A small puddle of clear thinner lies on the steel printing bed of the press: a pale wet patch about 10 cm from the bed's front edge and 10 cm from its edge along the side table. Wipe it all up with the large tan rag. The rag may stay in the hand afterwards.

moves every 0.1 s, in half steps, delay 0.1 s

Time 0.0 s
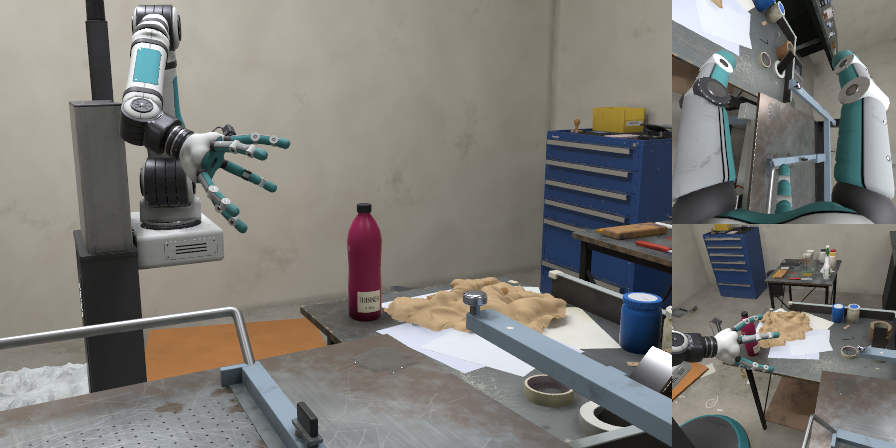C512 R464552565587544477485480403158t500410647i585472647m553573647r447573647l415472647e399478669

hold
R509500503499498502500t500504500i496501500m498497500r502497500l504501500
R523502506500492506500t500507500i493502500m496494500r504494500l507502500
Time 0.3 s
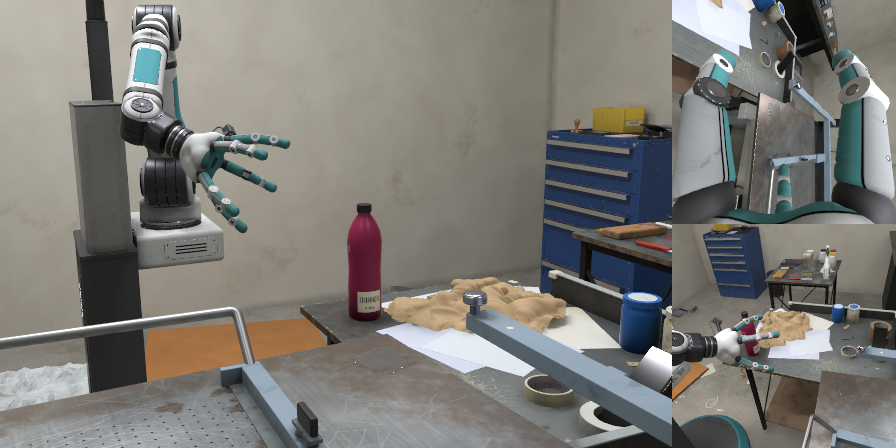C512 R464552566587544477485480403158t500410647i585472647m553573647r447573647l415472647e398478669

R540506508499488510500t500510500i491503500m494492500r506492500l509503500
R554510510497484514500t500510500i491503500m494492500r506492500l509503500
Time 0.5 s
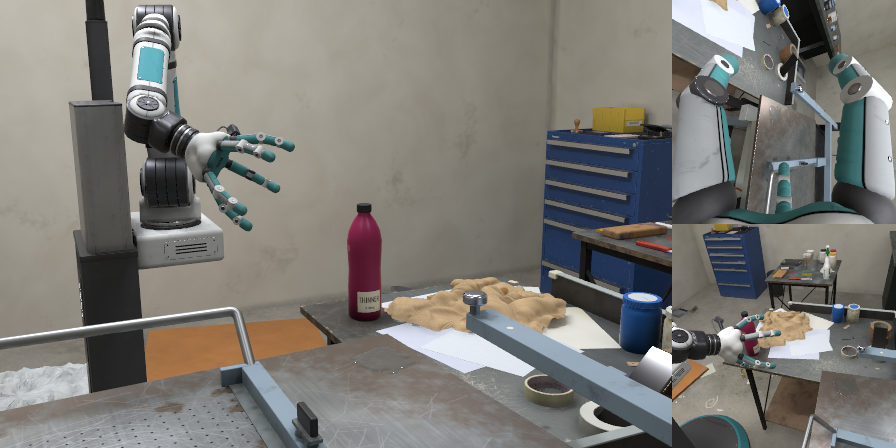C512 R467553566586547480489479403153t500416647i580474647m550568647r450568647l420474647e399478669

R566512517496478518500t500509500i490503500m494492500r506492500l510503500
R577512523495476521500t500506500i490504500m494491500r506491500l510504500
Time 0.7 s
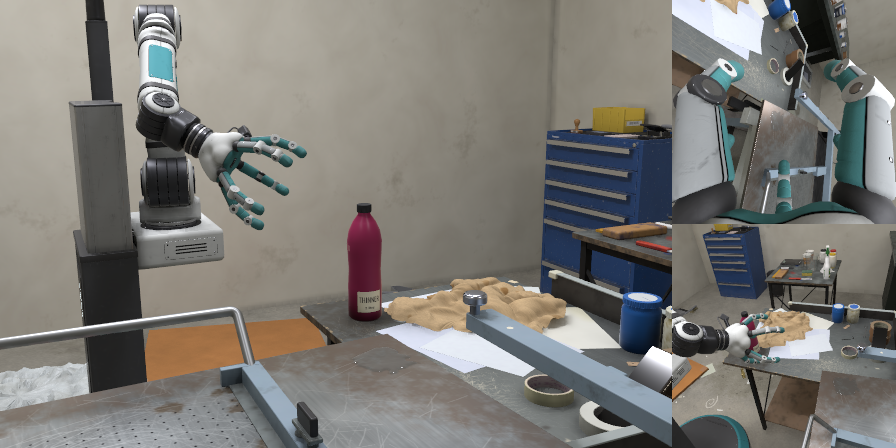C512 R474554568584552486497477403140t500422647i574476647m546563647r454563647l426476647e400478667

R582514525492476523500t500505500i490504500m494491500r506491500l510504500
R586516528492476523500t500505500i490504500m494491500r506491500l510504500
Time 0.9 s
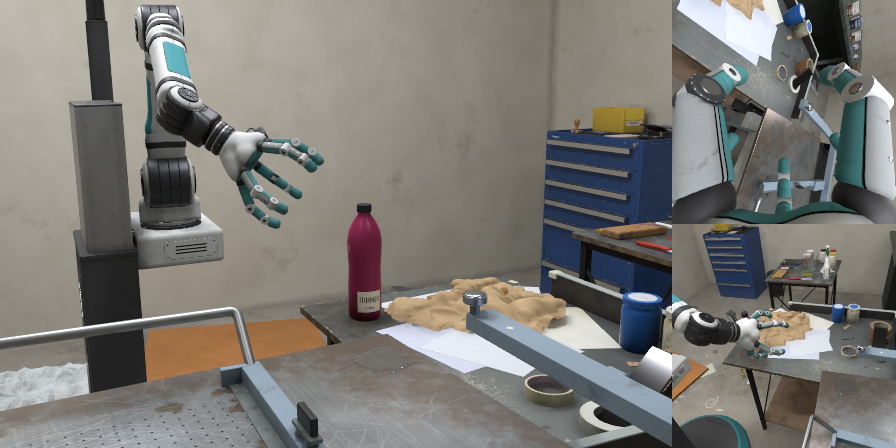C512 R482556571581558492509475404128t500426647i568478647m542558647r458558647l432478647e401478664

R586516533491476520500t500506500i490503500m493491500r507491500l510503500
R587518535489474519500t500507500i489503500m493491500r507491500l511503500
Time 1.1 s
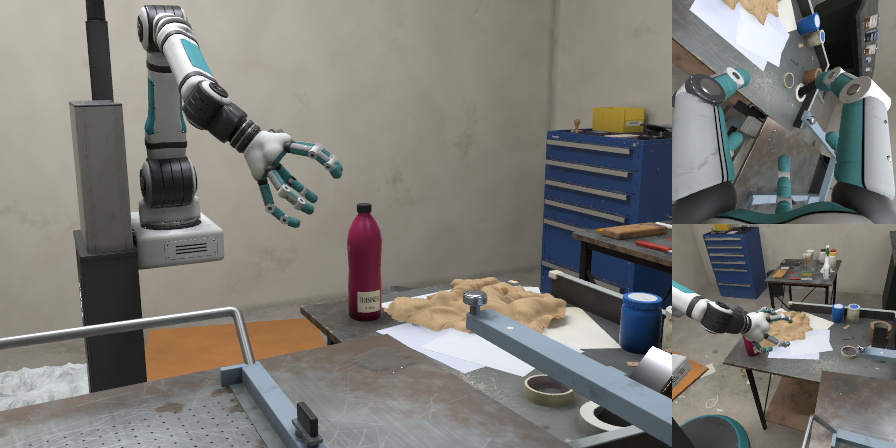C512 R492559574576565497520473406118t500430647i562480647m539553647r461553647l438480647e404479661

R586520539486474521500t500508500i489503500m493491500r507491500l511503500
R587522541484476520500t500509500i489503500m493491500r507491500l511503500
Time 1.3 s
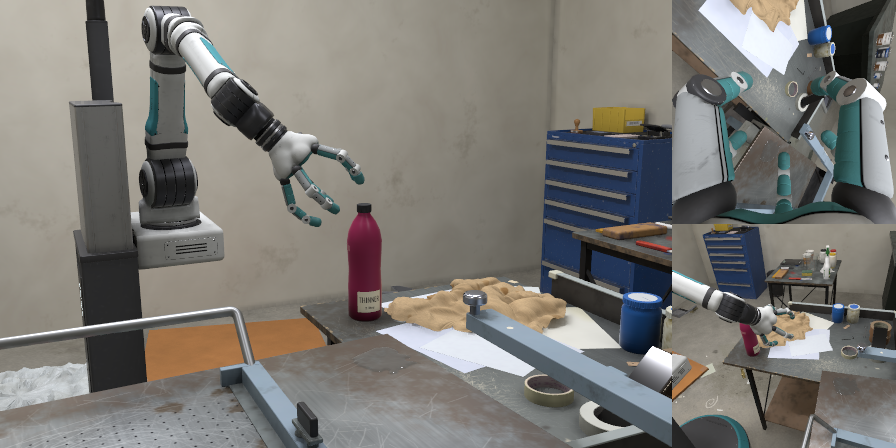C512 R502561578571571502531471410106t500434647i556482647m534547647r466547647l444482647e407479659

R585522547485478518500t500509500i496501500m497496500r503496500l504501500
R585522549486478516500t500509500i495502500m497496500r503496500l505502500
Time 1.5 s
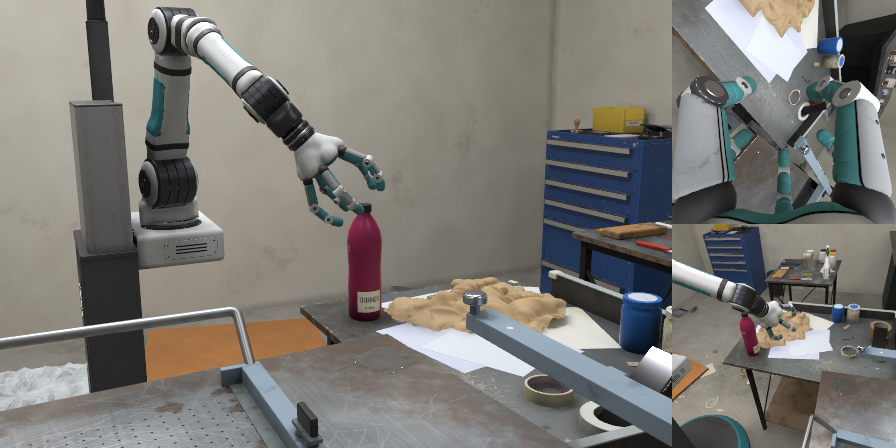C512 R511564583565576503542468415094t500440647i550484647m531542647r469542647l450484647e411480657

R583524553485478514500t500509500
R580526556483478513500t500505500
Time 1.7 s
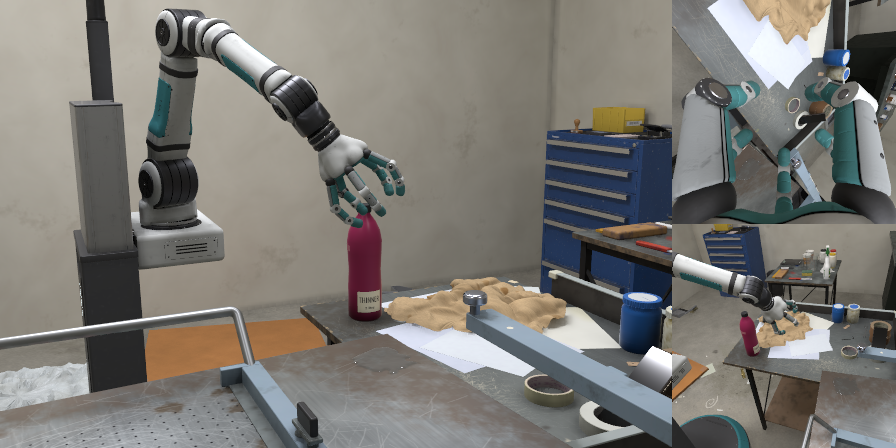C512 R521567589559580504551466421088t500445647i548484647m530541647r470541647l452484647e416481655

R577528557483478513500t500501500
R574530560483480511500t500504499i494502499m497495499r504495499l506502499
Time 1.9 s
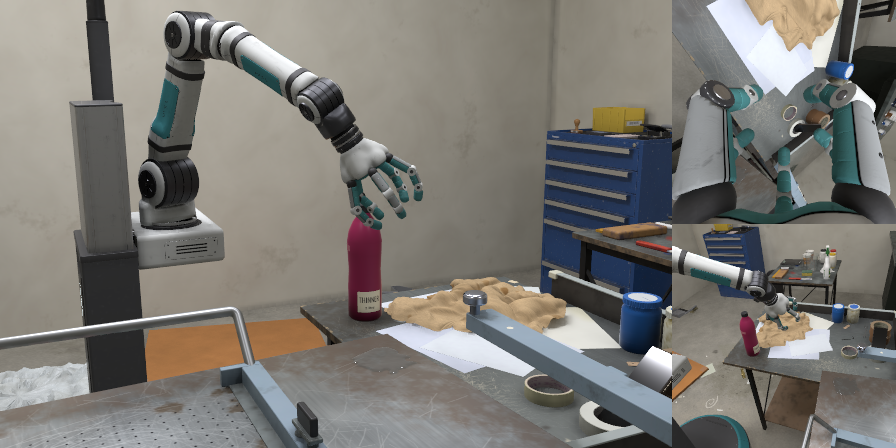C512 R530570595555584503559464428084t500449647i547485647m529540647r471540647l453485647e421483655

R571530563484480509500t500502500i500500499m500500499r500500499l500500499
R568530564485480507500t500502500m501501500r499501500
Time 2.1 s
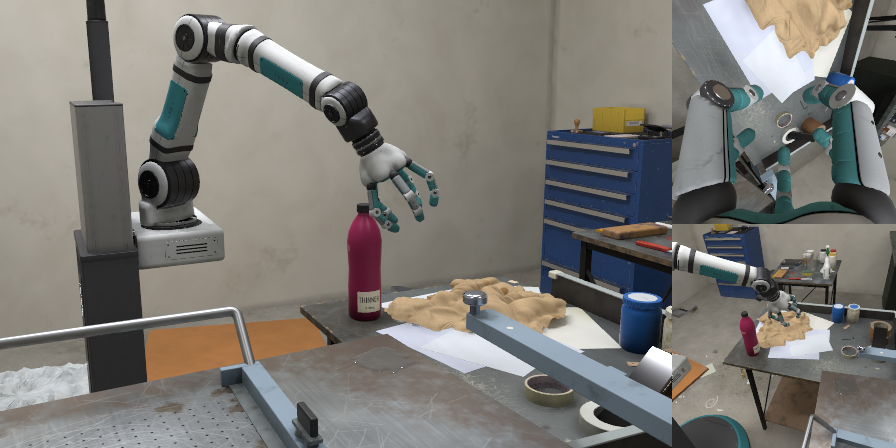C512 R538574602551586502566463435080t500450647i544486647m528538647r473538647l456486647e426484655

R566534566483480507500i503499500l497499500
R563536569483480507500
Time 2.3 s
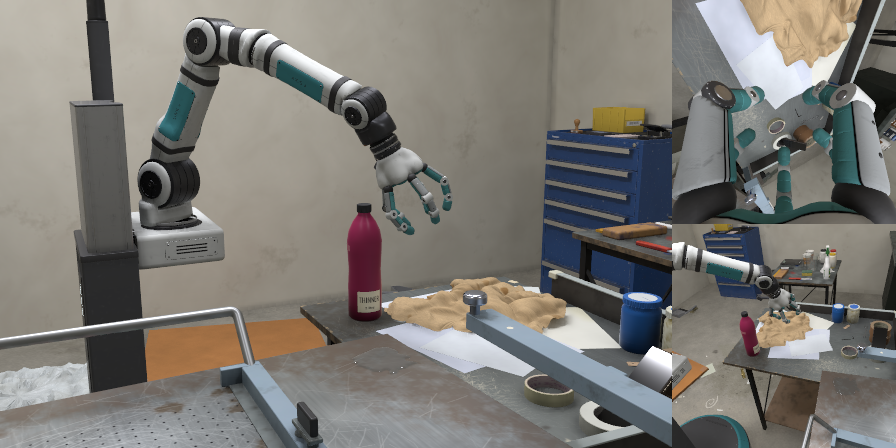C512 R545578609548588500572461443081t500451647i546485646m528539647r472539647l454485646e431486655

R558538571485480505500
R555538572485480505500
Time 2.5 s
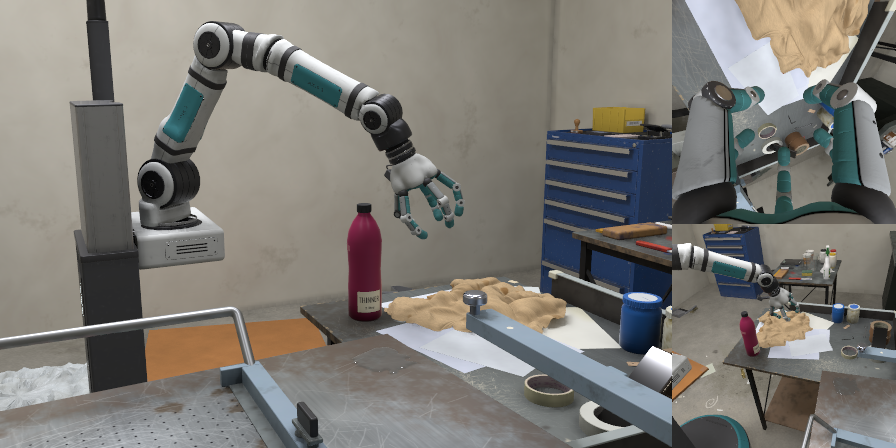C512 R553582617545589498578460452082t500451647i546485646m529540647r471540647l454485646e436488656

R553542572486482504500
R551544573486482504500
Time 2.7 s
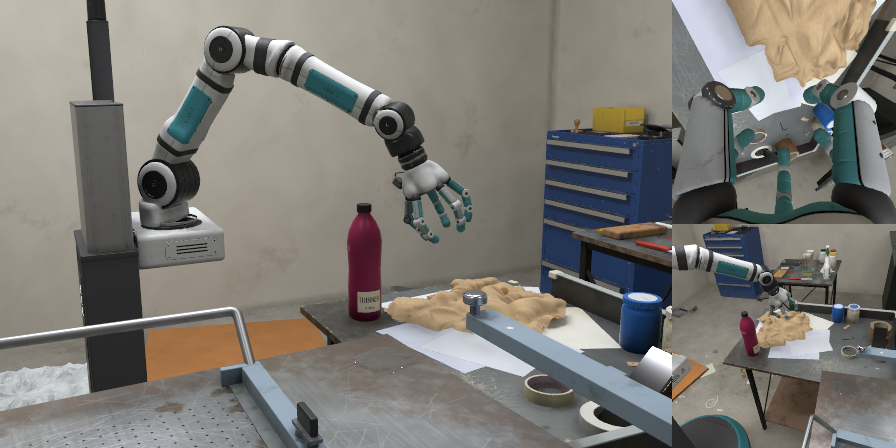C512 R559587625543590496582459460082t500451647i546485646m529540647r471540647l454485646e442491658

R547546572486482504500
R545550571489482502500
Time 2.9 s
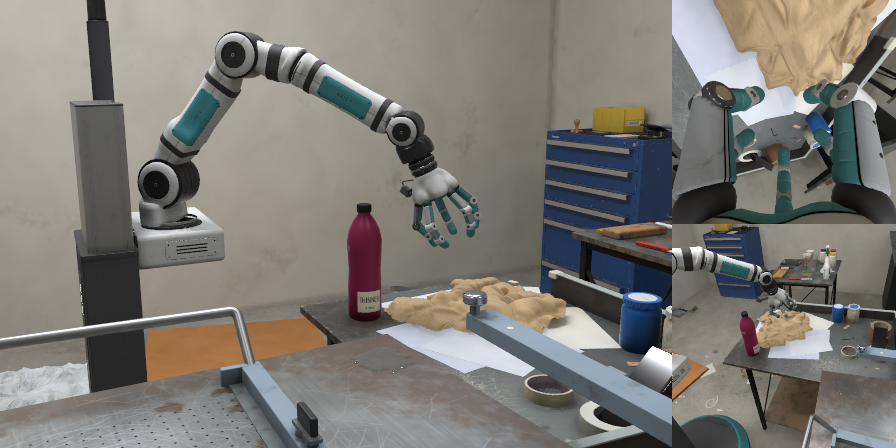C512 R565592633542591494585459468082t500451647i546485646m529540647r471540647l454485646e447494660

R541554570492484504500
R540558567495486502500
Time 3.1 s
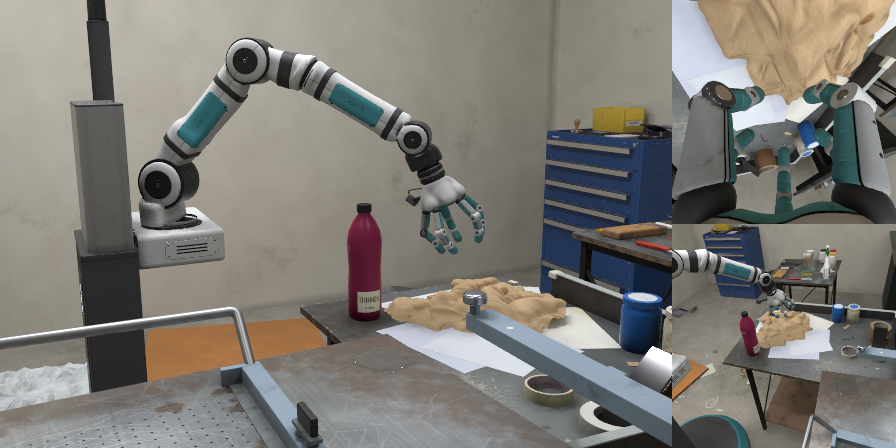C512 R570599641541591494588459476082t500451647i546485646m529540647r471540647l454485646e452497663

R539564563497486503500
R538570556499488504500
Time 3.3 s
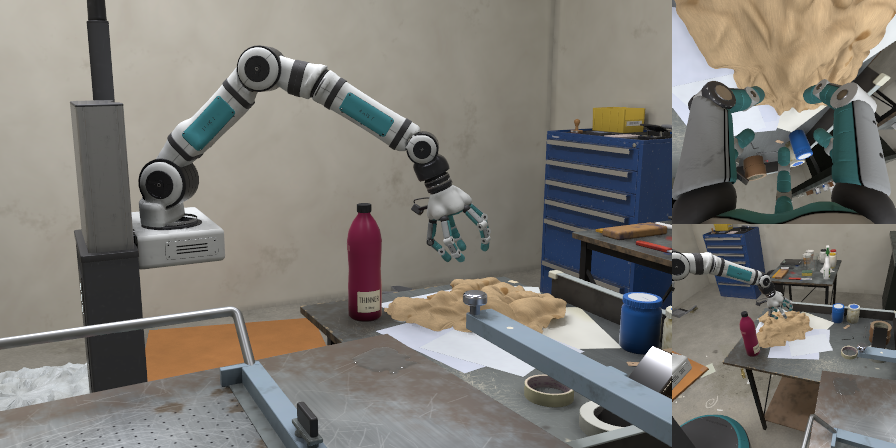C512 R574605648540591494590459481082t500451647i546485646m529540647r471540647l454485646e457501665

R533570544501492504500
R528564529501496503500
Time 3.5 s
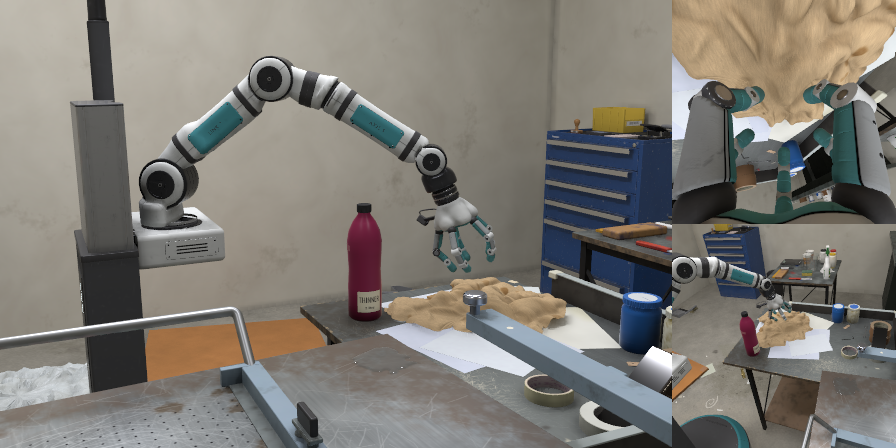C512 R579614654538592495591461485082t500451647i546485646m529540647r471540647l454485646e463507667

R520552516502498501500
R513538505502498501500
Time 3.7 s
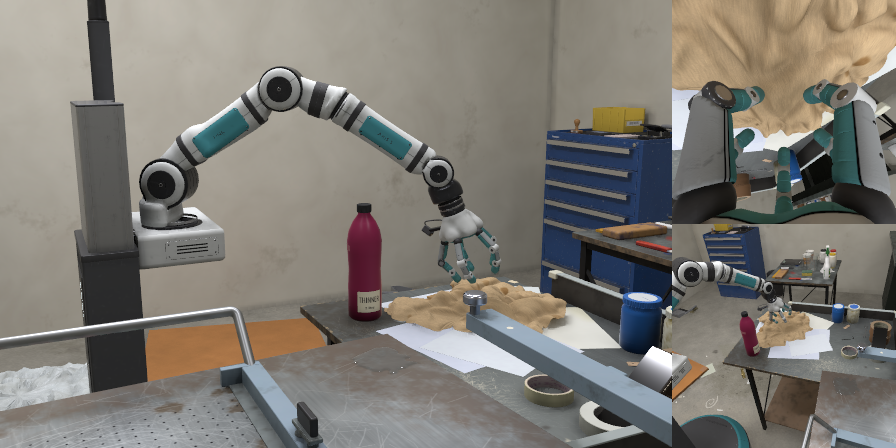C512 R582621657537593496592463486082t500451647i546485646m529540647r471540647l454485646e468512668

R508522501
hold
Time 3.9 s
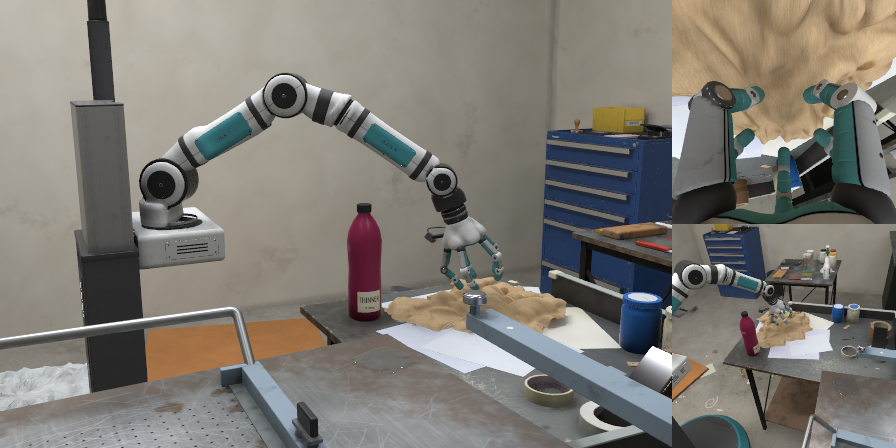C512 R583625658537593497592463487082t500451647i546485646m529540647r471540647l454485646e471516668

hold
hold
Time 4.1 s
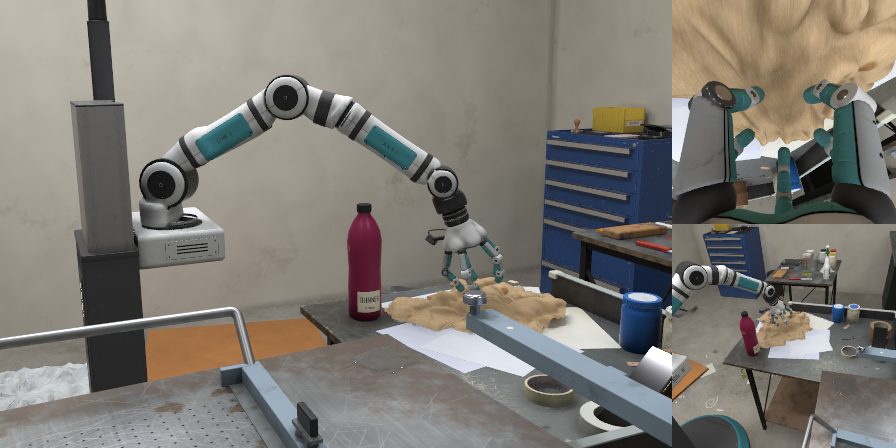C512 R583625658537593497592463487082t500451647i546485646m529540647r471540647l454485646e472517668

hold
hold
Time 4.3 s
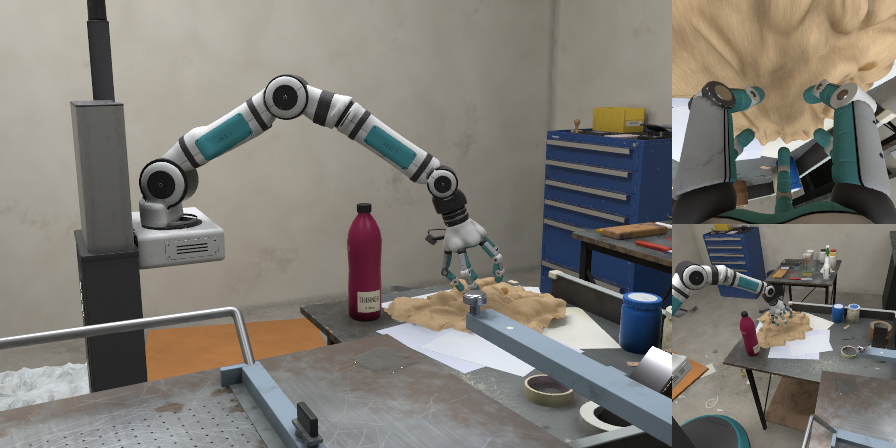C512 R583625658537593497592463487082t500451647i546485646m529540647r471540647l454485646e471517668

R498496499
hold
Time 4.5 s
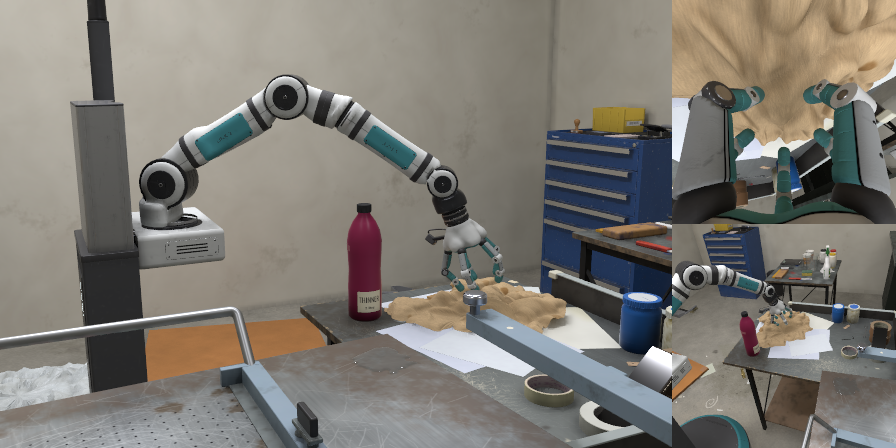C512 R583625658537593497592463487082t500451647i546485646m529540647r471540647l454485646e471517668

hold
hold
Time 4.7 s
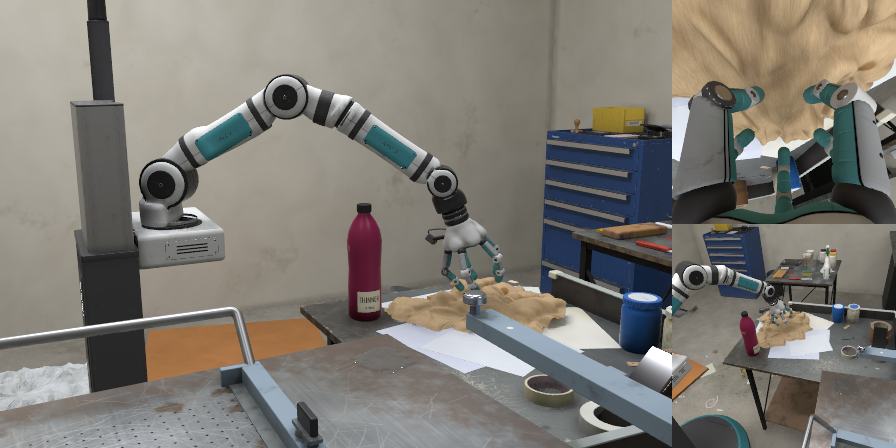C512 R583625657537593497592463487082t500451647i546485646m529540647r471540647l454485646e471517668

R500510500
R503524499
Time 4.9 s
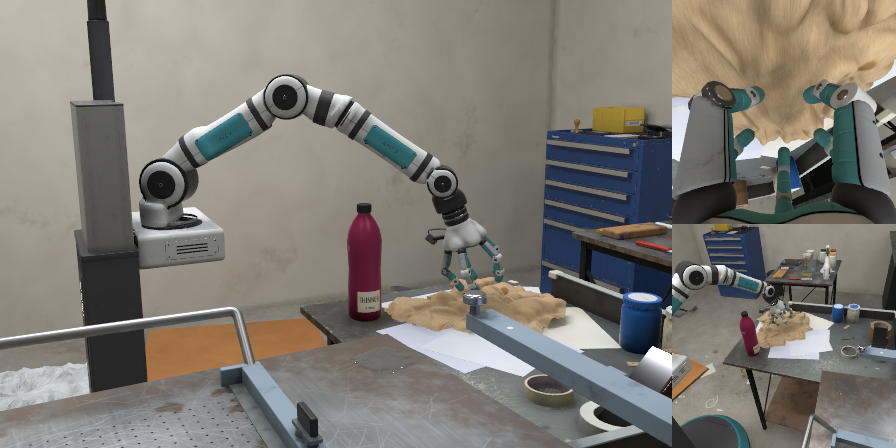C512 R583625657537593497592463487082t500451647i546485646m529540647r471540647l454485646e471517668

R507538498498500499500
R511544498
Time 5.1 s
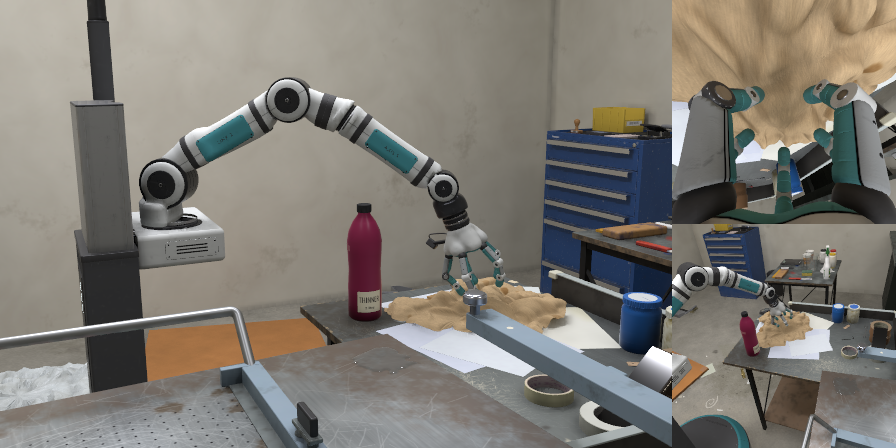C512 R584629657537593497592463487082t500451647i546485646m529540647r471540647l454485646e473519668

R513540498
R511532500t500502500i499500500m499498500r501498500l501500500
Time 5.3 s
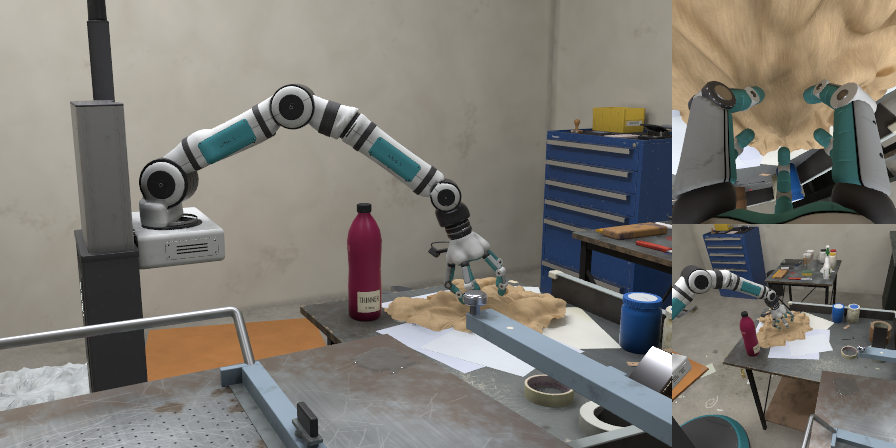C512 R586634657537593496592463487082t500451647i546485646m529540647r471540647l454485646e475522668

R507522498i498501500m498497500r502497500l502501500
R504516499t500510498i487504498m492489497r508489497l513504498
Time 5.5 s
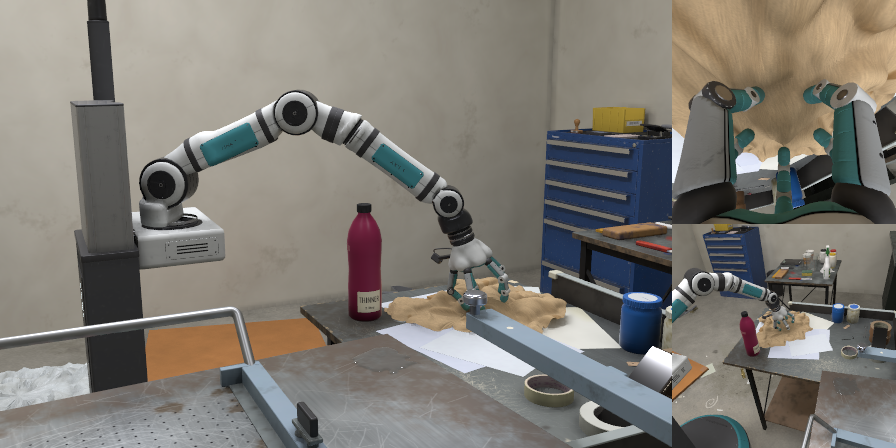C512 R587638657537593496592463487081t500452647i546485646m529539647r471539647l454485646e477526667

Rt500521493i473509491m483477490r517477490l527509491
R500502500t500529489i462512483m477468483r523468483l538512483
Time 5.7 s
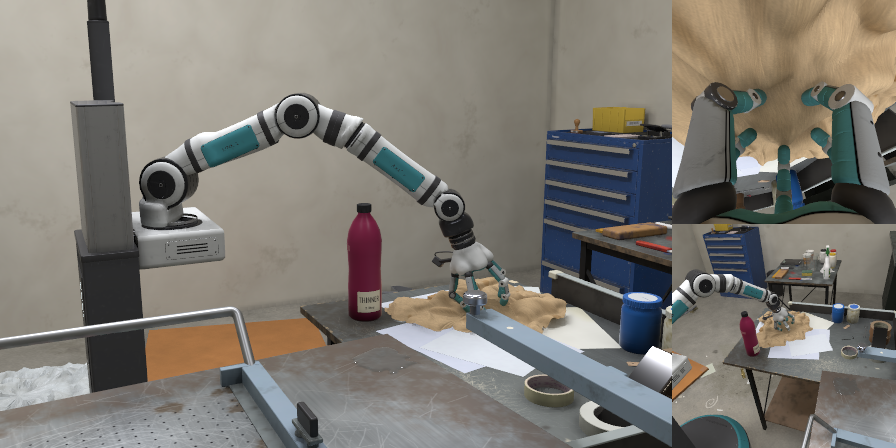C512 R588639657537593496592463487068t500457646i540487646m524533645r476533646l460487646e477528667

Rt500524490i470510485m481475485r519475485l530510485
R497502501t500513497i485505495m491488495r509488495l515505495
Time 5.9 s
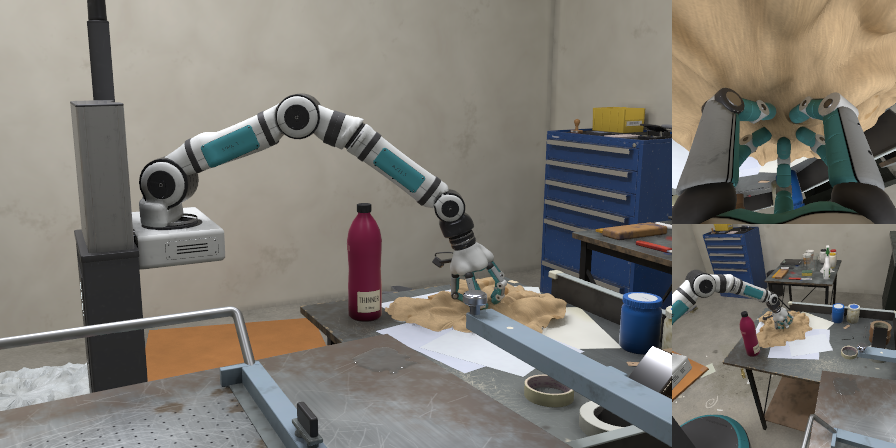C512 R588640657537593496592463487022t500476639i516495636m510514636r490513636l483495636e478528667

Rt500502503i500501504m499499504r500500504l500500504
R498500499t500496505i504500506m502503506r498504506l495499506
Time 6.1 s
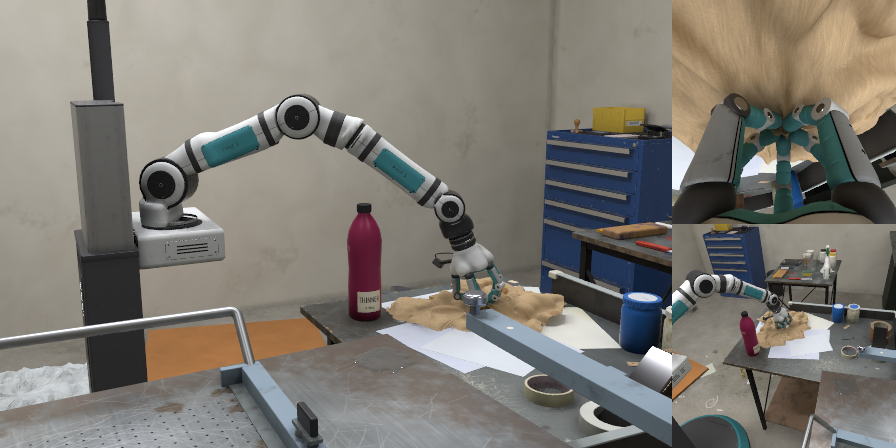C512 R588640657537593496592463487012t500483637i512495635m508510636r492510635l488496635e478528667

R498500499t500495505i506499506m503504506r498505506l494499506
Rm503504504r497505505l494499505
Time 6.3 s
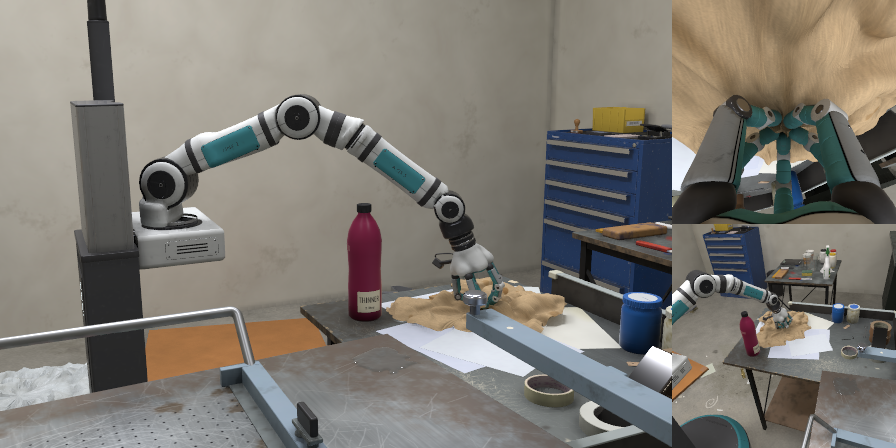C512 R588640657537593496592463487017t500481641i514495639m509512639r491512639l486495639e478528667

R497500501t500496503i506499504m504505504r497505504l494498504
Rt500494504i509498505m506508505r494508505l491497505
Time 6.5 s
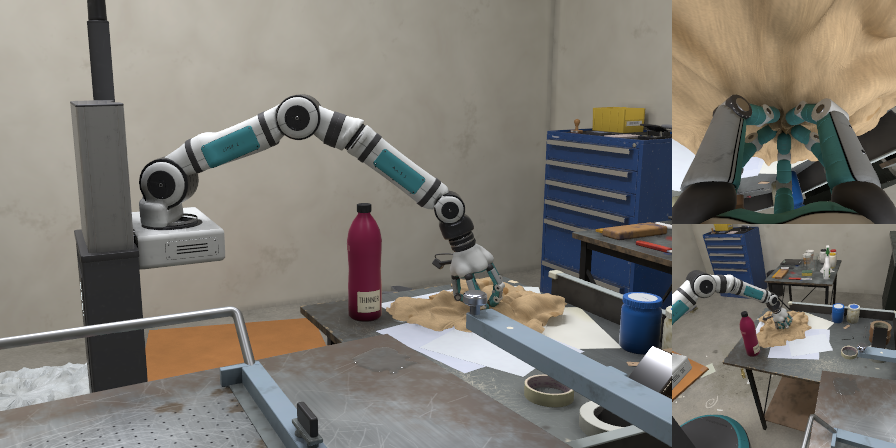C512 R588640657537593496592463487023t500478643i517494642m510514642r489515642l482494642e478528667

R498500499t500495502i506498503m503504503r497504503l495498503
R498500499t500501500i498500500m498498500r501498500l502501500
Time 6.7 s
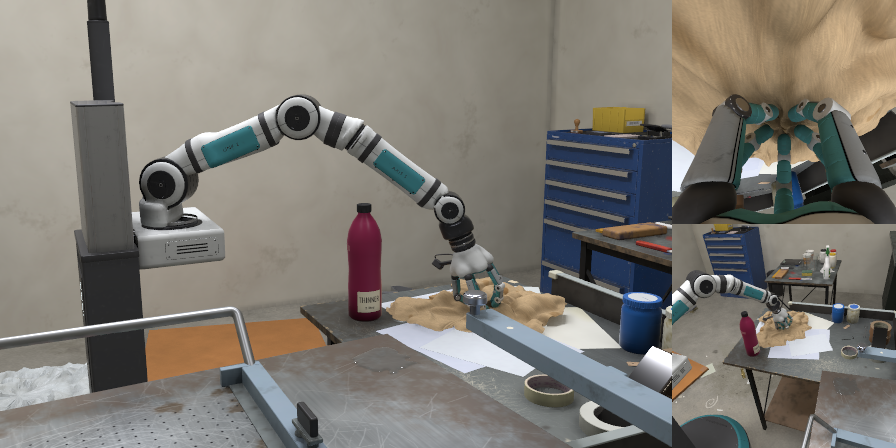C512 R588641657537593496592463487032t500474645i522493645m514519645r486519645l477493645e478529667

Rt500506498i492503497m494493497r505493497l509503497
Rt500507497i490503495m494491495r506491495l510503495
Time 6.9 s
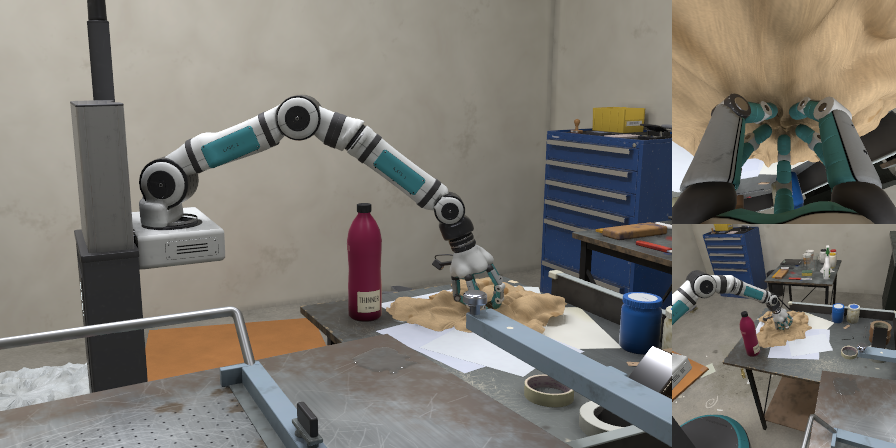C512 R588641657537593496592463487030t500475645i522493645m513518645r487518645l478493645e478529667

Rt500512495i483506491m490486491r510486491l517505491
R498500499t500515492i480507487m488483487r513483487l520506487
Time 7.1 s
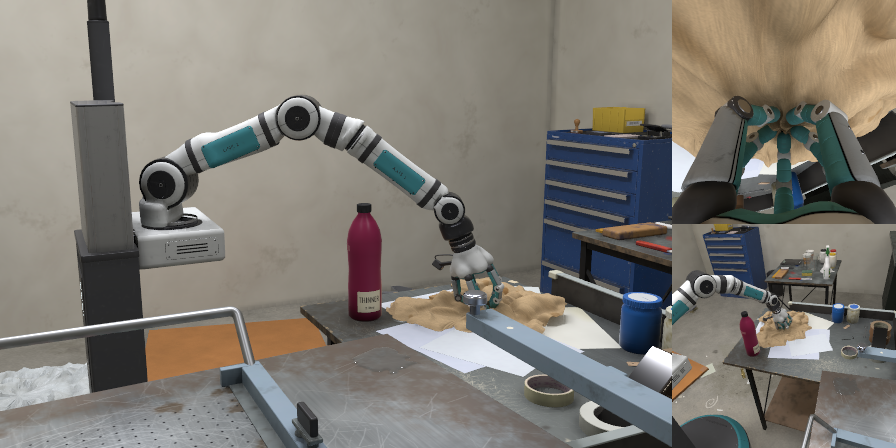C512 R588641657537593496592463487018t500480643i515495642m509512642r491513642l485495642e478529667

Rt500516491i479507485m487482485r513482485l521507485
Rt500514492i480508486
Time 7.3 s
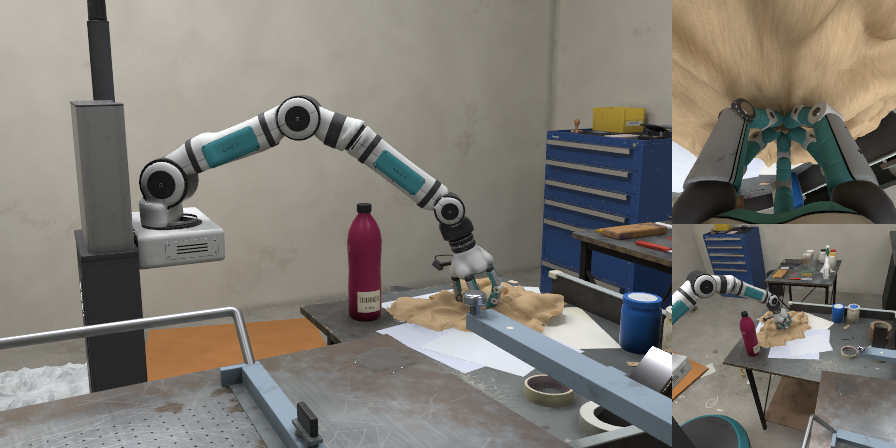C512 R588641657537593496592463487010t500484641i512495640m507509640r493509640l490496640e478529667

Ri479508485m487483485r513483485l519507486
R497498501t500515491m487482485r513482485l520507486
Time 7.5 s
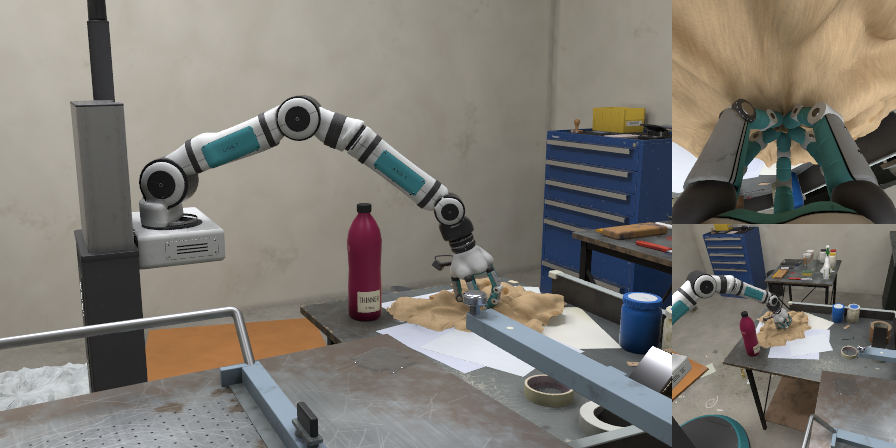C512 R588641657537593496592463487009t500485642i511495640m506509640r493509640l490496640e478529667

R497500501i478508484m487481484r514482484l520507485
Rt500516490r514481483l521507484
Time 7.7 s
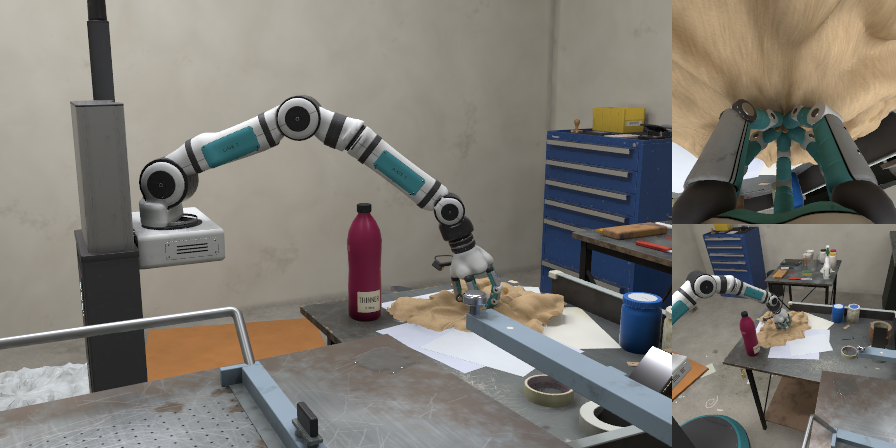C512 R588642657537593496592463487009t500485642i511495641m506509641r493509641l490496640e478529667

R500500500m486481483l521508484
R500500500i477509483
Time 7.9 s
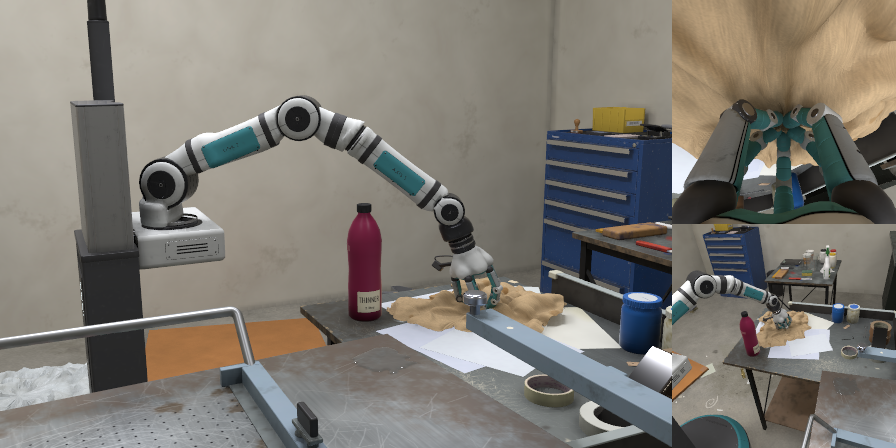C512 R588642657537593496592463487009t500485642i511495641m506509641r493509641l490496641e478529667

R498500499
Rm486481482l522508483
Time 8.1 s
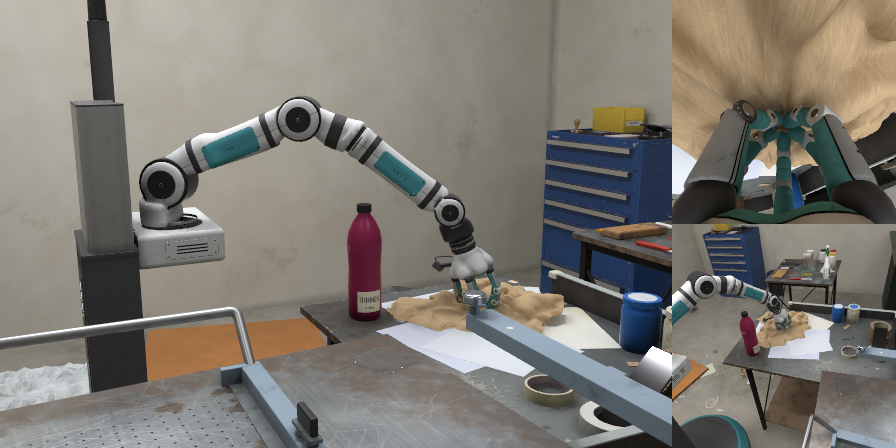C512 R588642657537593496592463487009t500485642i511495641m506509641r493509641l490496641e478529667

Rr515481483
R498500499t500517489i477509482
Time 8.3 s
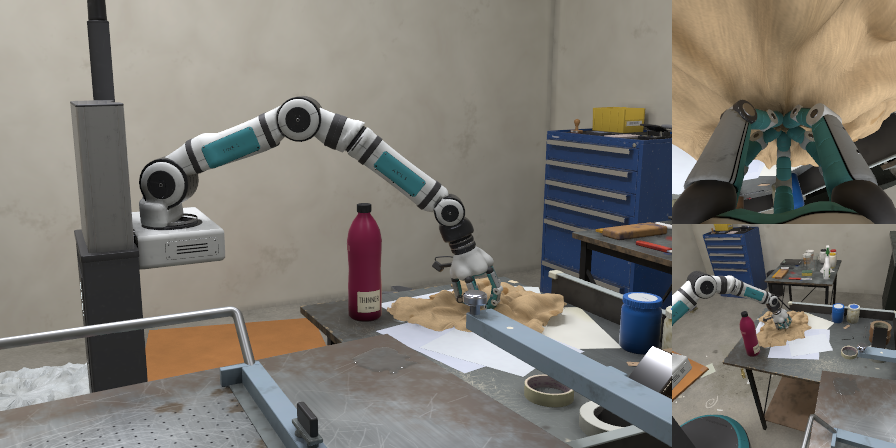C512 R588642657537593496592463487009t500485642i511495641m506509641r493509641l490496641e478529667

hold
Rm486480482r515480482
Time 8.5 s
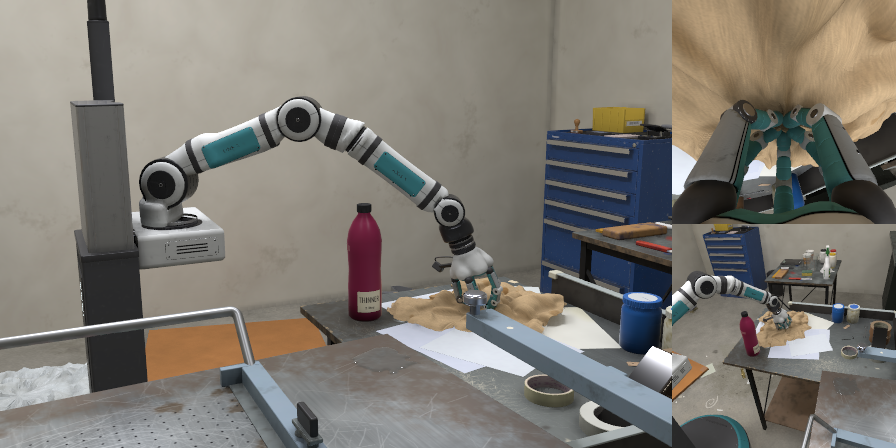C512 R588642657537593496592463487008t500485643i511495641m506509641r493509641l490496641e478530667

R497500501
Rl523508482
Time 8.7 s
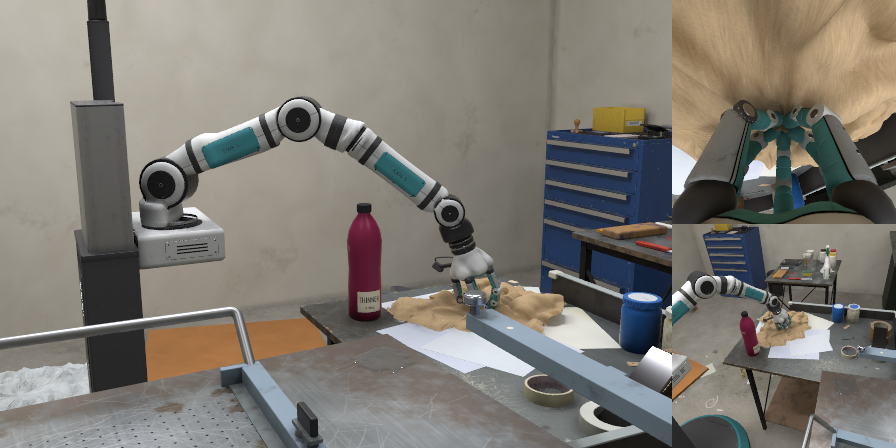C512 R588642657537593496592463487008t500485643i511495641m506509641r493508642l490496642e478530667

hold
Rm486480481
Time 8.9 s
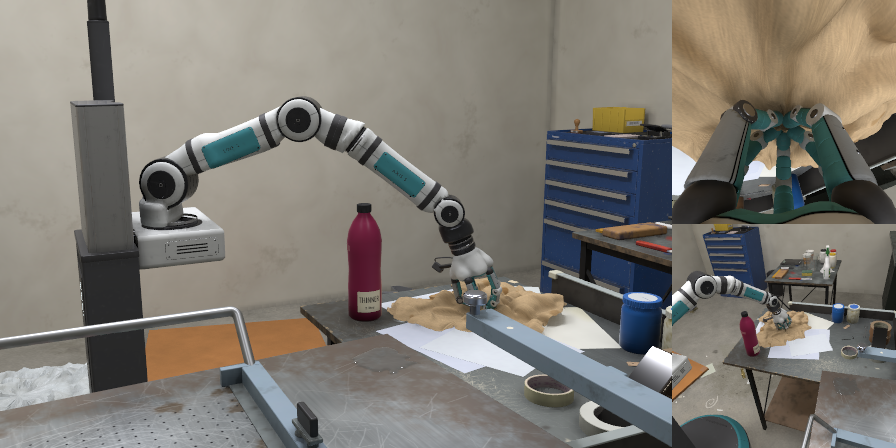C512 R588643657537593496592463487008t500485643i511495642m506509642r493508642l490496642e478530667

Rl523509481
Rt500518489i477509482
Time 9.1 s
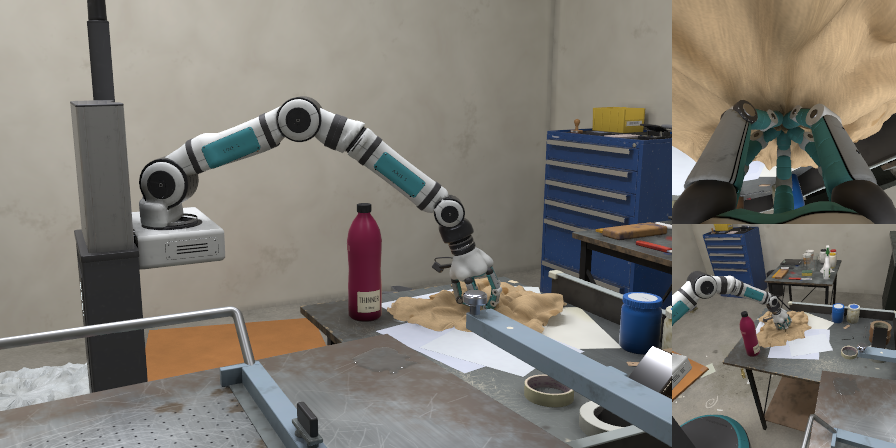C512 R588643657537593496592463487007t500485643i510495641m505509641r494507641l490496642e478530667

R498496499
R498480499
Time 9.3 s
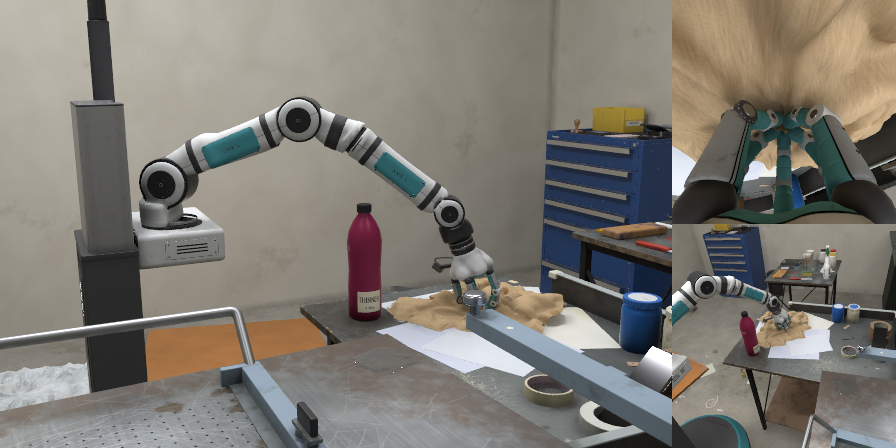C512 R588643657537593496592463487007t500485643i510496641m505509642r494507641l490496642e478530667

R498460499
R498442499i476509481m486479481
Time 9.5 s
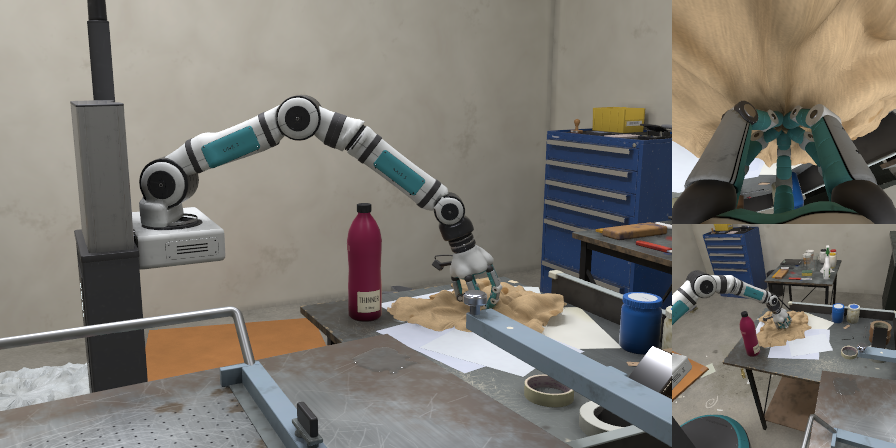C512 R588640657537593496592463487007t500486643i510496641m505509642r495507641l490496642e478529667

R498428499r514481482
R499410497
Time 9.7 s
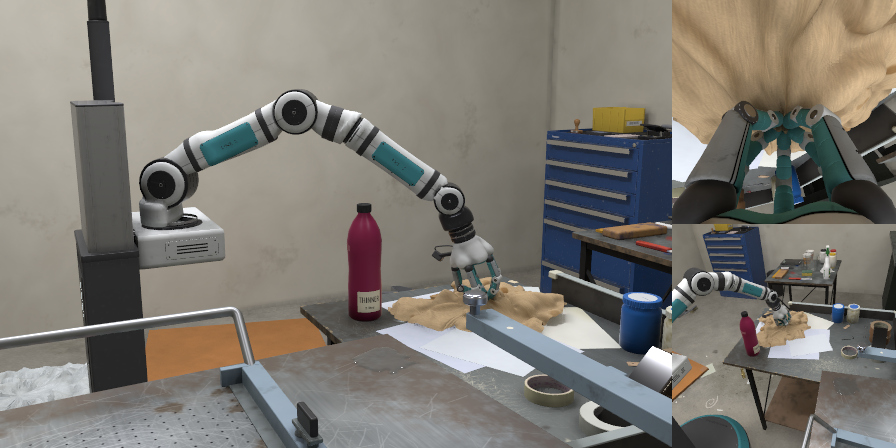C512 R588633657537593496592463487006t500486643i510496642m505509642r495507641l490497642e476525667

R498400495
R496396494500502500500
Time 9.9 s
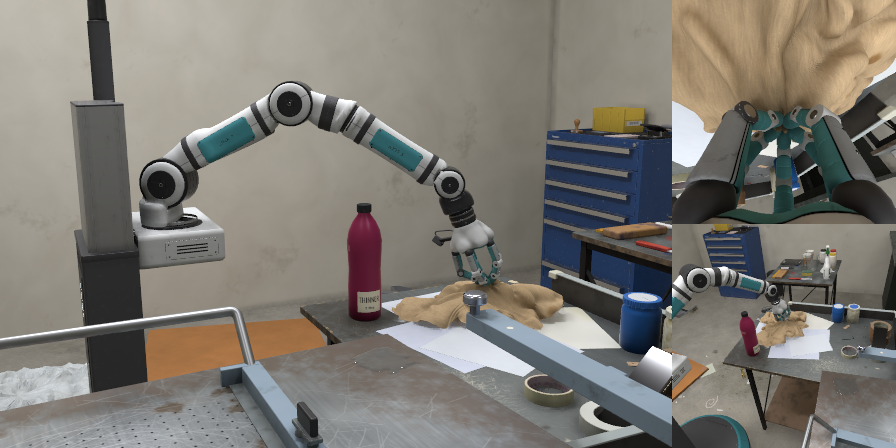C512 R588623656537593496592462487006t500486643i510496642m505509642r495507641l490497642e474521667

R494396494l524508481
R493396489
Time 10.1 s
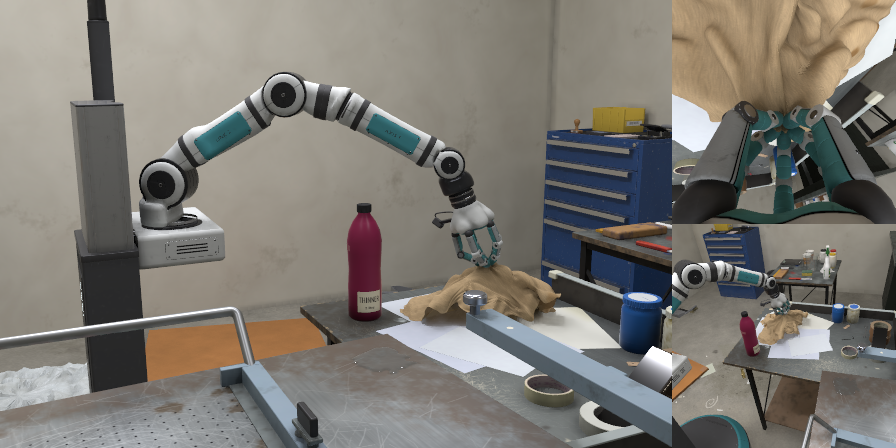C512 R587612656537593496592462486006t500486643i510496642m505509642r495507641l490497642e470516668

R494398487500502500500
R492398487t500518488
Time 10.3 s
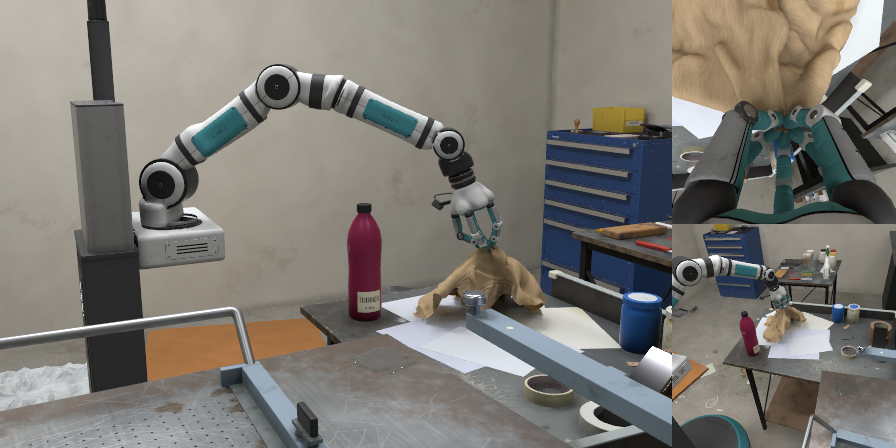C512 R586600654537593496592462486006t500486643i510496642m505509642r495507641l490497642e467511667

R489398483502504501500m486478480
R487400476
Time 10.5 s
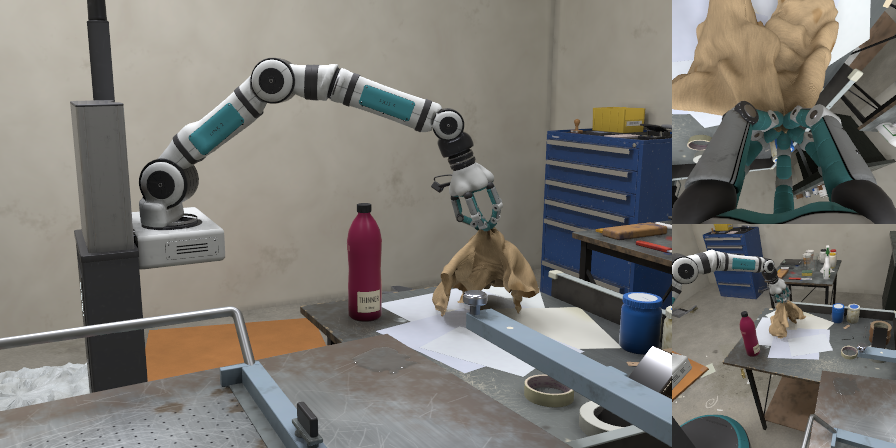C512 R586589653537593496591462485006t500486643i510496642m505509642r495507641l490497642e464508667

R484402473500504500500
R482404466499506502500
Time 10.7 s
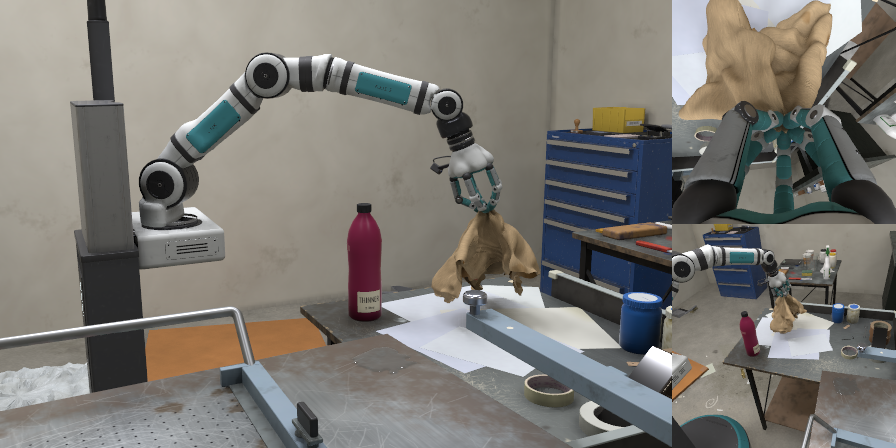C512 R584578650537593496591463483006t500486643i510496642m505509642r495507641l490497642e462505666

R480410461499506502500
R478426460500508500500
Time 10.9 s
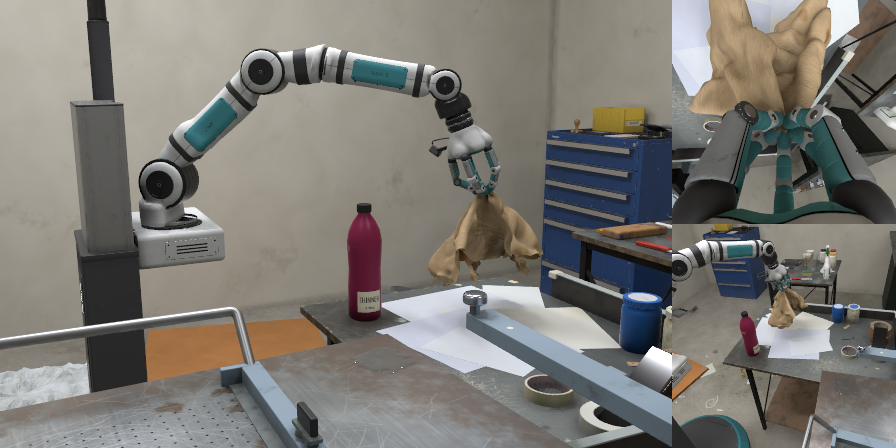C512 R582568646537593494591463481006t500486643i510496642m505509642r495507641l490497642e459503665

R478440460500508500500
R480458465500506500500
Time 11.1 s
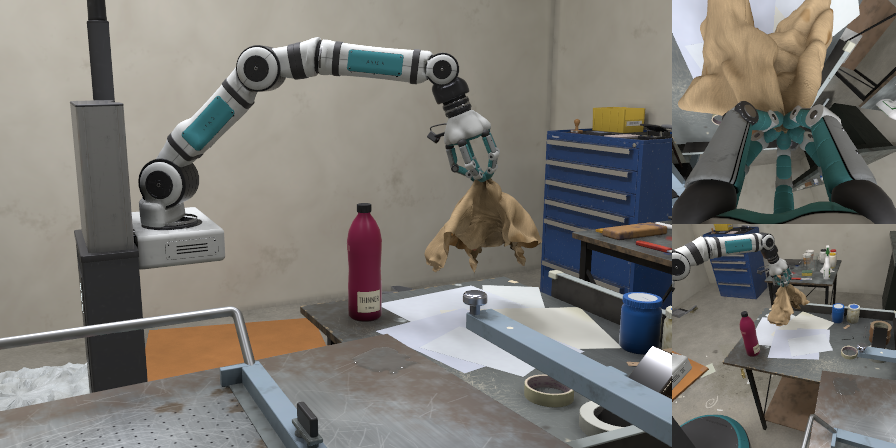C512 R580560641537593493590463478006t500486643i510496642m505509642r495507641l490497642e457501664

R486472474500504500500
R492484487
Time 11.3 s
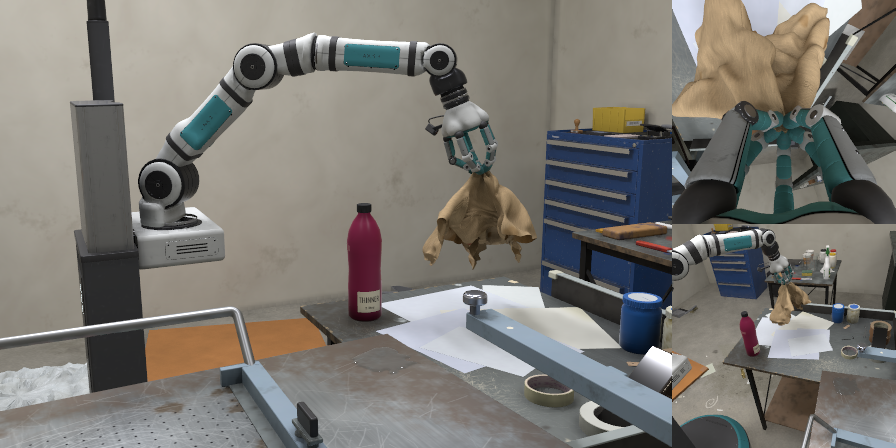C512 R578556638536593493590463477006t500486643i510496642m505509642r495507641l490497642e456500663

hold
hold
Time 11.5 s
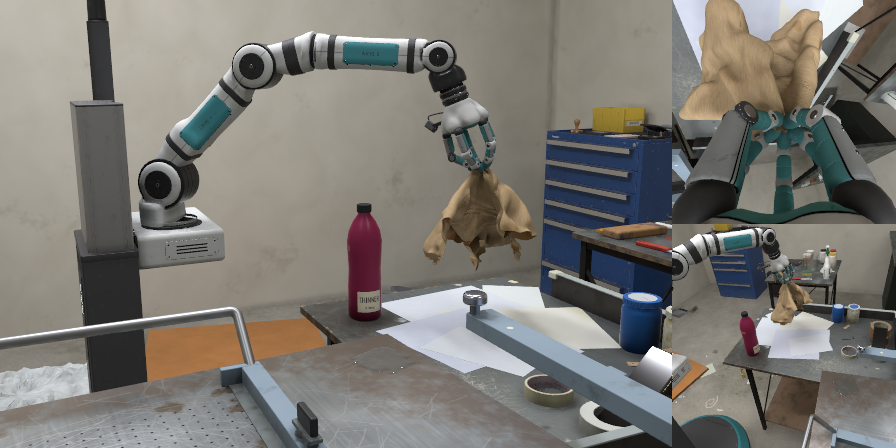C512 R578555637536593493590463476006t500486643i510496642m505509642r495507641l490497642e455500662

hold
hold
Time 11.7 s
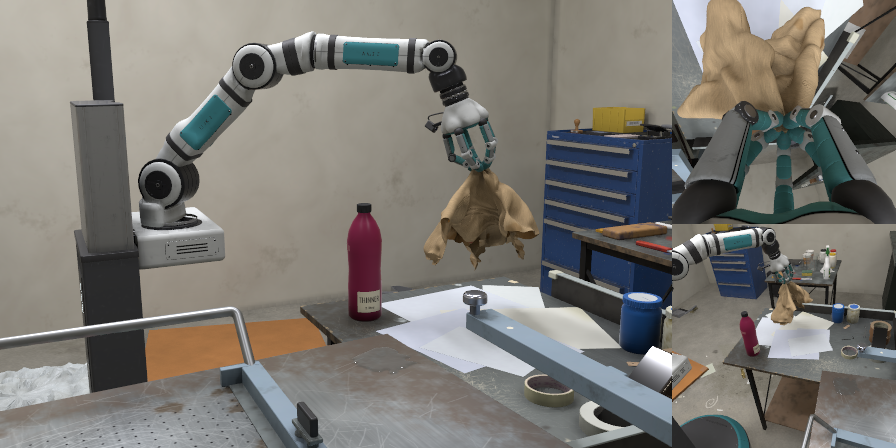C512 R578555637536593492590463476006t500486643i510496642m505509642r495507641l490497642e456500662

R496498501
hold
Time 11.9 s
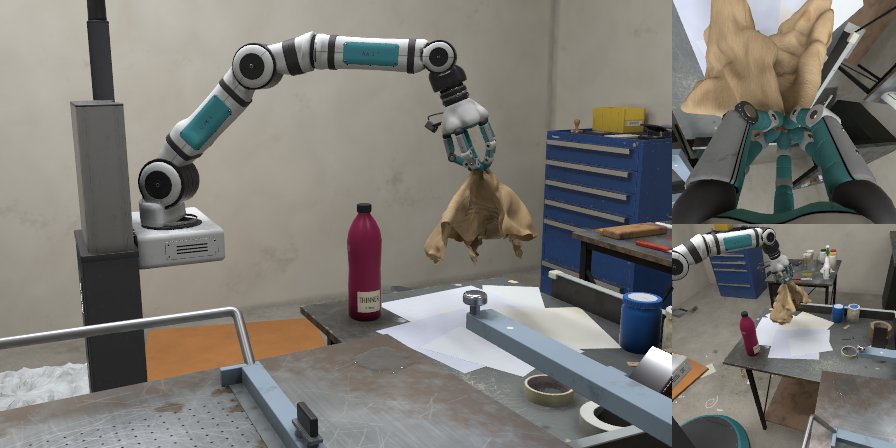C512 R578555637536593492590463476006t500486643i510496642m505509642r495507641l490497642e456500662

hold
R497498501
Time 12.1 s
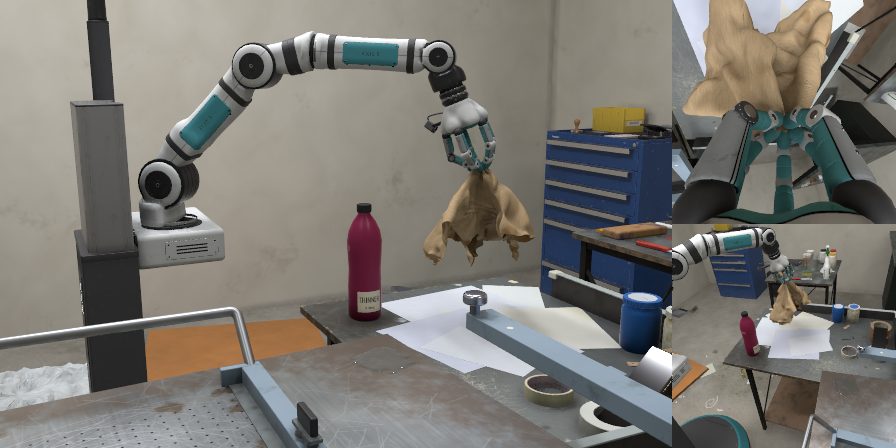C512 R578555637536593492590463476006t500486643i510496642m505509642r495507641l490497642e455500663

hold
hold
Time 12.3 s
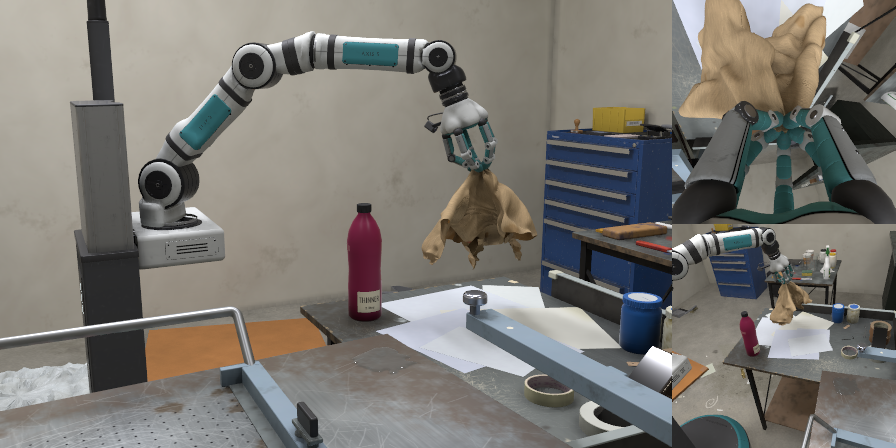C512 R578555637536593492590463476006t500486643i510496642m505509642r495507641l490497642e455500663

hold
hold
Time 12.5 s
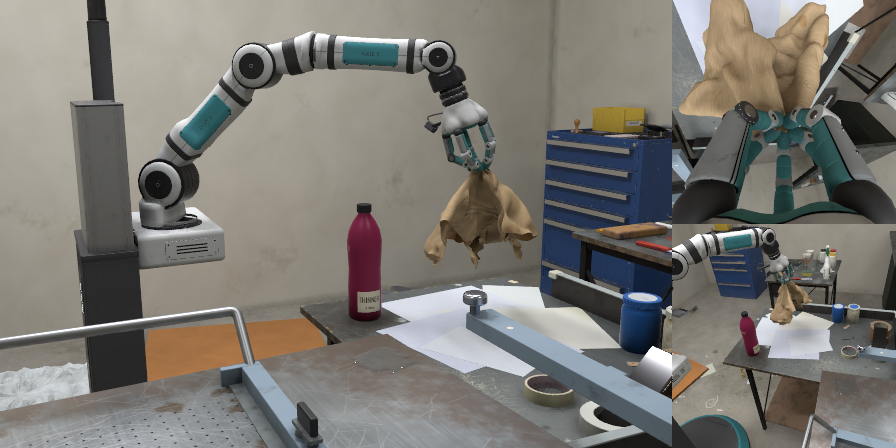C512 R578555637536593492590463476006t500486643i510496642m505509642r495507641l490497642e455500663

hold
hold
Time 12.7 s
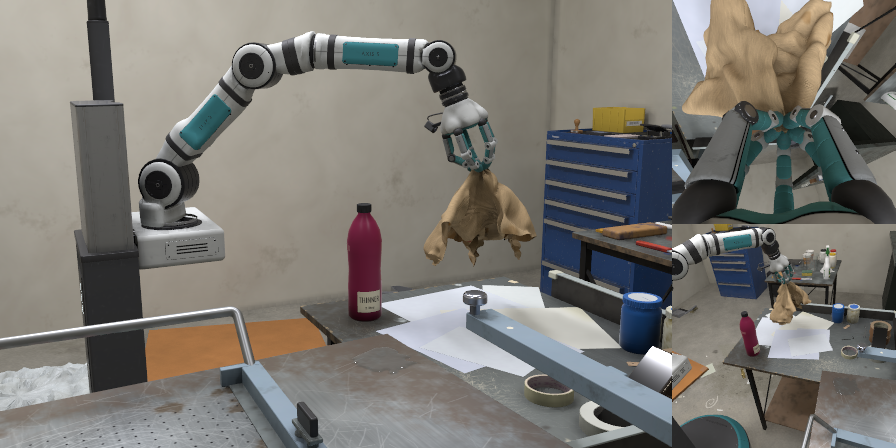C512 R578555637536593492590463476006t500486643i510496642m505509642r495507641l490497642e455500663

hold
hold
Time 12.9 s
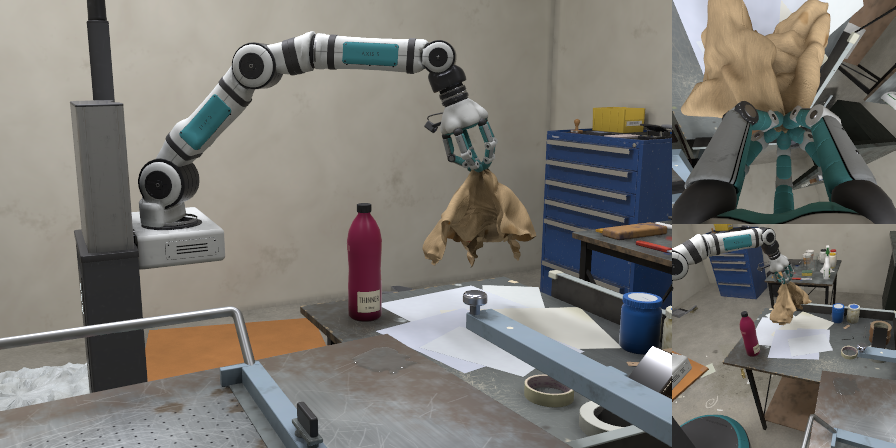C512 R578555637536593492590463476006t500486643i510496642m505509642r495507641l490497642e455500663

hold
hold
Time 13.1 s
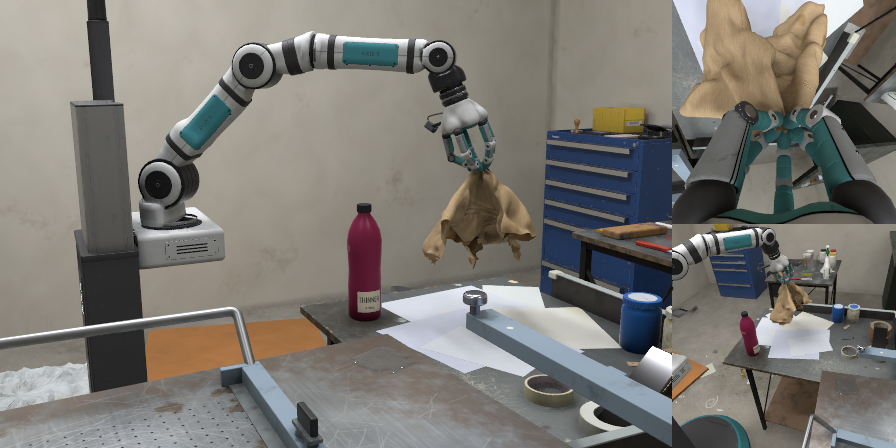C512 R578555637536593492590463476006t500486643i510496642m505509642r495507641l490497642e455500663

hold
hold
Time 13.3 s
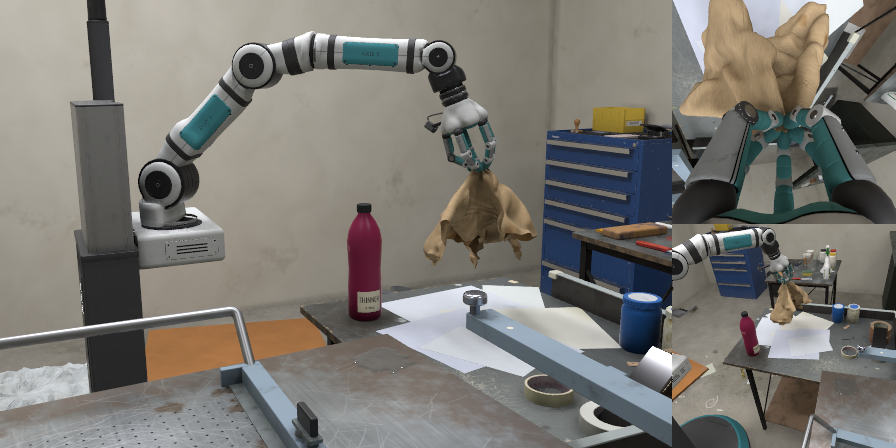C512 R578555637536593492590463476006t500486643i510496642m505509642r495507641l490497642e455500663

hold
hold
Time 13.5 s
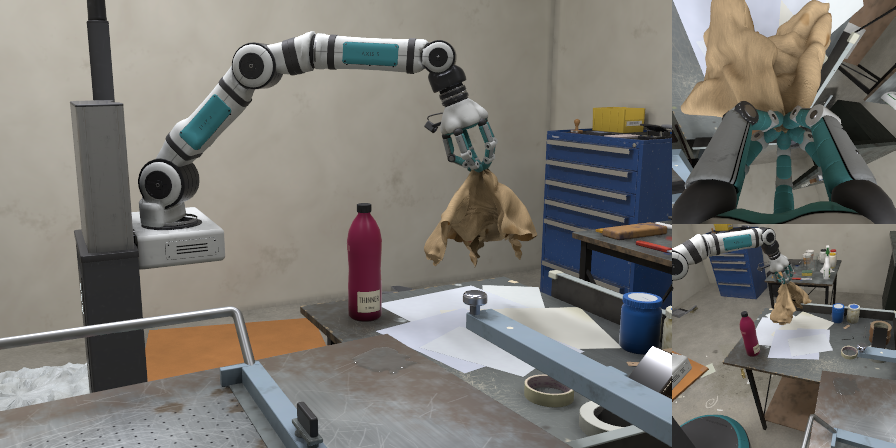C512 R578555637536593492590463476006t500486643i510496642m505509642r495507641l490497642e455500663

hold
hold
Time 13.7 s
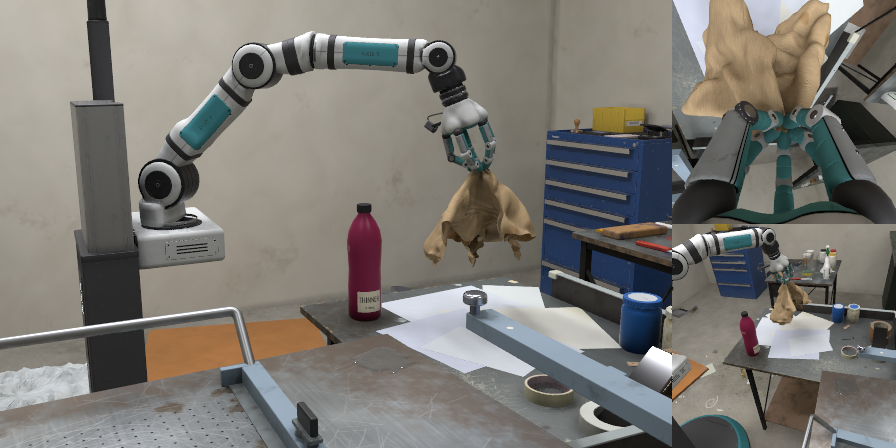C512 R578555637536593492590463476006t500486643i510496642m505509642r495507641l490497642e455500663

hold
hold
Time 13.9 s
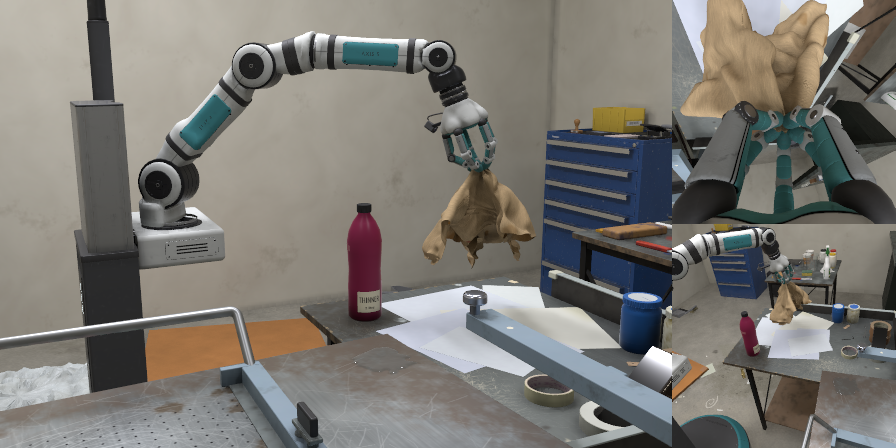C512 R578555637536593492590463476006t500486643i510496642m505509642r495507641l490497642e455500663

hold
hold
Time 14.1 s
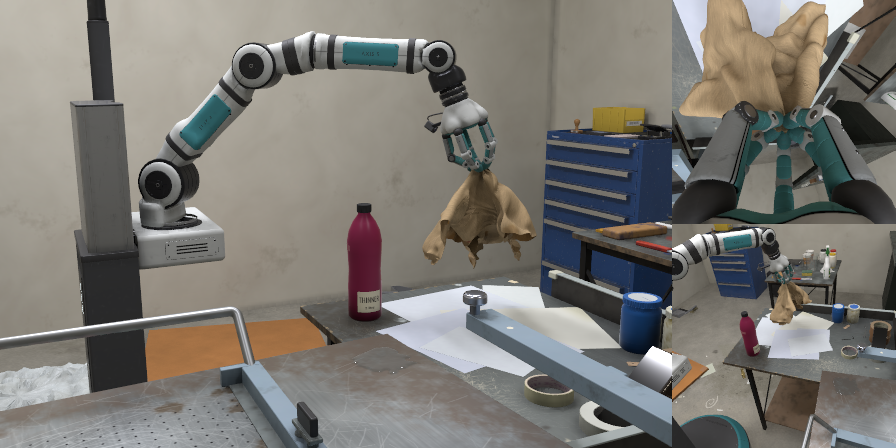C512 R578555637536593492590463476006t500486643i510496642m505509642r495507641l490497642e455500663

hold
hold
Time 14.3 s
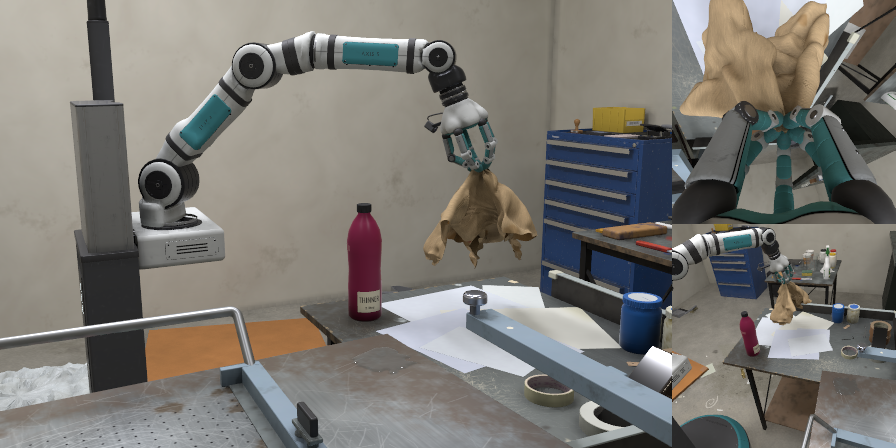C512 R578555637536593492590463476006t500486643i510496642m505509642r495507641l490497642e455500663

R488494485500504500500
R477488469500506500500
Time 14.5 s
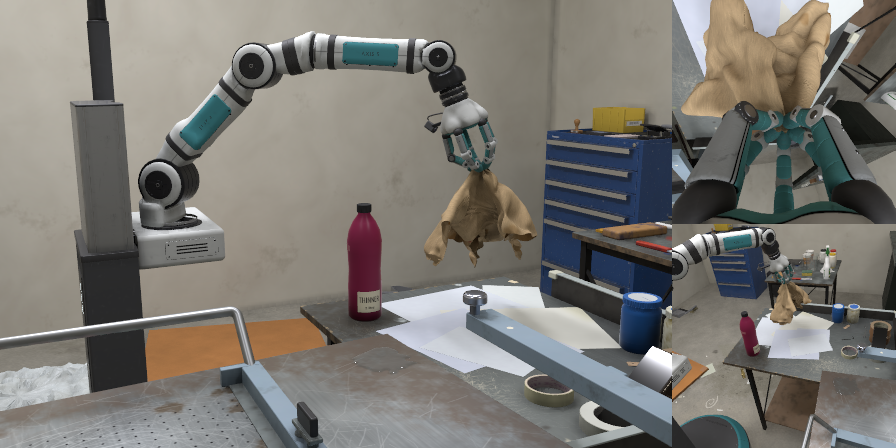C512 R578555637536593492590463476006t500486643i510496642m505509642r495507641l490497642e455500663

R465482454500508500500
R457480440501510503500
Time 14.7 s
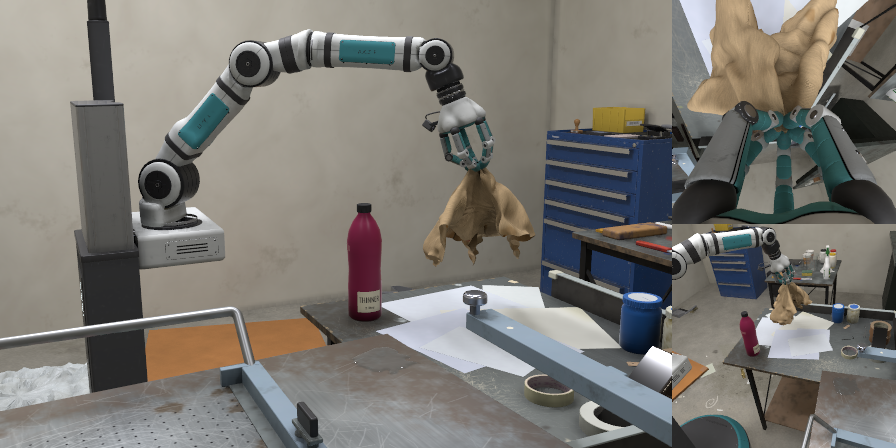C512 R575554632536593491589463474006t500486643i510496642m505509642r495507641l490497642e454498662

R451478430501514503500
R445478421499516502500
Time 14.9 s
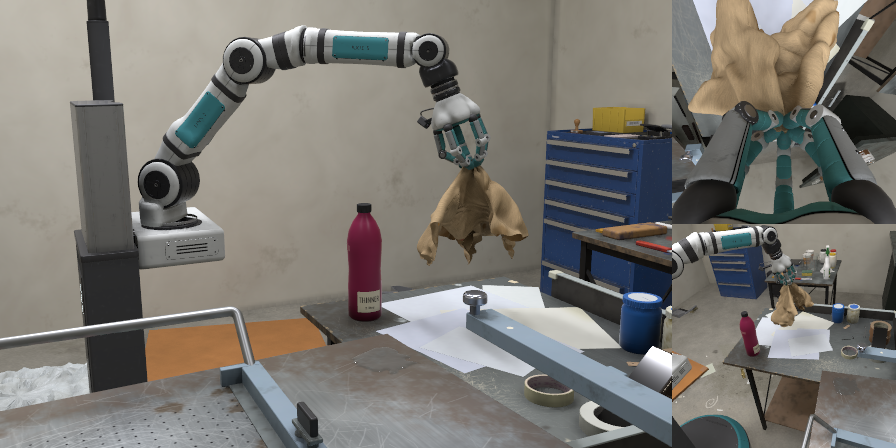C512 R570552625535593490588464469006t500486643i510496642m505509642r495507641l490497642e451497660

R444476419500516500500
R445476417500516500500
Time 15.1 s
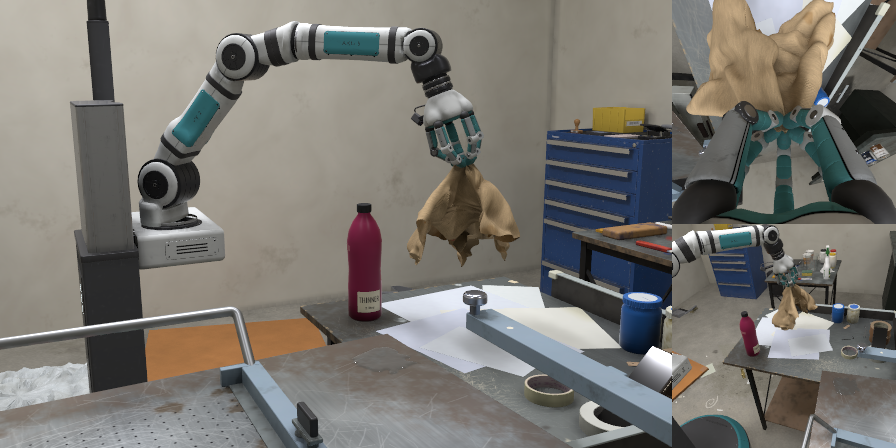C512 R564550616534593488586464464006t500486643i510496642m505509642r495507641l490497642e448495658

R445478417499516502500
R445480417499516502500
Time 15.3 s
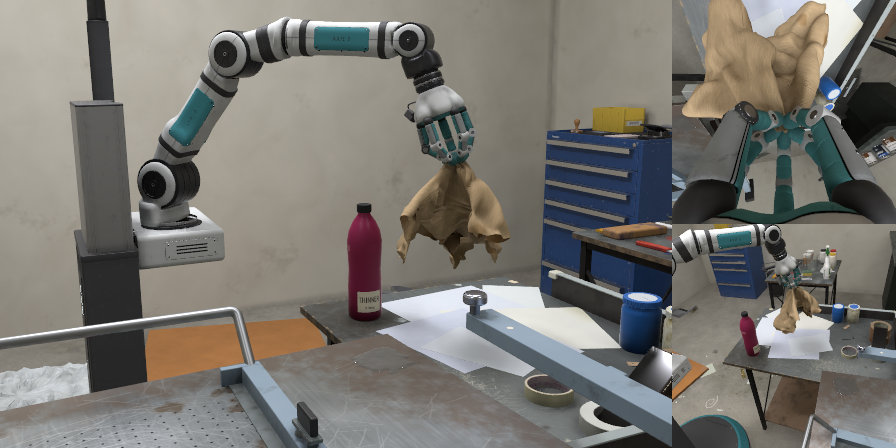C512 R558547606533593486584464459006t500486643i510496641m505509642r495507641l490497642e445493656

R445480415500518500500
R445480415500518500500
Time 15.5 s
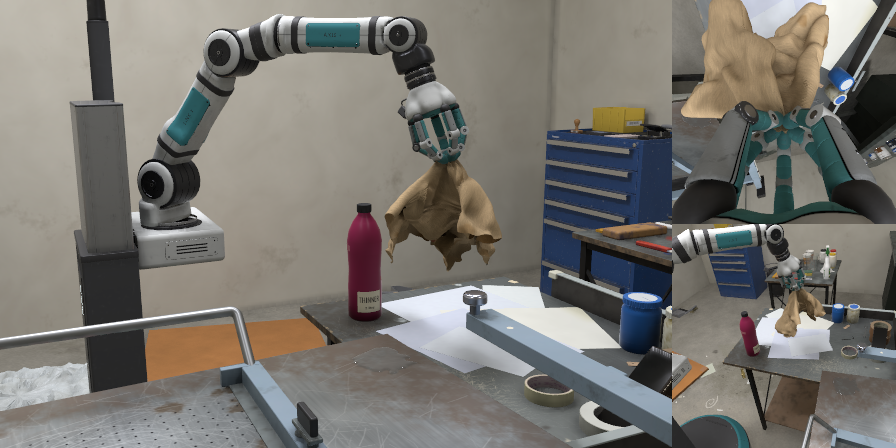C512 R552545597531594484581465453006t500486643i510496641m505509642r495507641l490497642e442492653

R445480415500516500500
R445482415500516500500
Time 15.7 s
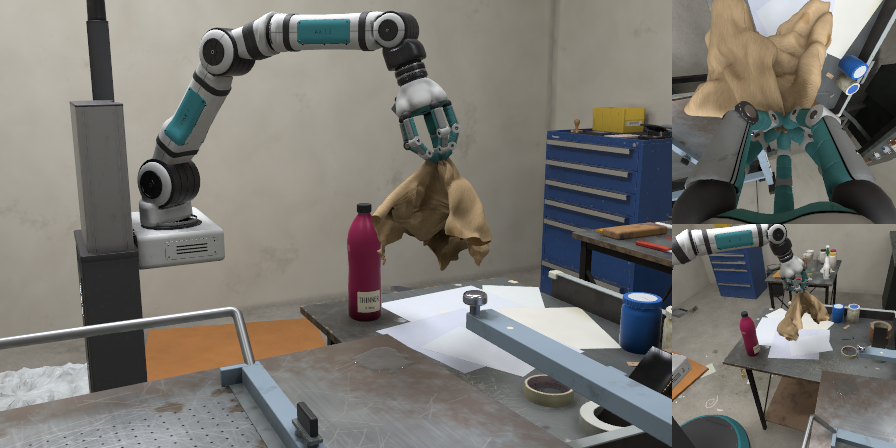C512 R547543587531594483578465448006t500486643i510496641m505509642r495507641l490497642e440492650

R448482414497518501500
R450484412497518501500
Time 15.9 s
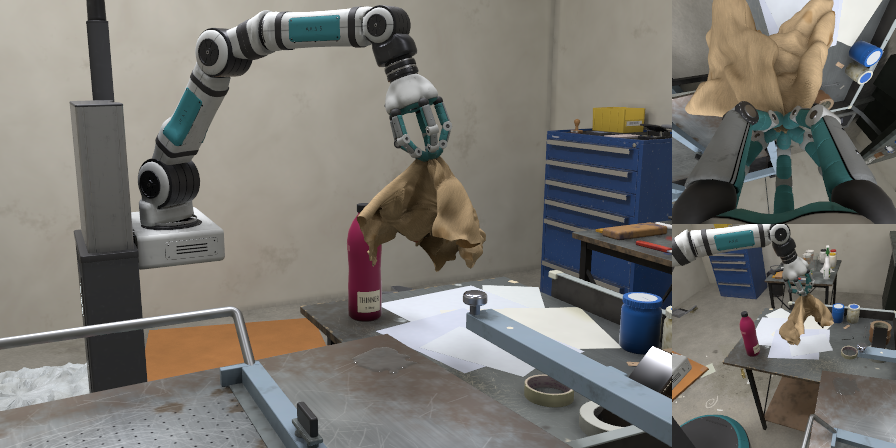C512 R541542577529594481574465443006t500486643i510496641m505509642r495507641l490497642e439492647

R450486412500516500500
R451486411498516499500
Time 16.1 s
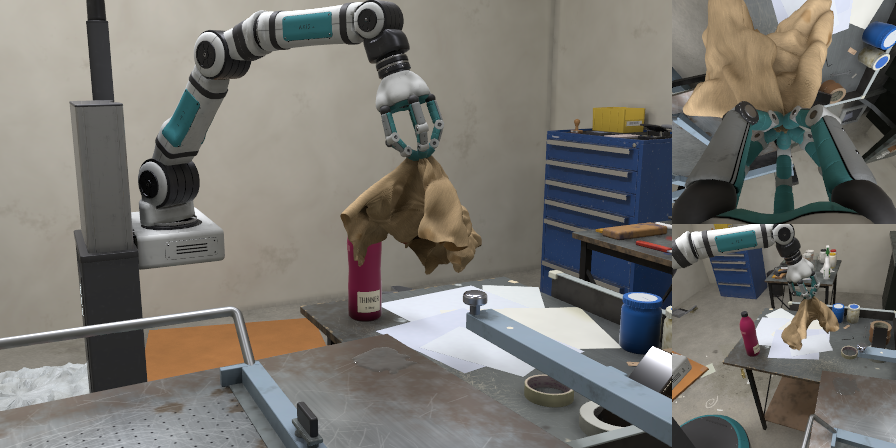C512 R536540567528594478571465439006t500486643i510496641m505509642r495507641l490497642e439494644

R453490411498516499500
R455492412498516499500
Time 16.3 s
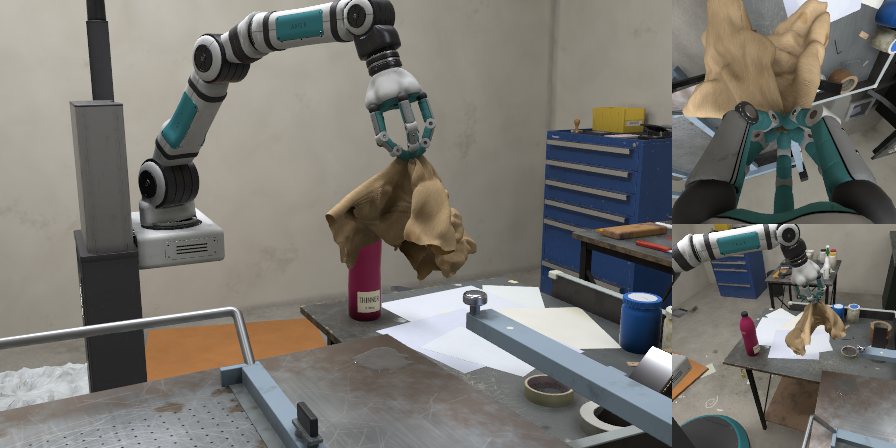C512 R530539556526594476567465435006t500486643i510496641m505509642r495507641l490497642e439496639

R458498409498516499500
R460506409499516497500
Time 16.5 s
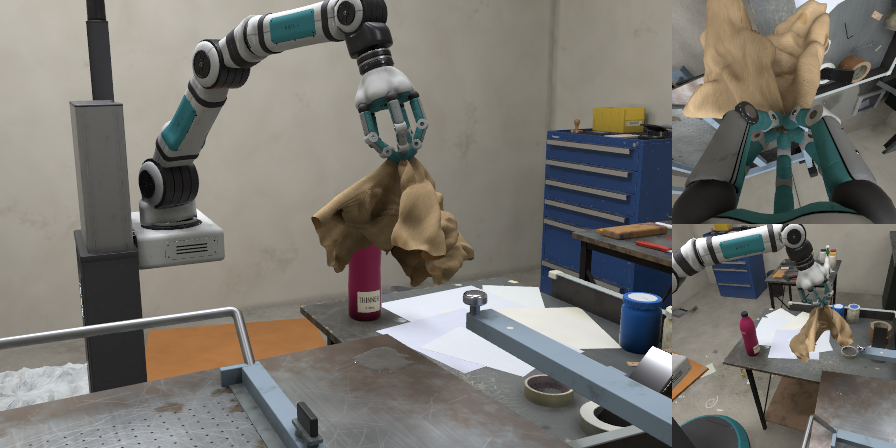C512 R526539546525593475563464431006t500486643i510496641m505509642r495507641l490497642e439499634

R463524413499514497500
R470538417496512499500
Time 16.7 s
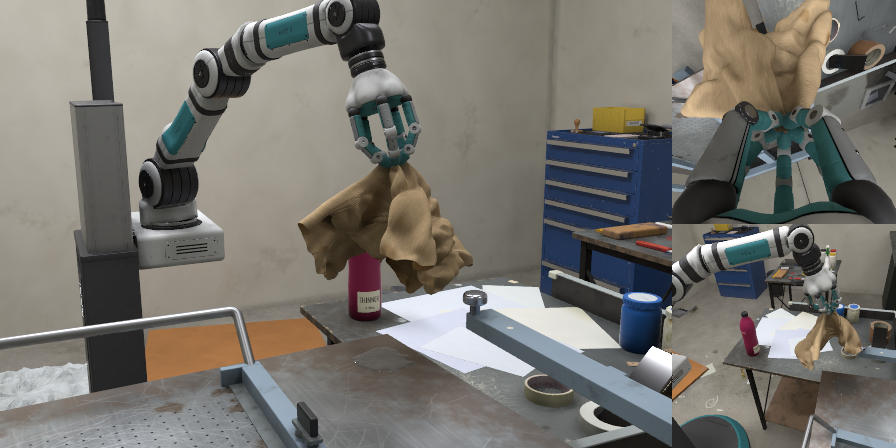C512 R521540536525593473558464427006t500486643i510496641m505509642r495507641l490497642e440503628

R479560433496510499500
R488580451498508499500
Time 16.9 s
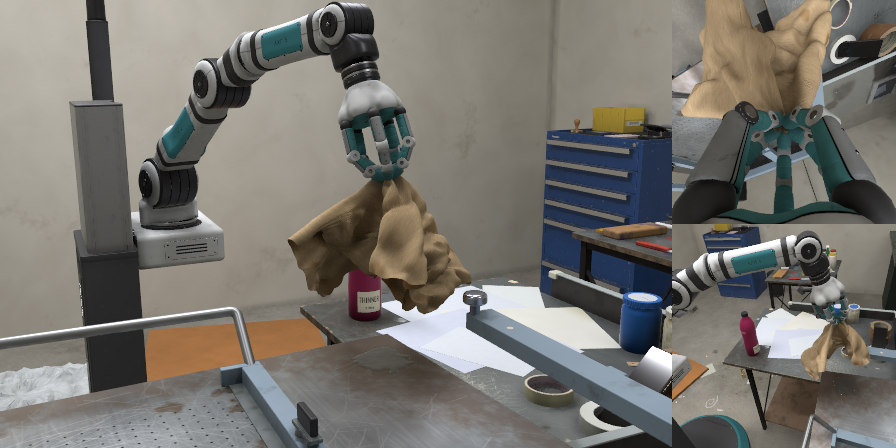C512 R519546527524593471555463425006t500486643i510496641m505509642r495507641l490497642e441508623

R492590468
R497596480498502499500
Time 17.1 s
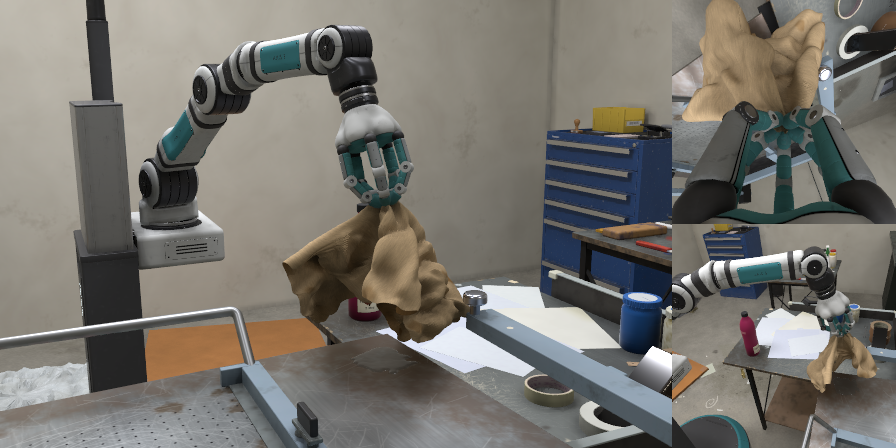C512 R518556522523593471553463424006t500486643i510496641m505509642r495507641l490497642e441511620

R497598490
R498598495
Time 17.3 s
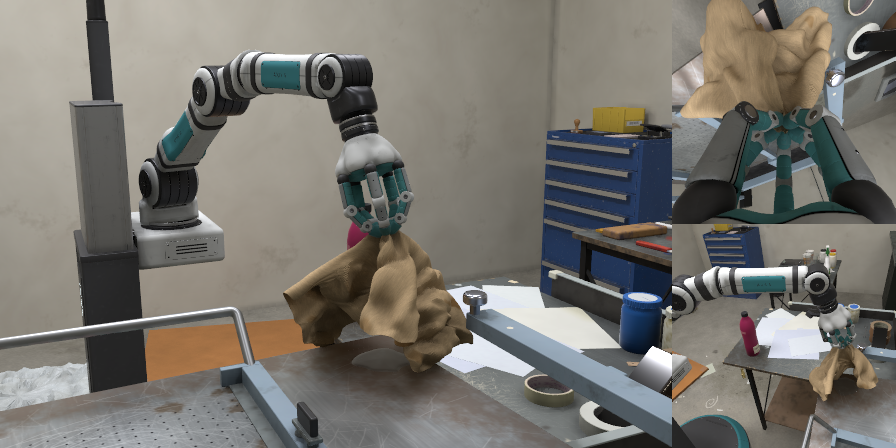C512 R518567520523593470553463424006t500486643i510496641m505509642r495507641l490497642e441512619

R497598497
R499598497
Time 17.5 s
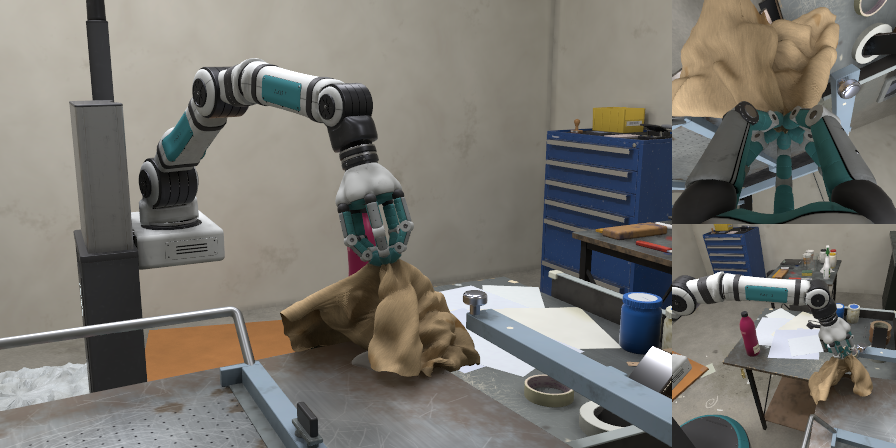C512 R518578519523593470553462424006t500486643i510496641m505509642r495507641l490497642e441513619

R498592499
R498582499
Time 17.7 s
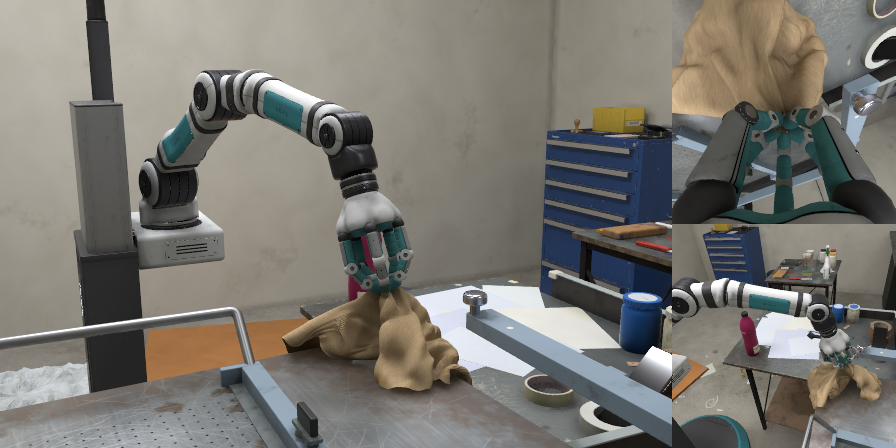C512 R518589518523593470553462424006t500486643i510496641m505509642r495507641l490497642e442514617

R496568499
R494560498500502500500
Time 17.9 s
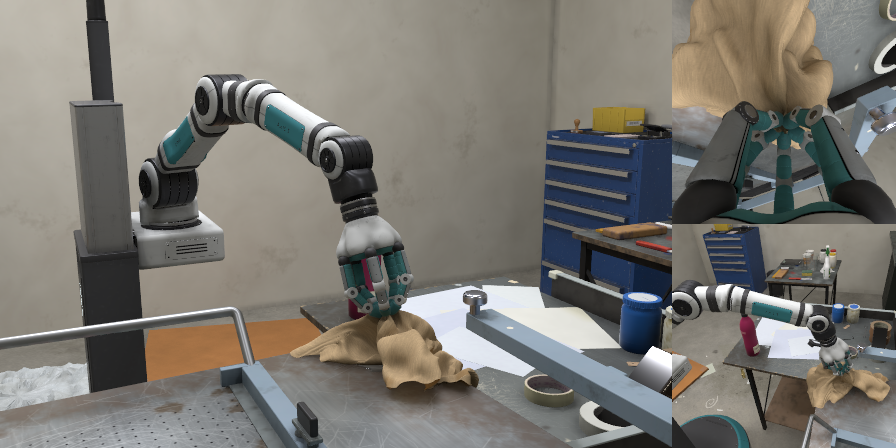C512 R517598518523593470553462424006t500486643i510496641m505509642r495507641l490497642e443517616

R495548496
R497536497
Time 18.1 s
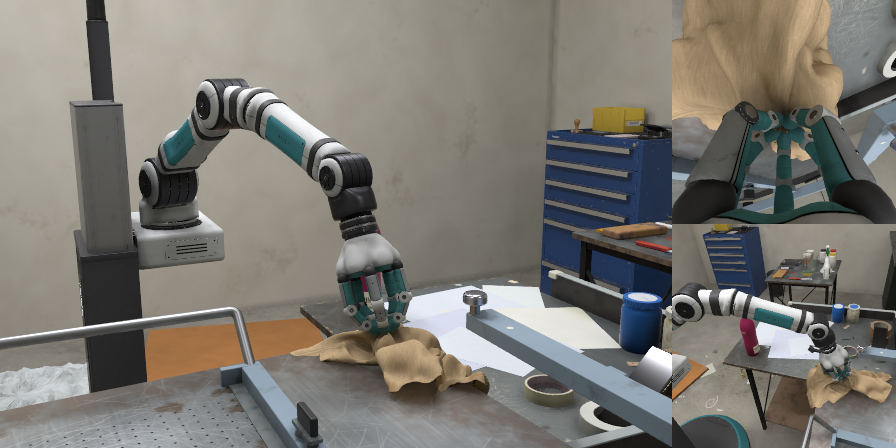C512 R517605518523593470552463423006t500486643i510496641m505509642r495507641l490497642e443519615

R497524497
R497514497
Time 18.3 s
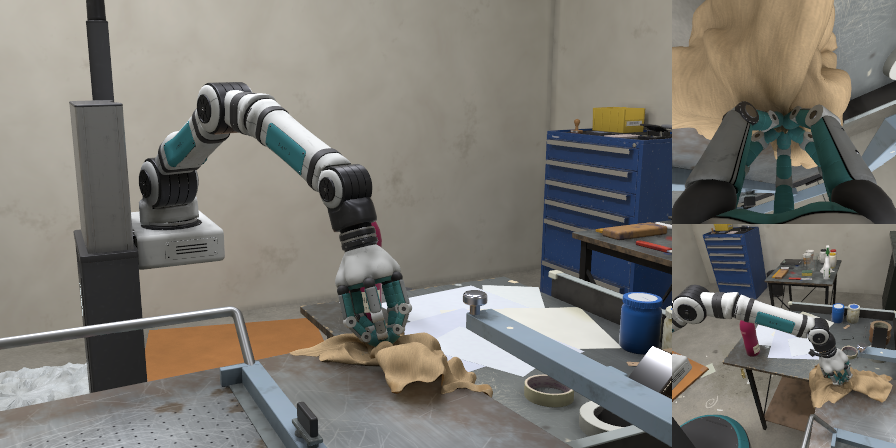C512 R517609517523593470552463423006t500486643i510496641m505509642r495507641l490497642e444520614

R496506499
hold
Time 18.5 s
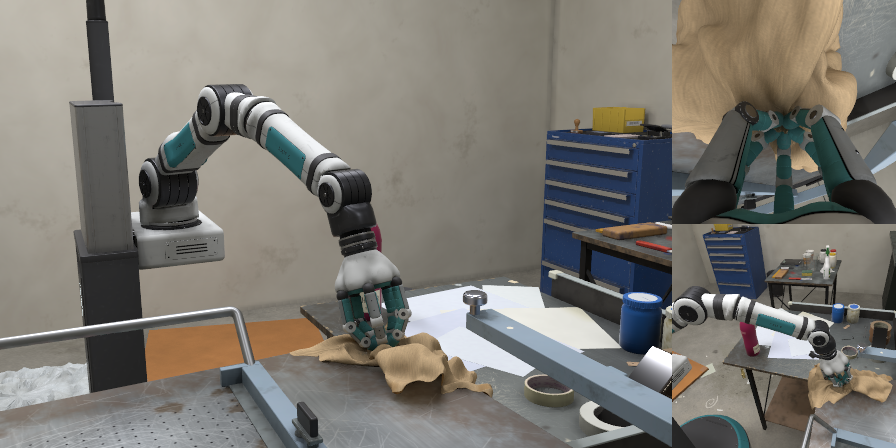C512 R517610516523593470552462423006t500486643i510496641m505509642r495507641l490497642e444521613

hold
hold
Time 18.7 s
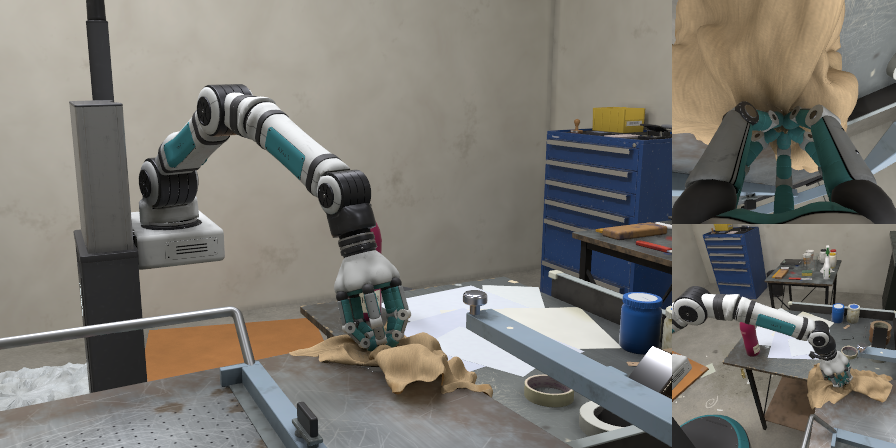C512 R516610516523593470552462423006t500486643i510496641m505509642r495507641l490497642e444521613

hold
hold
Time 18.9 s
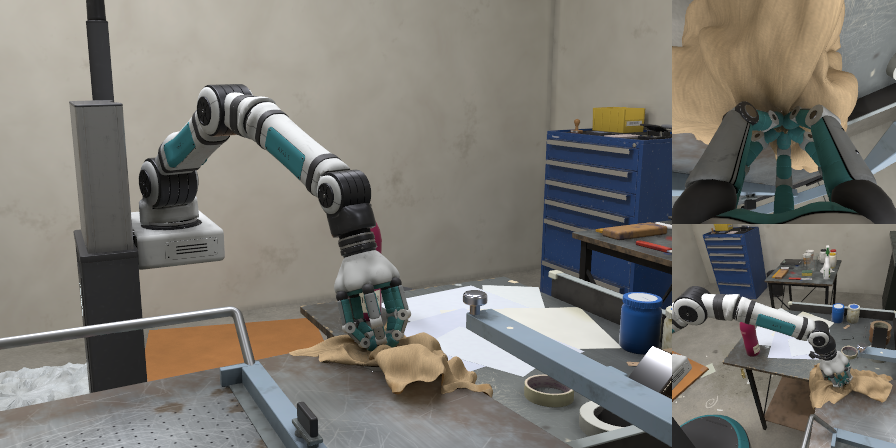C512 R516610516523593470552462423006t500486643i510496641m505509642r495507641l490497642e444521613

R499498502
R501498503
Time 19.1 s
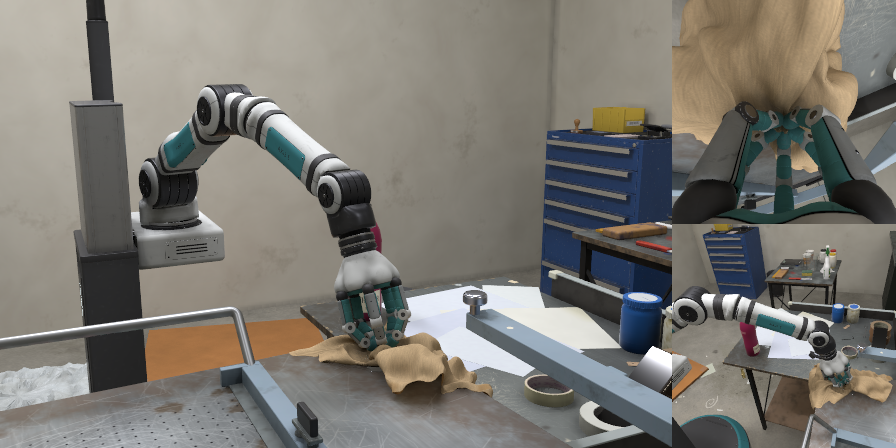C512 R516610516523593470552462423006t500486643i510496641m505509642r495507641l490497642e444521613

hold
hold
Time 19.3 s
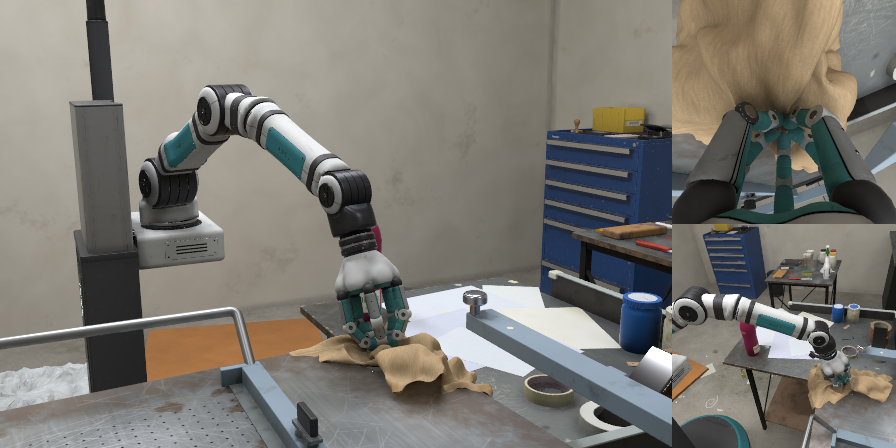C512 R517610517523593470552462423006t500486643i510496641m505509642r495507641l490497642e444521613

hold
R497500501
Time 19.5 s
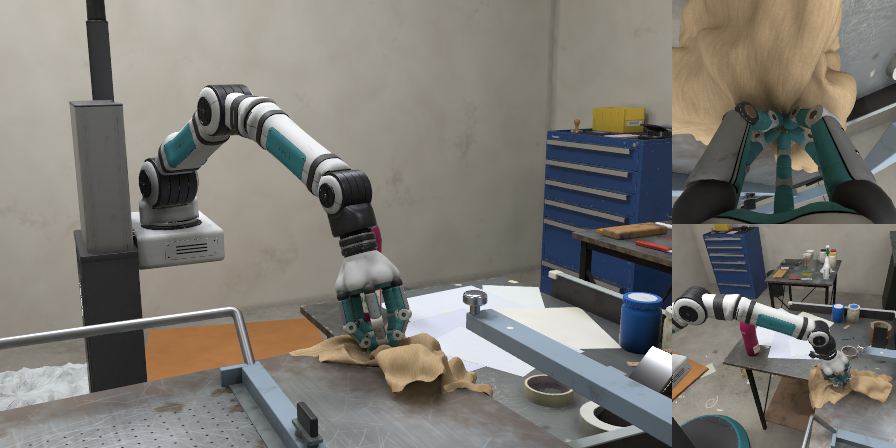C512 R517610517523593470552462423006t500486643i510496641m505509642r495507641l490497642e444522613

R497504501498502499500
R493506502
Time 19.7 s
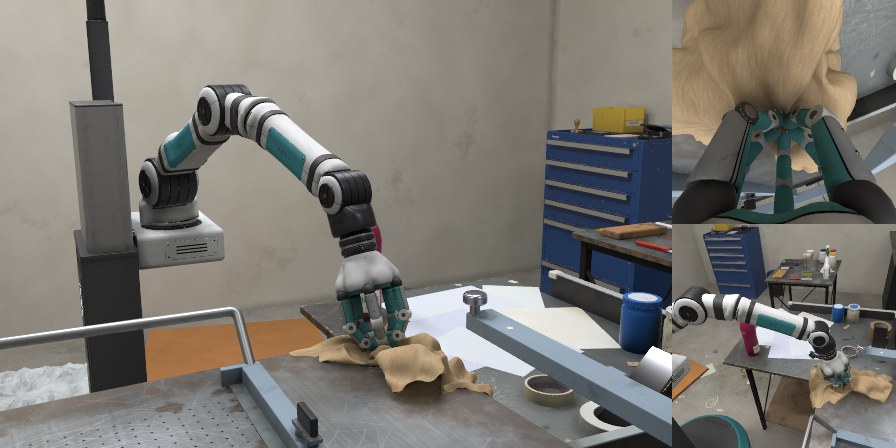C512 R517610517523593470552462423006t500486643i510496641m505509642r495507641l490497642e444522613

R490506505
R483508505502502501500
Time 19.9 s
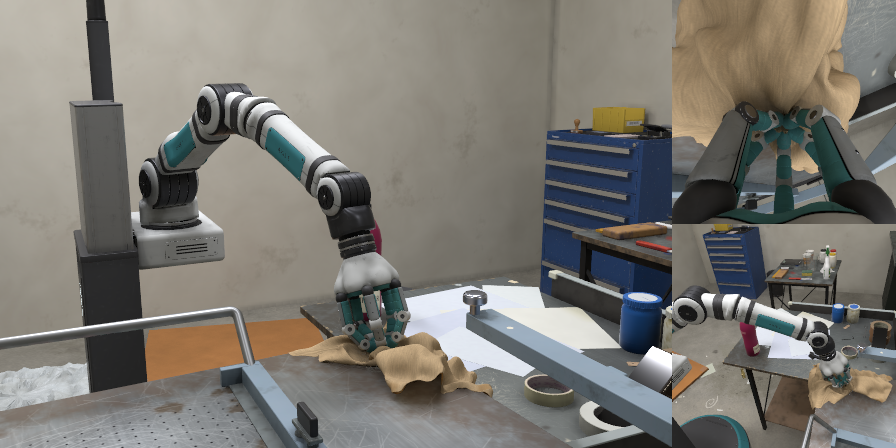C512 R516611517523592469551462423006t500486643i510496641m505509642r495507641l490497642e444521614

R480510503
R471512503502502501500
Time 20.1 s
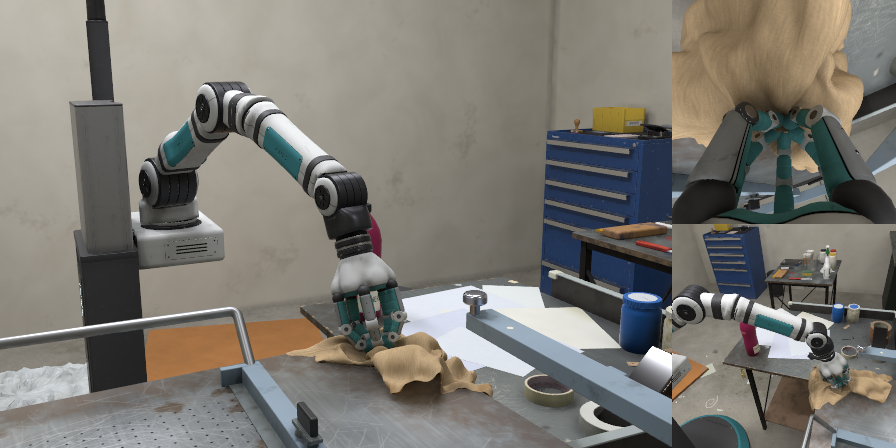C512 R514611517522592469551462423006t500487643i510496641m505510642r495507641l490497642e443520614

R466512501502504501500
R460514492502506501500
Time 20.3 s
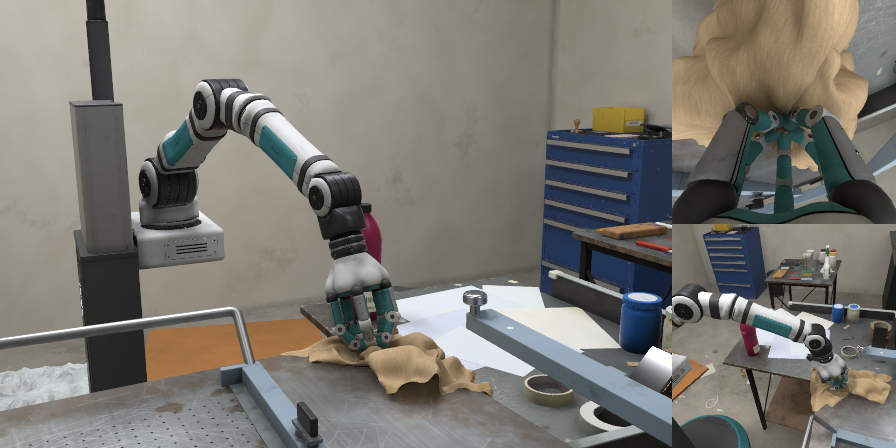C512 R511611517522593469550462422005t500487642i510496641m505510642r495507641l490498642e442519614

R457514483502508501500
R459512473500508500500
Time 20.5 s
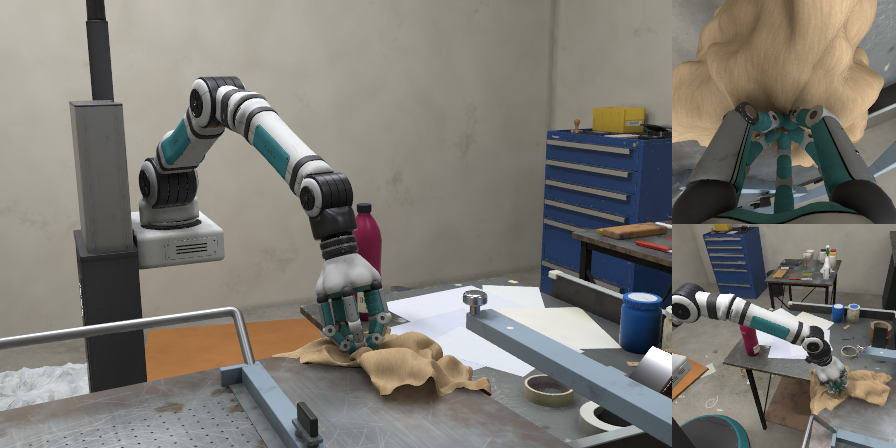C512 R507611515522593469548462421005t500487642i510496641m505510642r495507641l490498642e440518614

R465512460500506500500
R479508452500506500500
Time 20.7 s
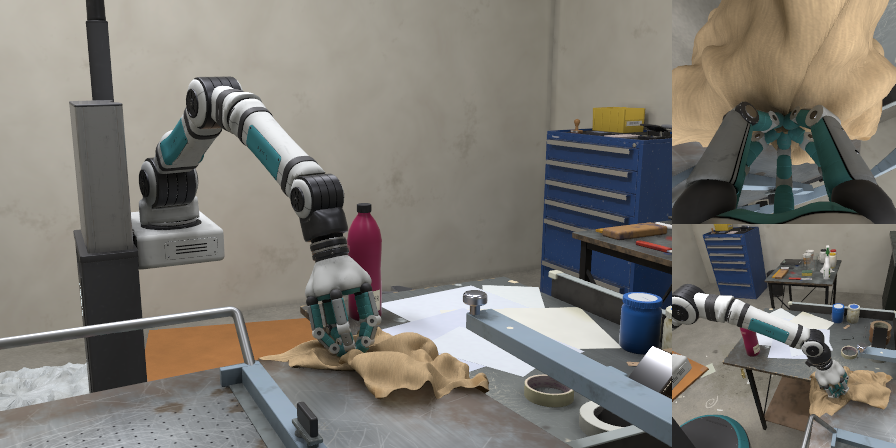C512 R504611512521592468546462420005t500487642i510496641m505510642r495507641l490498642e439518613

R493504449498506499500
R509502450
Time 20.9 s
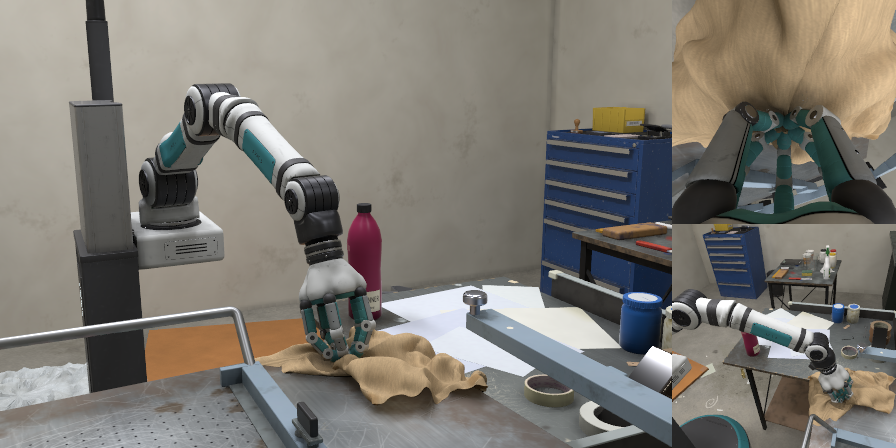C512 R502611506520592468544462419005t500487642i510496641m505510642r495507641l490498642e438521610

R524498457498500499500
R538494471498498499500
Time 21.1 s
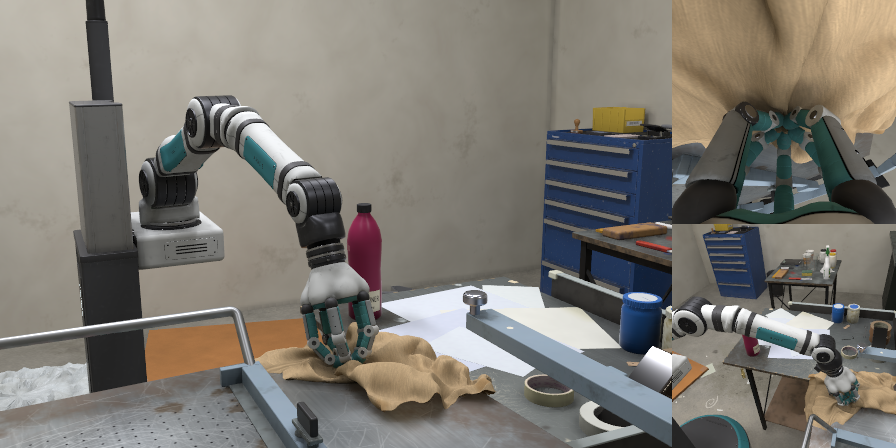C512 R504611501520592467544462419005t500487642i510496641m505510642r495507641l490498642e439527607

R548492483496496499500
R552494497496494499500
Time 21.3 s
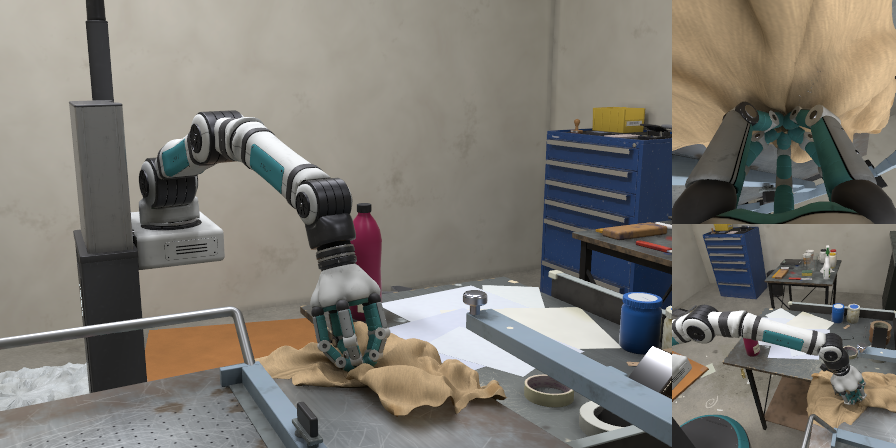C512 R508611498521592467545461419006t500487643i510496641m505510642r495507641l490497642e441534604

R552498510498494499500
R547502523499494497500
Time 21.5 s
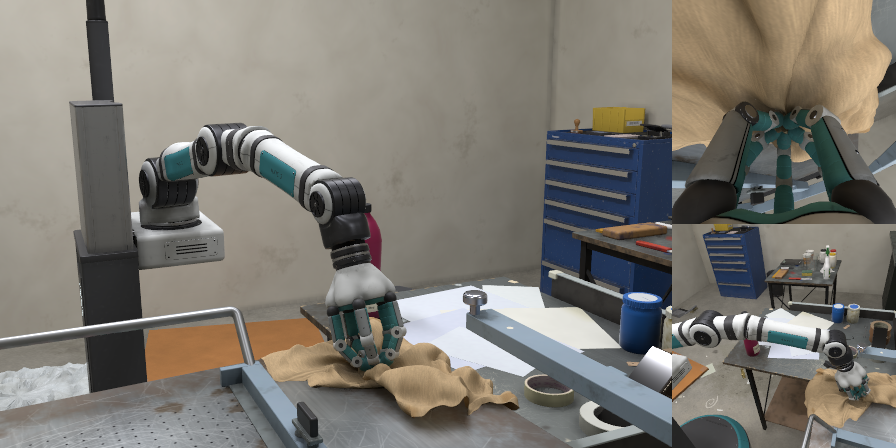C512 R514610498521592467546461421006t500487643i510496641m505510642r495507641l490497642e444540604

R538506537501492498500
R526504547500492500500
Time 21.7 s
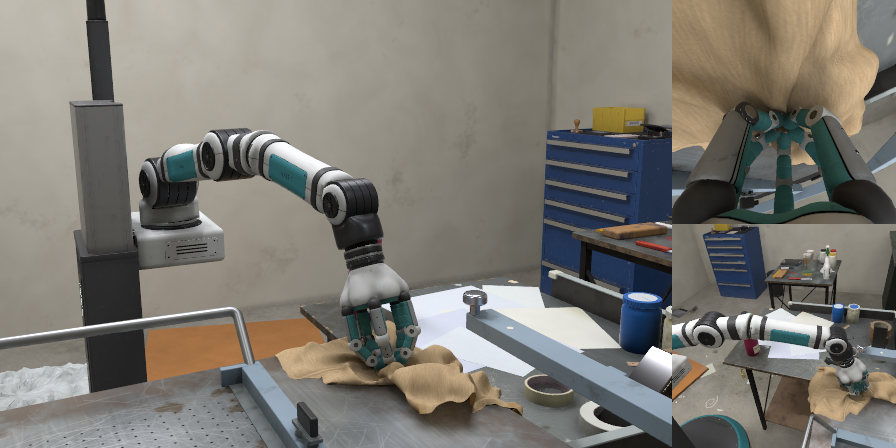C512 R519611501523592467548460422006t500487643i510496641m505510642r495507641l490497642e447543604

R512506551
R495510551502496501500
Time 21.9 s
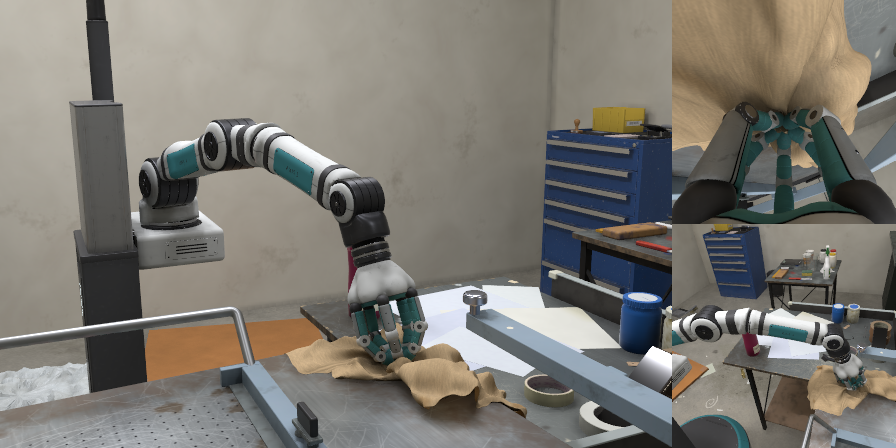C512 R522611506524592468550460423005t500487642i510496641m505510642r495507641l490497642e448538607

R482514551
R469520544503500503500
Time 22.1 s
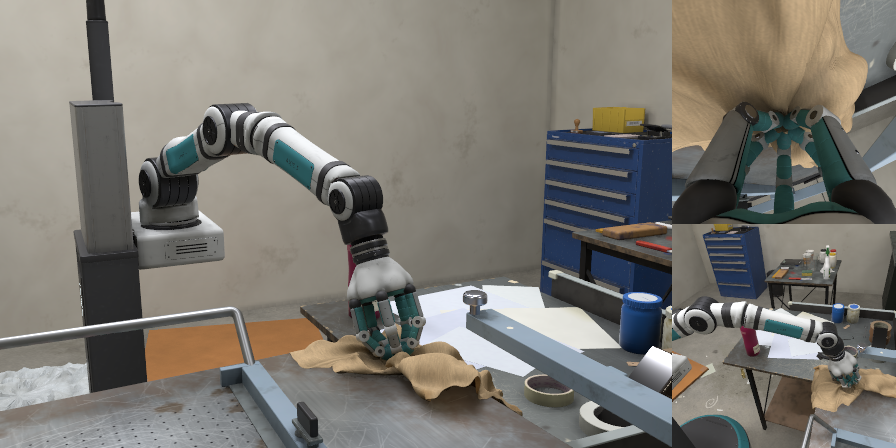C512 R521611512524592468551460424005t500487642i510496641m505510642r495507641l490498642e447531610

R456524533505502504500
R447526517506504502500
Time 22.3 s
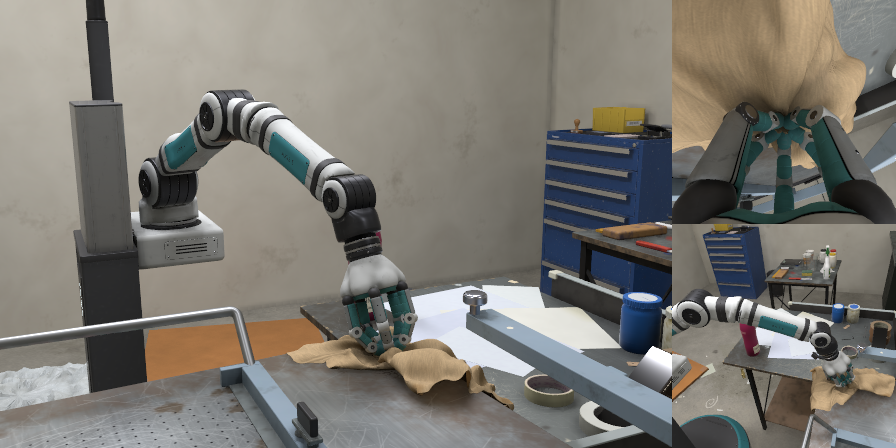C512 R518612516523592468552461424005t500488642i510497641m505510642r495507641l490498641e445524612

R443526499504508501500t500515490
R447524481501508503500r513480481
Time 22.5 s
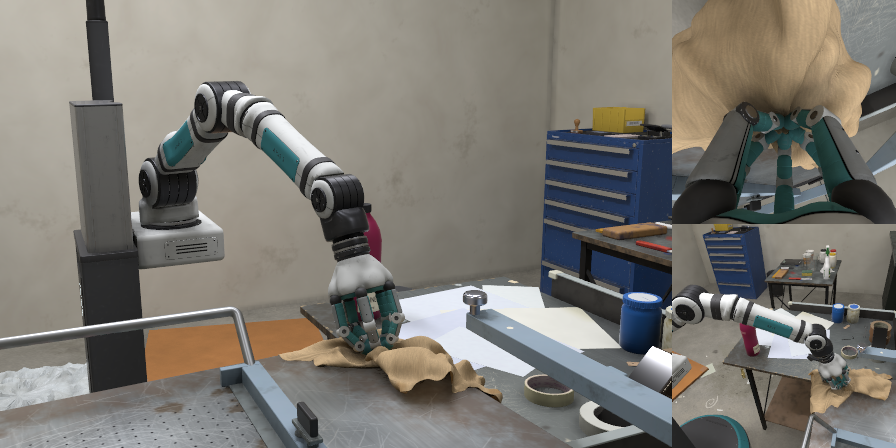C512 R513612517523592469550461422005t500489641i510497641m505510642r496507641l490499641e443520614

R457522466501508503500
R475518455
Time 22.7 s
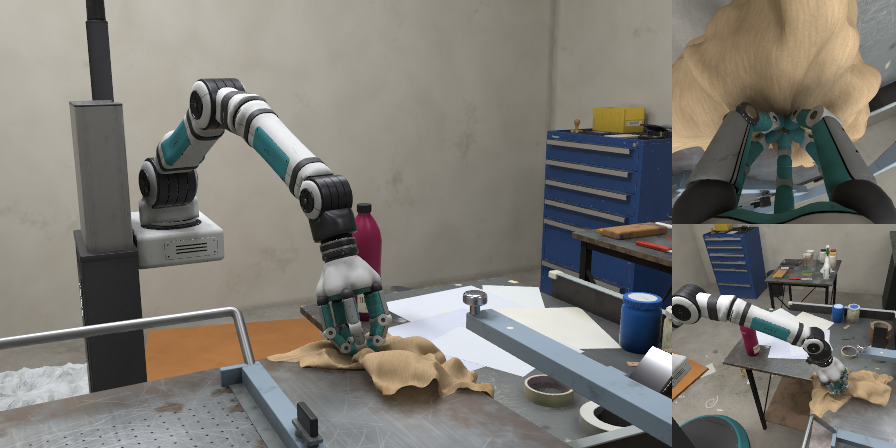C512 R508612514522592468548461421005t500488641i510497641m505510642r496507641l490498641e441519613

R495514449500504500500
R514508454
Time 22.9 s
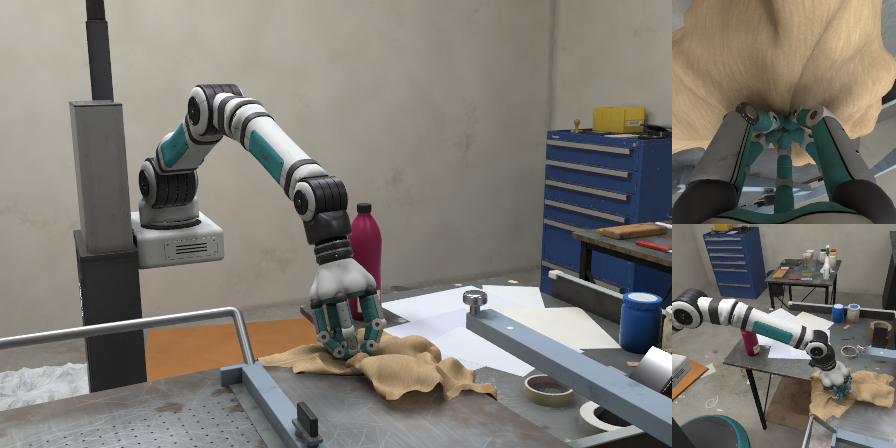C512 R506612509521592468546462420005t500488641i510497641m505510642r496507641l490498641e440521611

R530504462
R541500474498498499500
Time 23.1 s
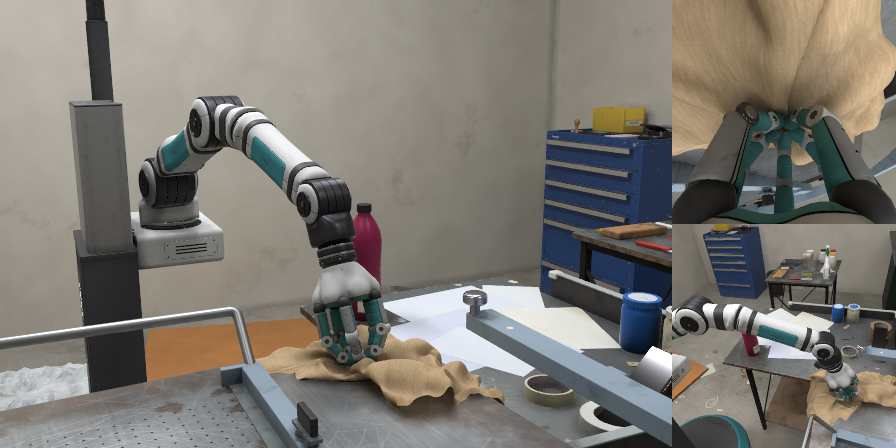C512 R508612504521592468546462420005t500488642i510497642m505510642r496507641l490498642e441527608

R550496486496496499500
R551496499496494499500
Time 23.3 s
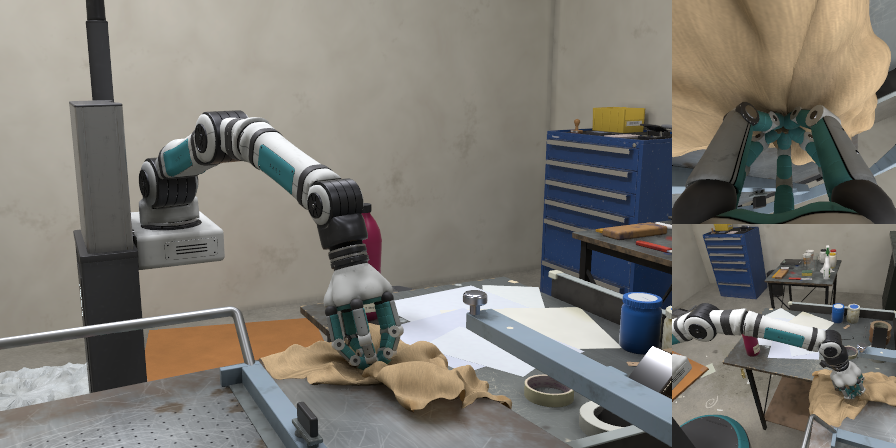C512 R514611501522592468547461421005t500488642i510497642m505510642r495507641l490498642e443534606

R551496512498492499500
R549498524498492499500
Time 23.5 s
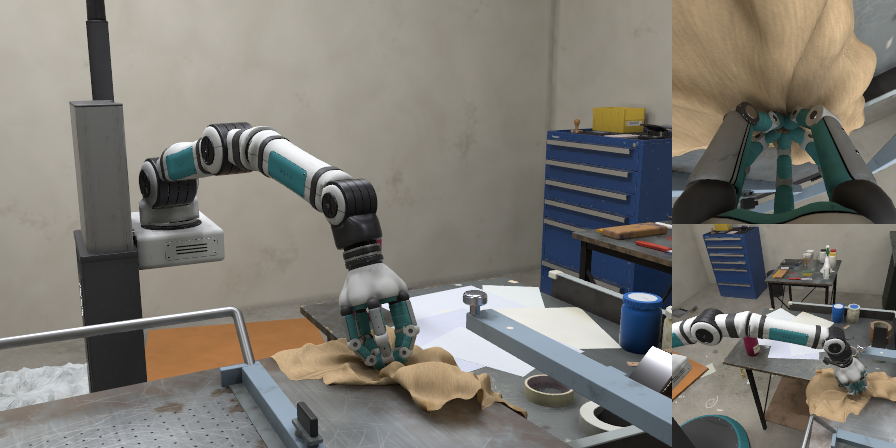C512 R519611502523592468549460422005t500488642i510497642m505510642r495507641l490498642e446540605

R544502532500494500500
R530504540500494500500
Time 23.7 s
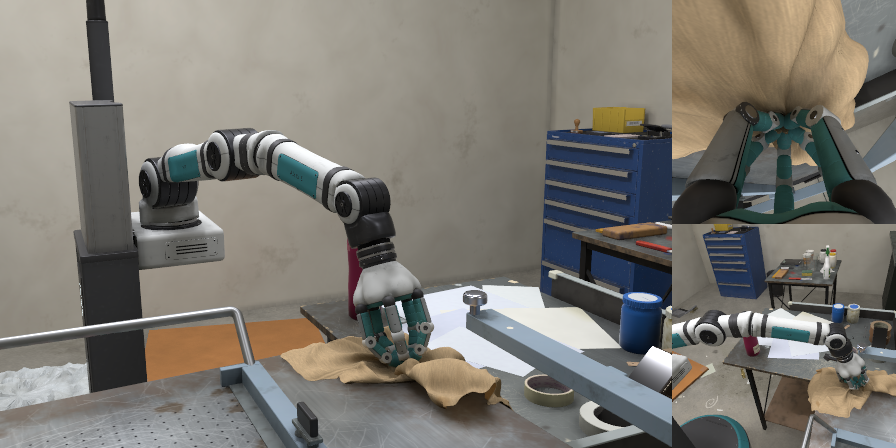C512 R525611505524592468551460424005t500488642i510497642m505510642r495507641l490498642e449543606

R517508548500494500500
R500510553502496501500
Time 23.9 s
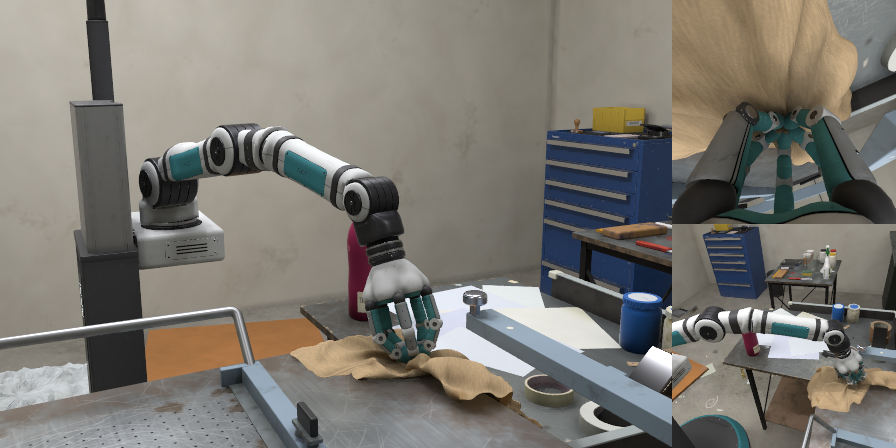C512 R528611509524592468553460425005t500488642i510497642m505510642r495507641l490498642e450541608

R486514552504496501500
R471518545
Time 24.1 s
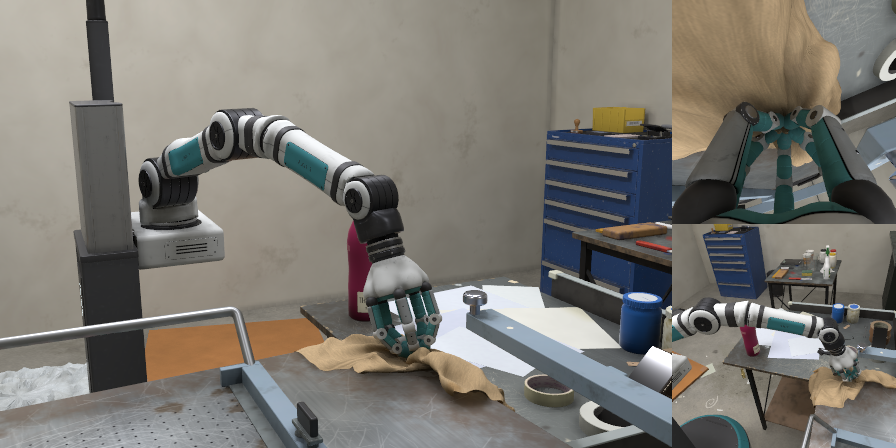C512 R528612515525592469554460426005t500488642i510497642m505510642r495507641l490498642e450533611

R458522534504502501500
R448524520503504503500
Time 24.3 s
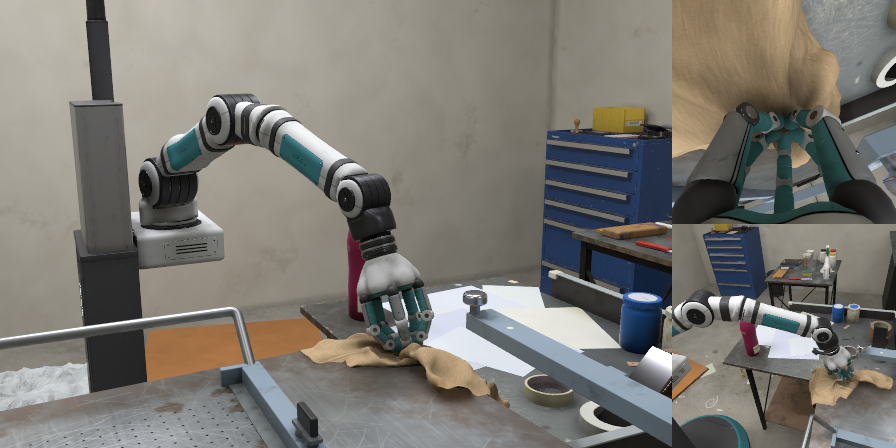C512 R525612519525592469554460426005t500489641i510497641m505510642r495507641l490499642e448526613

R440526507503506503500
R441526492503508503500
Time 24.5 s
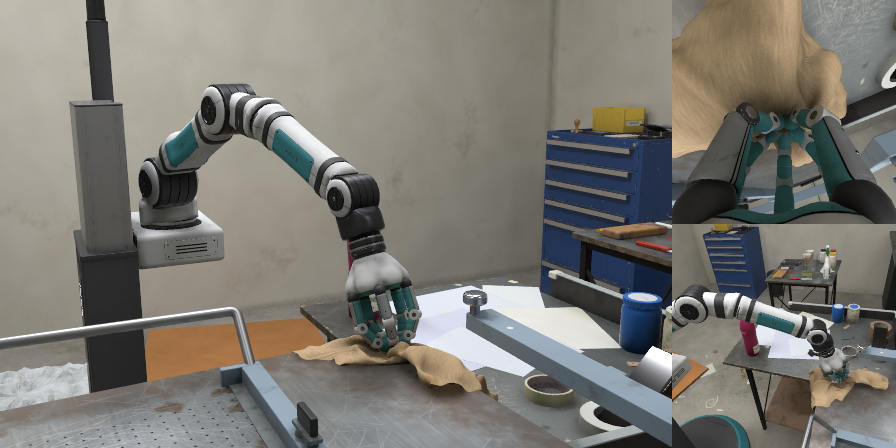C512 R520612521524592469553461425004t500490641i510497641m505510642r496507641l490499641e446521615

R445524476503508503500
R454522462504508501500
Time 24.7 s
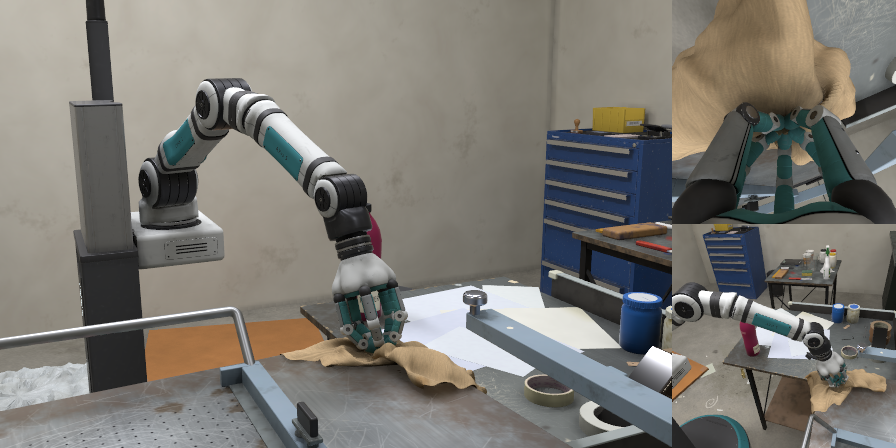C512 R514612519523592469551461423004t500490641i510497641m505510642r496507641l490499641e443519615

R467518455502508501500
R480514455499506502500
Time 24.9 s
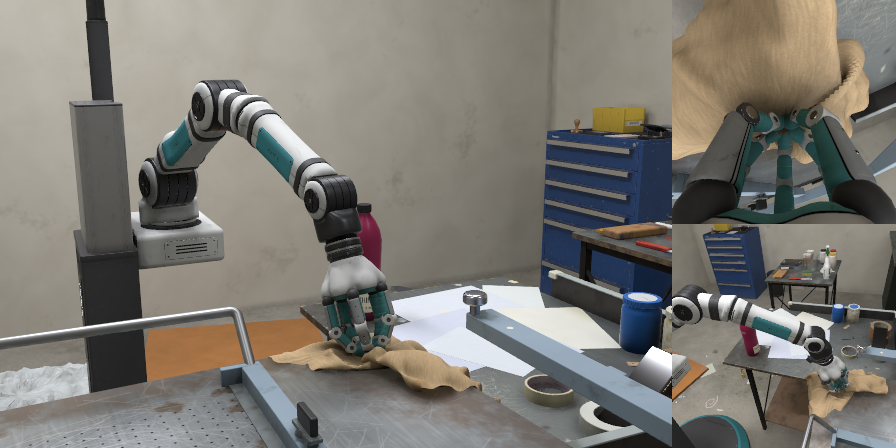C512 R510612515523592469549462421004t500490641i510497641m505510642r496507641l490499641e441519613

R492510461499504502500
R499508474
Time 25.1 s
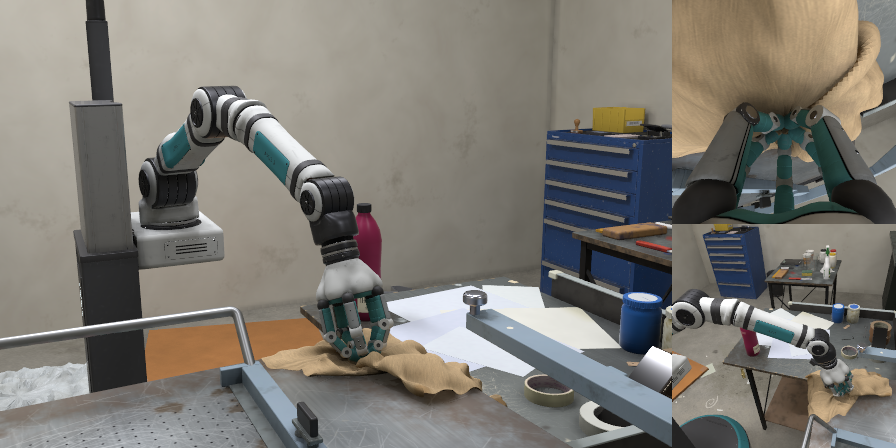C512 R509612510522592468547462421004t500489641i510497642m505510642r496507641l490499641e441522611

R498510487500502500500
hold
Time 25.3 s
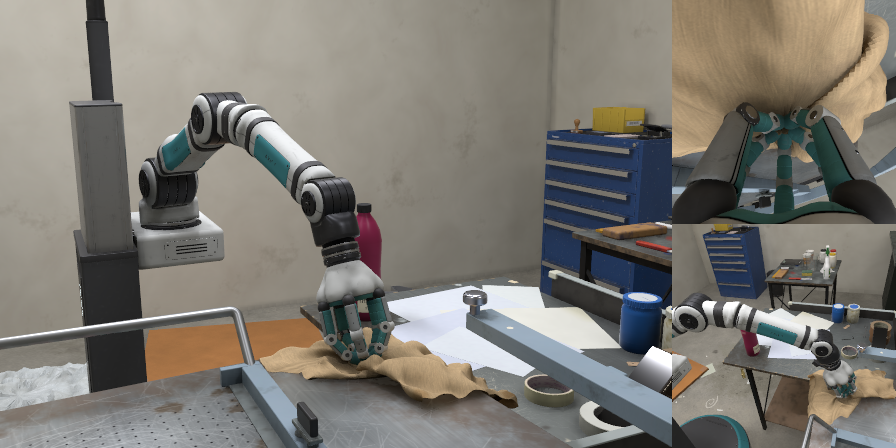C512 R509612508521592468547462420004t500489641i510496642m505510642r496507641l490499641e442525609

hold
hold
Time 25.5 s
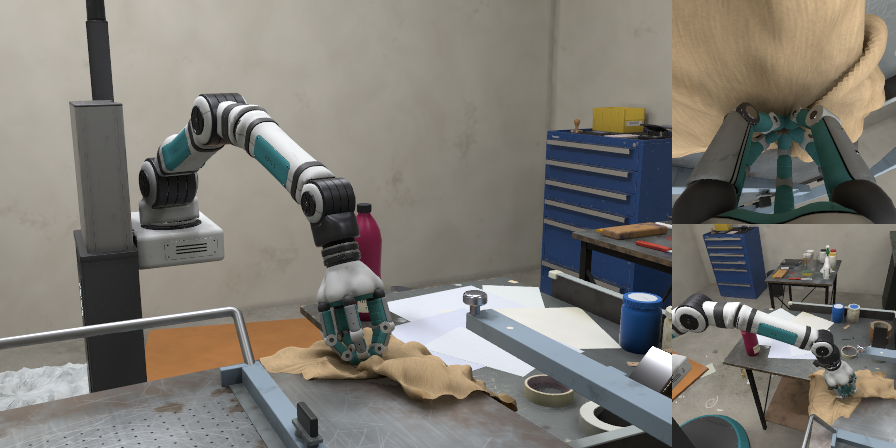C512 R509612507521592468547462420004t500489641i510496642m505510642r496507641l490499641e442526609

R497486501
R496470501
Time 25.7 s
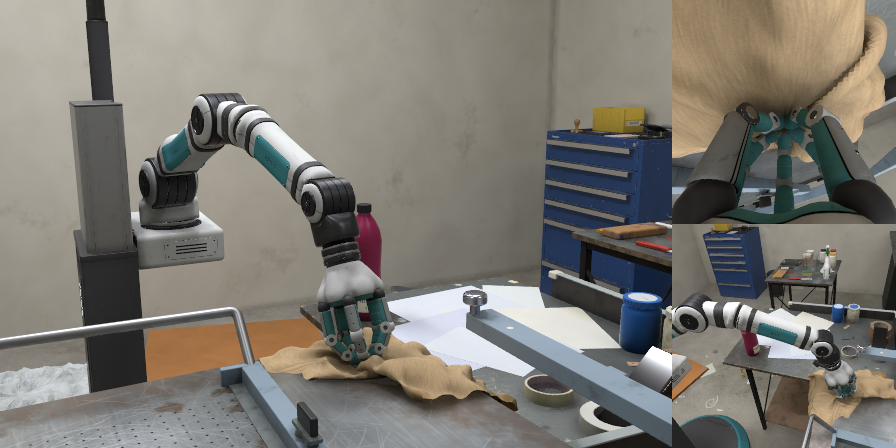C512 R509612507521592468547462420004t500489641i510496642m505510642r496507641l490499641e442526609

R496446501
R494426504
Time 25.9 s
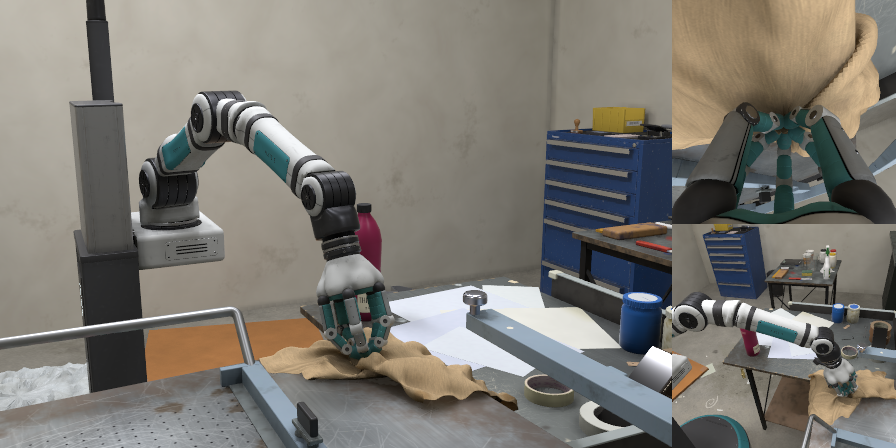C512 R509608507521592468547462420004t500489641i510496642m505510642r495507641l490499642e441524609

R490410509
R489402513
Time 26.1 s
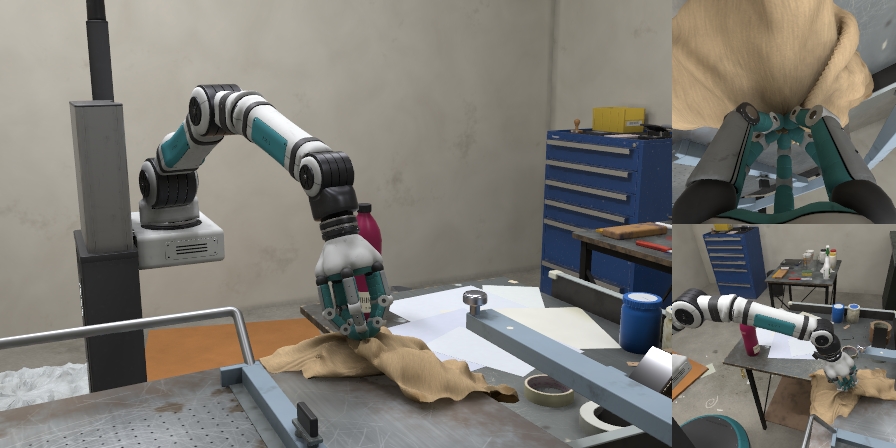C512 R508599508521592468547462420004t500489641i510496642m505510642r495507641l490499642e440521611

R486398516
R482400521
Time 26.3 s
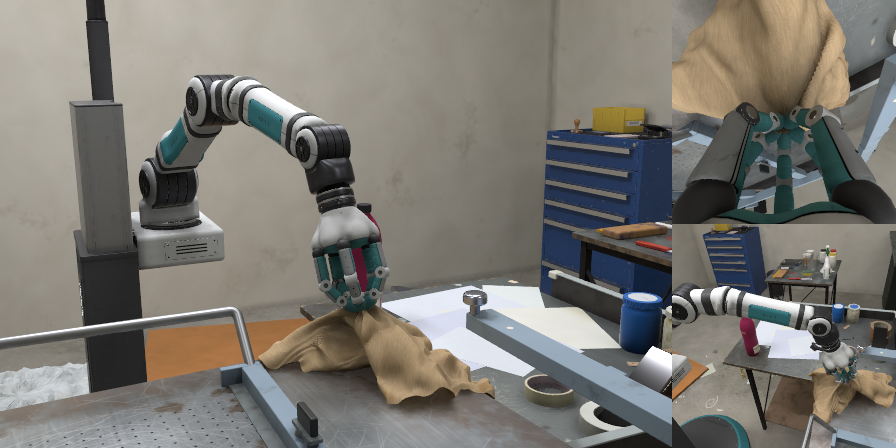C512 R507588509521592468547461420004t500489641i510496641m505510642r495507641l490499642e439517613

R477404530501500503500
R473406535i476509481
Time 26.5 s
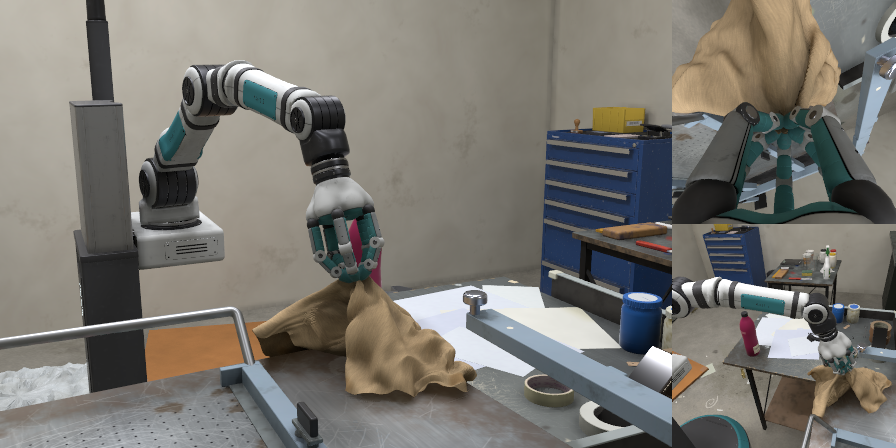C512 R505577512521592468547462420004t500489641i509496641m505510642r495507641l490499642e436512616

R468410542502500501500
R462418548504502501500
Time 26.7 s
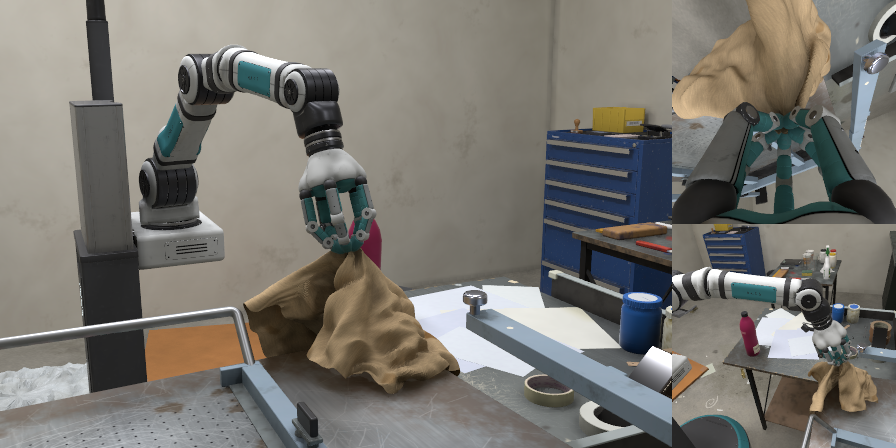C512 R502567516521593468547462420004t500489641i509496642m505510642r495507641l490499642e434506620

R455426556
R451432561503500503500
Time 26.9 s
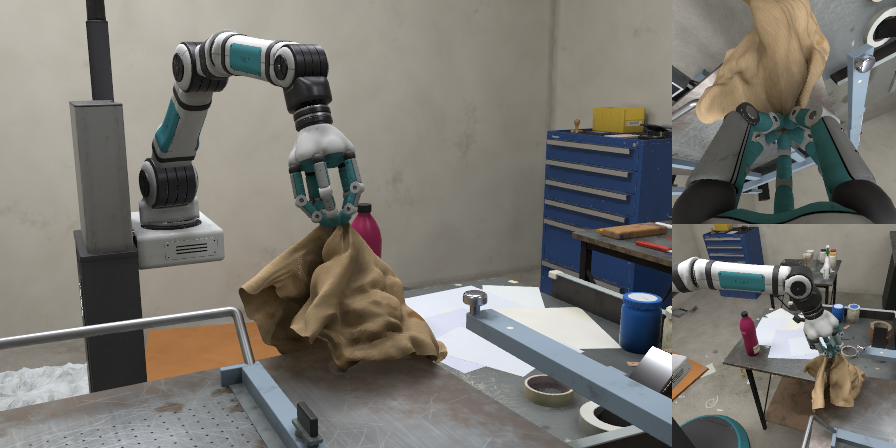C512 R497558521520593469546463419004t500489641i509496642m505510642r495507641l490498642e430500625

R447442566503502503500
R446452570504502501500t500515490
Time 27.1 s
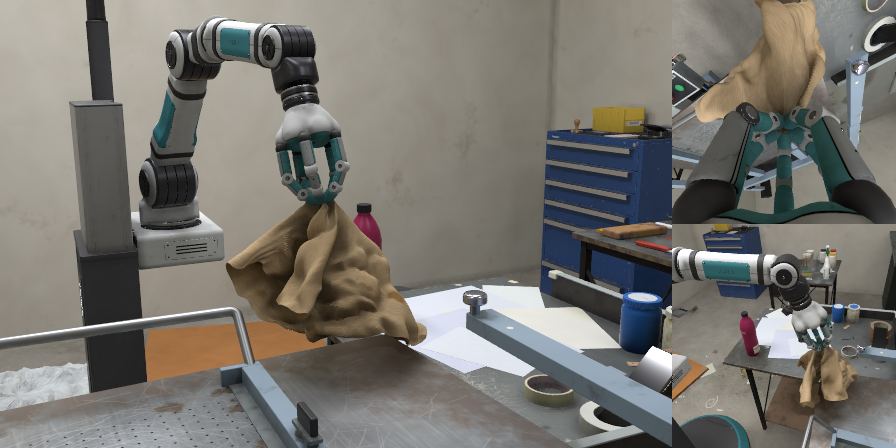C512 R492551528519593470547464419004t500489641i509496642m505510642r495507641l490498642e426494632

R442460575506502502500
R439468576505502504500
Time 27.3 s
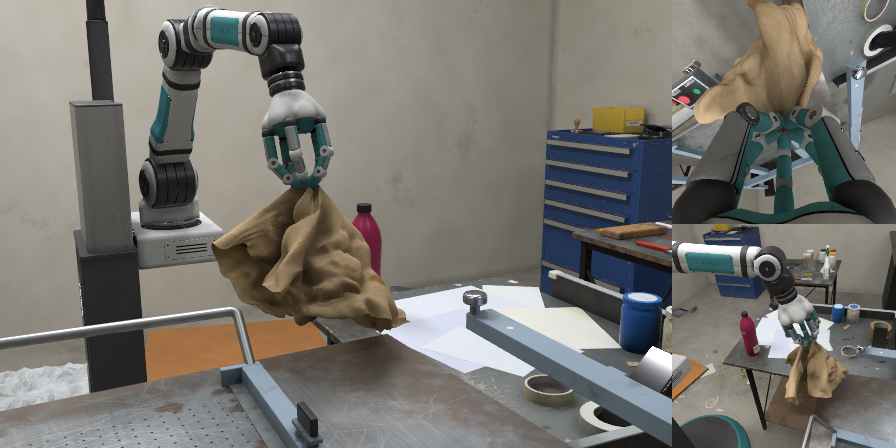C512 R485546536519594470546465418004t500489641i509496642m505510642r495507641l490498642e421488639

R444478567503502503500
R454486558504502501500
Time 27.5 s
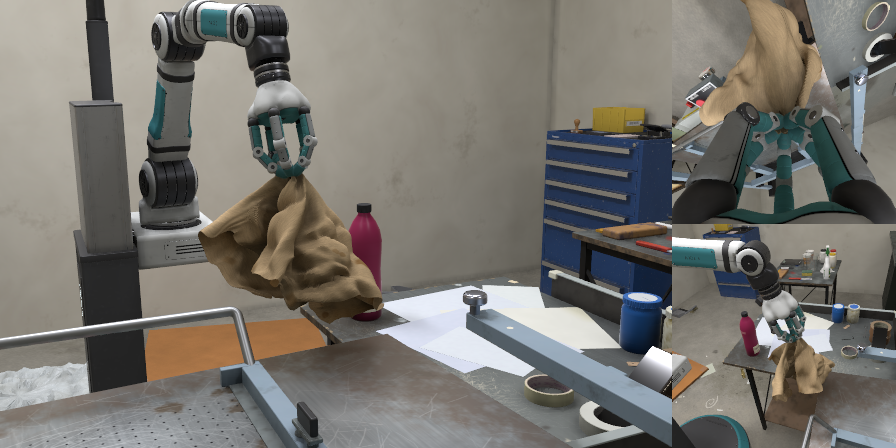C512 R479543544517594471546467418004t500489641i509496642m505510642r495507641l490498642e415484647

R466492543504502501500
R477496530
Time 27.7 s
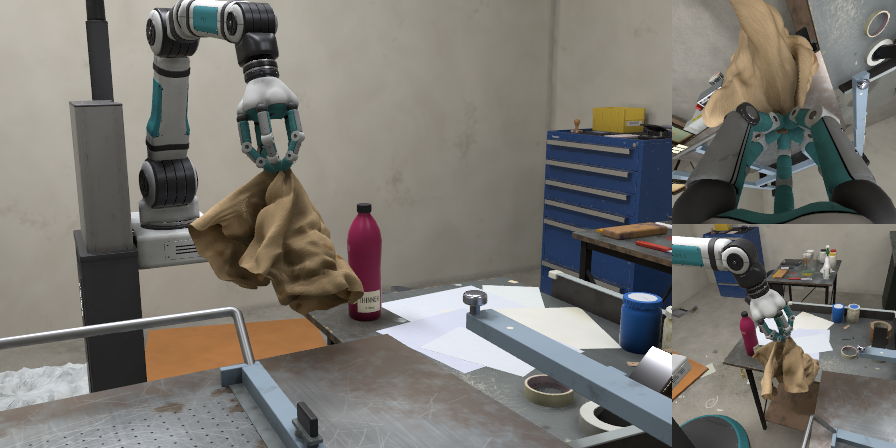C512 R474542550517595472545467417004t500489641i509496642m505510642r495507641l490498642e411481653

R488498517
hold
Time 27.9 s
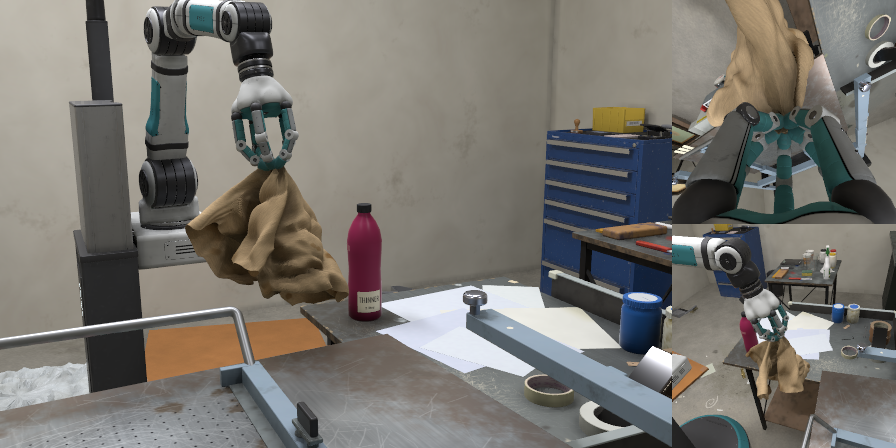C512 R472542553517595473545468417004t500489641i509496642m505510642r495507641l490498642e409480657

R499498502501500503500
hold
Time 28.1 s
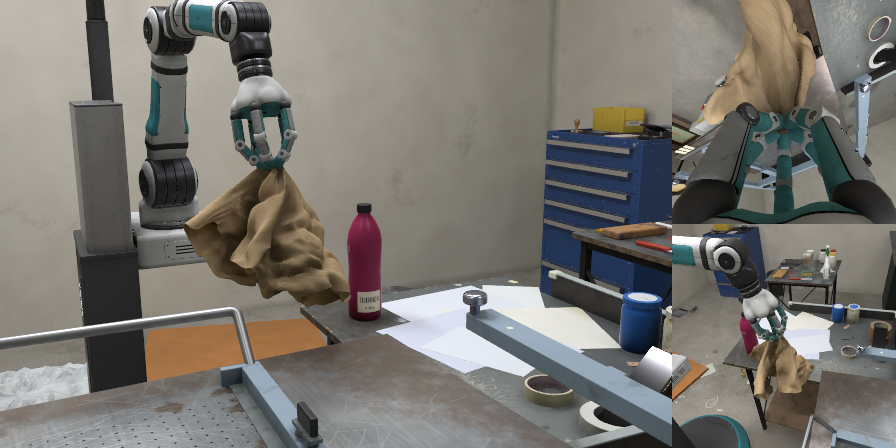C512 R471542553516595473545468417004t500489641i509496642m505510642r495507641l490498642e408480657

hold
hold
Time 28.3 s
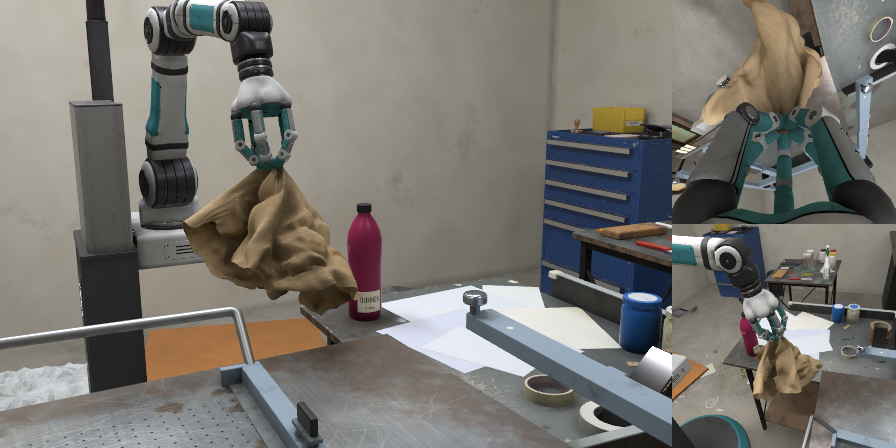C512 R471542553516595473545469417004t500489641i509496642m505510642r495507641l490498642e409480657

hold
hold
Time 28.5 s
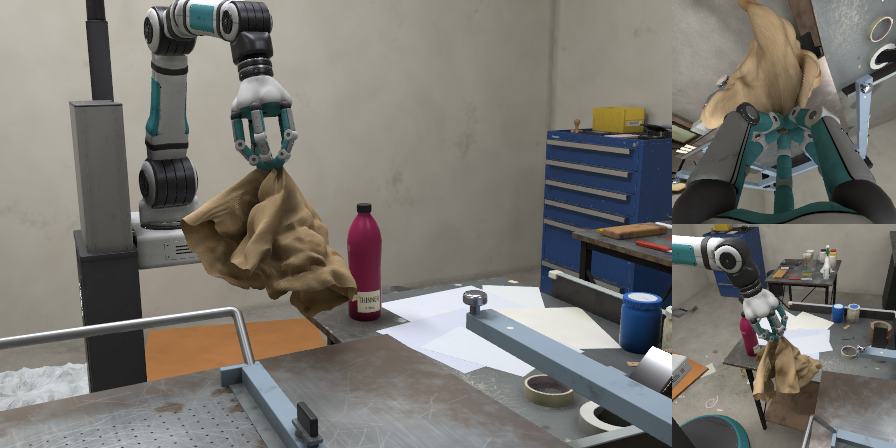C512 R471542553516595473545469417004t500489641i509496642m505510642r495507641l490498642e409480657

hold
hold
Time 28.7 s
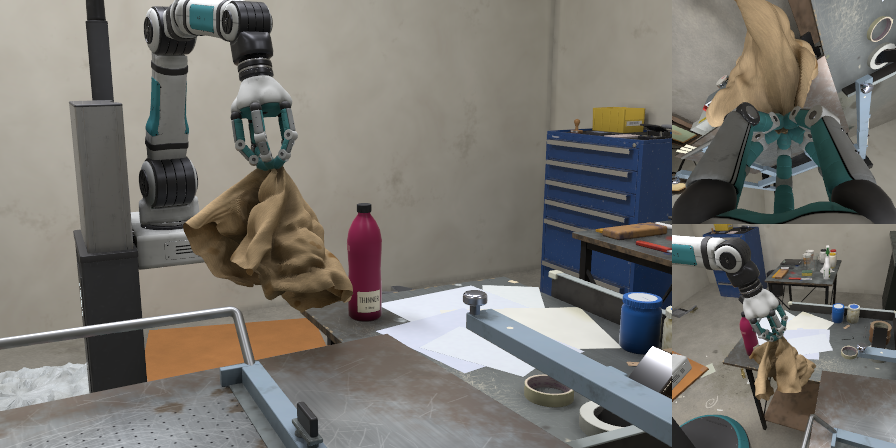C512 R471542553516595473545469417004t500489641i509496642m505510642r495507641l490498642e409480657

hold
hold
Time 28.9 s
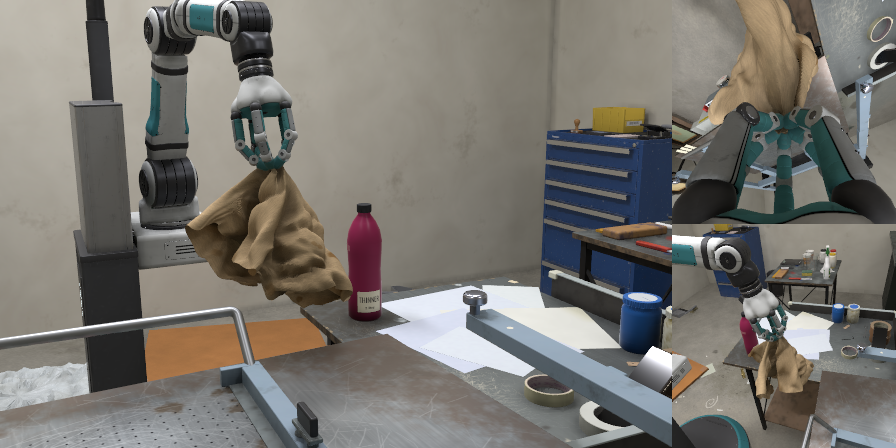C512 R471542553516595473545469417004t500489641i509496642m505510642r495507641l490498642e409480657

hold
hold
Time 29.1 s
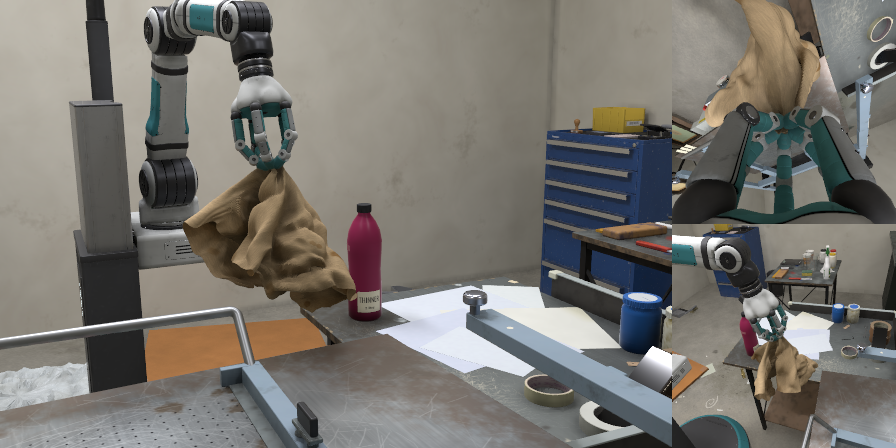C512 R471542553516595473545469417004t500489641i509496642m505510642r495507641l490498642e409480657

hold
hold
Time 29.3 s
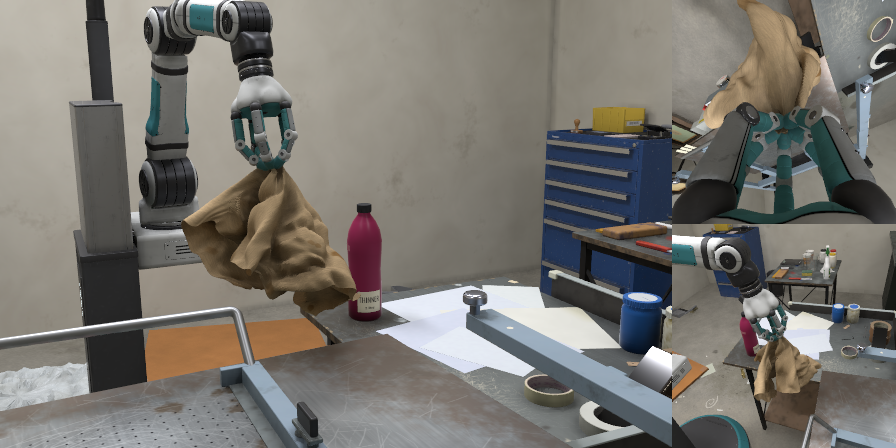C512 R471542553516595473545469417004t500489641i509496642m505510642r495507641l490498642e409480657

hold
hold
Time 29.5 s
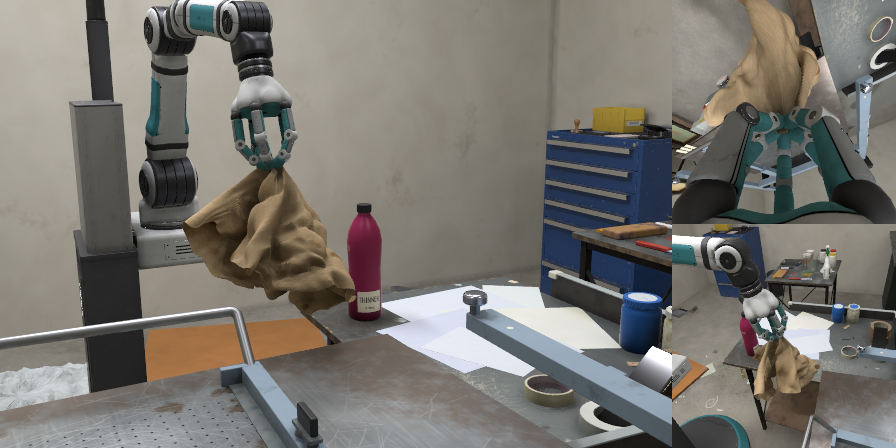C512 R471542553516595473545469417004t500489641i509496642m505510642r495507641l490498642e409480657

hold
hold
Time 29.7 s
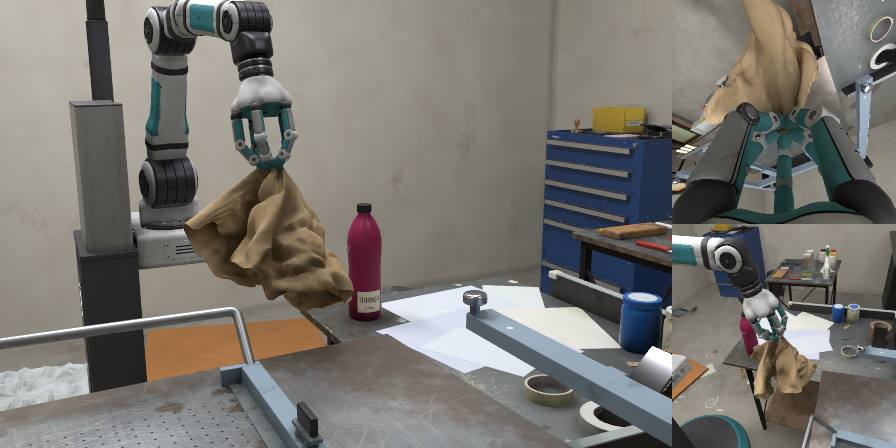C512 R471542553516595473545469417004t500489641i509496642m505510642r495507641l490498642e409480657

hold
hold
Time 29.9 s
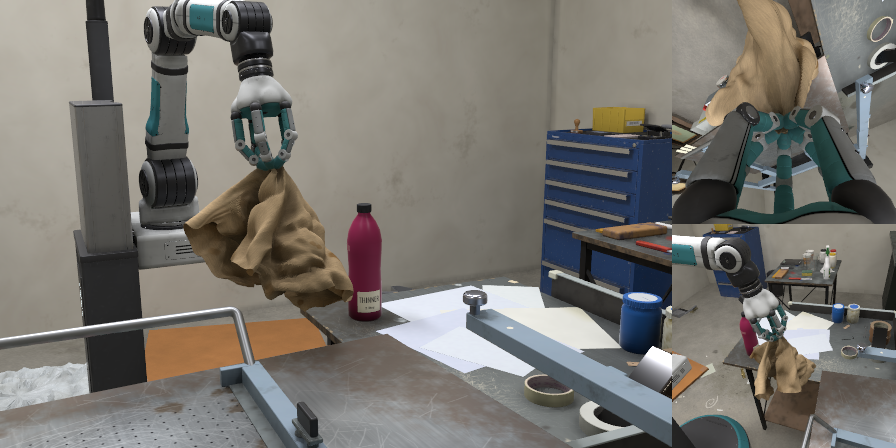C512 R471542553516595473545469417004t500489641i509496642m505510642r495507641l490498642e409480657

hold
hold
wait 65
done
